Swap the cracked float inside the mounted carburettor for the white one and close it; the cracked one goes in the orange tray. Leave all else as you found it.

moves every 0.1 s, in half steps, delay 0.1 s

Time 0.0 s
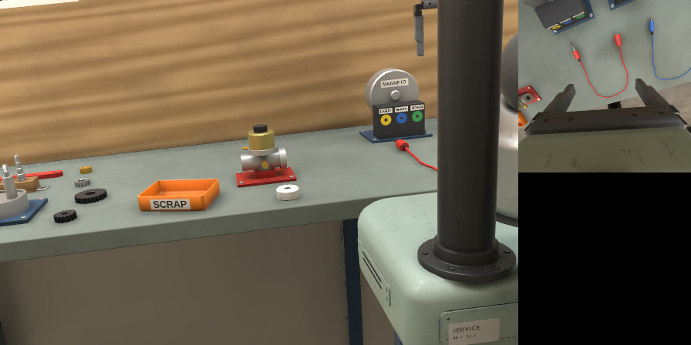C516 R591521501501600501599499485110e621435420

hold
R490500499500502500500
R474502496500506500500
R453502493500528500500
R433502489500562500500
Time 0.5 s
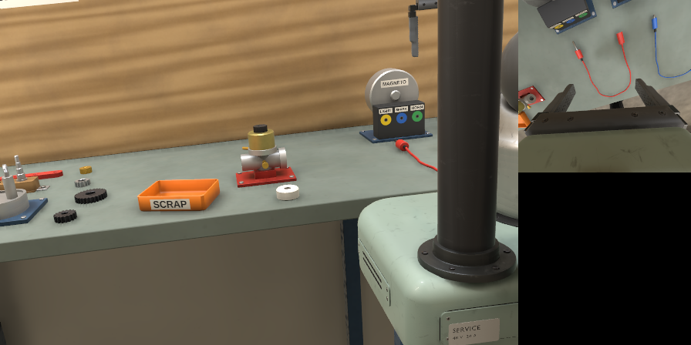C516 R587521500501600501598499480110e620435420

R423502488502588501500
R430502489502602501500
R437502490502608501500
R437502490502608501500
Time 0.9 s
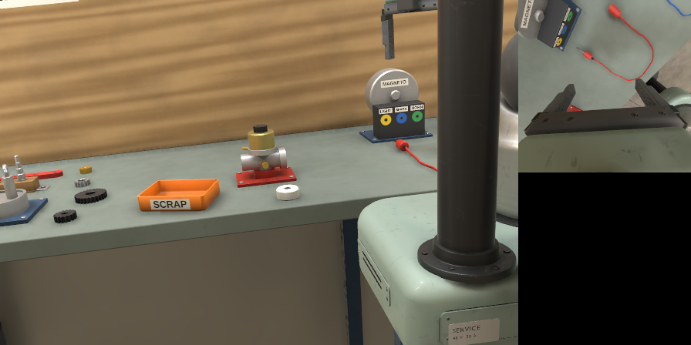C516 R570522498501600501554500416110e600428420

R438502491500608500500
R437504493500608500460
R437504493502608501460
R437502490502610501460
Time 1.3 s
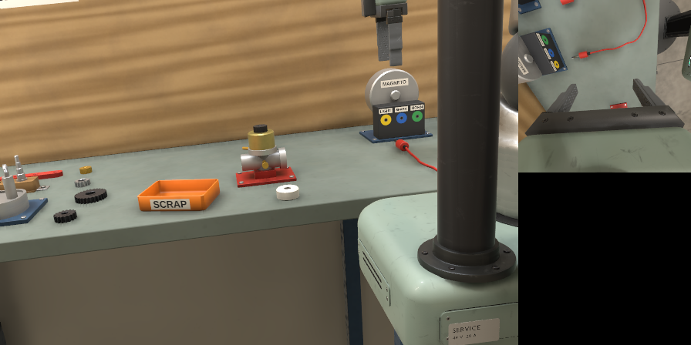C516 R558522496501600501486501401086e592427420

R438502489502610501473e480502511
R437504490500610503500
R438504491500610503500
R438504491500608500500
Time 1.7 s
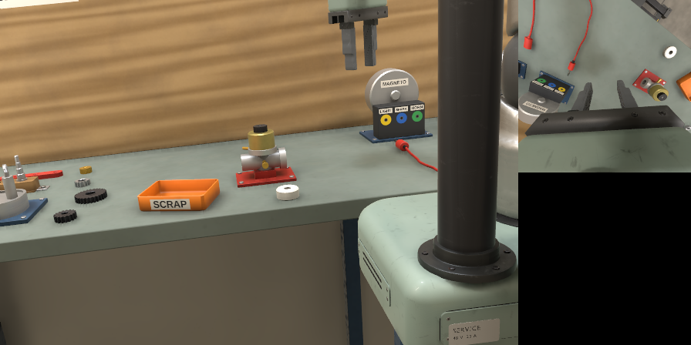C516 R544523493500600501417501445045e587427422

R437504490500610500500
R437504490502610501500
R438504491500610503500
R438506491500610503500
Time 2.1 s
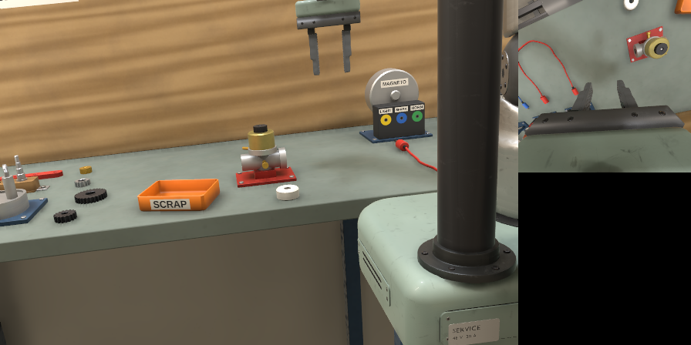C516 R530524491501600500403501524045e581428425

R438506491500610500500
R437506490500608500500
R438508491502608501500e473510519
R438508491502610501500
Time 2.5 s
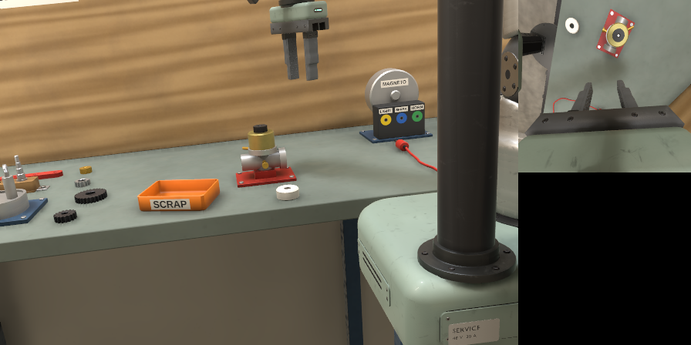C516 R514526489500600500462500592045e573430430

R434510490500604500500
R427512489500594500500
R434518490500570500500
R451520492502538501500
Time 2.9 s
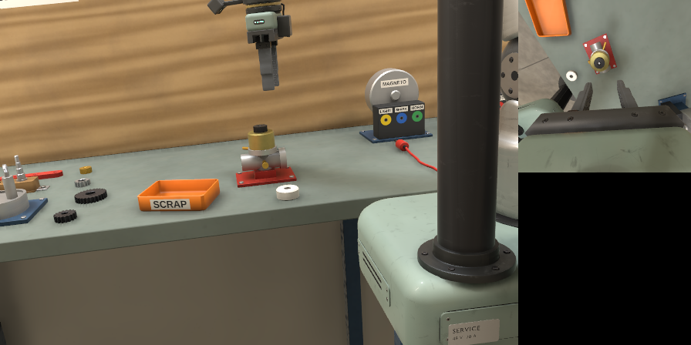C516 R500529486501600500529500596045e563433434

R474516496502516501500
R491508498
hold
R500500500
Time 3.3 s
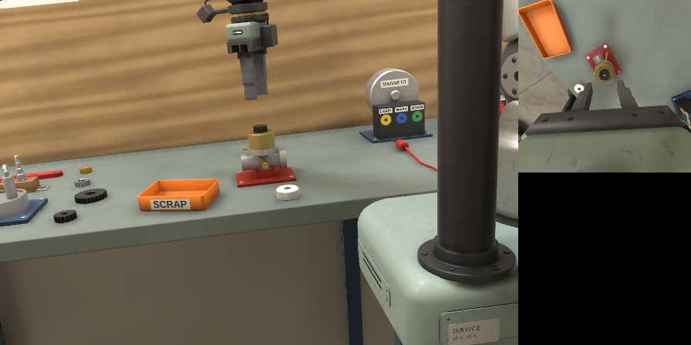C516 R496531486500600500536500593045e561434435

hold
R500512500
R500534500
R500548500
R501550498
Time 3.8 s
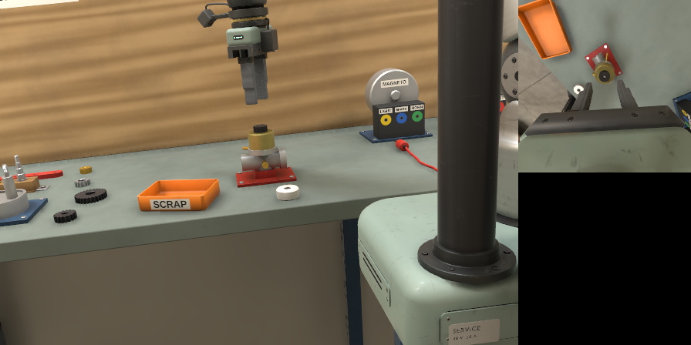C516 R496534486500600500535500594045e560435437

R501544498
R500534500
R500524500
R500516500
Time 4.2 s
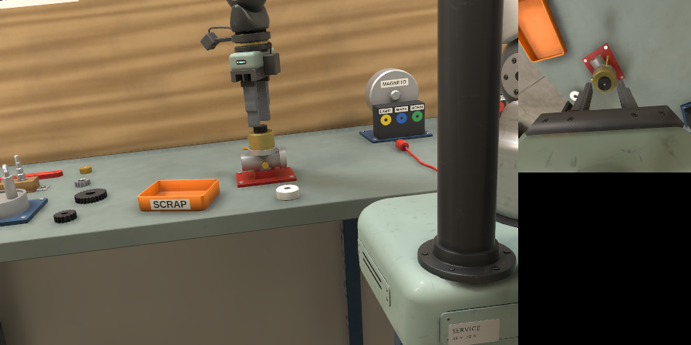C516 R496544486500600500535500594045e558438440

R500508500e491500498
R500504500e493498496
Re498500499
R500500500499500502460
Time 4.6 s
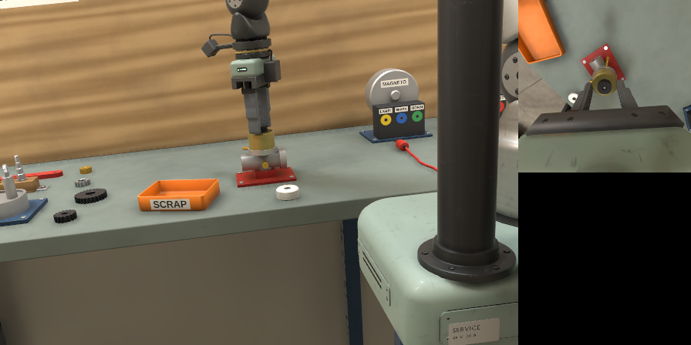C516 R496546486500600500535500594045e557438440

R500498500499500502460
R500498500500500500460
R500500500500500500490
R500500500500500500490
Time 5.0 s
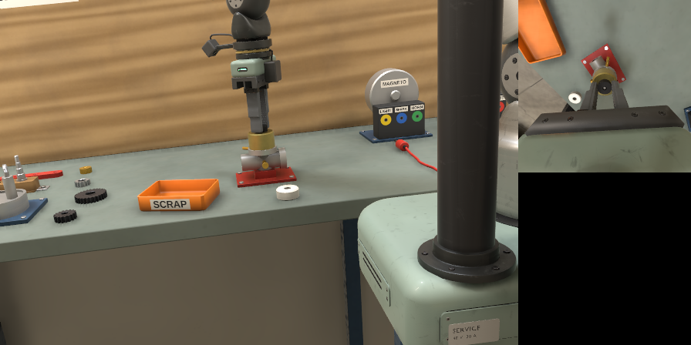C516 R496546486499600500535500594025e557438440

R500500500500500500490
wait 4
R500500500500462500500
R500500500500424500500
R500500500500404500500
R500500500500396500500
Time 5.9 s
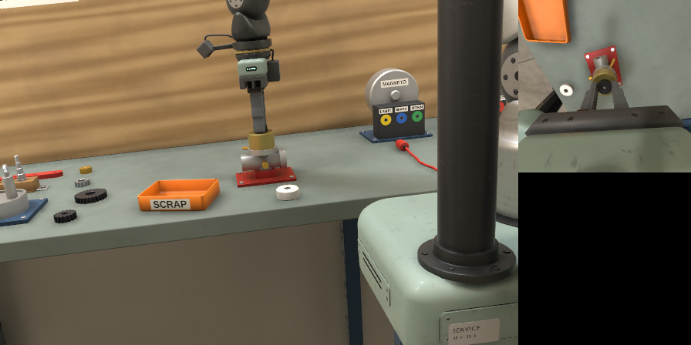C516 R496546486500600500499500600025e558438442

R500500500500392500500e521508524
R500500500500390500500
R500500500500390500500
R500500500500390500500e527514526
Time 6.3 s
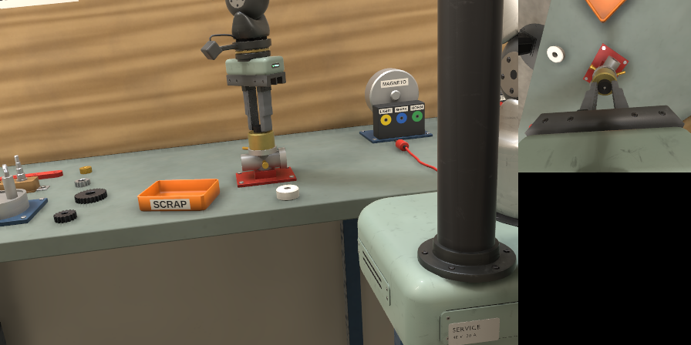C516 R496546486500600500419500559025e563440448

R500500500500392500500
R500500500500392500500
R500500500499390502500e529518531
R500498500499390502500
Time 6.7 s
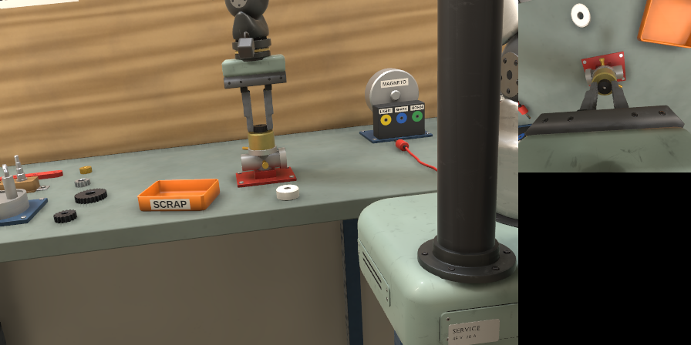C516 R496546486500600500401500490025e567443452

R500498500499392502500e529524533
R500498500499392502500
R500498500499390502500
R500498500499390502500e528532535
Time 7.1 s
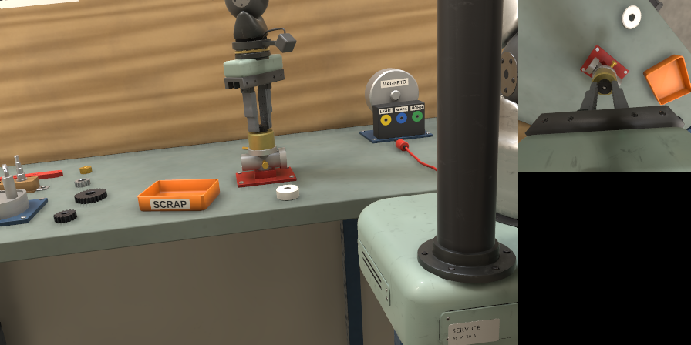C516 R496546486500600500441500419025e573448459

R500498500499390502500
R500498500499392502500e525536535
R500498500499392502500
R500498500500390500500e522540533
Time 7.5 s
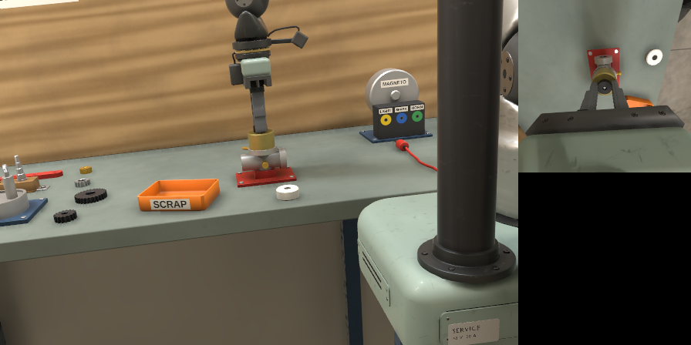C516 R496546486500600500520500402025e579455467

R500498500500390500500
R500498500500390500500
R500498500500390500500e515540529
R500498500500392500500
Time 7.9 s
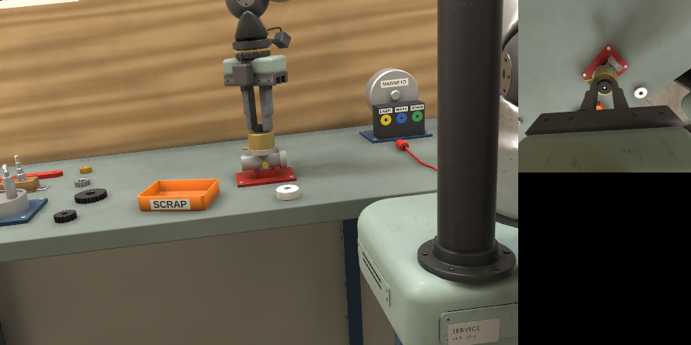C516 R496546486500600500591500459025e584466475

R500498500500392500500e513542525
R500498500500390500500
R500496500500390500500
R500496500500390500500e507538519
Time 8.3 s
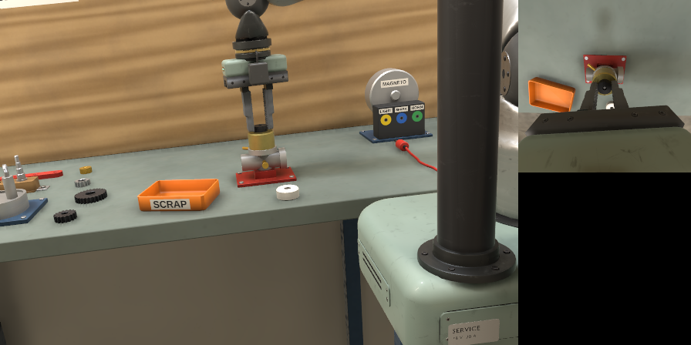C516 R496546486500600500592500540025e586474480

R500496500500390500500
R500494500500392500500e504536517
R500494500500400500500
R500494500500414500500
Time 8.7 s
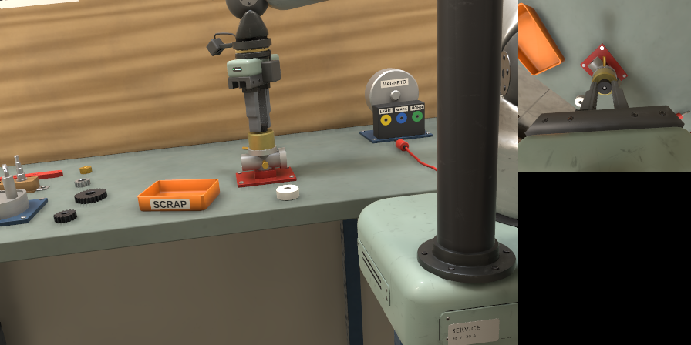C516 R496546486500600500534500594025e587482484

R500494500500450500500e500516506
R500494500500484500500
hold
R500494500500500500500
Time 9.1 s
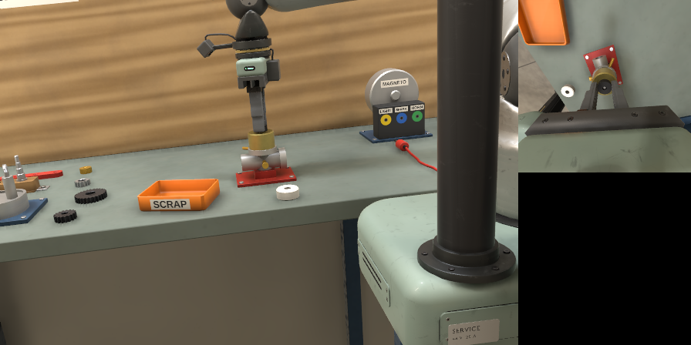C516 R496546486500600500513500599025e587485484

R500494500500500500510
hold
hold
hold
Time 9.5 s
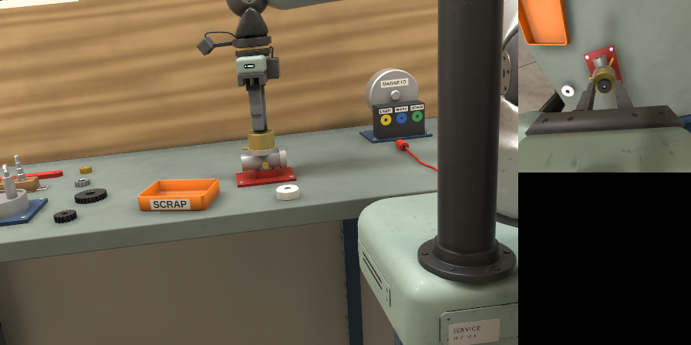C516 R496545486500600500513500599035e587484484

R500500500500506500500
R500500500500536500500
R500500500500572500500e499478492
R500500500500594500500
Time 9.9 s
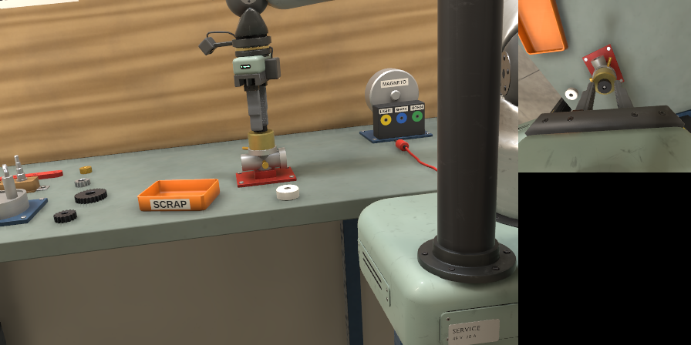C516 R496545486500600500540500592035e587482483

R500502500500604500500e496466486
R500500500500608500500
R500500500500610500500e495464482
R501500498500610500500
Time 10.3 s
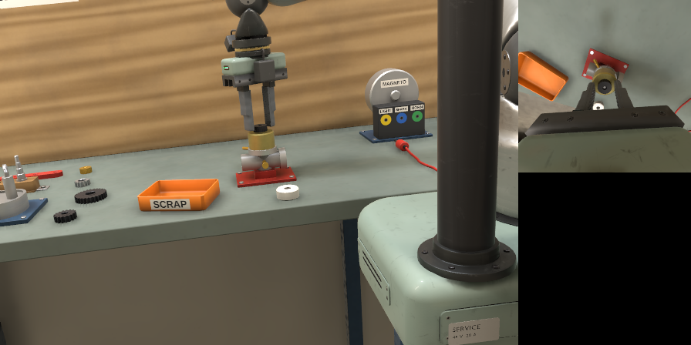C516 R496545486500600500594500534035e586474480

R500500500499610502500
R500500500500608500500e490462478
R500500500498608499500
R498500499500610500500
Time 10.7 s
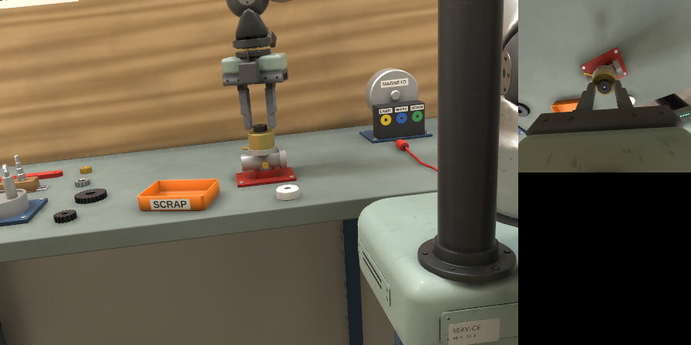C516 R496546486500600500588500453035e583465474

R500500500500610500500e485462474
R500500500500610500500
R500500500500610500500
R500498497500608500500e481466470
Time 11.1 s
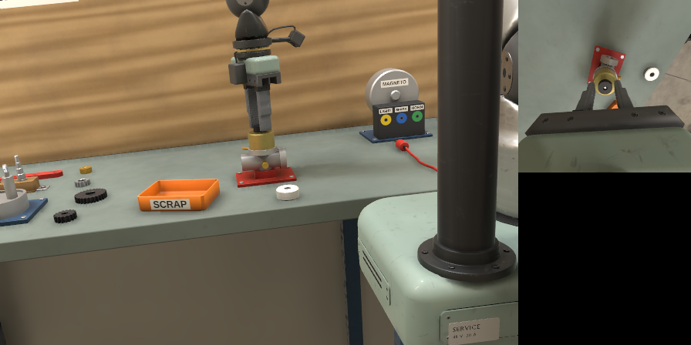C516 R496545485500600500524500403035e579456468

R502500501500608500500
R502502501500610500500
R498500499500610500500e477472469
R500500500499608502500
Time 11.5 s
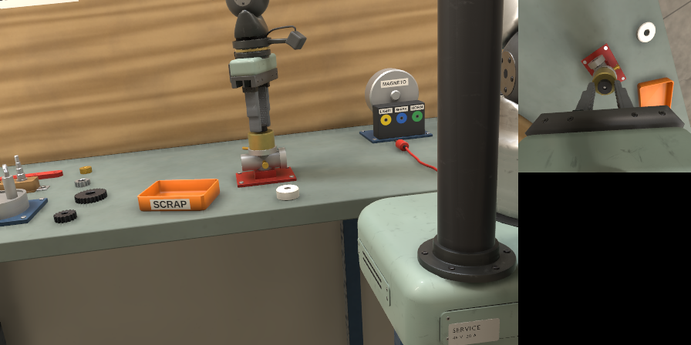C516 R496546485500600500444500417035e575449461

R500500500500608500500
R498498499500608500500
R499500502500610500500e477480475
R502500501500610500500
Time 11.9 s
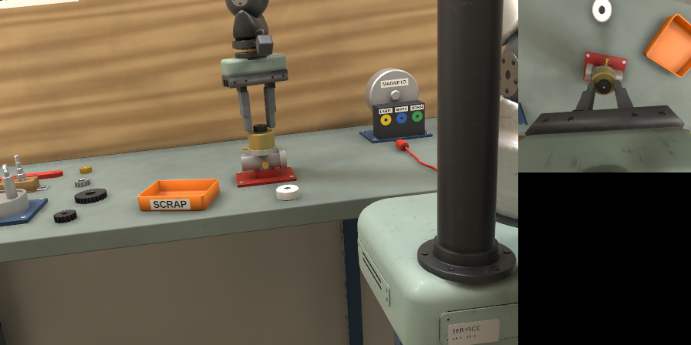C516 R496546486500600500401500486035e569444454

R500502500500608500500
R500500497500608500500
R500500500500610500500e479490476
R500500500500610500500
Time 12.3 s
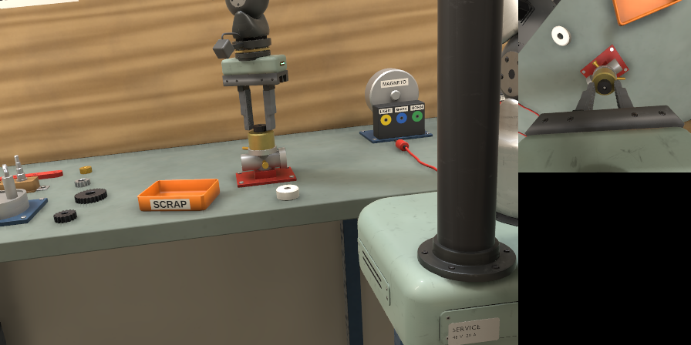C516 R496546486500600500417500555035e565441449

R502500501500608500500
R500500500500608500500
R500500500500608500500
R500500500500600500500e485494484
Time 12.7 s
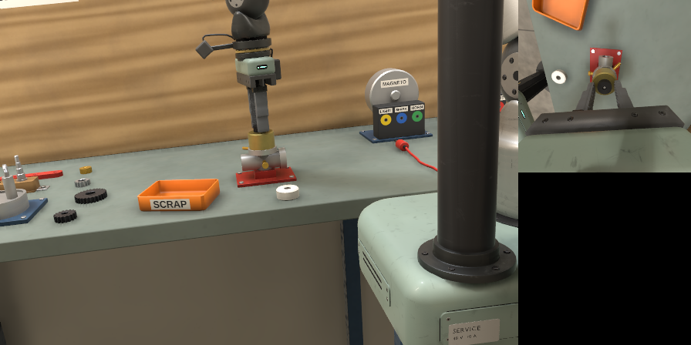C516 R496546486500600500485500599035e560439443

R500500500500586500500
R500502500500550500500
R498500499500516500500
hold
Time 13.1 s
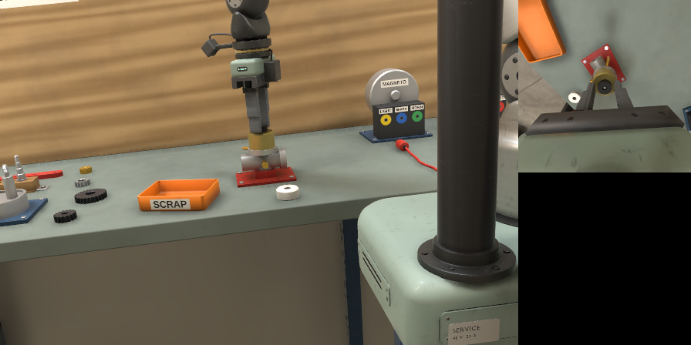C516 R496546486500600500536500593035e557438440

hold
R500500500500500500466
hold
hold
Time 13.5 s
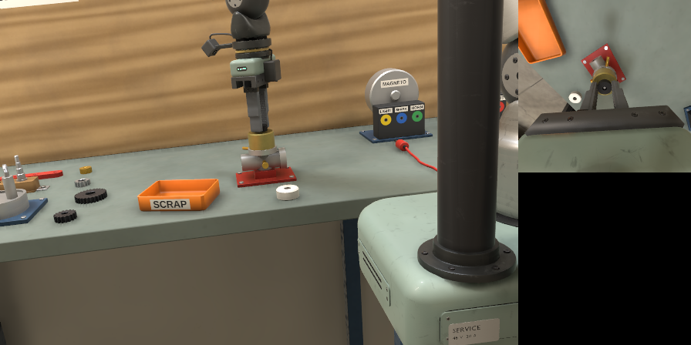C516 R496546486500600500536500593024e557438440

hold
R500500500500492500500
R500500500500462500500
R500500500500428500500
R500500500500406500500
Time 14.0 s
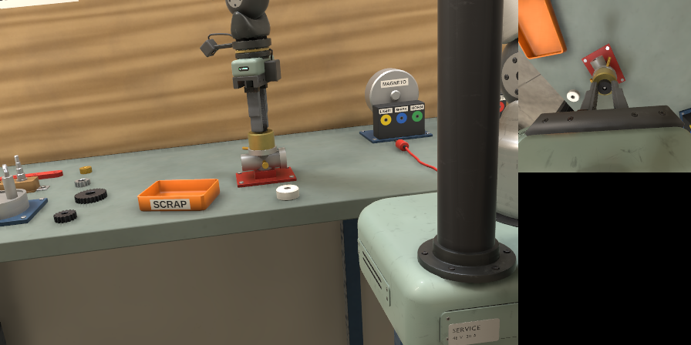C516 R496546486500600500516500599024e558438442

R500500500500396500500e524508524
R500500500502392501500
R500500500502390501500
R500500500500390500500
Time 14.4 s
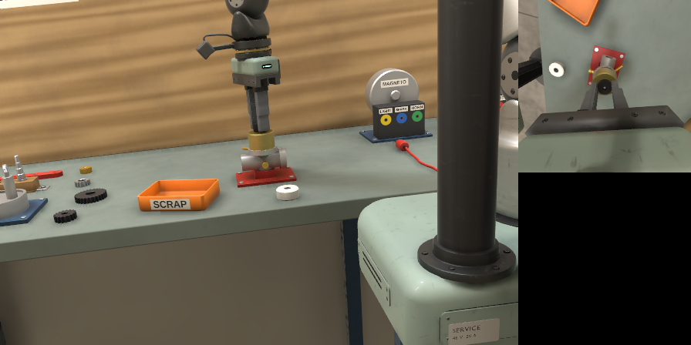C516 R496546486500600500450500587024e562439445

R500500500500392500500e526514528
R500500500500390500500
R500500500499390502500
R500500500499392502500e526520531
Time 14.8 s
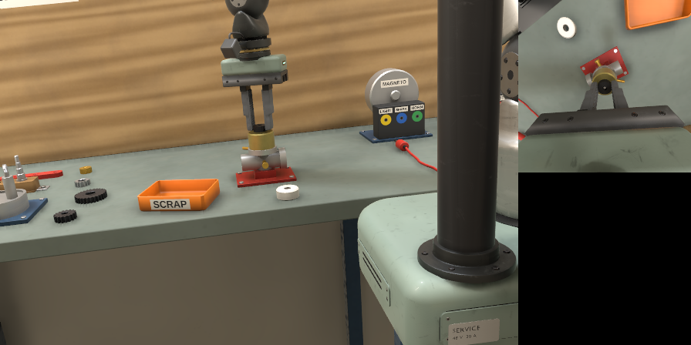C516 R496546486500600500401500510024e568443452

R500500500500392500500
R500500500500390500500e526524534
R500500500500390500500
R500500500500392500500
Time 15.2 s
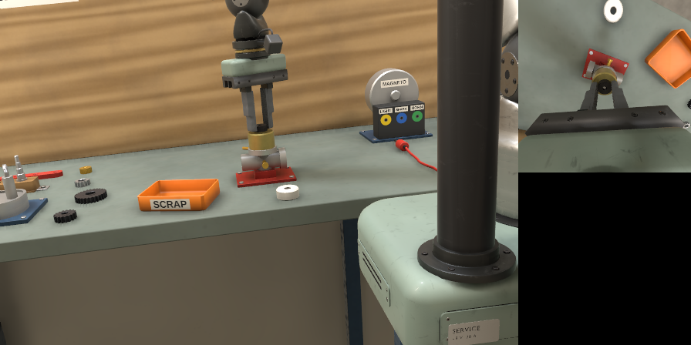C516 R496546486500600500419500441024e572447458

R500500500500392500500e528532535
R500500500500390500500
R500498500500390500500
R500498500500390500500e522538533
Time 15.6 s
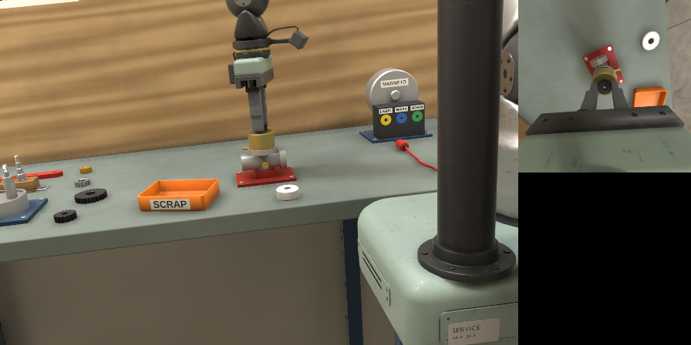C516 R496546486500600500489500401024e578453465

R500498500500390500500
R500498500500392500500
R500498500500392500500e518540531
R500498500499390502500
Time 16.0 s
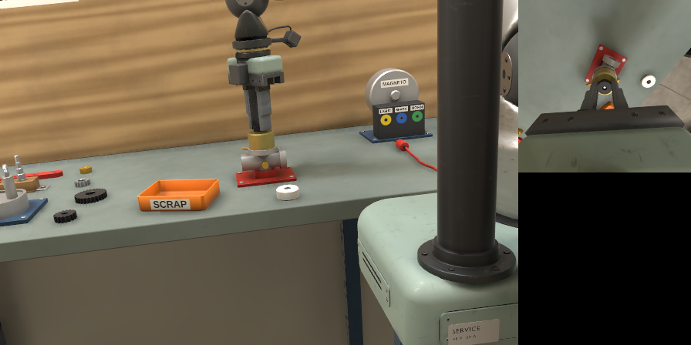C516 R496546486500600500567500425024e582461472

R500498500499390502500
R500498500500392500500e512542523
R500498500500390500500
R500496500500390500500
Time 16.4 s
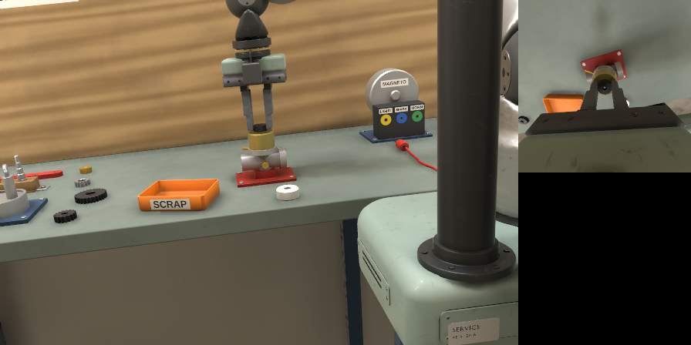C516 R496546486500600500600500499024e585470478

R500496500500390500500e507538519
R500496500500390500500
R500494500500392500500e505534515
R500494500500400500500
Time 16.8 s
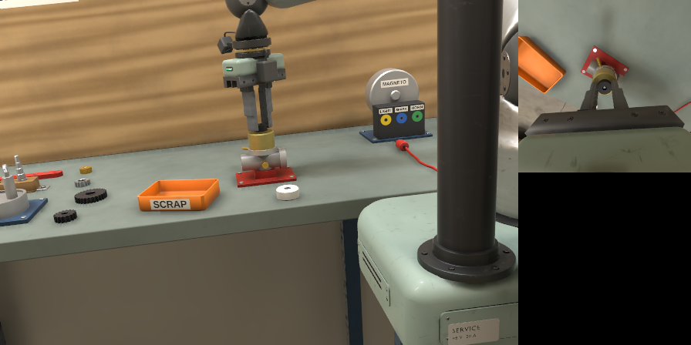C516 R496546486500600500567500574024e586479482

R500494500500414500500e504528511
R500494500500450500500
hold
R500494500500498500500
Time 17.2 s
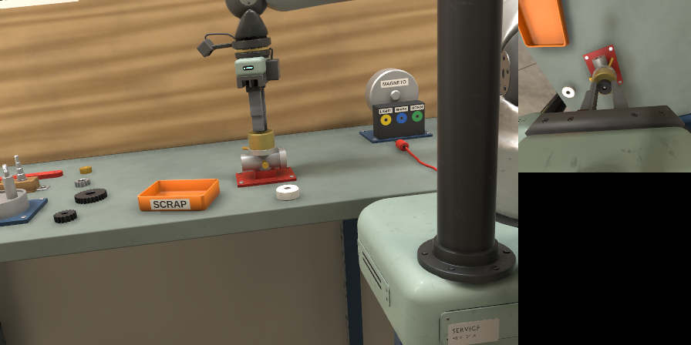C516 R496546486500600500514500599024e587485485

hold
R500494500499500502511
hold
hold
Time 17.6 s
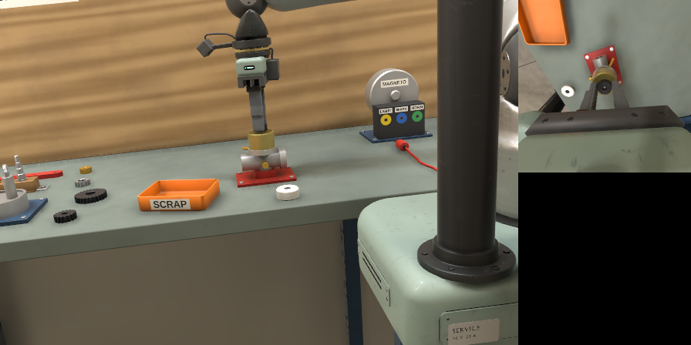C516 R496545486500600500512500599035e587485485

R500500500500500500500
R500502500500506500500
R500502500500538500500
R500500500500572500500
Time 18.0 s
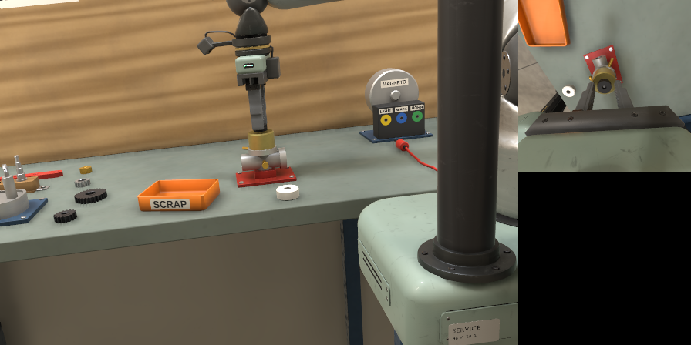C516 R496545486500600500518501598035e587485484

R501500498500594500500e499472489
R501500498500604500500
R500502500498608499500
R500500500498610499500e492464482
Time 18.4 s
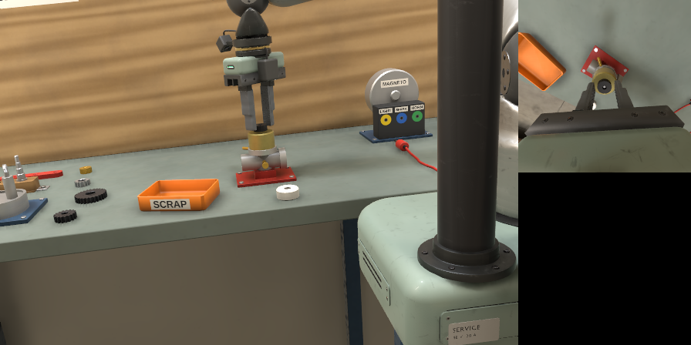C516 R496545486500600500579500562035e587478482

R500500500500610500500
R500500500500608500500e493464481
R500500500500608500500
R500500500500610500500e488462477
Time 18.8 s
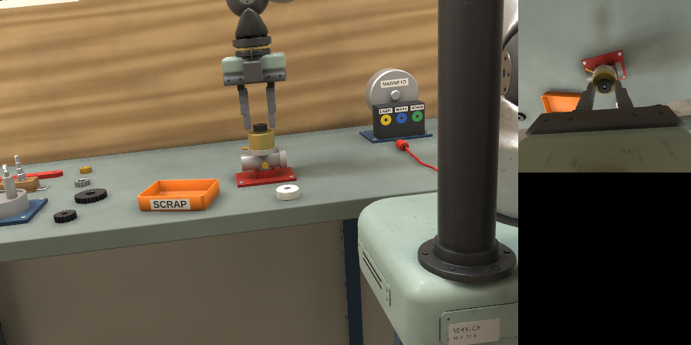C516 R496545486500600500596500473035e584467476

R498498499500610500500
R500500500500610500500
R500500500500610500500e482462471
R500500500498610499500
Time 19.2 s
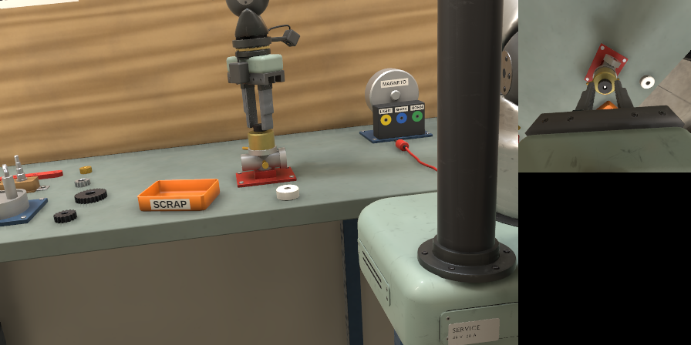C516 R496545486500600500544500410035e581458470

R500500500498608499500
R500500500500608500500e479466469
R500500500500608500500
R500500500500610500500e479470469
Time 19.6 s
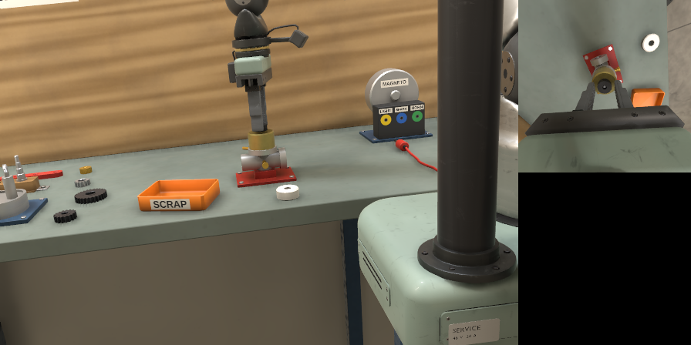C516 R496546486500600500463500407035e576451463

R498498499500610500500
R500500500500608500500
R500500500500608500500e477476469
R501500498500610500500
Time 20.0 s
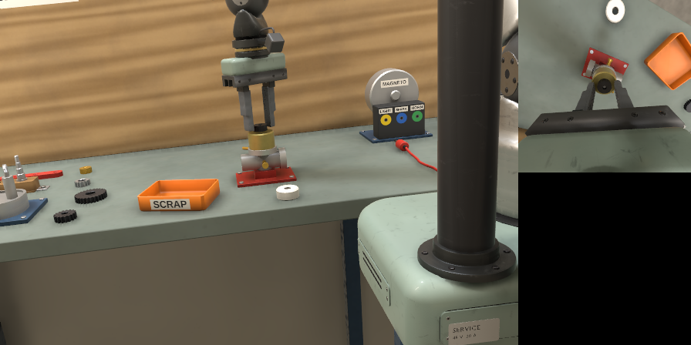C516 R496545486500600500411500455035e572446457

R502502501500610500500
R500500500500608500500e475484473
R500500500500608500500
R500500500500610500500
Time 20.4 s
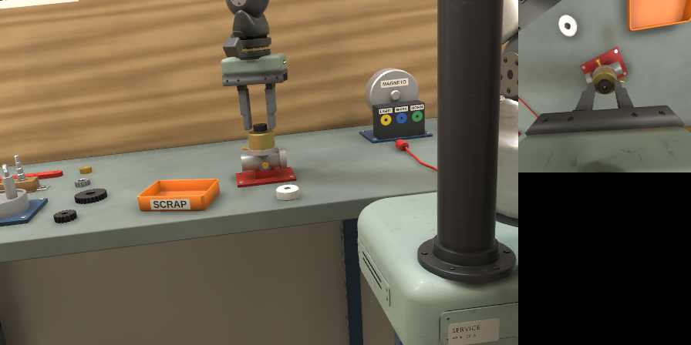C516 R496546486500600500407500537035e567442451

R498500499500610500500e479490476
R500500500500608500500
R500500500500608500500
R500500500500608500500
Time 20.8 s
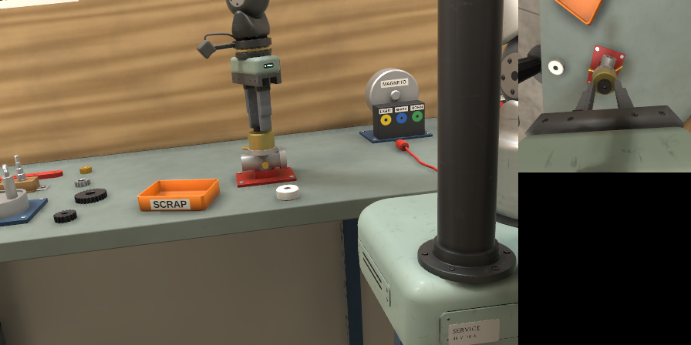C516 R496546486500600500465500594035e562439445

R500500500500600500500
R500500500500586500500e486496488
R500500500500550500500
R502500501500516500500
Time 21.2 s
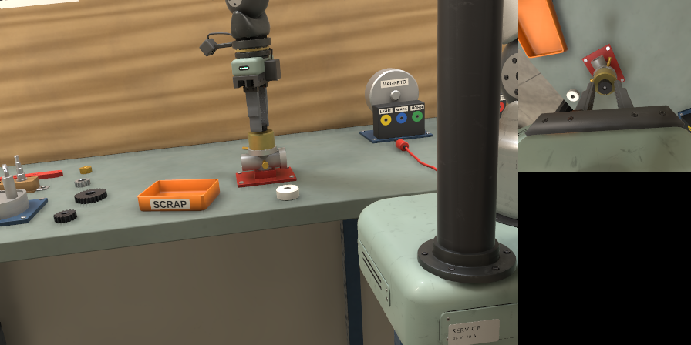C516 R496546486500600500535500594035e557438440

hold
hold
R500500500500500500465
hold
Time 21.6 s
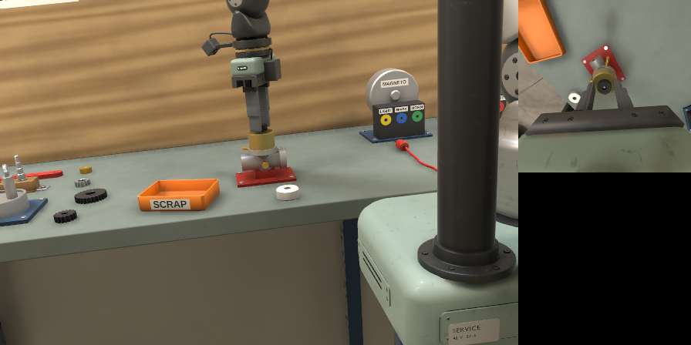C516 R496546486500600500535500594034e557438440

hold
hold
R500500500500480500500
R500500500500444500500
R500500500500416500500
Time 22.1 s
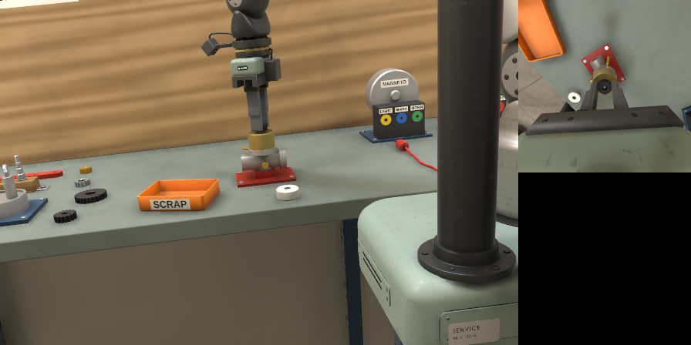C516 R496546486500600500530500595024e557438441

R500500500500400500500
R500500500500392500500e523510525
R500500500500390500500
R500500500500390500500
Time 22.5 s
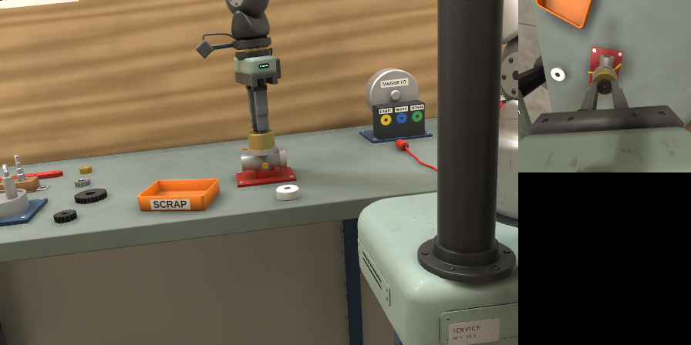C516 R496546486500600500459500591024e561439445

R500500500500392500500e525512527
R500500500500392500500
R500500500500390500500
R500500500500390500500e526518531
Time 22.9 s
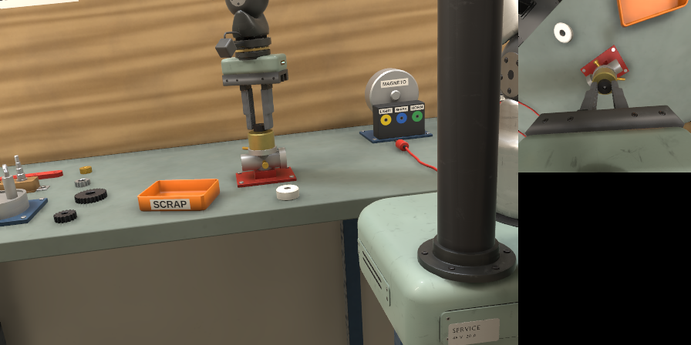C516 R496546486500600500405500531024e566442450

R500500500500390500500
R500500500499390502500
R500500500499392502500e528526532
R500500500500392500500
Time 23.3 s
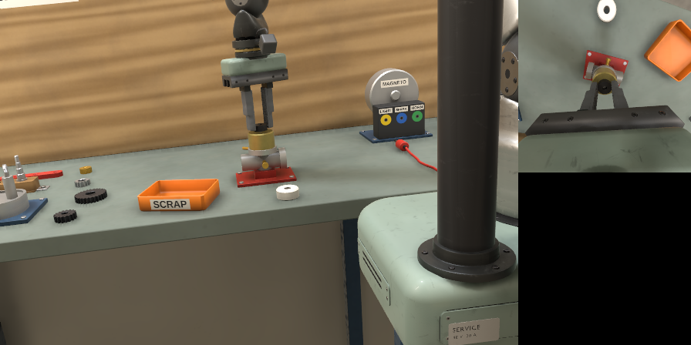C516 R496546486500600500414500450024e572446457

R500500500500390500500e528532535
R500500500499390502500
R500500500500390500500
R500500500500390500500e524536534
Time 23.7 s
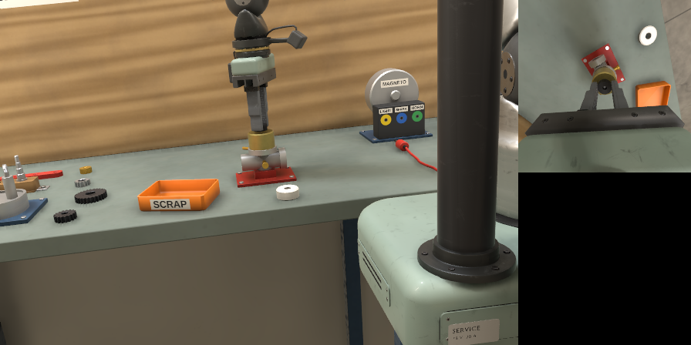C516 R496545486500600500489500401024e578454466

R500500500500392500500
R500500500500392500500e519540533
R500500500500390500500
R500500500500390500500
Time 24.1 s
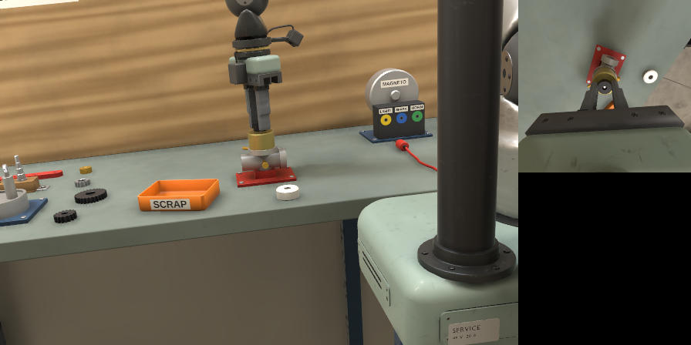C516 R496545486500600500566500425024e583463473

R500500500500390500500e516542527
R500500500500390500500
R500498500500392500500e512542523
R500498500500392500500
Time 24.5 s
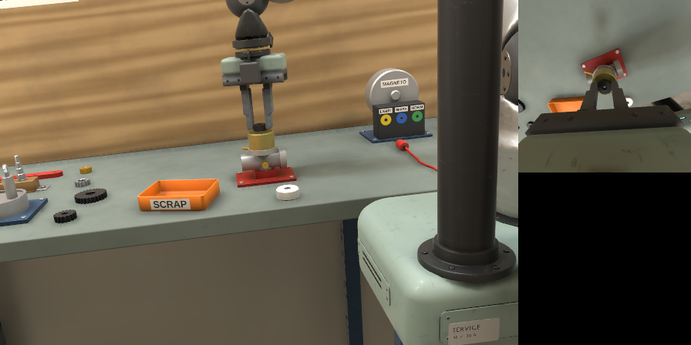C516 R496545486500600500599500489024e585469477

R500498500500390500500
R500496500500390500500e507540519
R500496500500390500500
R500496500500396500500
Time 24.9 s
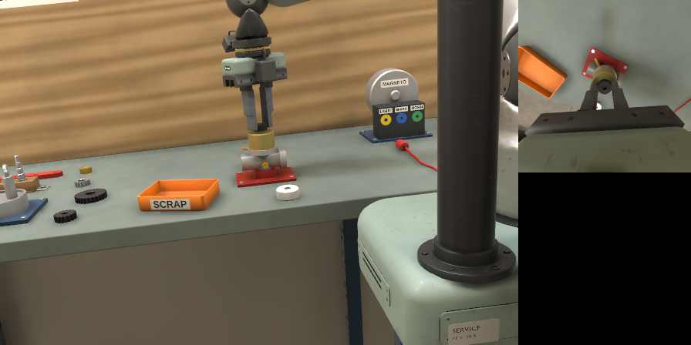C516 R496545486500600500568500574024e587480483

R500494500500404500500e502530513
R500494500500430500500
R500494500500468500500
hold
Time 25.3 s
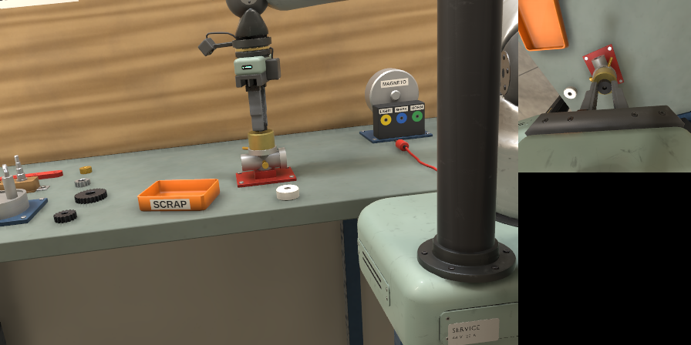C516 R496545486500600500516500599024e587485484

hold
R500494500500500500511
hold
R500498500
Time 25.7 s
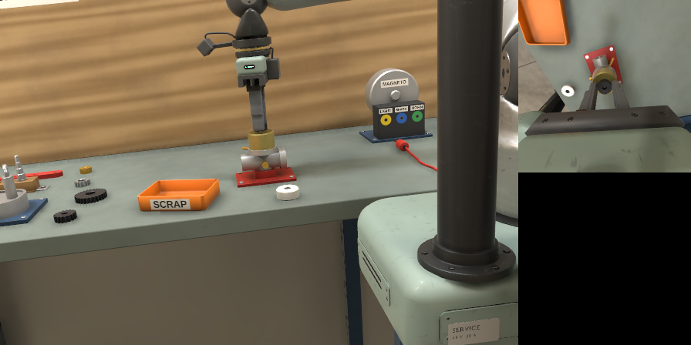C516 R496545486500600500512500599035e587485484

hold
R500502500500506500500
R500502500500538500500
R500500500500572500500e499480492
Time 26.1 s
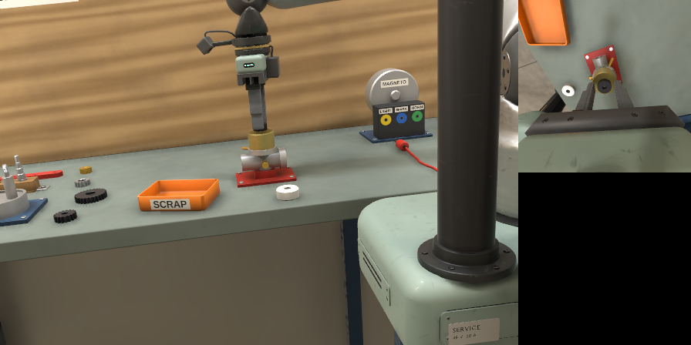C516 R496545486500600500514500599035e587484484

R501500498500594500500
R500500500500604500500e499468486
R500500500500608500500
R500502500500610500500
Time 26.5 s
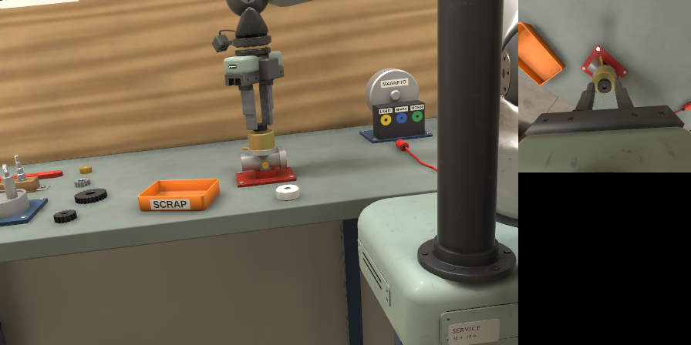C516 R496545486500600500572500569035e586478482

R501500498500610500500e495464482
R500500500500608500500
R500500500499608502500
R500500500500610500500e488462477
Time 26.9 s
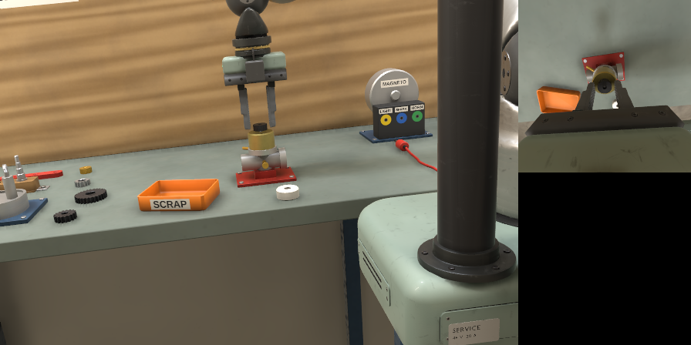C516 R496545486500600500600500493035e585470478

R500500500498610499500
R500500500500610500500
R500498500500608500500e485460471
R500500500500608500500
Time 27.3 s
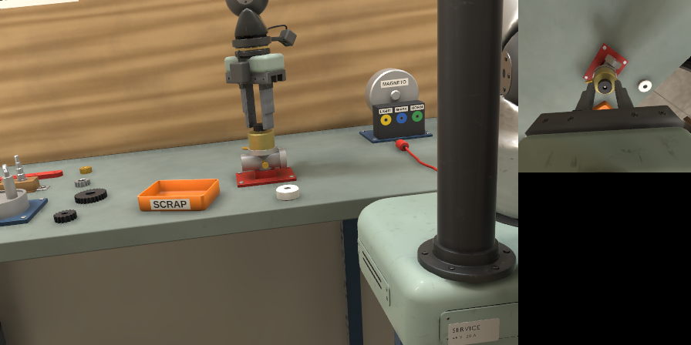C516 R496545486500600500553500415035e581459470

R500502500500610500500e481466470
R500500497500610500500
R500500500499608502500
R499498502500608500500e477470469
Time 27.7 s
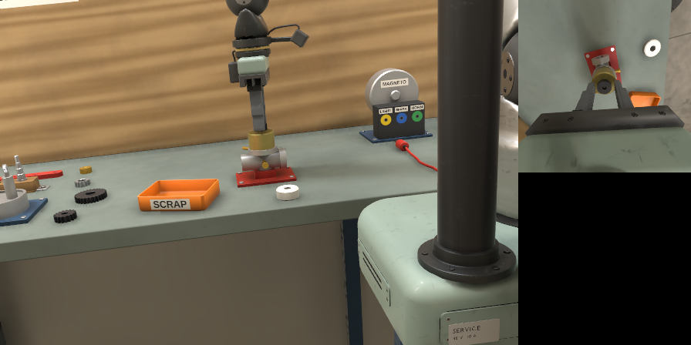C516 R496545486500600500473500404035e576451463

R500500500498610499500
R500500500500610500500
R500500500500608500500e477476469
R500500500500608500500
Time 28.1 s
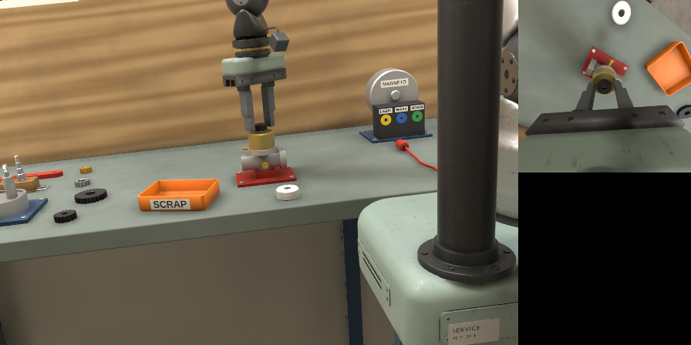C516 R496545486500600500410500456035e571445456

R500502500500610500500
R500500497500610500500e477482472
R500500500500608500500
R502500501500608500500
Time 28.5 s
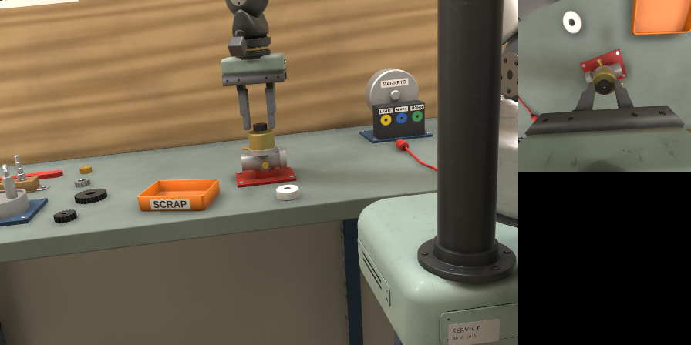C516 R496545485500600500407500537035e565441449

R500498500500610500500
R500500500500610500500e480492480
R500502500500608500500
R500502500500606500500
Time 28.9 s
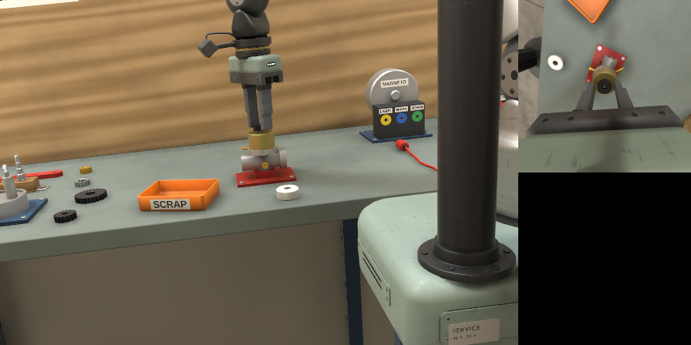C516 R496545486500600500456500590035e562439445

R498500499500600500500
R500500500500586500500
R502500501500550500500
R500500500500516500500
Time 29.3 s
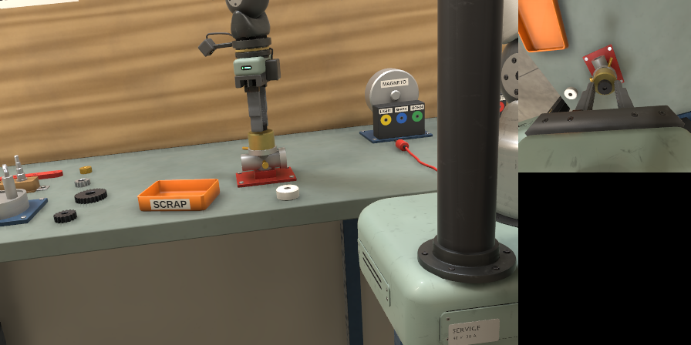C516 R496546486500600500528500596035e557438440

R500500500500502500500
hold
R500500500500500500465
hold
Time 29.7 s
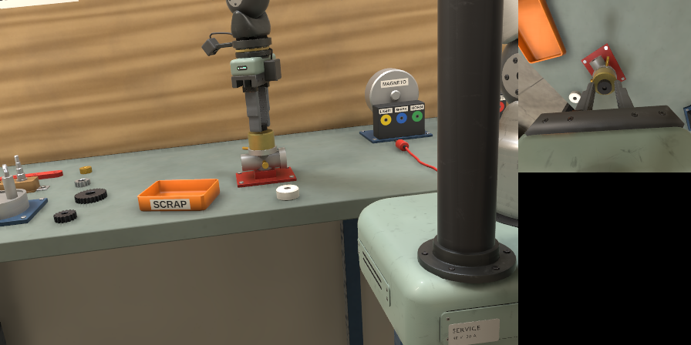C516 R496546486500600500536500593033e557437440

hold
hold
R500500500500494500500
R500500500500462500500e511502512
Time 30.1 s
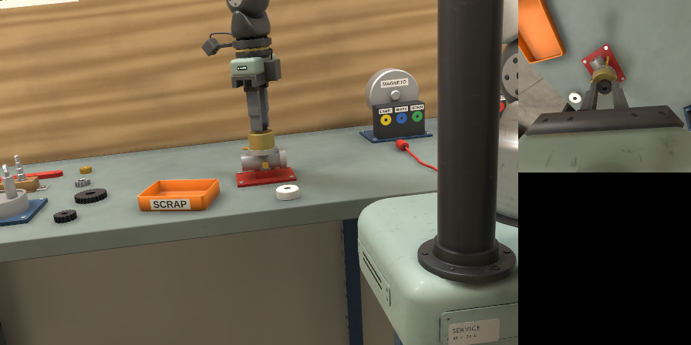C516 R496546486500600500535500594025e557437440

R500500500500428500500
R500500500500406500500
R500500500500396500500
R500500500500392500500e524510524
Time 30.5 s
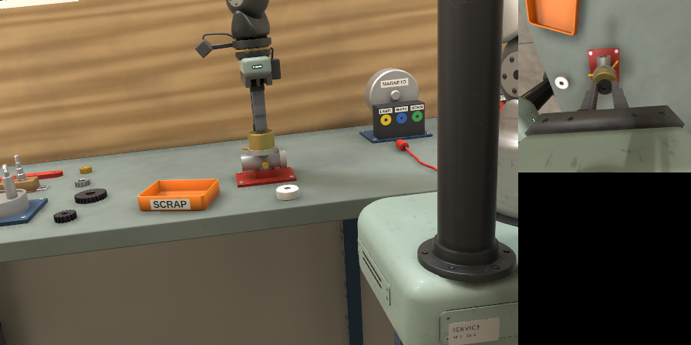C516 R496546486500600500469500595025e560439444

R500498500500390500500
R500498500500390500500
R500498500500390500500e526514528
R500498500500392500500
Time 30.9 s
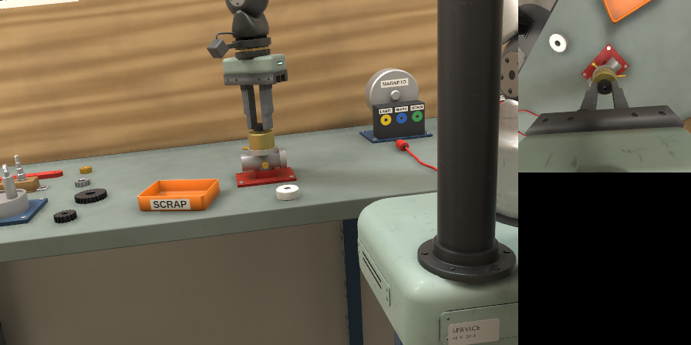C516 R496546486500600500413500550025e564440448

R500498500499392502500
R500498500499390502500e528520529
R500498500500390500500
R500498500500390500500e528524532
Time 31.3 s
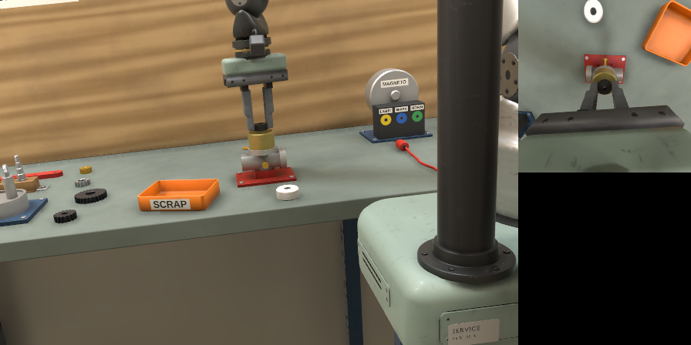C516 R496545486500600500405500469025e570444455

R500498500499390502500
R500498500499392502500
R500498500499392502500e526530534
R500498500499390502500
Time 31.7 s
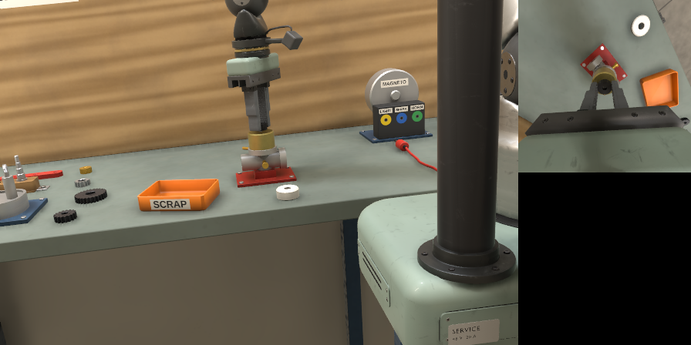C516 R496545486500600500469500405025e577452463

R500498500500390500500e525536535
R500498500500392500500
R500498500499392502500
R500498500499390502500e521542531
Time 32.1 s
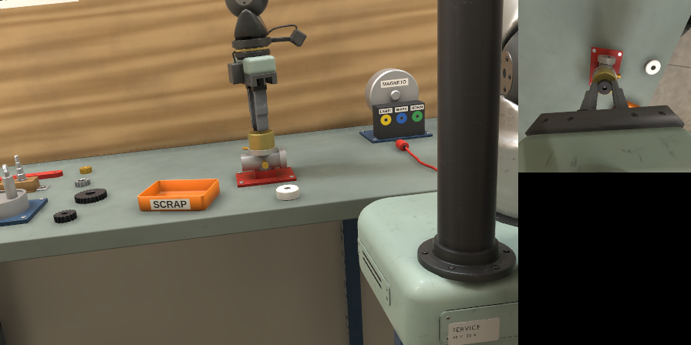C516 R496545486500600500540500408025e580458469

R500498500499390502500
R500498500500390500500e516542527
R500498500500390500500
R500498500500392500500e513542525
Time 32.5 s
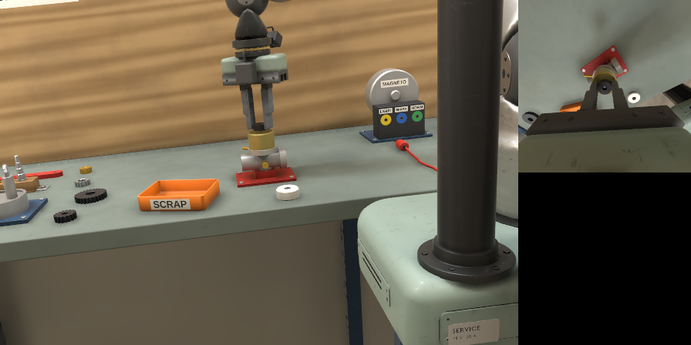C516 R496545486500600500595500469025e584466475

R500496500500392500500
R500496500500390500500
R500496500500390500500e507538519
R500494500500390500500
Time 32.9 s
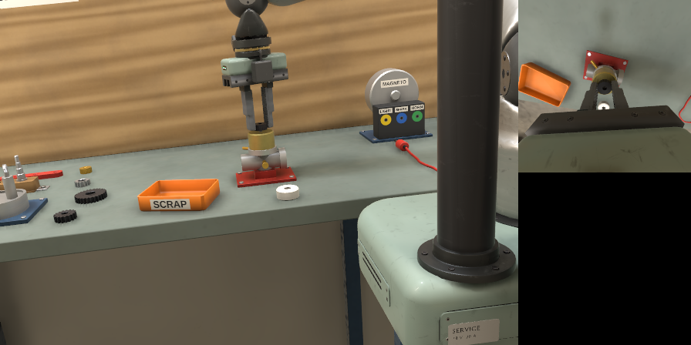C516 R496545486500600500587500549025e586475480

R500498500500392500500e504538517
R500500500500400500500
R500500500500414500500
R500500500500450500500
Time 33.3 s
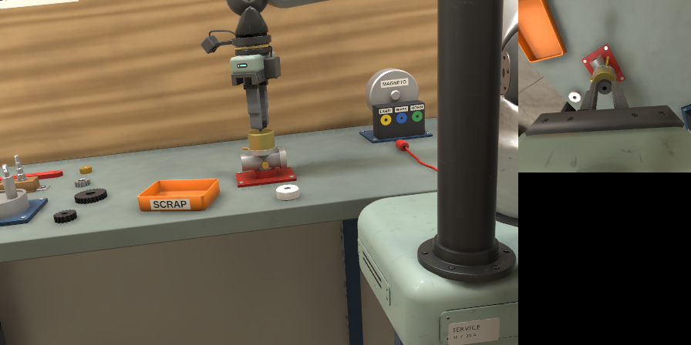C516 R496544486500600500527500596025e587483484

R500500500500482500500
hold
hold
R495484503500504500500e494500500
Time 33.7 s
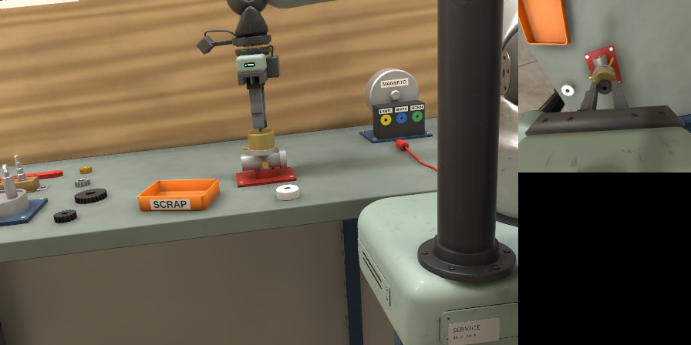C516 R496544486500600500512500599025e587484484

R486472507500508500500
R475484513500520500500
R467506519500530500500
R466518521500534500500
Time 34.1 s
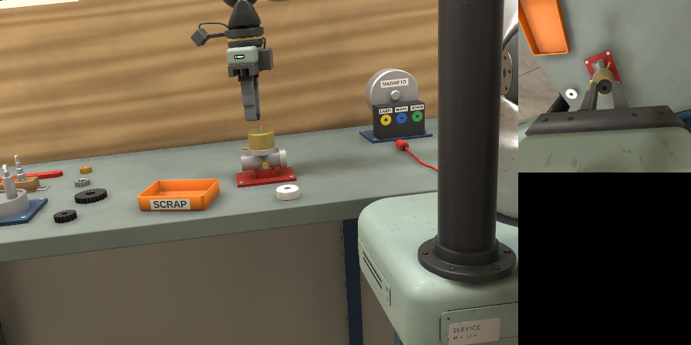C516 R491542488500600500526500597025e582483484

R467522519500538500500
R469526518500538500500
R470530516500538500500e468514504
R473530516502538501500e469518505
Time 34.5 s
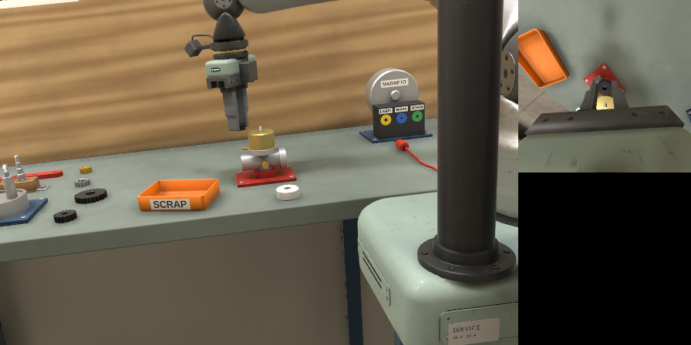C516 R484547492500600500552500585025e574485484

R473530516502538501500
R473532516500536500500
R474534515500536500500
R477534514500538500500
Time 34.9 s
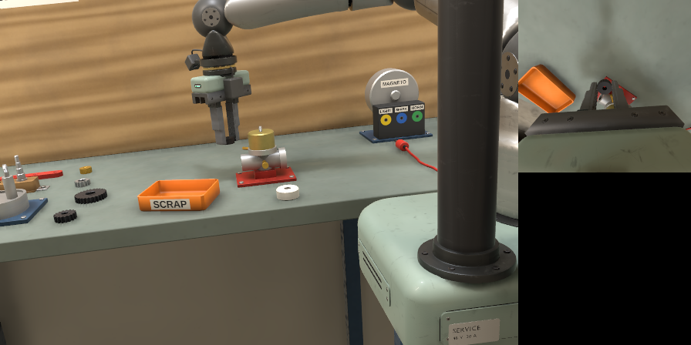C516 R479554495500600500572500570025e569487485

R477536514500538500500
R478540513500536500500e476522503
R481540510502532501500e480524504
R488538508502522501500
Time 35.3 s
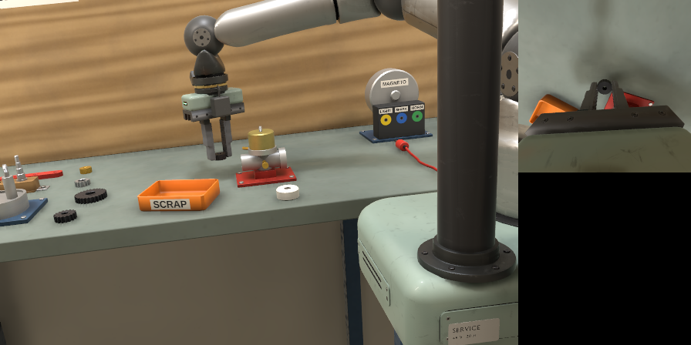C516 R474562498500600499589500546025e563491485

R493534502500510500500
R497526500
R500516500
hold
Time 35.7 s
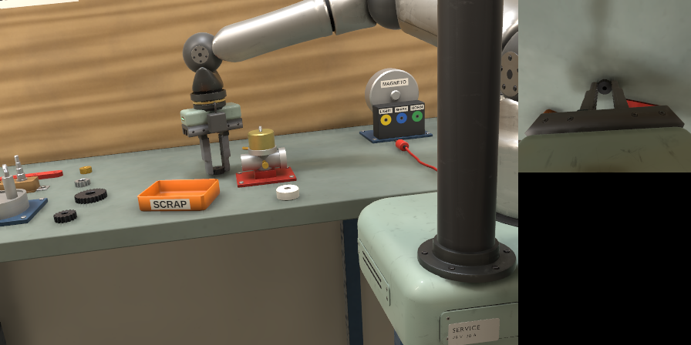C516 R473569499500600500592500540025e561494485

R500502500
hold
hold
R500500500500500500511
hold
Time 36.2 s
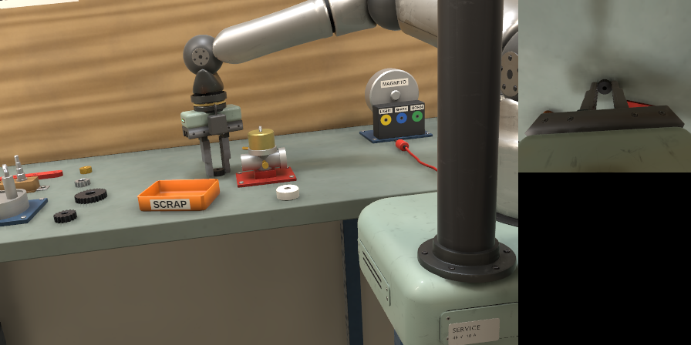C516 R473569499500600500592500540030e561495486

hold
hold
R500496500
R502474501504502501500
R503450500509502502500
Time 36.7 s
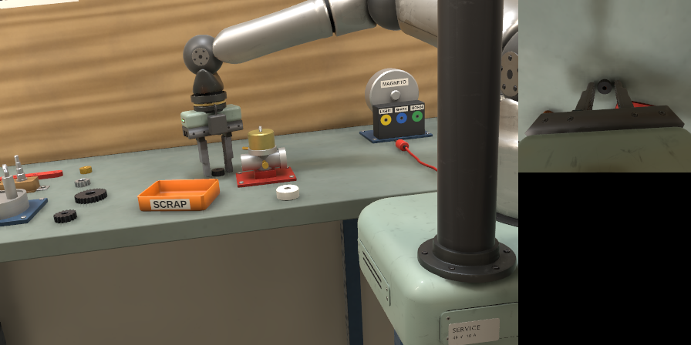C516 R473569499500600500592500540036e561493485

R507438498519506506500e523450488
R513440498527508508533e532442485
R519442493535510509500e534434479
R525446490535510509500
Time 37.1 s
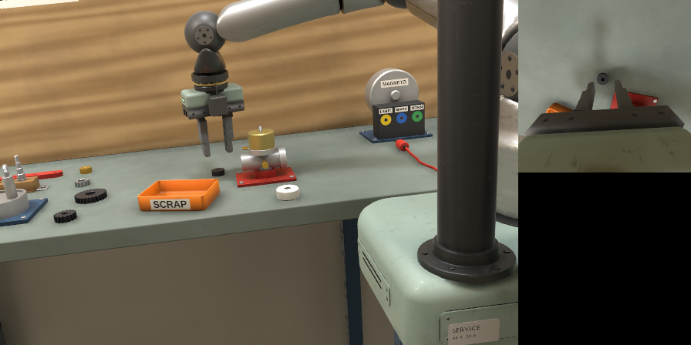C516 R475555499495598517594498535060e568480482

R530452487535510509500
R534458485535510509500
R540464479535510509500
R544470477535510509500e526444464
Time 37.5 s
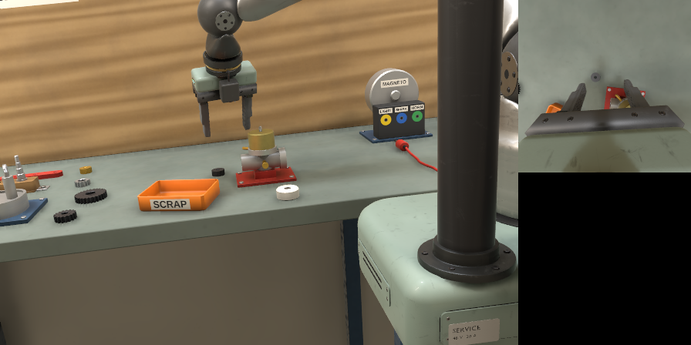C516 R481546496491591540596497528069e573468476

R544482474533510510500e520454467
R546494474533510510500e508462470
R542512476533510508500e491476479
R534528482529510507500e476496495
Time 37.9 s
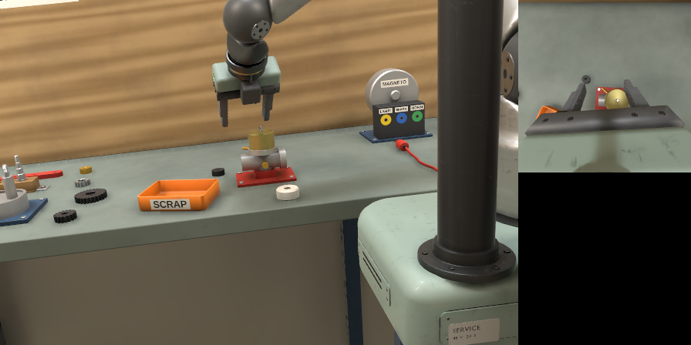C516 R491542490488577563598499520069e578457469

R520536489519506506500
R510534495509502502500
R501528498
R500520500
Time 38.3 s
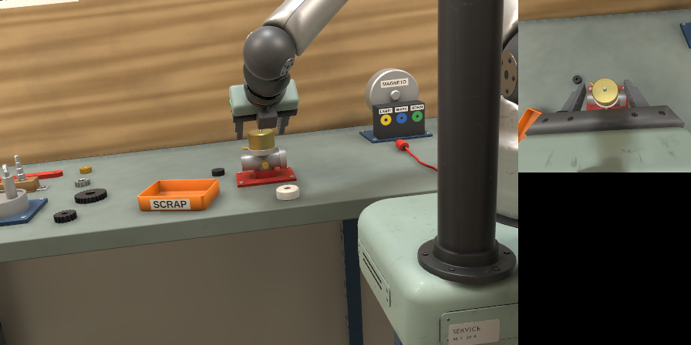C516 R496549488488565575599500516069e573458469

hold
R500502500
R498500499500500500460
R500500500500500500460
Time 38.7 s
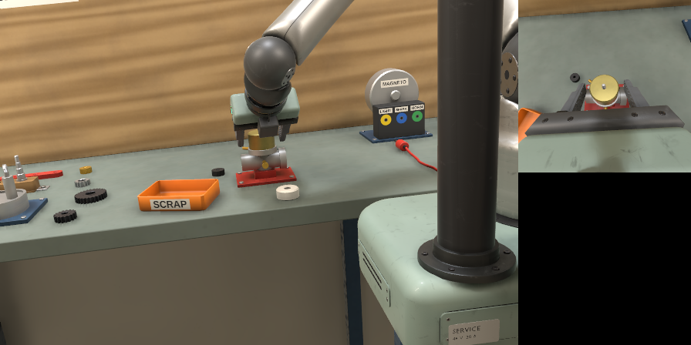C516 R496551488488565575599500516063e571460470

R500500500500500500460
R500500500500500500490
R500500500500500500490
R500500500500500500490
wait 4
R500480500
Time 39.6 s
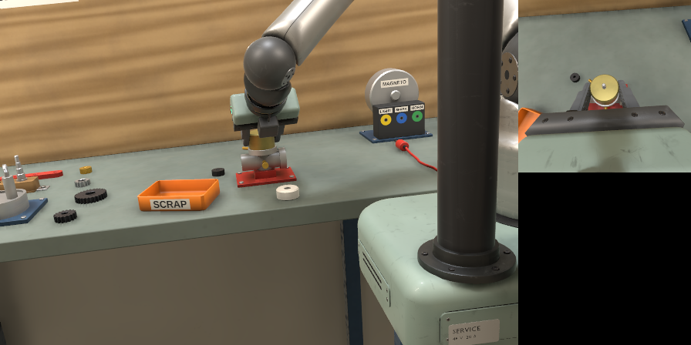C516 R496551488488565575599500516048e571460470

R500460500e517476483
R501448498e523472480
R504450501500502500500e524472479
R523472507500504500500
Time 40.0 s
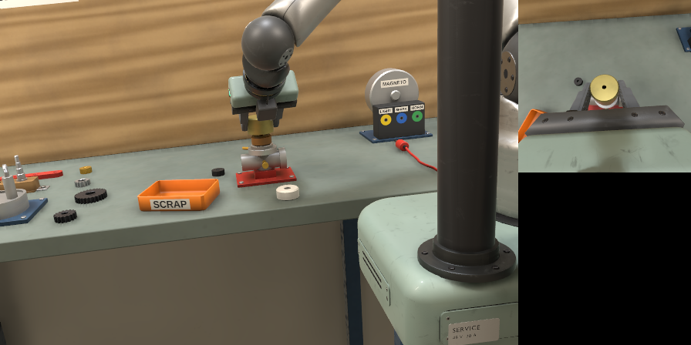C516 R496541488489566575599500515048e576454466

R546498517500506500500
R570526524500514500500
R585546527500520500500e534516513
R588562527500522500500e529530525
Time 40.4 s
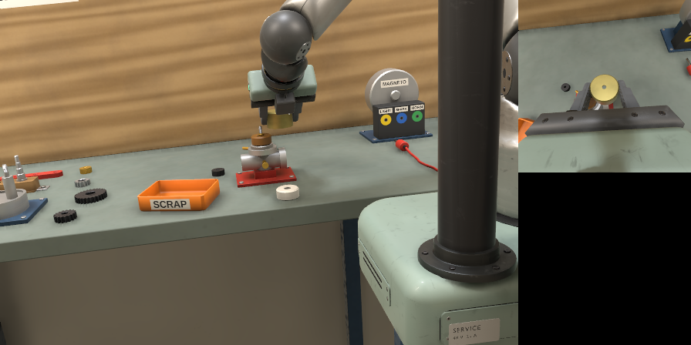C516 R508544492494565575600500507048e582452464

R582568524500522500500e520536528
R568566519501520498500e511538530
R552562513501516498500e504540532
R530550508500508500500
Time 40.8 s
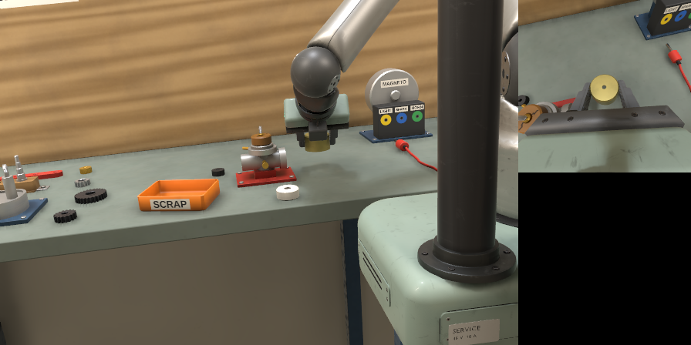C516 R526560497507565576600500491048e587462472

R513538503
R504526501500502500500
R500516500
R498508499
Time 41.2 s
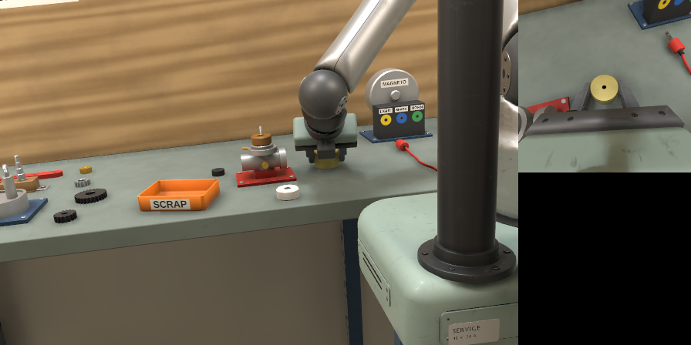C516 R527566498508565575599500489048e586466475

hold
hold
R500502500500500500511
hold
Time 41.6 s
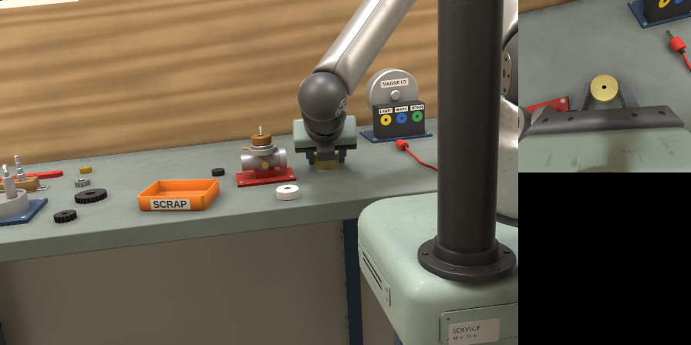C516 R527567498508565576599500489059e585467476

hold
hold
R498484499500498500500
R494458498e514468478
R481432494500494500500e516450463
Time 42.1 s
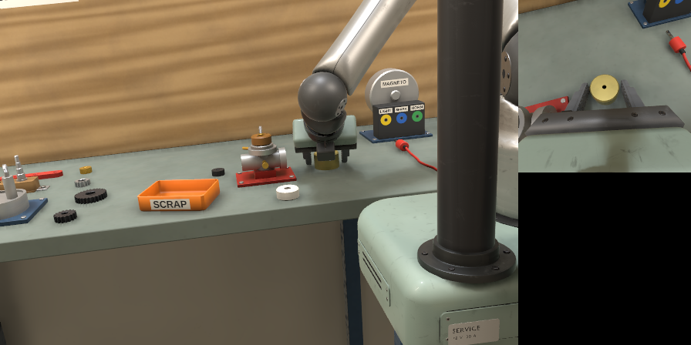C516 R527566498508565576599500490059e585466475

R461418490500488500500e511440454
R444414483500484500500e501444453
R429420478500482500500e489454461
R418434476503482500500e471472475
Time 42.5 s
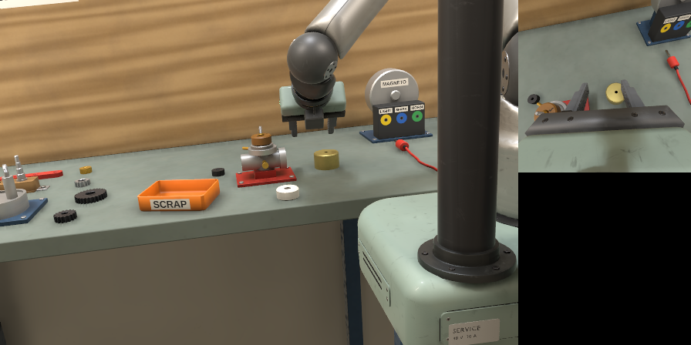C516 R519549495502565576600500498059e587454466

R407454472503482500500e454490492
R416488475502484501500e450508509
R439526481502486501500e449526525
R464546490500490500500
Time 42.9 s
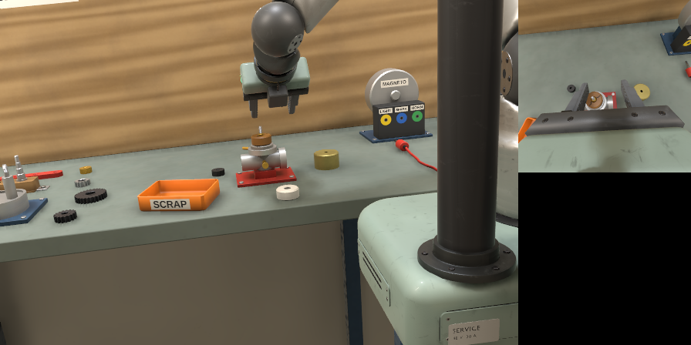C516 R501539489492564576599500511059e579452463

R483544496
R496534499
R500524500
R501514498
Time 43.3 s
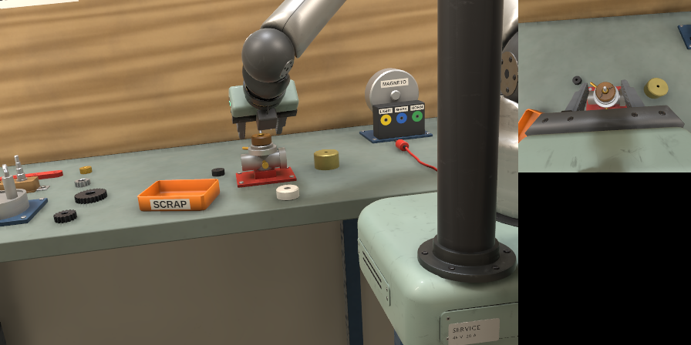C516 R496548488488564576599500515059e571458468

R500506500
hold
R500500500
R500500500500500500475
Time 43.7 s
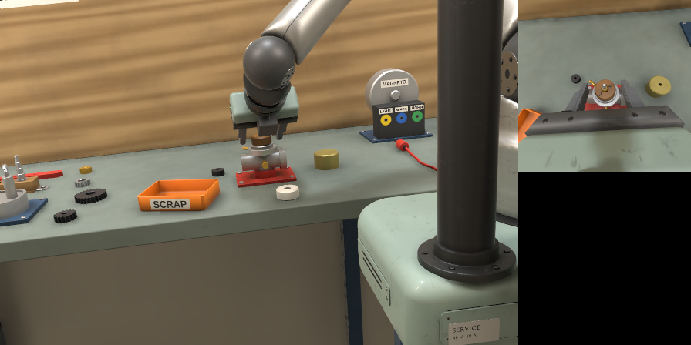C516 R496550488488564576599500515059e570459469

hold
hold
hold
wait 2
R500480500e511492494
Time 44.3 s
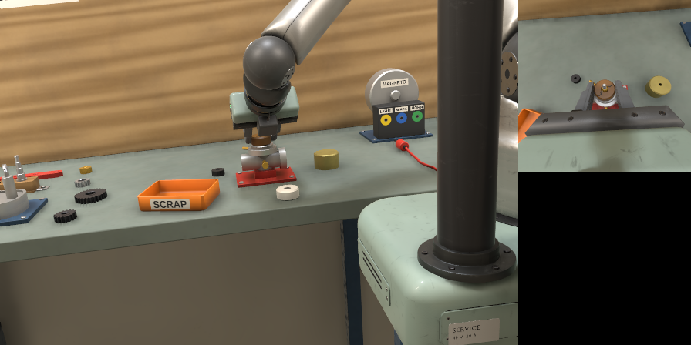C516 R496550488488564576599500515037e570459469

R500462500
R498456499
R491460495
R470482482500498500500
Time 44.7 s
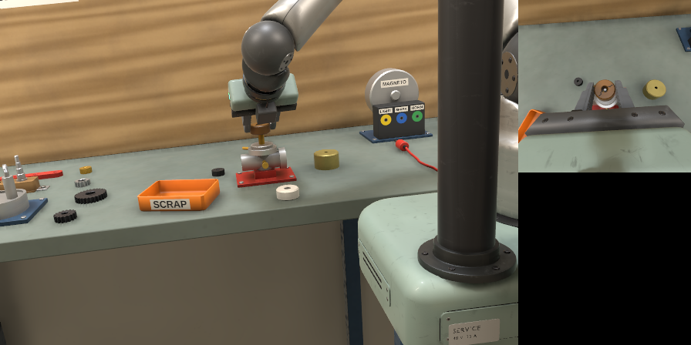C516 R496544487488564576599500515037e573455466

R444508464e441520510
R425526456500496500500e415536516
R416534450500494500500e406542511
R414538449500494500500e403546505
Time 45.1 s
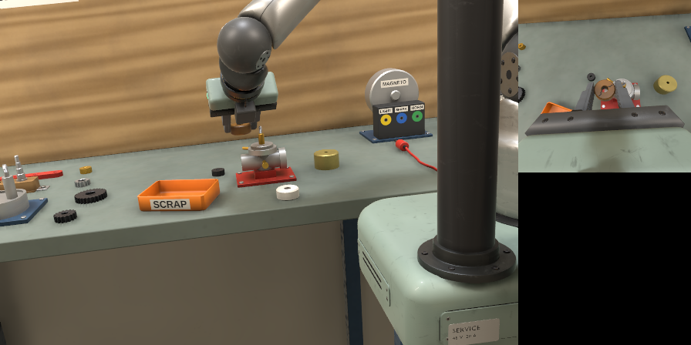C516 R485544481487564576599500517037e563457466

R417540449500494500500e406548498
R424538453e414544492
R433534458500496500500e427542489
R450530469500496500500
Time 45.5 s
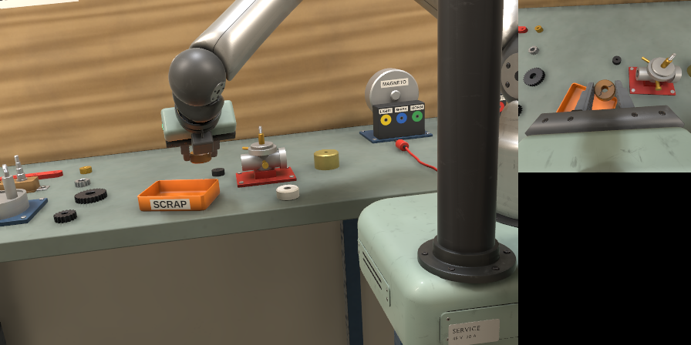C516 R467552470484564575598500520037e542467466

R469522481
R484512491
hold
hold
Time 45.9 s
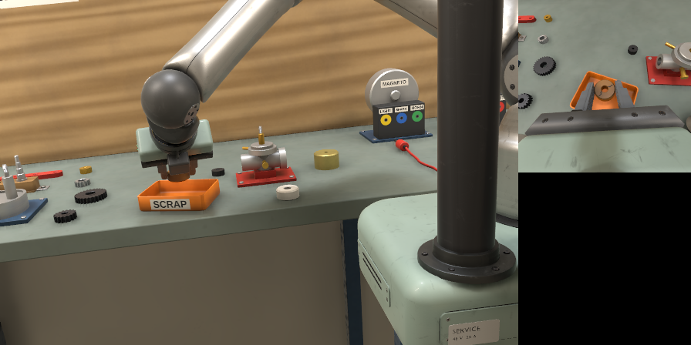C516 R459557465483564575598500522037e533473464

hold
R500510500
R501524498
R500534500
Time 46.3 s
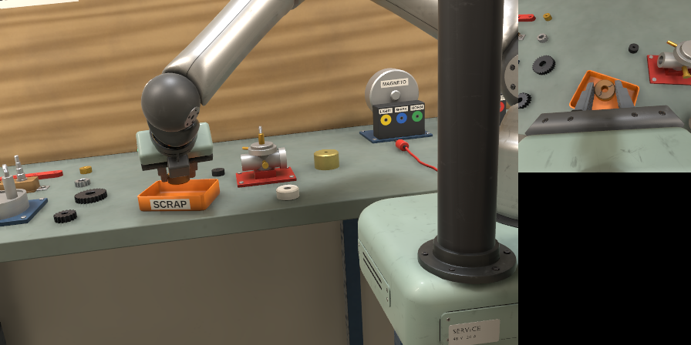C516 R459559465483564575598500522037e533473464

R500534500e489526509
R502528501
R502518501
R498510499
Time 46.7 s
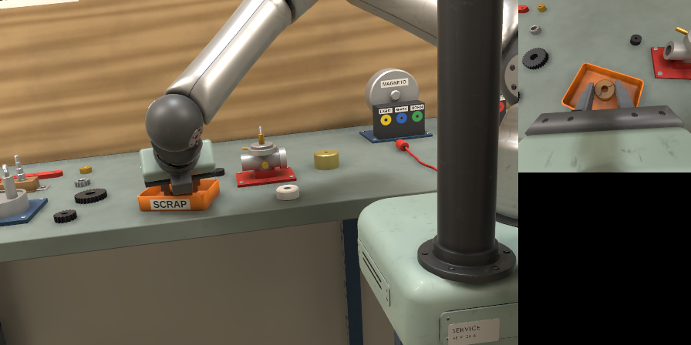C516 R459566465483564575598500522037e530478465

hold
R500500500
hold
R500500500500500500510
R500500500500500500509
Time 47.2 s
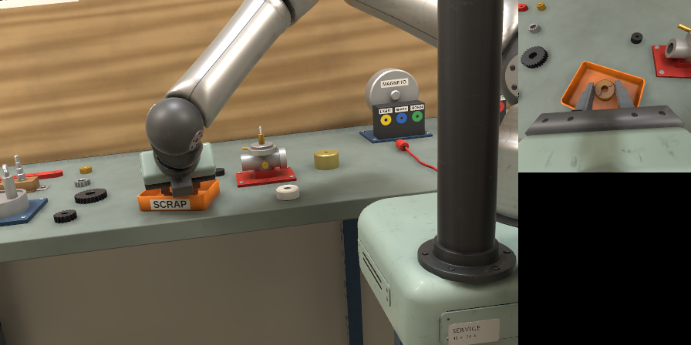C516 R459566465483564575598500522047e530479465

R501496498
R507480498
R515464498
R546458493499504502500e538460502
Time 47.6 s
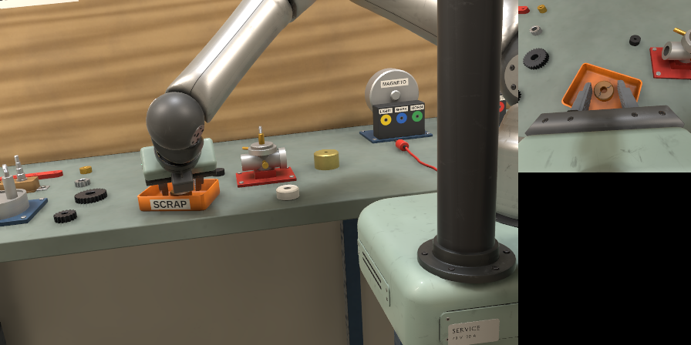C516 R460563464483564575598500522046e531477465

R577460488497510500512e551458505
R595470485497512500500e553460503
R601482485498512499500e551462502
R602490483498514499500e548468502
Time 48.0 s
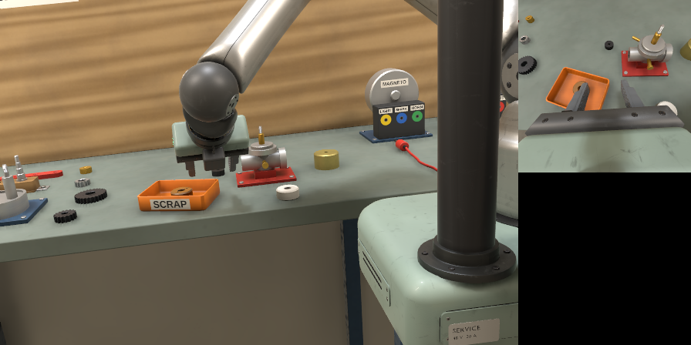C516 R477556462487565575599501516058e541468466

R604496482498514499500e546474503
R597502483498512499500e541480504
R584508486497510500500
R559514490
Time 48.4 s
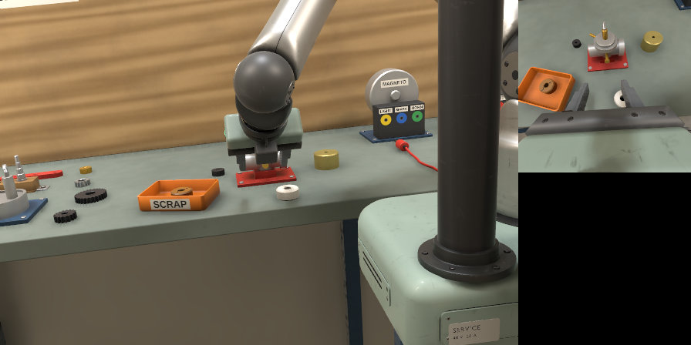C516 R501556458495566575600501506058e553461467

R536516495498504499500
R518512497
hold
hold
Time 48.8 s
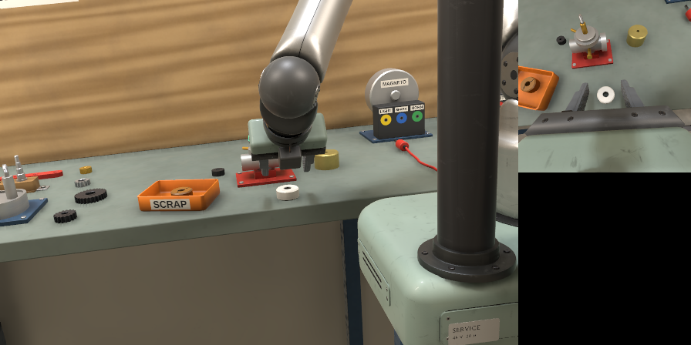C516 R506558457496567574600501505058e554461467

hold
R498518499
R498536499e474534515
R499538502
R500532500
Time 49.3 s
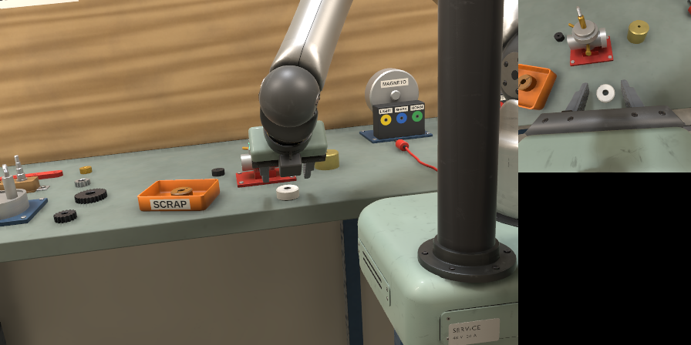C516 R506562457496567574600500505058e551465469

R498522499
R500514500
R500508500
hold
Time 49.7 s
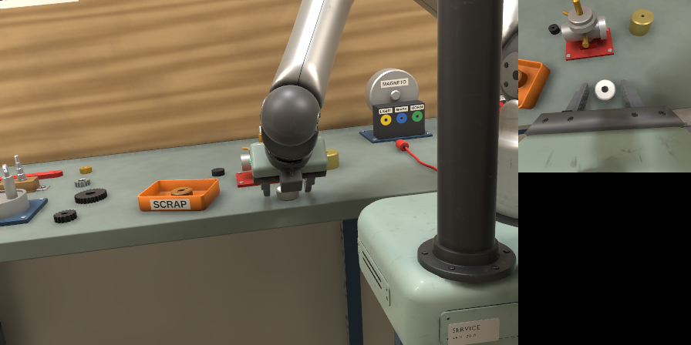C516 R506567457496567574600500505058e547469470

R500500500
R500500500501500498476
R500500500
R500500500500500500500
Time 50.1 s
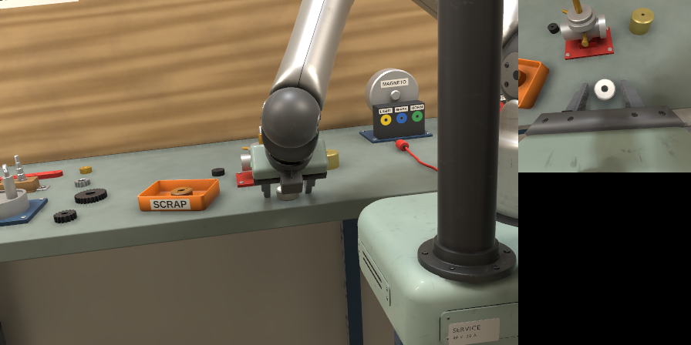C516 R506567457497567575600500505056e547470470

hold
hold
R500500500500500500496
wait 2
R499474507
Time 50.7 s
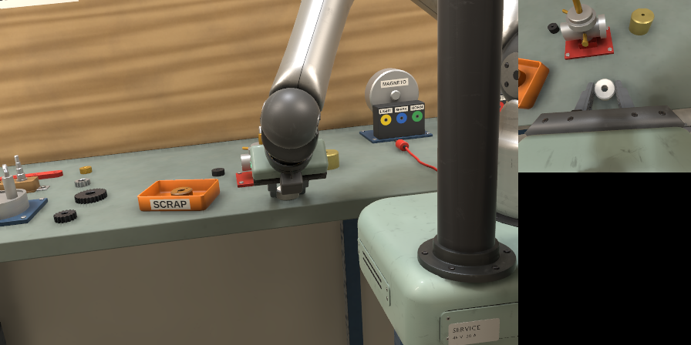C516 R506567457497567575600500505037e547469470

R496446517500498500500e547456488
R488430538500494500500e573446487
R481426561500492500500e587444483
R478426574500492500500e588452481
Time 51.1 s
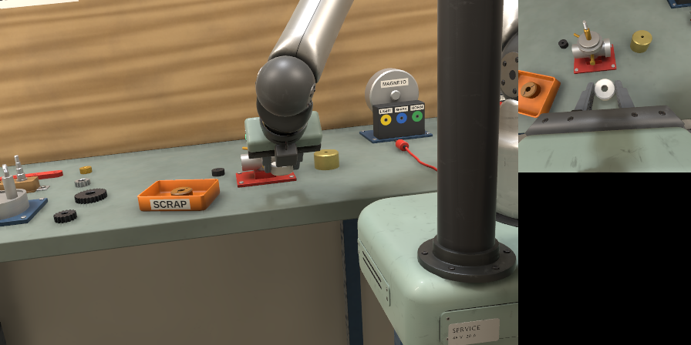C516 R504556463495567574600500507037e556462468

R476432580500490500500e577466485
R476444580502490501500e562478490
R478456574502492501500e545490494
R483478556e526502501
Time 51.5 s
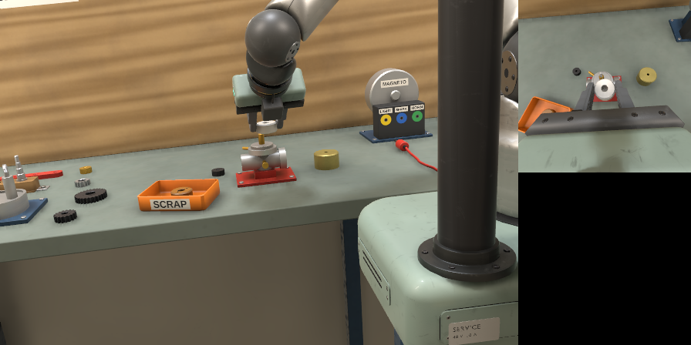C516 R498542480490567574599500514037e573453465

R488494538
R494500519
hold
hold
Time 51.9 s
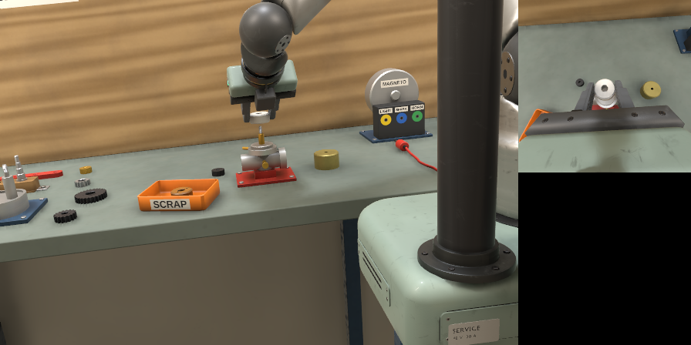C516 R496540487489567574599500515037e577454465

hold
R500510500
R498518499
R498526499
R500530500
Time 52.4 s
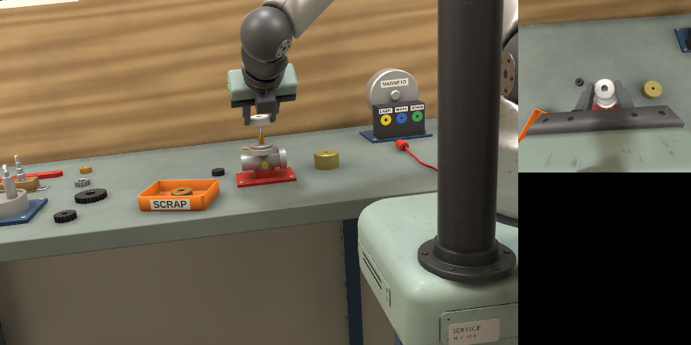C516 R496542487489567574599500515037e576455466

R500532500
R501530498e490522518
R500522500
R500516500
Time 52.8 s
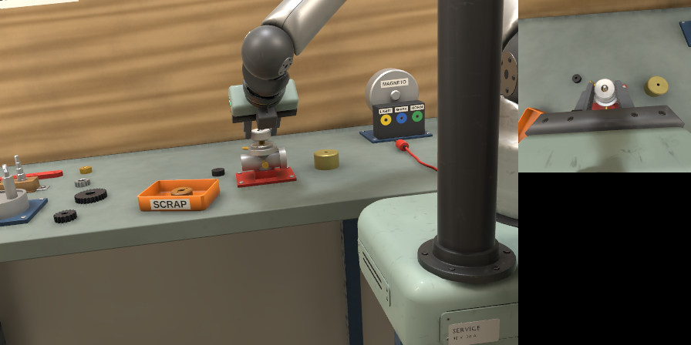C516 R496549487489567574599500515037e573459469

hold
hold
hold
R500502500500500500511
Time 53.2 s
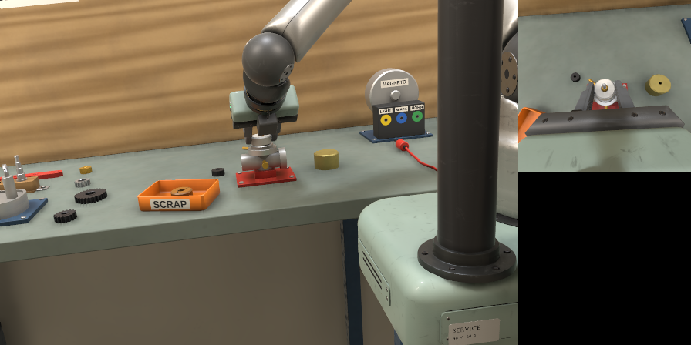C516 R496550487489566574599500515037e572460470

hold
hold
hold
R502488501
R504468501
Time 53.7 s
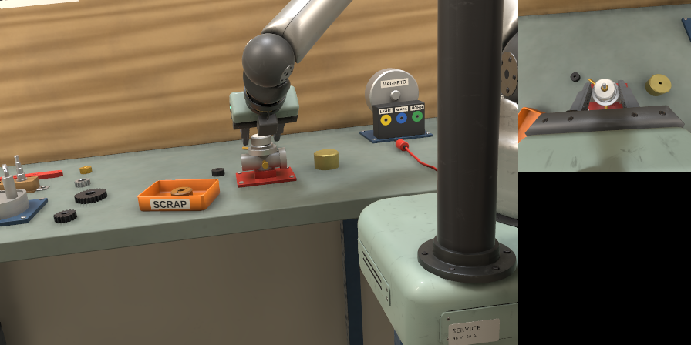C516 R496551487489566574599500515048e572460470

R519454506500504500500
R545454515500510500500e549466474
R570468524500516500521e559474478
R584494528502518501500e560484483
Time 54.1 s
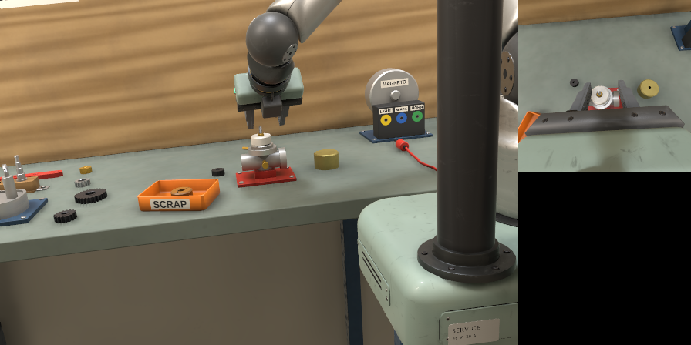C516 R501542489491566574599500511048e579454466

R587520528503518500500e549498492
R585540527501518498500e537512506
R571552522500518500500e521522518
R551556515500516500500e505532528
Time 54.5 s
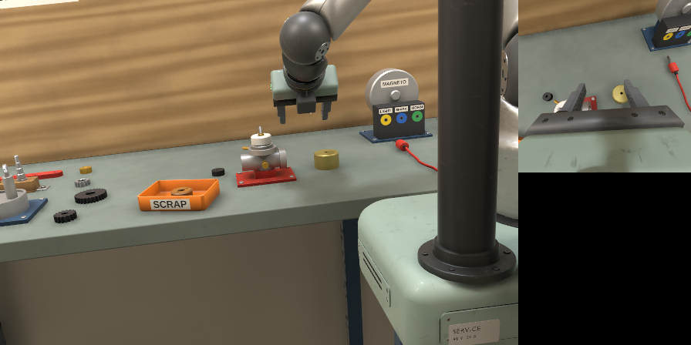C516 R519545495502566575600500498069e590453464

R529552509500510500500e495534530
R514540505e490528523
R506524500501502498500e491518516
Re493510508
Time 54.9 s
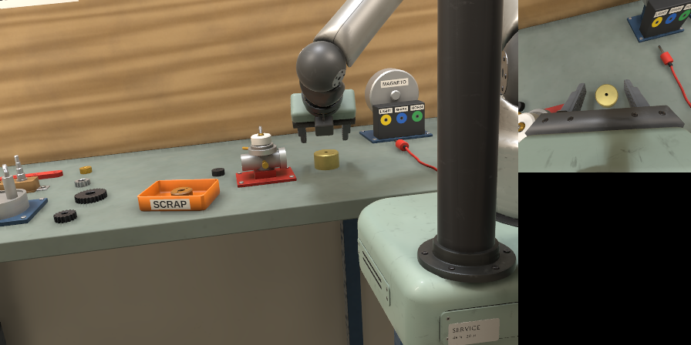C516 R527557498507566575599500490069e590460471

R500502500
hold
hold
R500518500
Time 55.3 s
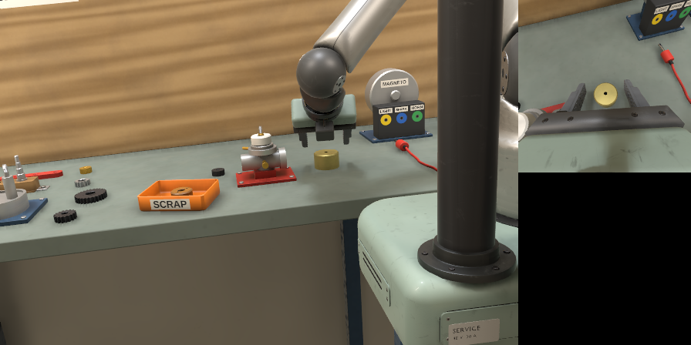C516 R527558498508565575599500489069e589461471

R500536500
R499538502499500502500
R500530500
R501522498
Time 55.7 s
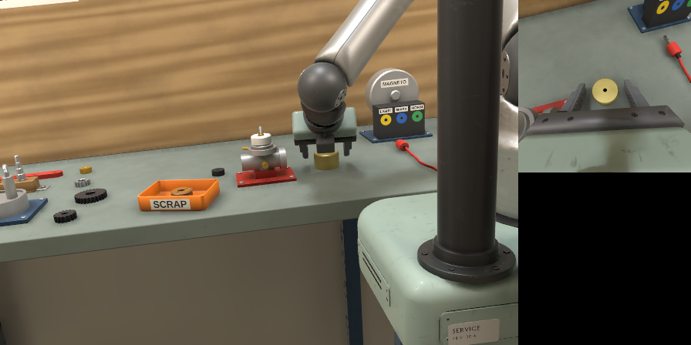C516 R527564498508566575599500489069e587465474

R498514499
R500508500
hold
hold
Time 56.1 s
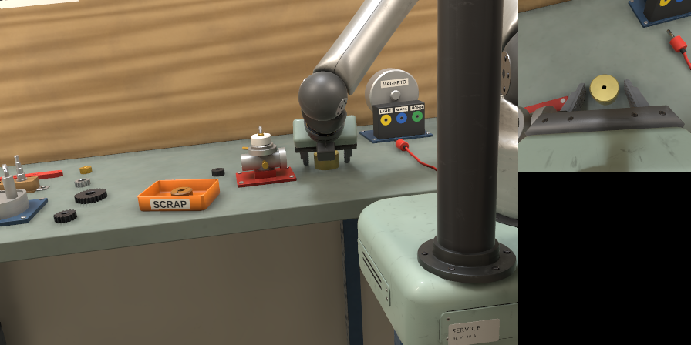C516 R527567498508566575599500489069e586468476

R500500500500500500460
R500500500500500500460
R500500500500500500460
R500500500500500500490
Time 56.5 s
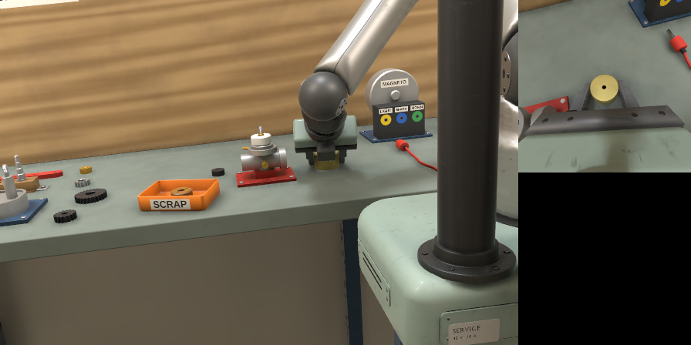C516 R527567498508566575599500489048e586468476

R500500500500500500490
R500500500500500500490
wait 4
R498480499e508488491
R493456496500498500500e513470479
R477438493500492500500e510454467
R460428489500486500500e504448461
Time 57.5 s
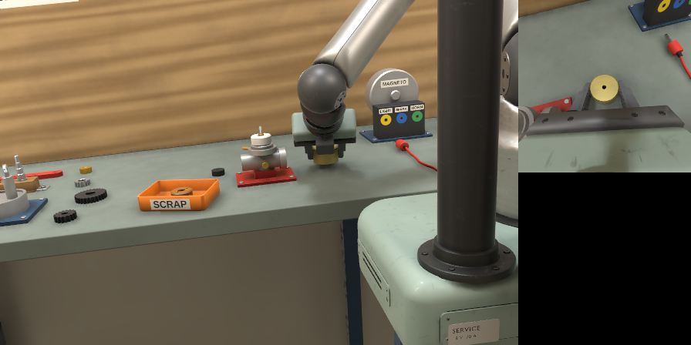C516 R527562497507566575599500490048e587464474

R445430484500482500500e497454463
R436436482500482500500e488466471
R428444479500482500500e479476479
R423452478500482500500e472482486
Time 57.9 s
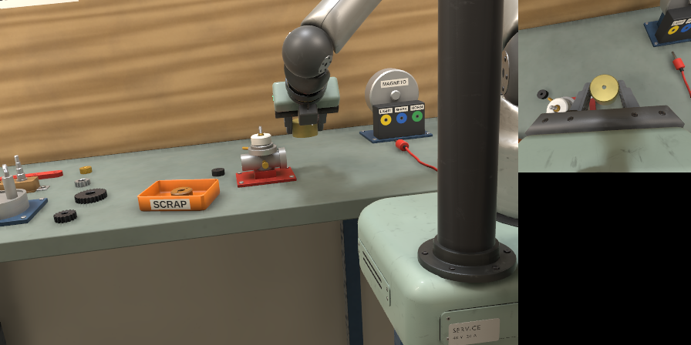C516 R515548494498566575600500502048e587455466

R428464479502484501500e468492494
R436476482502488501500e469498499
R454490486500492500500
R471504491
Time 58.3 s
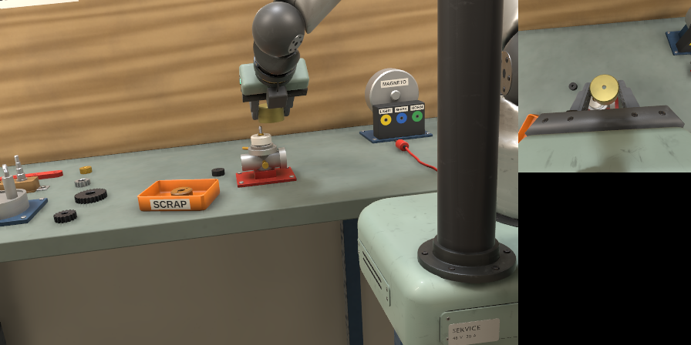C516 R500539489489566575599500514048e580452464

R486506495
hold
hold
hold
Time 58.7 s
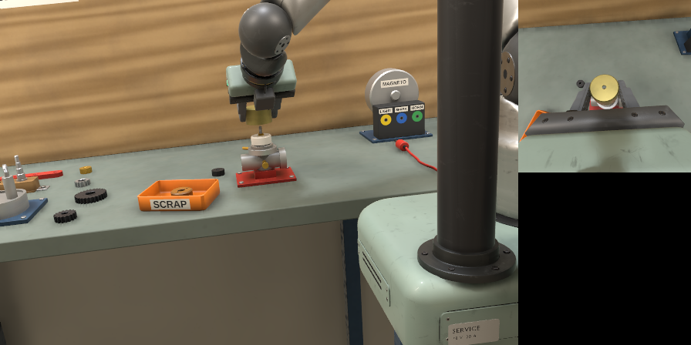C516 R496540488489566574599500515048e576453465

R502508501
R502516501
R500522500
R500526500
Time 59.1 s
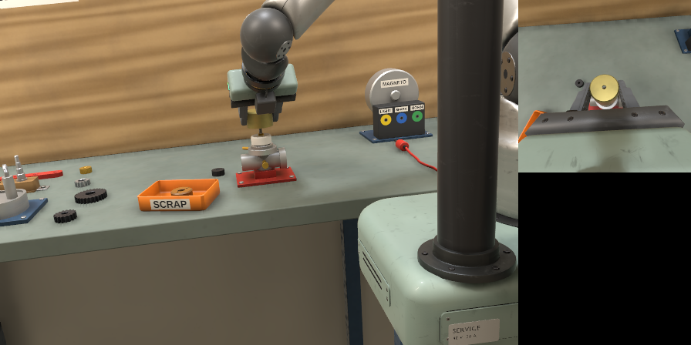C516 R496543488489566574599500515048e575455466

R500528500e490520518
R501528498
R501528498
R500524500
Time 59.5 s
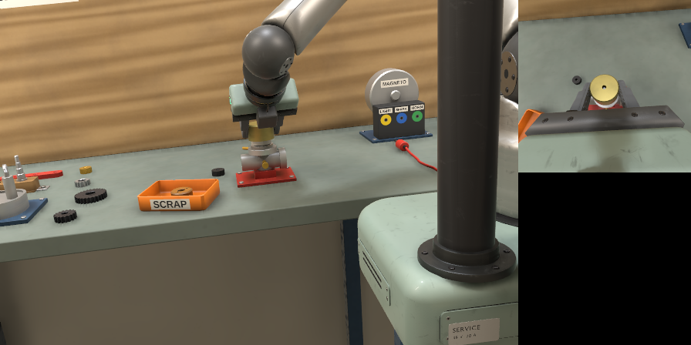C516 R496548488489566574599500515048e573458469

R500518500
R500512500
hold
hold
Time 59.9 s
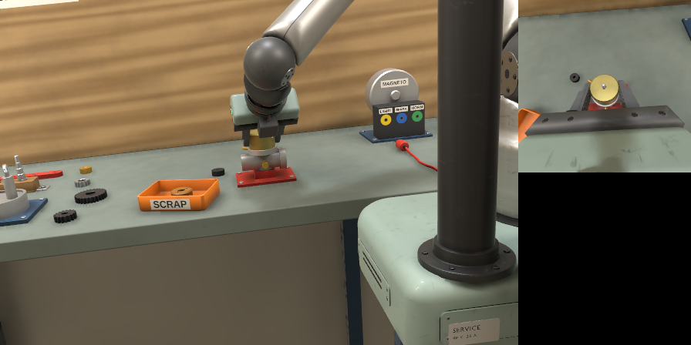C516 R496552488489566575599500515048e571460470

R500502500500500500511
hold
hold
hold
R499488502497498500500
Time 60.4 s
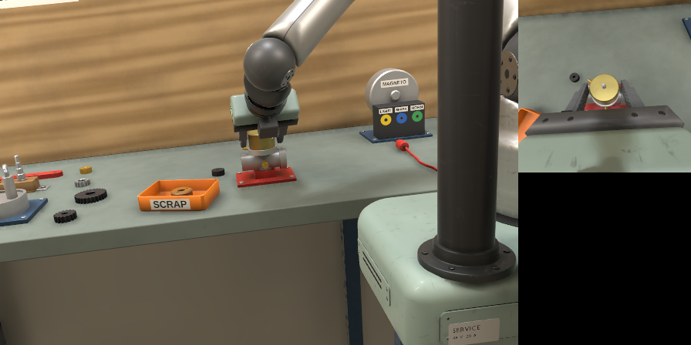C516 R496552488489566574599500515059e571460471

R497464500496498499500e523480486
R493452502488496495500e533474481
R483454507477494493500e539480486
R473466516470492492485e531498501
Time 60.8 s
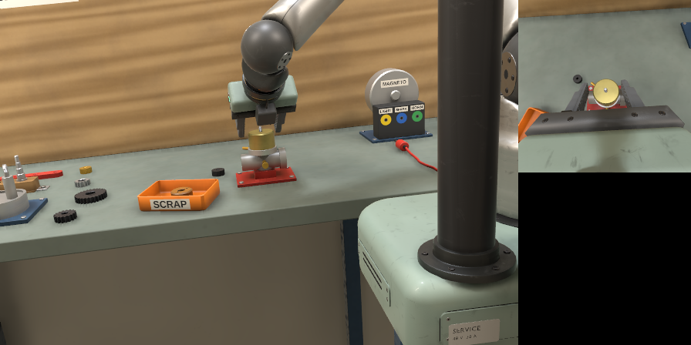C516 R495546488488569571599499517059e576457468

R463486521465490491500e511520518
R458504521465490491500e495538530
R458518521465490491500
R460528521465488491500
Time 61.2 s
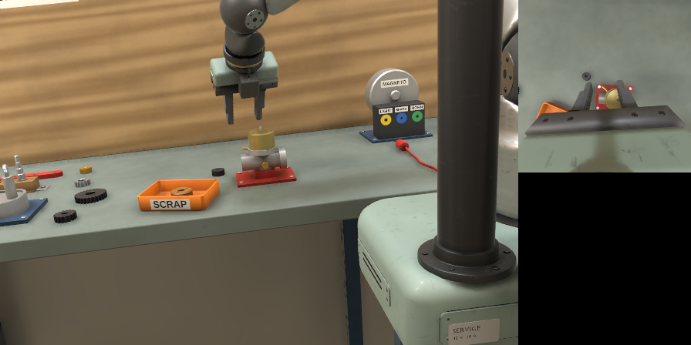C516 R488542492489585551597498524044e578460471

R462534520465488491500
R466536515468490491500
R468540515468490491500
R471542515468490491500e461570530
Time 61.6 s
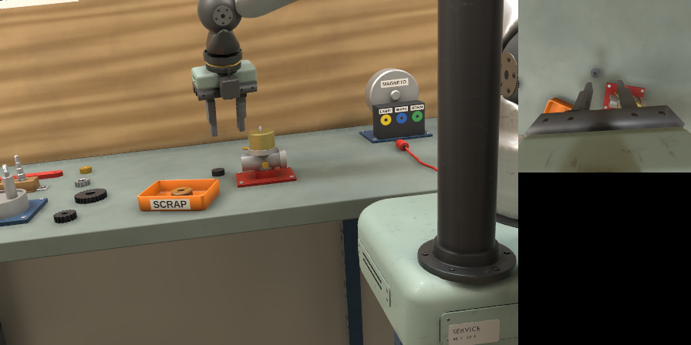C516 R479549496493596526595498532044e572473478

R474544512468490491500
R479544509474492493500
R488540505484496497500
R495528503
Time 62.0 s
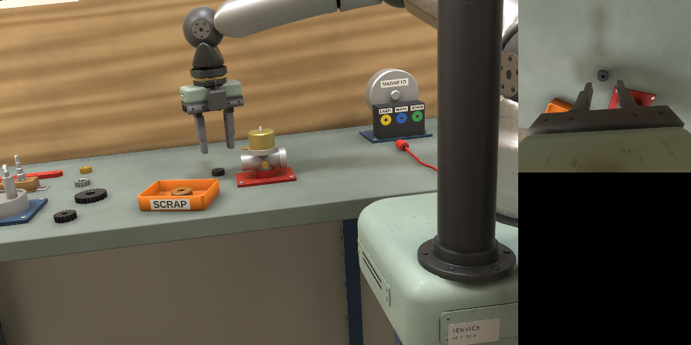C516 R473559499499600501592500540044e562489484

hold
R500502500500500500500
hold
hold
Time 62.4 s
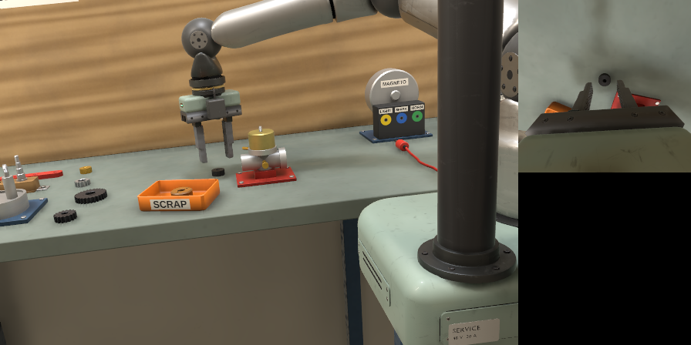C516 R473562499500600500592501540044e561490484

R500514500
R499528502
R499530502
R500522500
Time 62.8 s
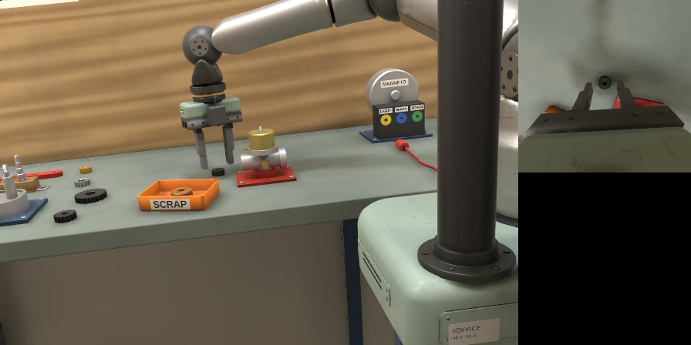C516 R473566499500600500592500540044e561491485

R500516500e499514504
R500512500
hold
R500502500
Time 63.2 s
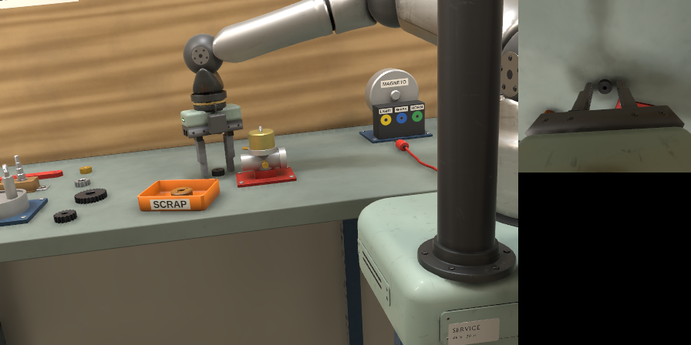C516 R473569499500600500592501540044e561494485

R500500500500500500460
R500500500500500500460
R500500500500500500471
hold
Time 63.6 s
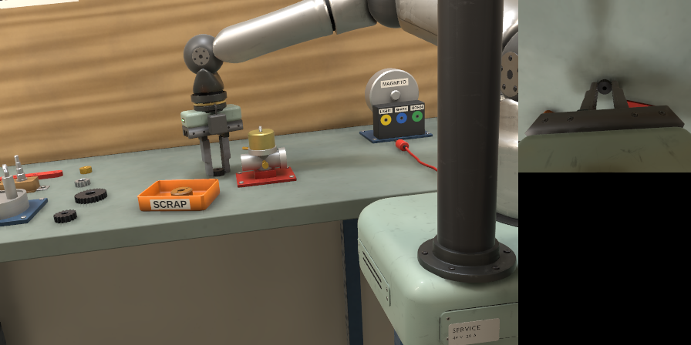C516 R473569499500600500592501540025e561494485

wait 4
R501476498500496500500
R504454498500488500500
R508446497500478500500
R511450494500468500500
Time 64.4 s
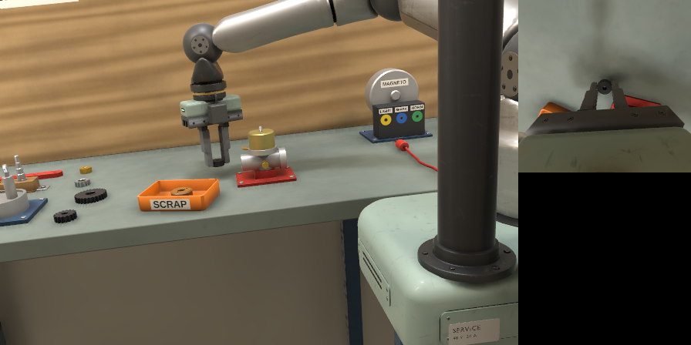C516 R473561498499600500588501548025e562490484

R516452490500464500500e520484499
R519456487500462500500e521488500
R525460487500462500500e527486500
R527462484500462500500
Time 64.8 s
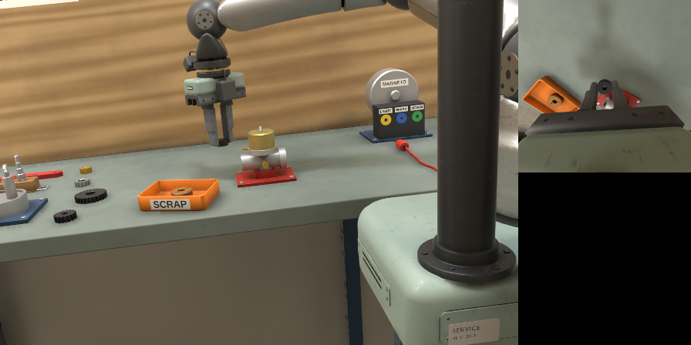C516 R477552496499600500573500568025e566487484

R531468482498464499500
R533472481498464499500
R536474481500462500500
R538476478500462500500
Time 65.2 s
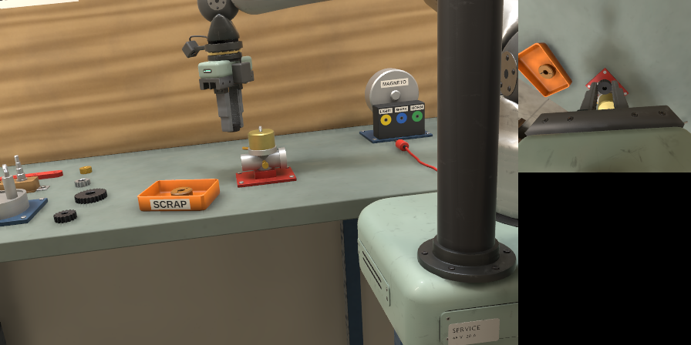C516 R484545492500600500551500586025e573483484

R539482476500464500500e540498500
R539486476500466500500
R538494478498474499500
R533500481498486499500
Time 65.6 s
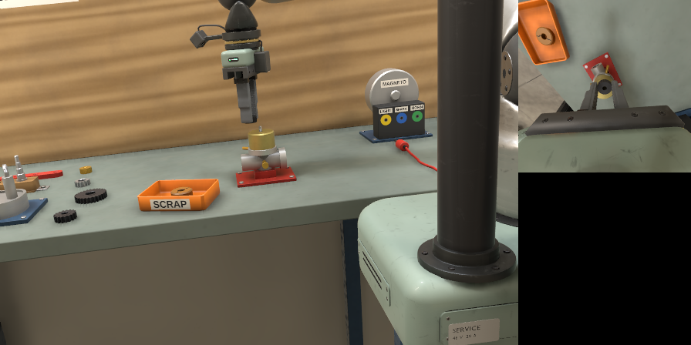C516 R493542487499600500526500597025e583481483

R519502490500494500500
hold
hold
hold
R500506500
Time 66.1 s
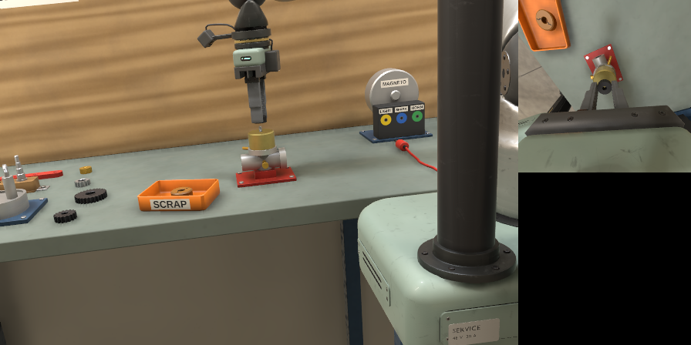C516 R496542486500600500521500598025e587481483

R499510502498500499500
R499514502
R500514500
R500514500
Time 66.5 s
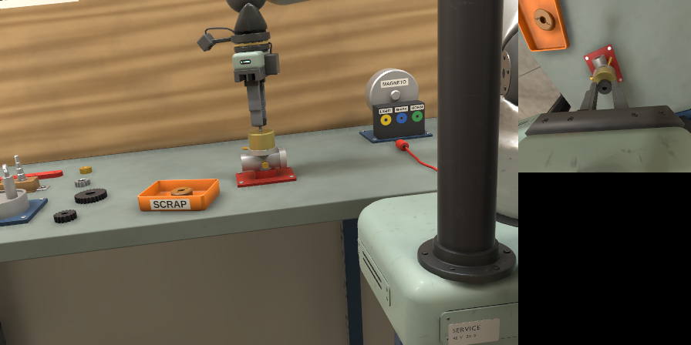C516 R496544486500600499521501598025e586482483

R500510500
R500506500
hold
hold
R500506500500532500500e501498498
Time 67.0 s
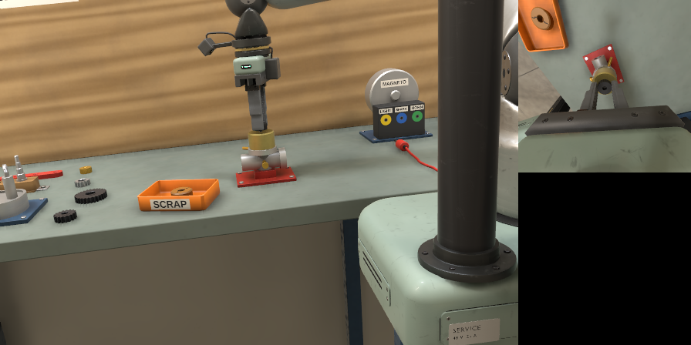C516 R496545486500600499521501598025e586482484

R500506500500566500500
R500506500500590500500e496474489
R500506500500604500500
R500506500500610500500e495466485
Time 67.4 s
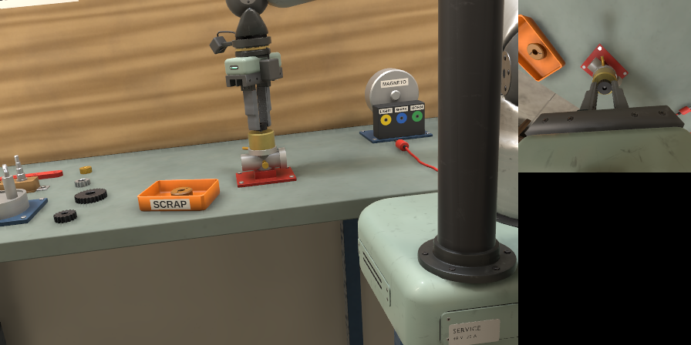C516 R496545486500600499567501574025e586479482

R500506500501610498500
R500506500500610500500
R500506500498612499500e489464480
R500506500500612497500
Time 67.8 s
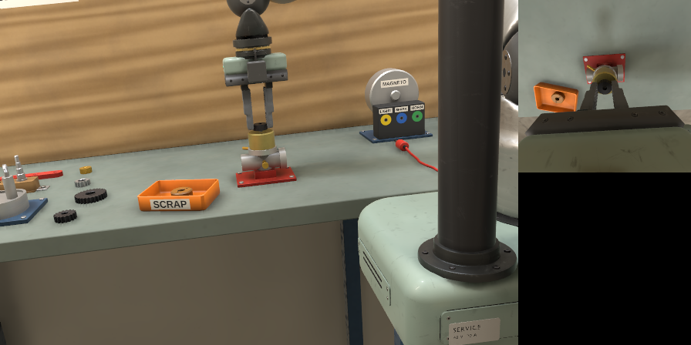C516 R496545486499600499600501500025e585470478

R500506500500610497500e484464476
R500506500498610499500
R500506500498612499500
R500506500500612497500e478464473
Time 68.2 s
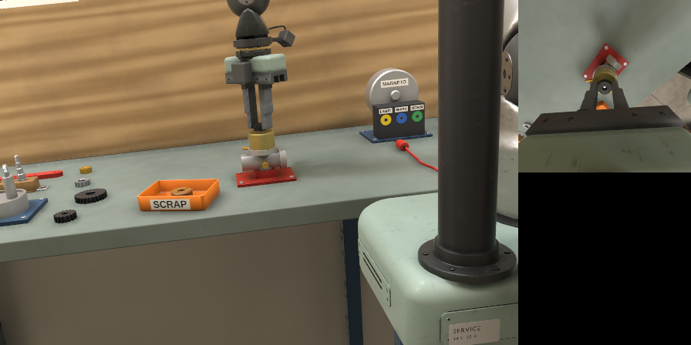C516 R496545486499600500559500419025e581459470

R500506500498610499500
R500506500498610499500
R500506500498612499500e472470471
R500506500498612499500
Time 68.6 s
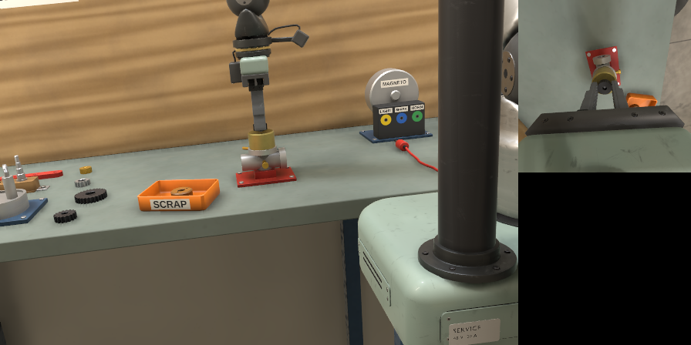C516 R496545486500600500490500401025e578453465

R500506500498610499500
R500506500498610499500e471476472
R500506500498612499500
R499506502498612499500
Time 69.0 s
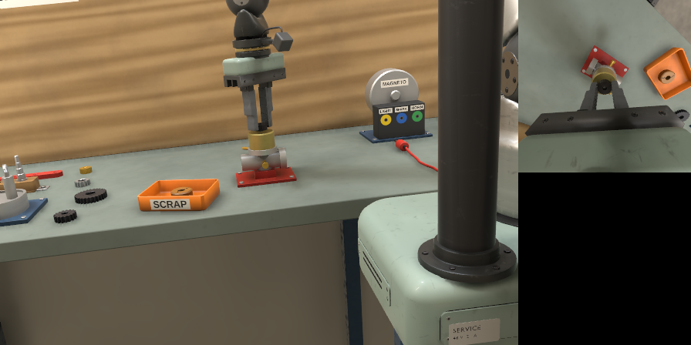C516 R496545486500600500420500441025e573447458

R500506500498612499500e474484475
R500506500500610500500
R500506500500610500500
R500506500498612499500
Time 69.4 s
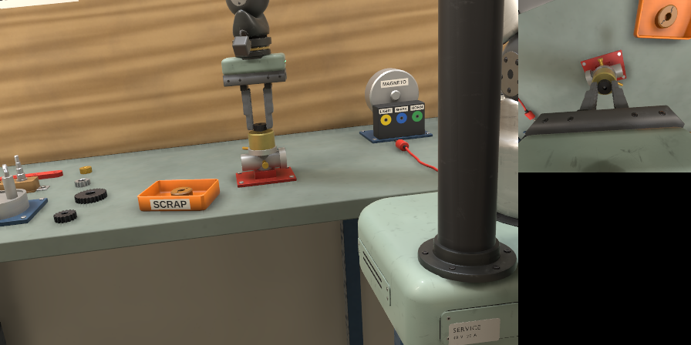C516 R496545486500600499405500530025e565441450

R500506500498612499500e476492479
R500506500498612499500
R500506500500610497500
R500506500500610497500
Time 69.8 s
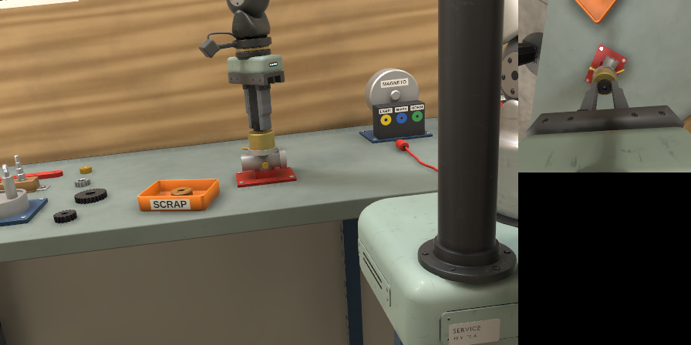C516 R496545486499600500449500586025e562439445

R500506500498608499500e479496484
R500506500498596499500
R500506500498578499500
R500506500500546500500
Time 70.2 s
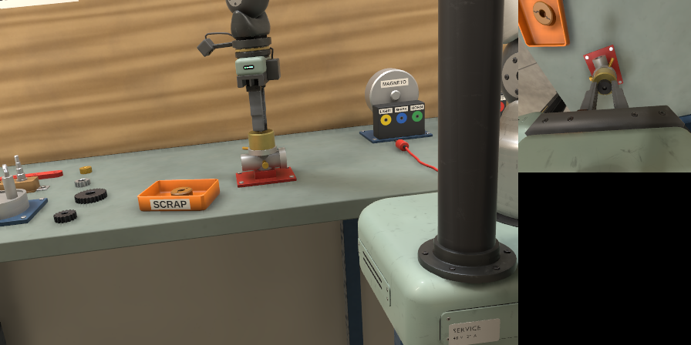C516 R496545486500600500522500598025e557438441

R500506500500516500500
hold
hold
R500506500498502499510
hold
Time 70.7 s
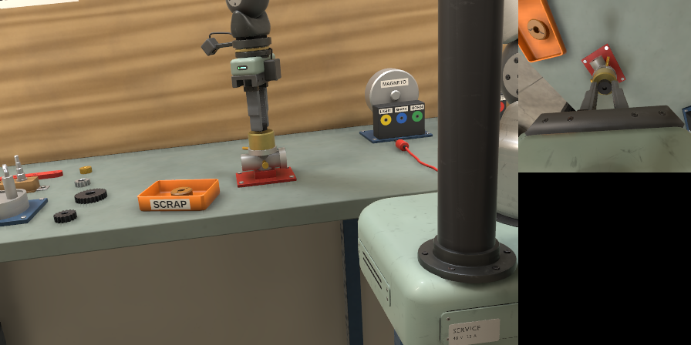C516 R496545486500600500534500594025e556437439

R500504500500500500500
R498500499
R498500499500482500500
R500500500500452500500
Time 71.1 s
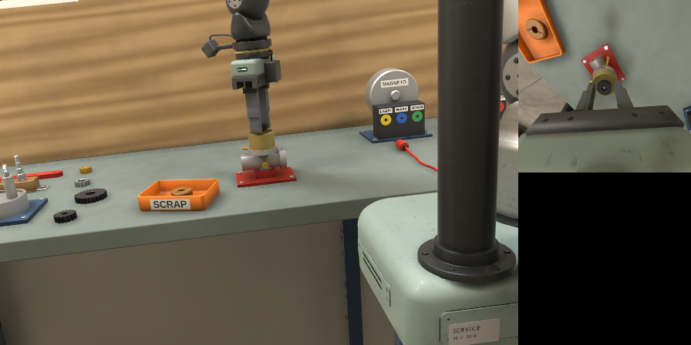C516 R496546486500600499535500594035e556438440

R500500500500426500500e518504519
R500500500499406502500
R502500501499394502500
R500500500502390501500
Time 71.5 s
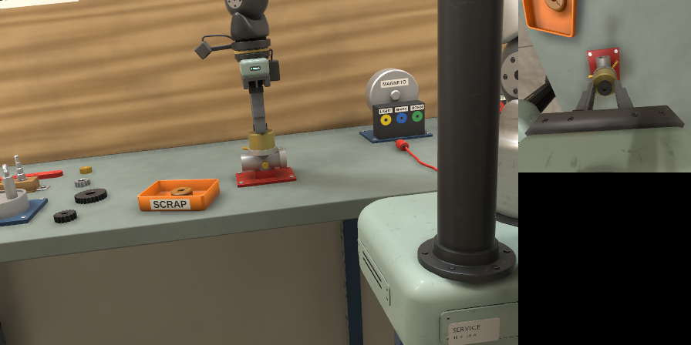C516 R496546486500600499483501599035e559439443

R500500500500390500500
R500500500500390500500e526514528
R500500500499392502500
R500500500499392502500
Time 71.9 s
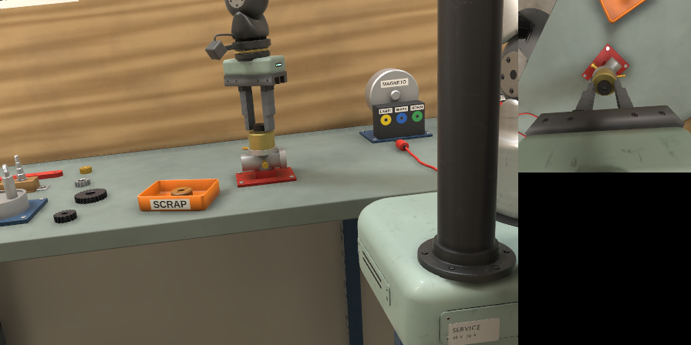C516 R496546486500600500410500544035e565441450

R499500502500390500500
R500500500500390500500e526520531
R500500500500392500500
R502500501500392500500
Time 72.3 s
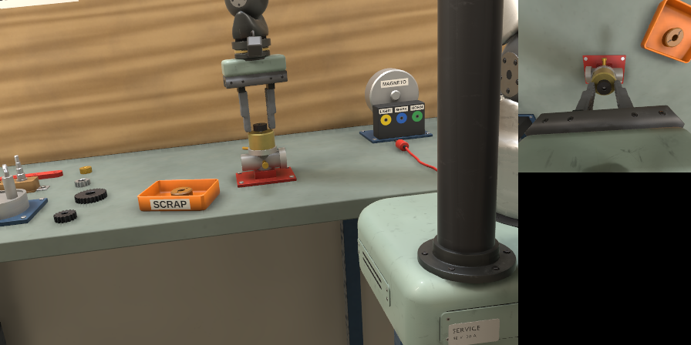C516 R496546486500600499404500473035e569444454

R500500500500390500500e528526535
R500500500499390502500
R500500500499392502500
R498500499500392500500e525532532
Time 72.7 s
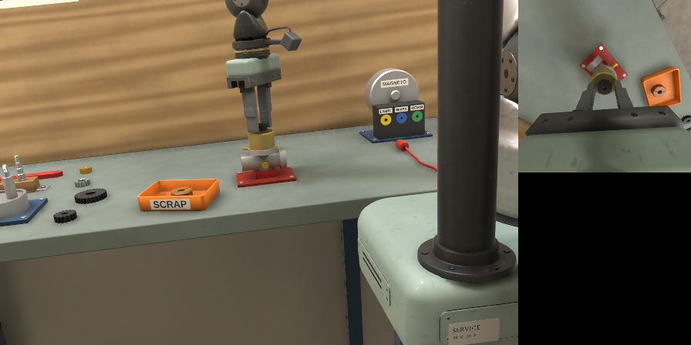C516 R496546486500600499456499410035e575450462

R500502500500390500500
R500500500500390500500
R500500500502392501500e521538531
R500500500499392502500
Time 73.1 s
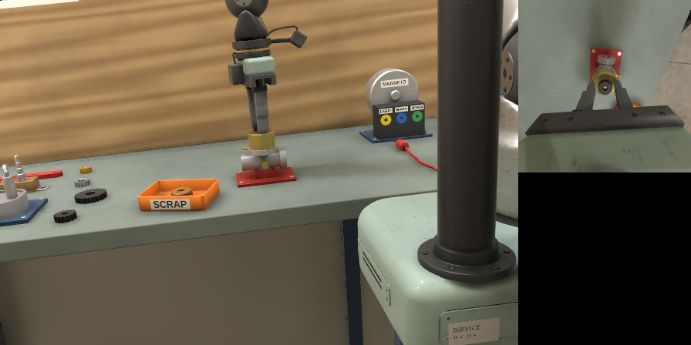C516 R496546486500600500546500411035e581459470

R502500501499390502500
R498500499500390500500e515540526
R500500500500392500500
R500500500500392500500e513542525
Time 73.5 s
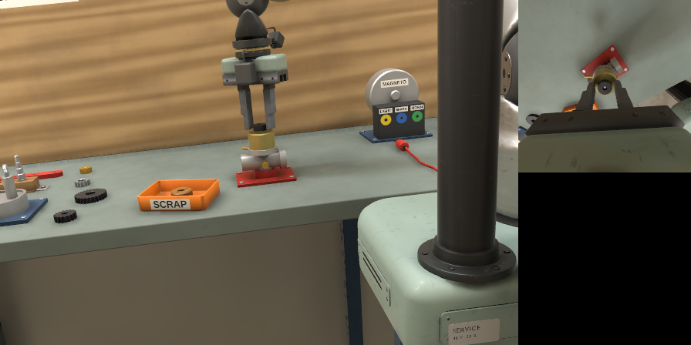C516 R496546486500600499594500465035e583466475

R500500500502390501500
R500502500502390501500
R500500500500390500500e509540521
R500500500500392500500
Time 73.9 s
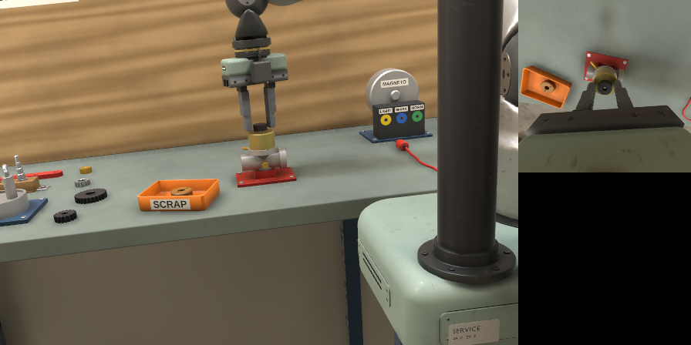C516 R496546486500600500589500546035e586474480

R500502500499400502500
R501500498500412500500e502530513
R500500500500438500500
R500500500500474500500
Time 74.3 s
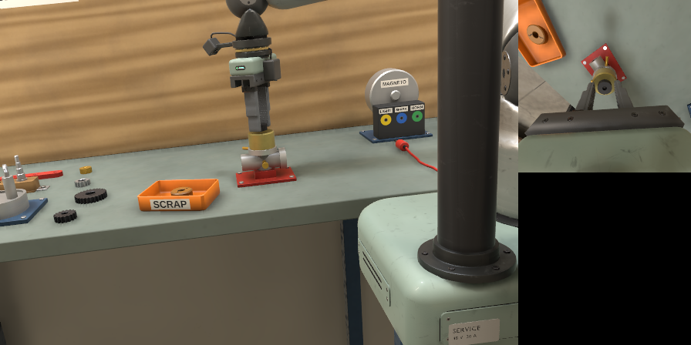C516 R496546486500600499533501594035e587482483

R500498500500494500500
R500500500
hold
R500500500500502500465
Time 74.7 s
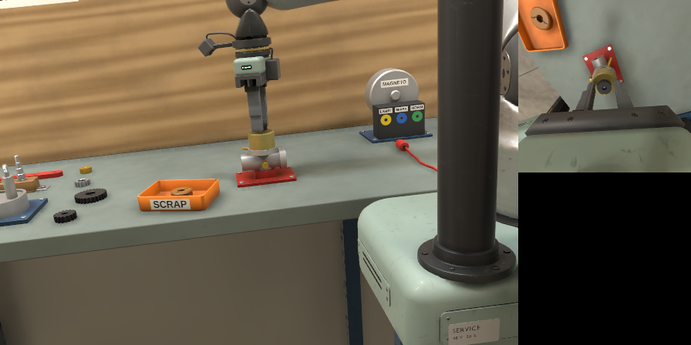C516 R496546486500600499521501598035e587483484

hold
R500500500500500500500
hold
R500500500500516500500
R500500500500548500500
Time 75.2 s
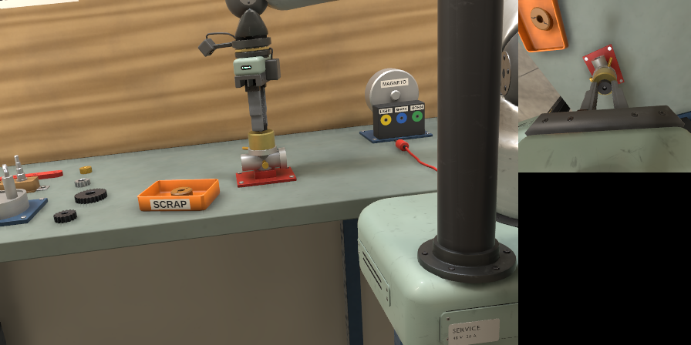C516 R496546486500600499522501598025e587483484

R500500500500576500500e499478492
R500500500500596500500
R500500500500606500500e495466485
R500500500500608500500
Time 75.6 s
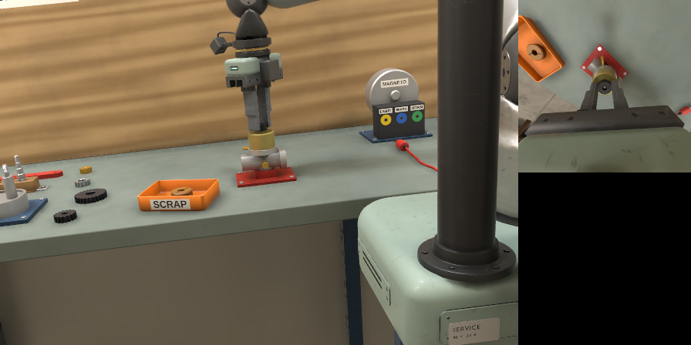C516 R496546486500600499568501573025e586478482

R500500500498610499500e490464481
R500500500498610499500
R500500500500610500500e488462477
R500500500501610498500
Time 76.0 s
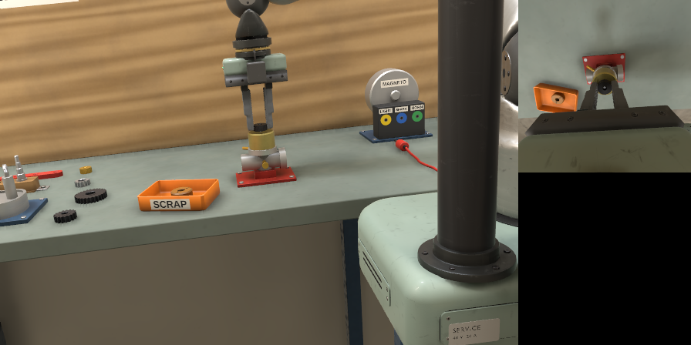C516 R496546486500600499600500499025e585470477

R500500500500608497500
R500500500498608499500e483462474
R500500500498610499500
R500500500498610499500e478466473
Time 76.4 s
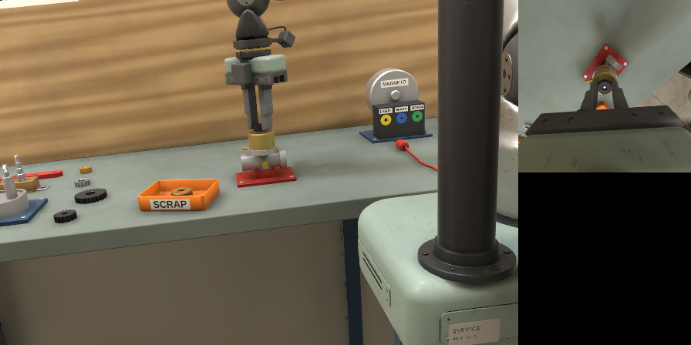C516 R496546486499600500567500425025e582461471

R500500500498610499500
R500500500498610499500e477470472
R500500500498608499500
R499500502498608499500
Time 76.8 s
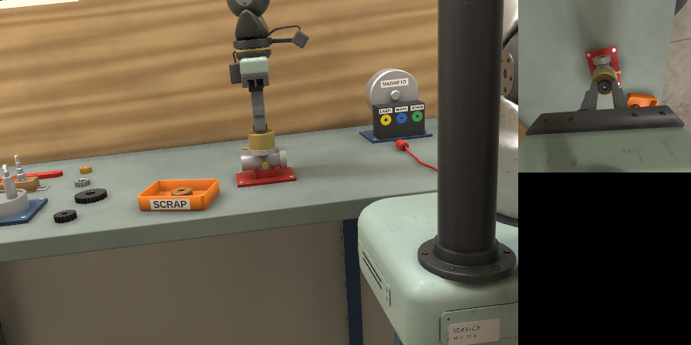C516 R496546486500600500479500402024e576451463

R499500502498610499500e472474471
R499502502498610499500
R499502502500610500500
R499502502500610500500e477480472
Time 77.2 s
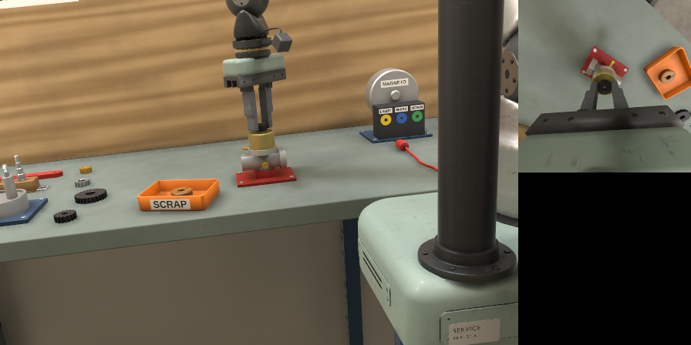C516 R496546486500600499413500450024e570445455

R499502502500608500500
R499502502500608500500
R499502502500610497500
R500502500500610497500e477488477
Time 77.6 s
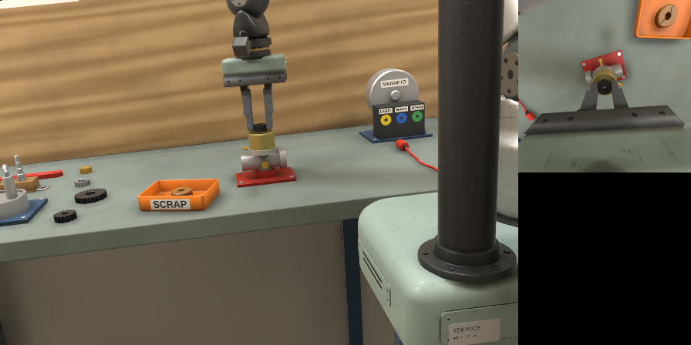C516 R496546486499600499402500521024e566442450

R500502500501608498500
R500502500498608499500
R500502500498610499500
R500502500500610497500
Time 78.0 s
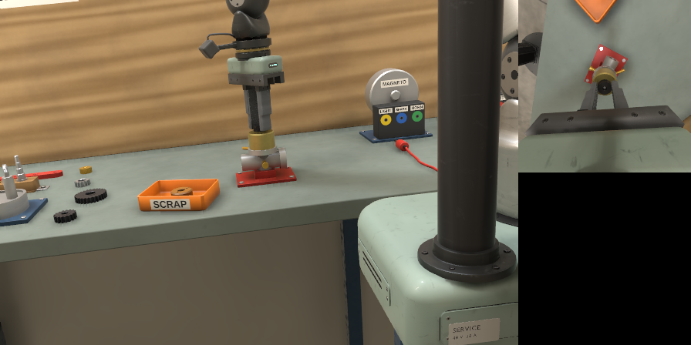C516 R496546486499600499459500591024e560438443

R500502500500600497500e482496484
R500502500498586499500
R500502500500560500500
R500502500500528500500
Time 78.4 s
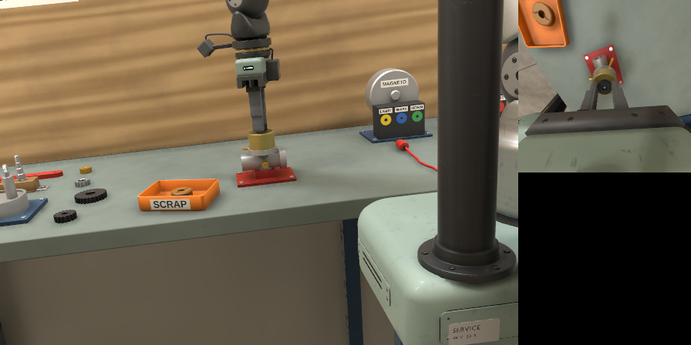C516 R496546486500600500528500596024e557437440

hold
hold
R500500500500500500511
hold
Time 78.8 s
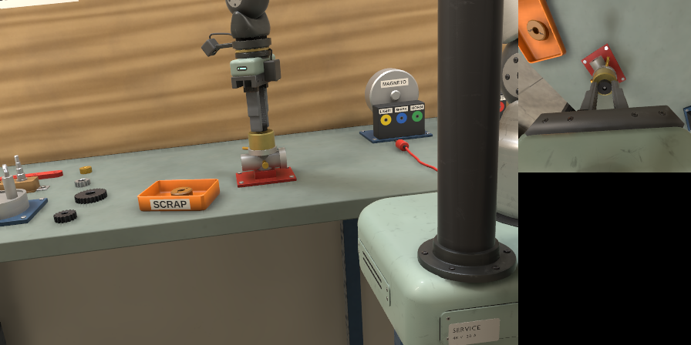C516 R496546486500600500535500594024e556437440

hold
R500500500500498500500
R500500500500494500500
R500500500500468500500
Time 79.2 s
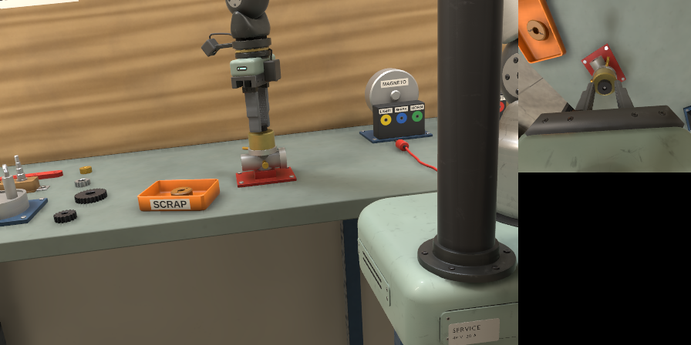C516 R496546486500600500535500594035e556437440

R500500500500438500500
R500500500500412500500
R500502500500398500500e523510525
R500502500499392502500
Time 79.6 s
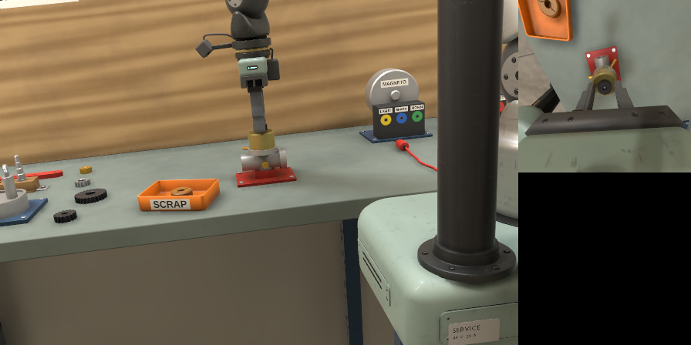C516 R496546486500600500493500600035e558438442

R502500501499390502500
R500498500500390500500
R498500499500390500500e523512528
R500500500500392500500
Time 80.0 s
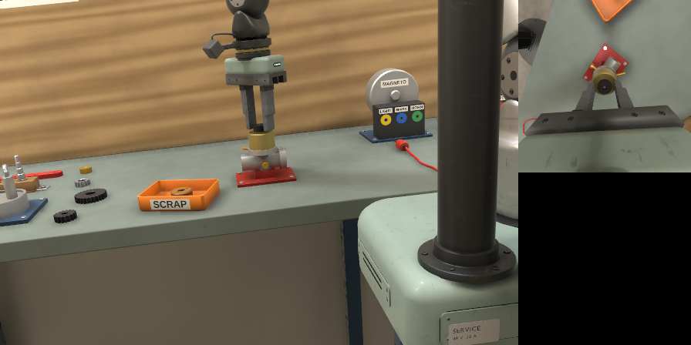C516 R496546486500600499421500562035e563440447

R502502501500392500500
R500502500499390502500e526520531
R500500500499390502500
R500500500500392500500e528524532
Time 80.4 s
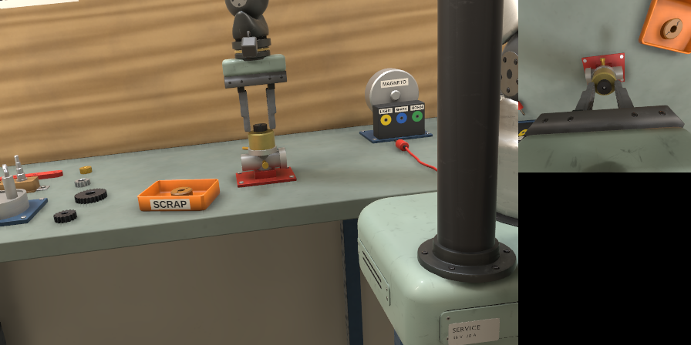C516 R496546486500600499404500473035e570445455

R498500499500392500500
R500500500500390500500
R500500500500390500500e526530534
R500502500500392500500
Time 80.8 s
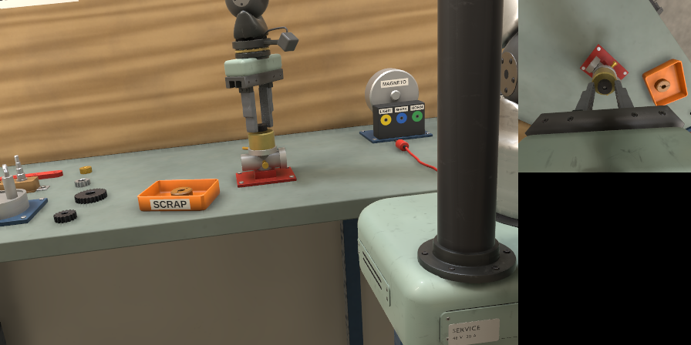C516 R496546486500600500456500410035e576451463

R500502503499392502500
R498500499499390502500e524536534
R500500500500390500500
R500500500502392501500e519538530
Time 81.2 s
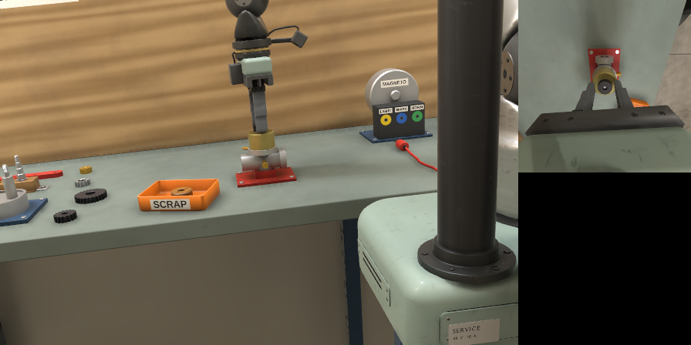C516 R496546486500600499527499404035e579457468

R500500500502392501500
R500500500500390500500e515542529
R498500499500390500500
R500502500500392500500
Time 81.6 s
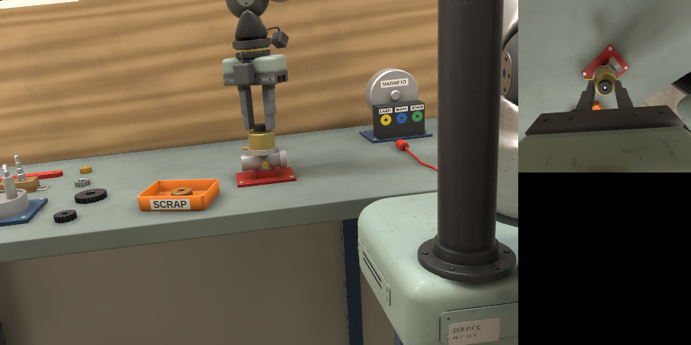C516 R496546486500600500594500465035e584467476

R500500500500392500500e512542523
R500500500499390502500
R500500500499390502500
R500500500500390500500e505536518
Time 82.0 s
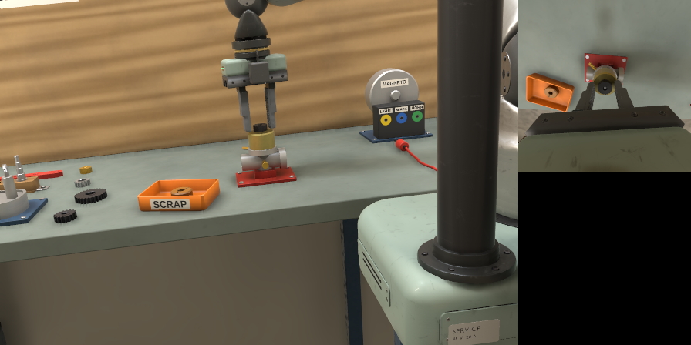C516 R496546486500600499593500536035e586474480

R500502500502394501500
R500502500500406500500e505534515
R501500498500424500500
R500500500500456500500
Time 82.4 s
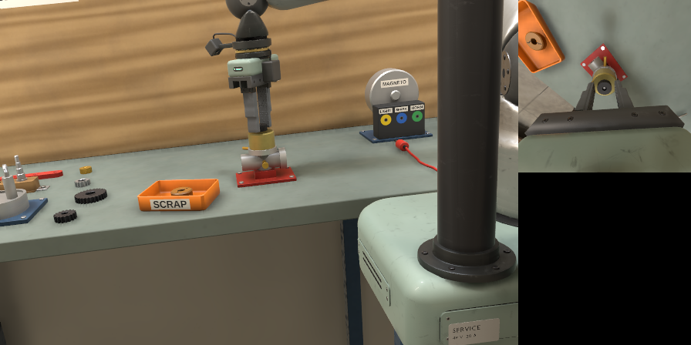C516 R496546486500600499534500594035e587483484

hold
R500500500500498500500
hold
R500500500
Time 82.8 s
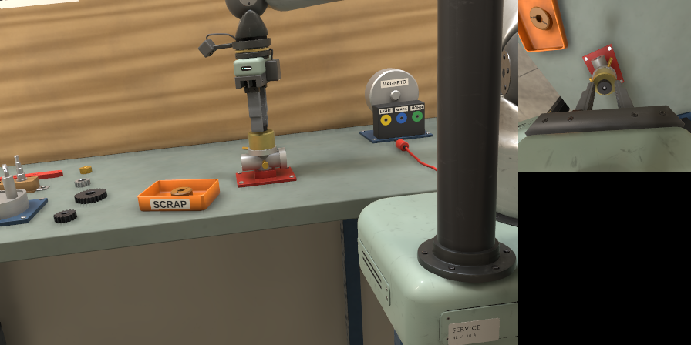C516 R496546486500600499521501598035e587483484

R500500500500500500465
hold
hold
hold
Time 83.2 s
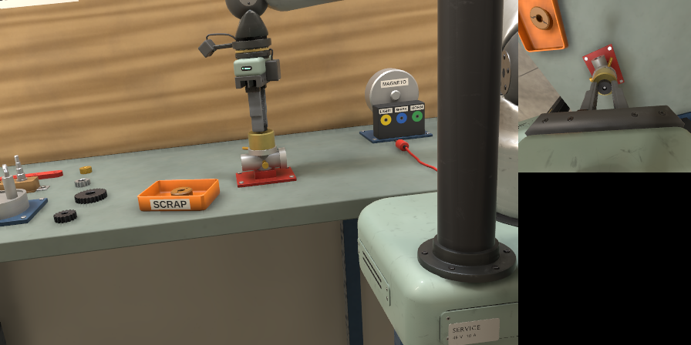C516 R496546486500600499521501598024e587483484

R499500502500506500500
R499500502500532500500
R499500502500562500500e498484493
R500500500500588500500
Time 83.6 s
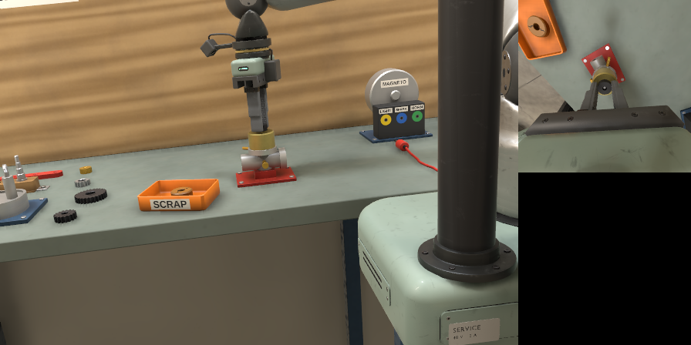C516 R496546486500600499537501593024e586482484

R500500500500604500500e496468486
R500500500500610500500
R500500500500610500500e493462481
R500500500500610500500
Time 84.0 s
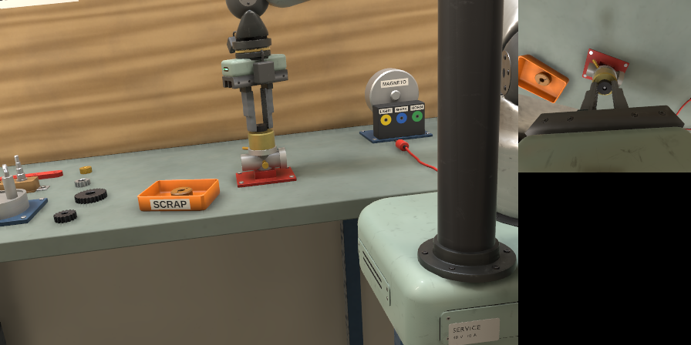C516 R496546486500600500592500540024e586475480

R500500500498608499500e489462480
R500500500498608499500
R500500500500610500500e486462477
R500500500501610498500
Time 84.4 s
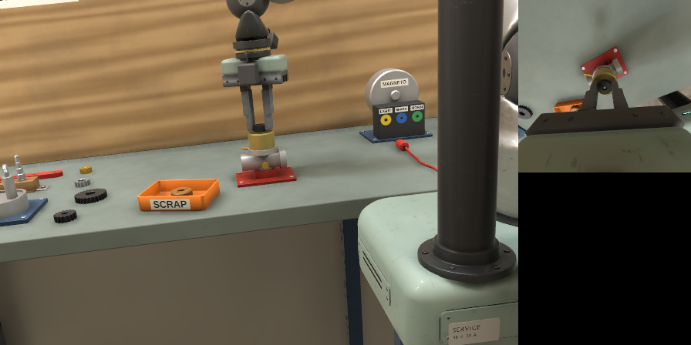C516 R496546486499600499586500449024e583465474

R500500500500610497500
R500500500498610499500e481464473
R500500500498608499500
R500500500498608499500e478468470
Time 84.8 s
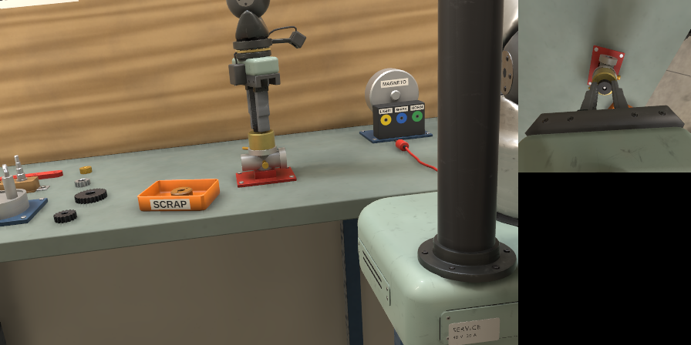C516 R496546486499600500521500402024e579456468

R500500500498610499500
R500500500498610499500e475472471
R500500500498610499500
R500500500498610499500
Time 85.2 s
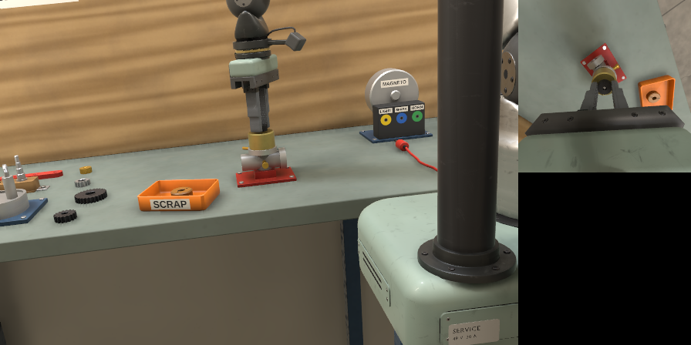C516 R496546486500600500441500419024e574449460

R500500500498608499500e474478472
R500500500498608499500
R500500500498610499500
R500500500500610500500
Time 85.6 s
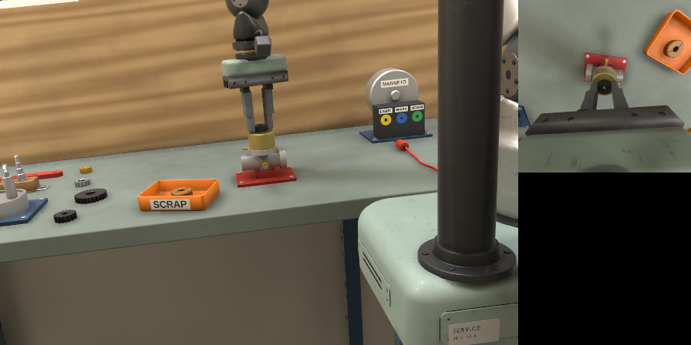C516 R496546486500600500402500479024e570445455

R500500500500608500500e479486476
R500502500500608500500
R500502500500610500500
R500502500500610497500
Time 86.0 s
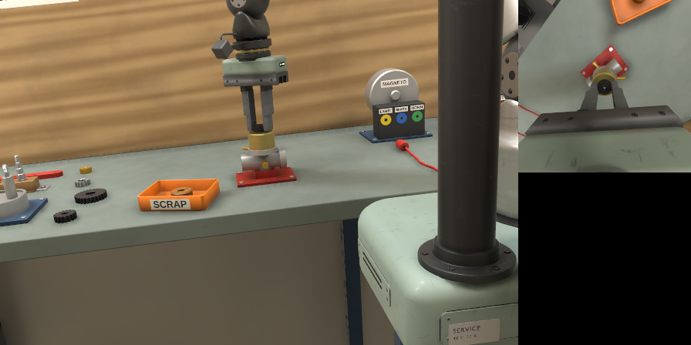C516 R496546486499600499419500559024e565441449

R500502500500610497500e477492480
R500502500498608499500
R500502500498606499500
R500502500498594499500
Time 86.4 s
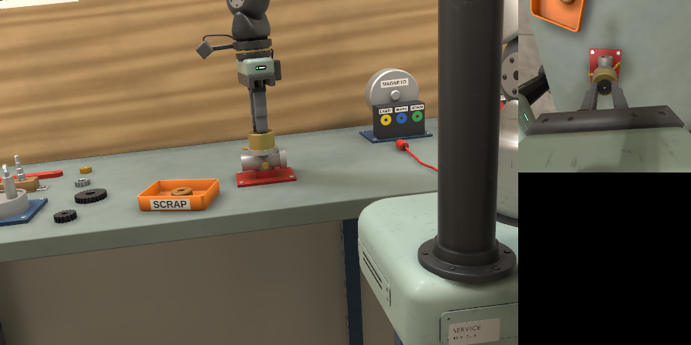C516 R496546486499600500489500599024e560439443

R500500500498576499500
R500500500498544499500
hold
hold
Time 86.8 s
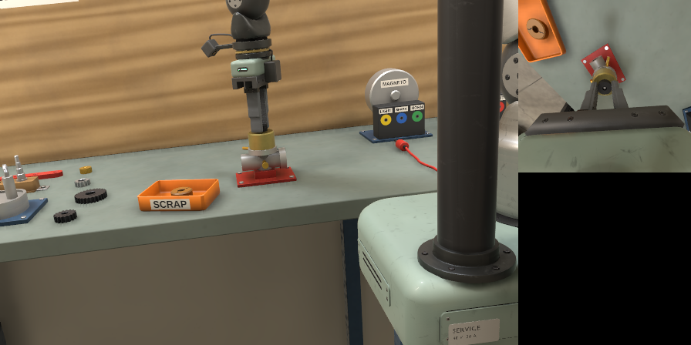C516 R496546486500600500535500594024e556437440

R500500500498500499511
hold
hold
hold
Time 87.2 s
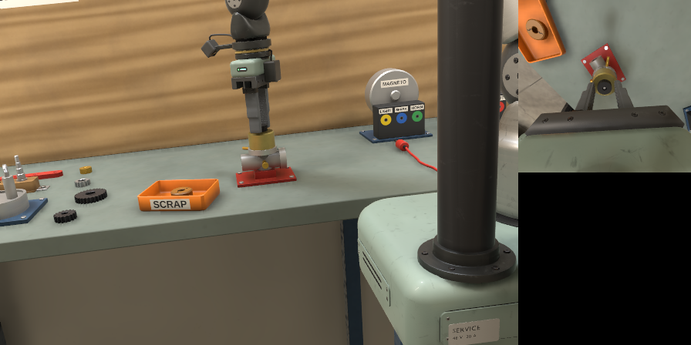C516 R496546486500600499535500594035e556438440

R500500500500494500500
R500502500500468500500
R500502500500438500500e517504517
R500500500499414502500
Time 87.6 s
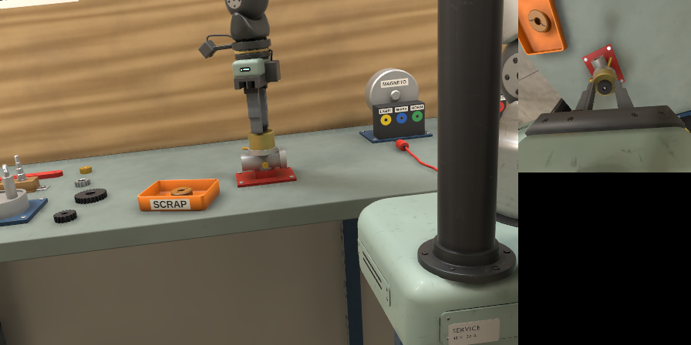C516 R496546486500600500518500598035e556438440

R500500500499398502500
R500500500500392500500
R500500500500390500500
R500500500499390502500e527512526
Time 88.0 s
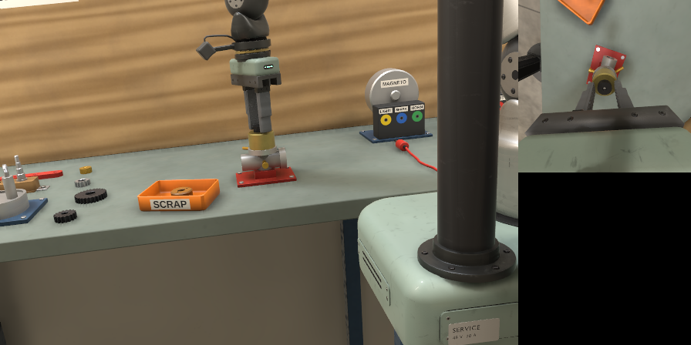C516 R496546486500600499436501577035e562440446

R500500500499392502500
R502500501500392500500
R498500499502392501500e526518531
R500500500499390502500
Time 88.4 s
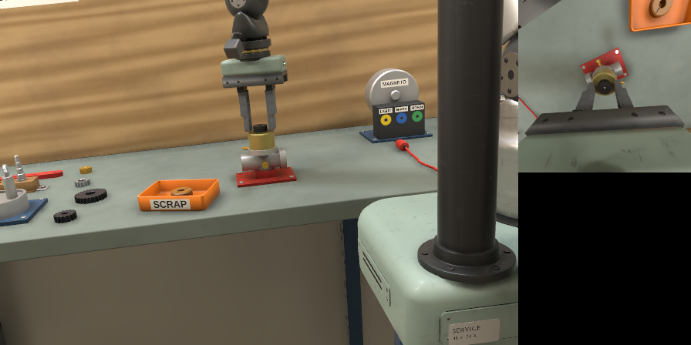C516 R496546486500600500401500515035e566442450

R502500501499390502500
R498502499500392500500
R500502500500392500500e525526532
R500500500500390500500
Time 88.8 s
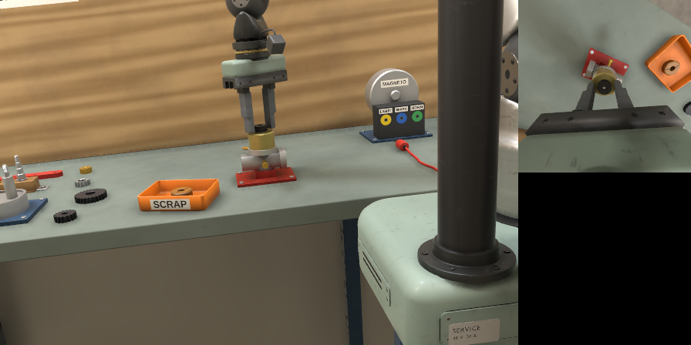C516 R496546486500600499430500429035e573448459

R502500501500390500500e528530535
R498500499500392500500
R500502500499392502500
R500500500499390502500e524538534
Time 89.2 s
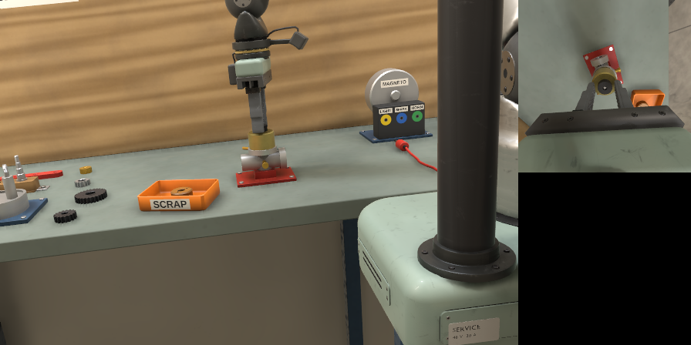C516 R496546486500600499495499400035e577453465

R502500501500390500500
R500500500502392501500e519540530
R498500499502392501500
R500502500500390500500
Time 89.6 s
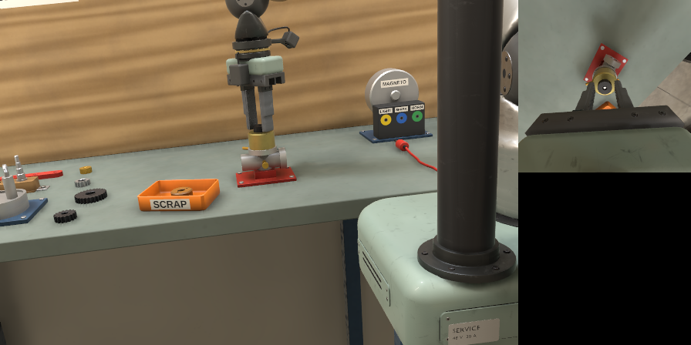C516 R496546486500600499571500430035e582461472

R500502500500390500500e513542527
R500500500500392500500
R500500500500392500500e512542523
R498500499500390500500
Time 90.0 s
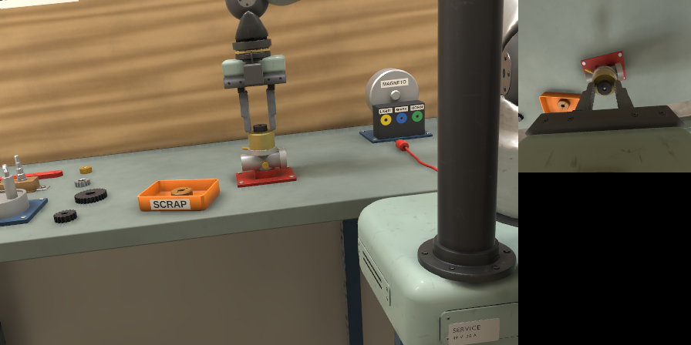C516 R496546486500600500599500516035e585472479

R500500500499390502500
R500500500499390502500e507540519
R502500501502394501500
R500502500502406501500e504532514
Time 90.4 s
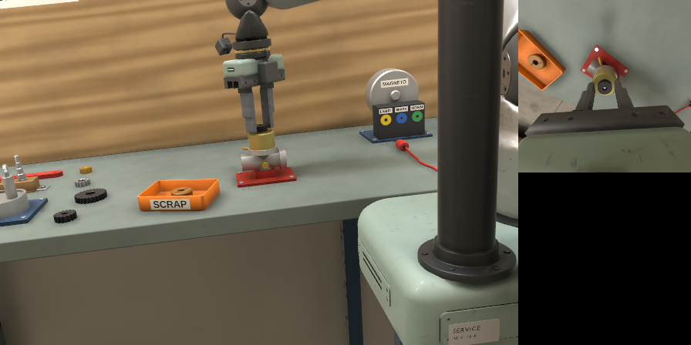C516 R496546486500600499563501578035e586479482

R498500499500424500500
R500500500498456499500
R500500500
hold
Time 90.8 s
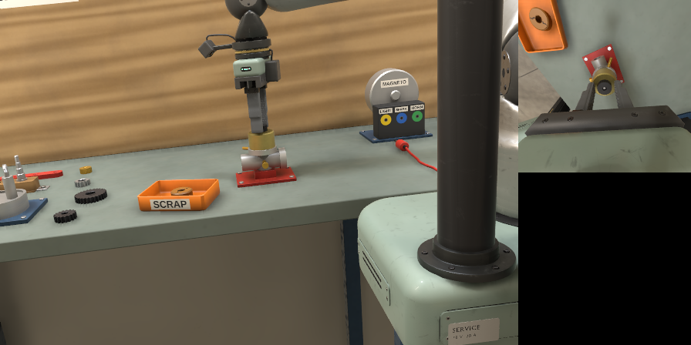C516 R496546486500600499521501598035e586484484

hold
R500500500500500500465
hold
hold
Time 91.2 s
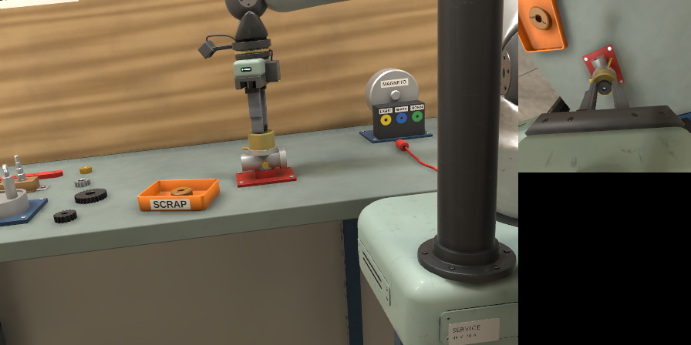C516 R496546486500600499521501598024e586484484

hold
R500500500502506501500
R500500500500532500500
R500500500500562500500e498484493
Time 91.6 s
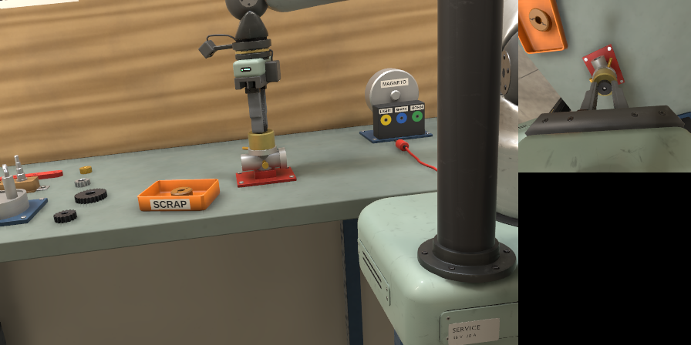C516 R496546486500600499532501595024e586483484

R500500500500586500500
R500500500500602500500e496468486
R500500500500608500500
R500500500498610499500e492464482
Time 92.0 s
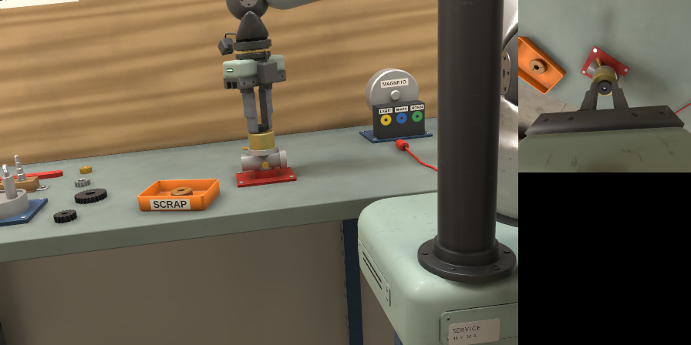C516 R496546486500600499581501558024e586478482

R500500500498610499500
R500500500498610499500e489462480
R500500500500610497500
R500500500500610497500e486462477
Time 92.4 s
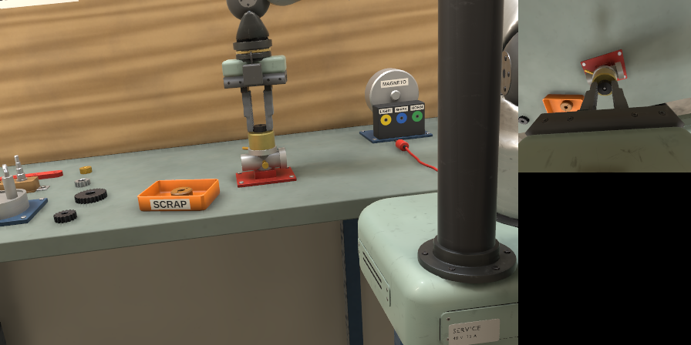C516 R496546486499600499598501478024e585470477

R500500500500608497500
R500500500500608497500e481462473
R498500499498610499500
R498500499498610499500e477464472
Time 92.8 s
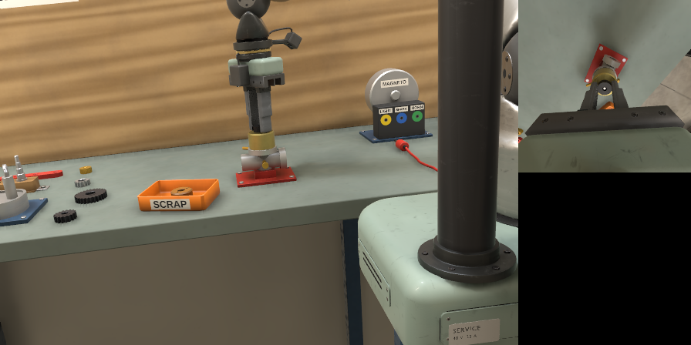C516 R496546486499600500540500408024e581458470

R498500499498610499500
R499500502498608499500
R499500502498608499500e477472472
R499500502498610499500
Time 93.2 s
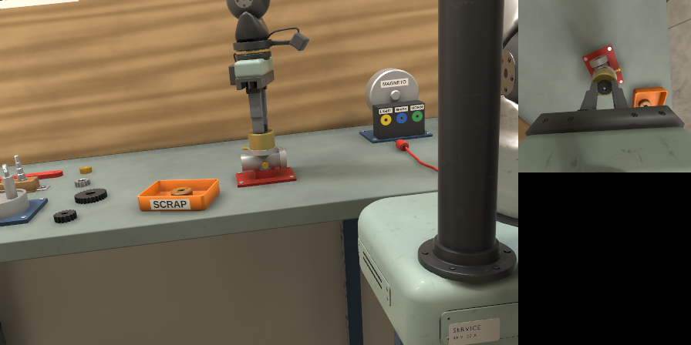C516 R496546486500600500469500405024e577452464

R499500502498610499500
R499500502498610499500e475476471
R499500502500610500500
R499500502501608498500e477480472
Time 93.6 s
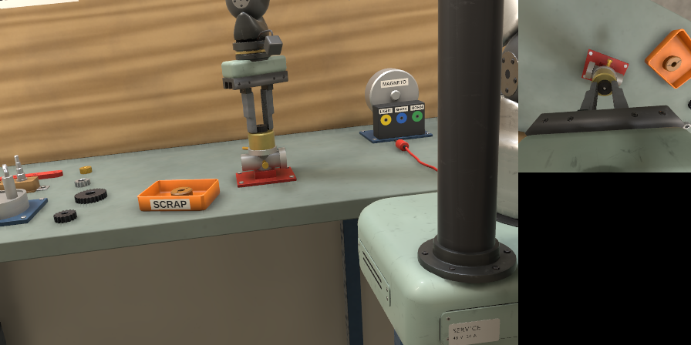C516 R496546485500600499405500470024e570445455

R499500502501608498500
R499500502501610498500
R499500502500610497500
R500500500498608499500e477488477
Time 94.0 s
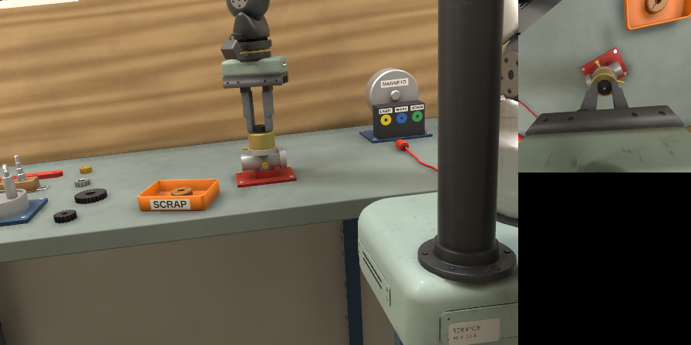C516 R496547486499600499409500541024e566442451

R500500500500608497500
R500500500500610497500
R500500500498610499500
R500500500498608499500e482496484
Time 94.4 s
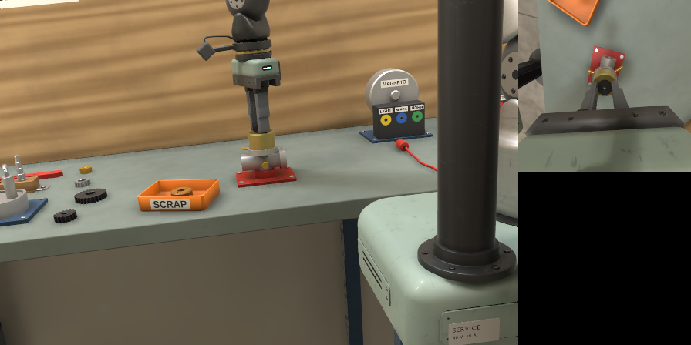C516 R496547486500600499478501598025e559439443

R500500500498596499500
R500500500500578500500
R500500500501548498500
hold
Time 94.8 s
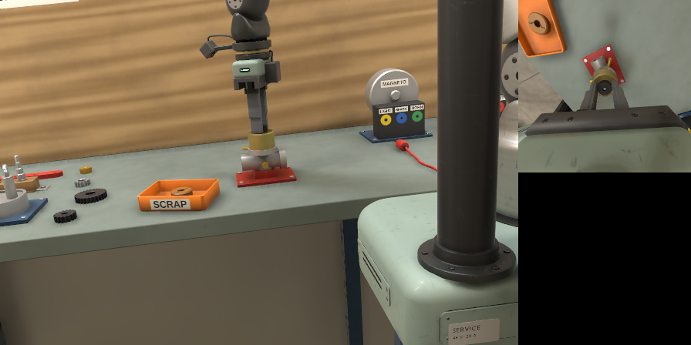C516 R496547486500600499531501595025e557438441

hold
hold
R500500500500502500511
hold
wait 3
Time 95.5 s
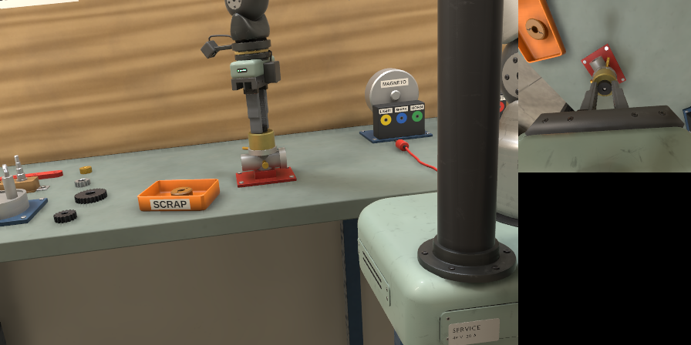C516 R496547486500600500534500594027e556438441

hold
R500490500500500503500
R500470500
R500460497504498511500
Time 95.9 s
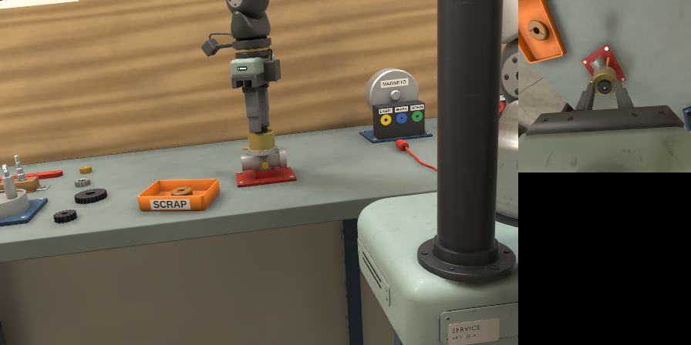C516 R496545486499600500535501594036e557438440

R497466497506494524500
R498472496508490531524
R498476496506490532500
R497476495506490532500
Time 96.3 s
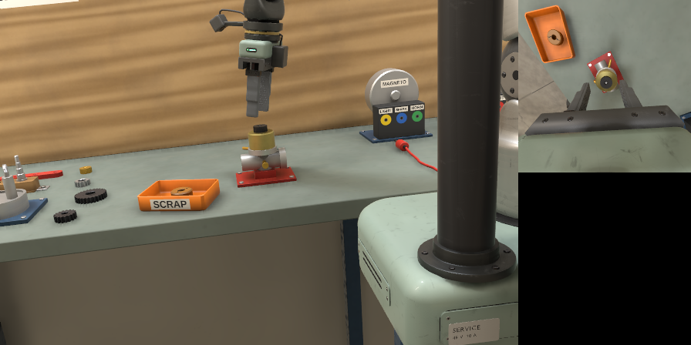C516 R496538485481598503529502596060e564433434

R498476496508490533500
R498476493508492533500
R498474493508492533500
R498474493508490533500e550494491
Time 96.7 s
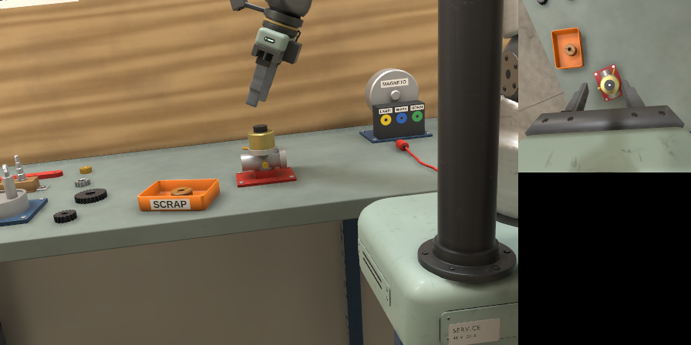C516 R495532484457590507522503597060e574429428

R501476493508490531500e557500499
R502476491506490532500e561504506
R502476491508490533500e572510518
R505476491506492529500
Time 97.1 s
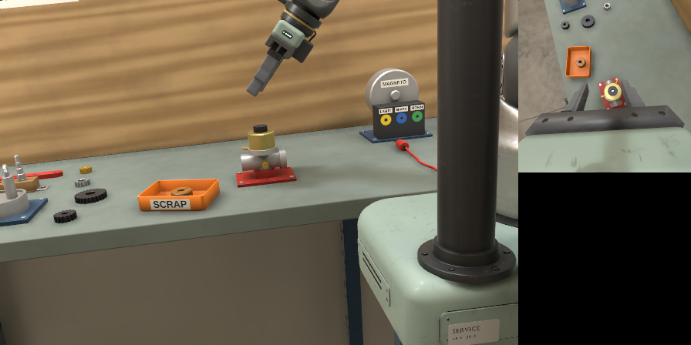C516 R495527482436576508514502599060e585429427

R506480490504494522500
R505486491504496514500
R503494497
R500498500
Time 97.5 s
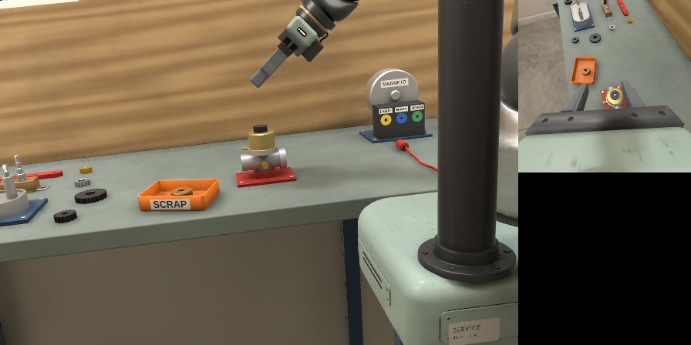C516 R497523480425566508510500599060e599432431

hold
hold
hold
hold
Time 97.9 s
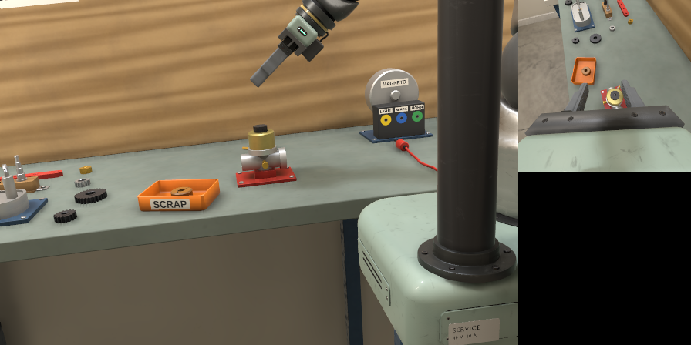C516 R497523480425566507510500599060e599432431

hold
hold
hold
hold
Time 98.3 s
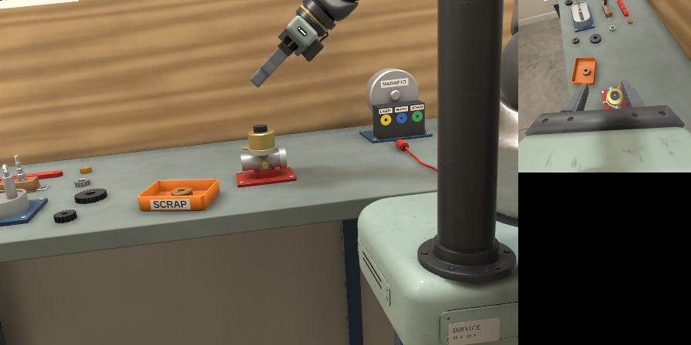C516 R497523480425566507510500599060e599432431

hold
hold
hold
hold
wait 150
done
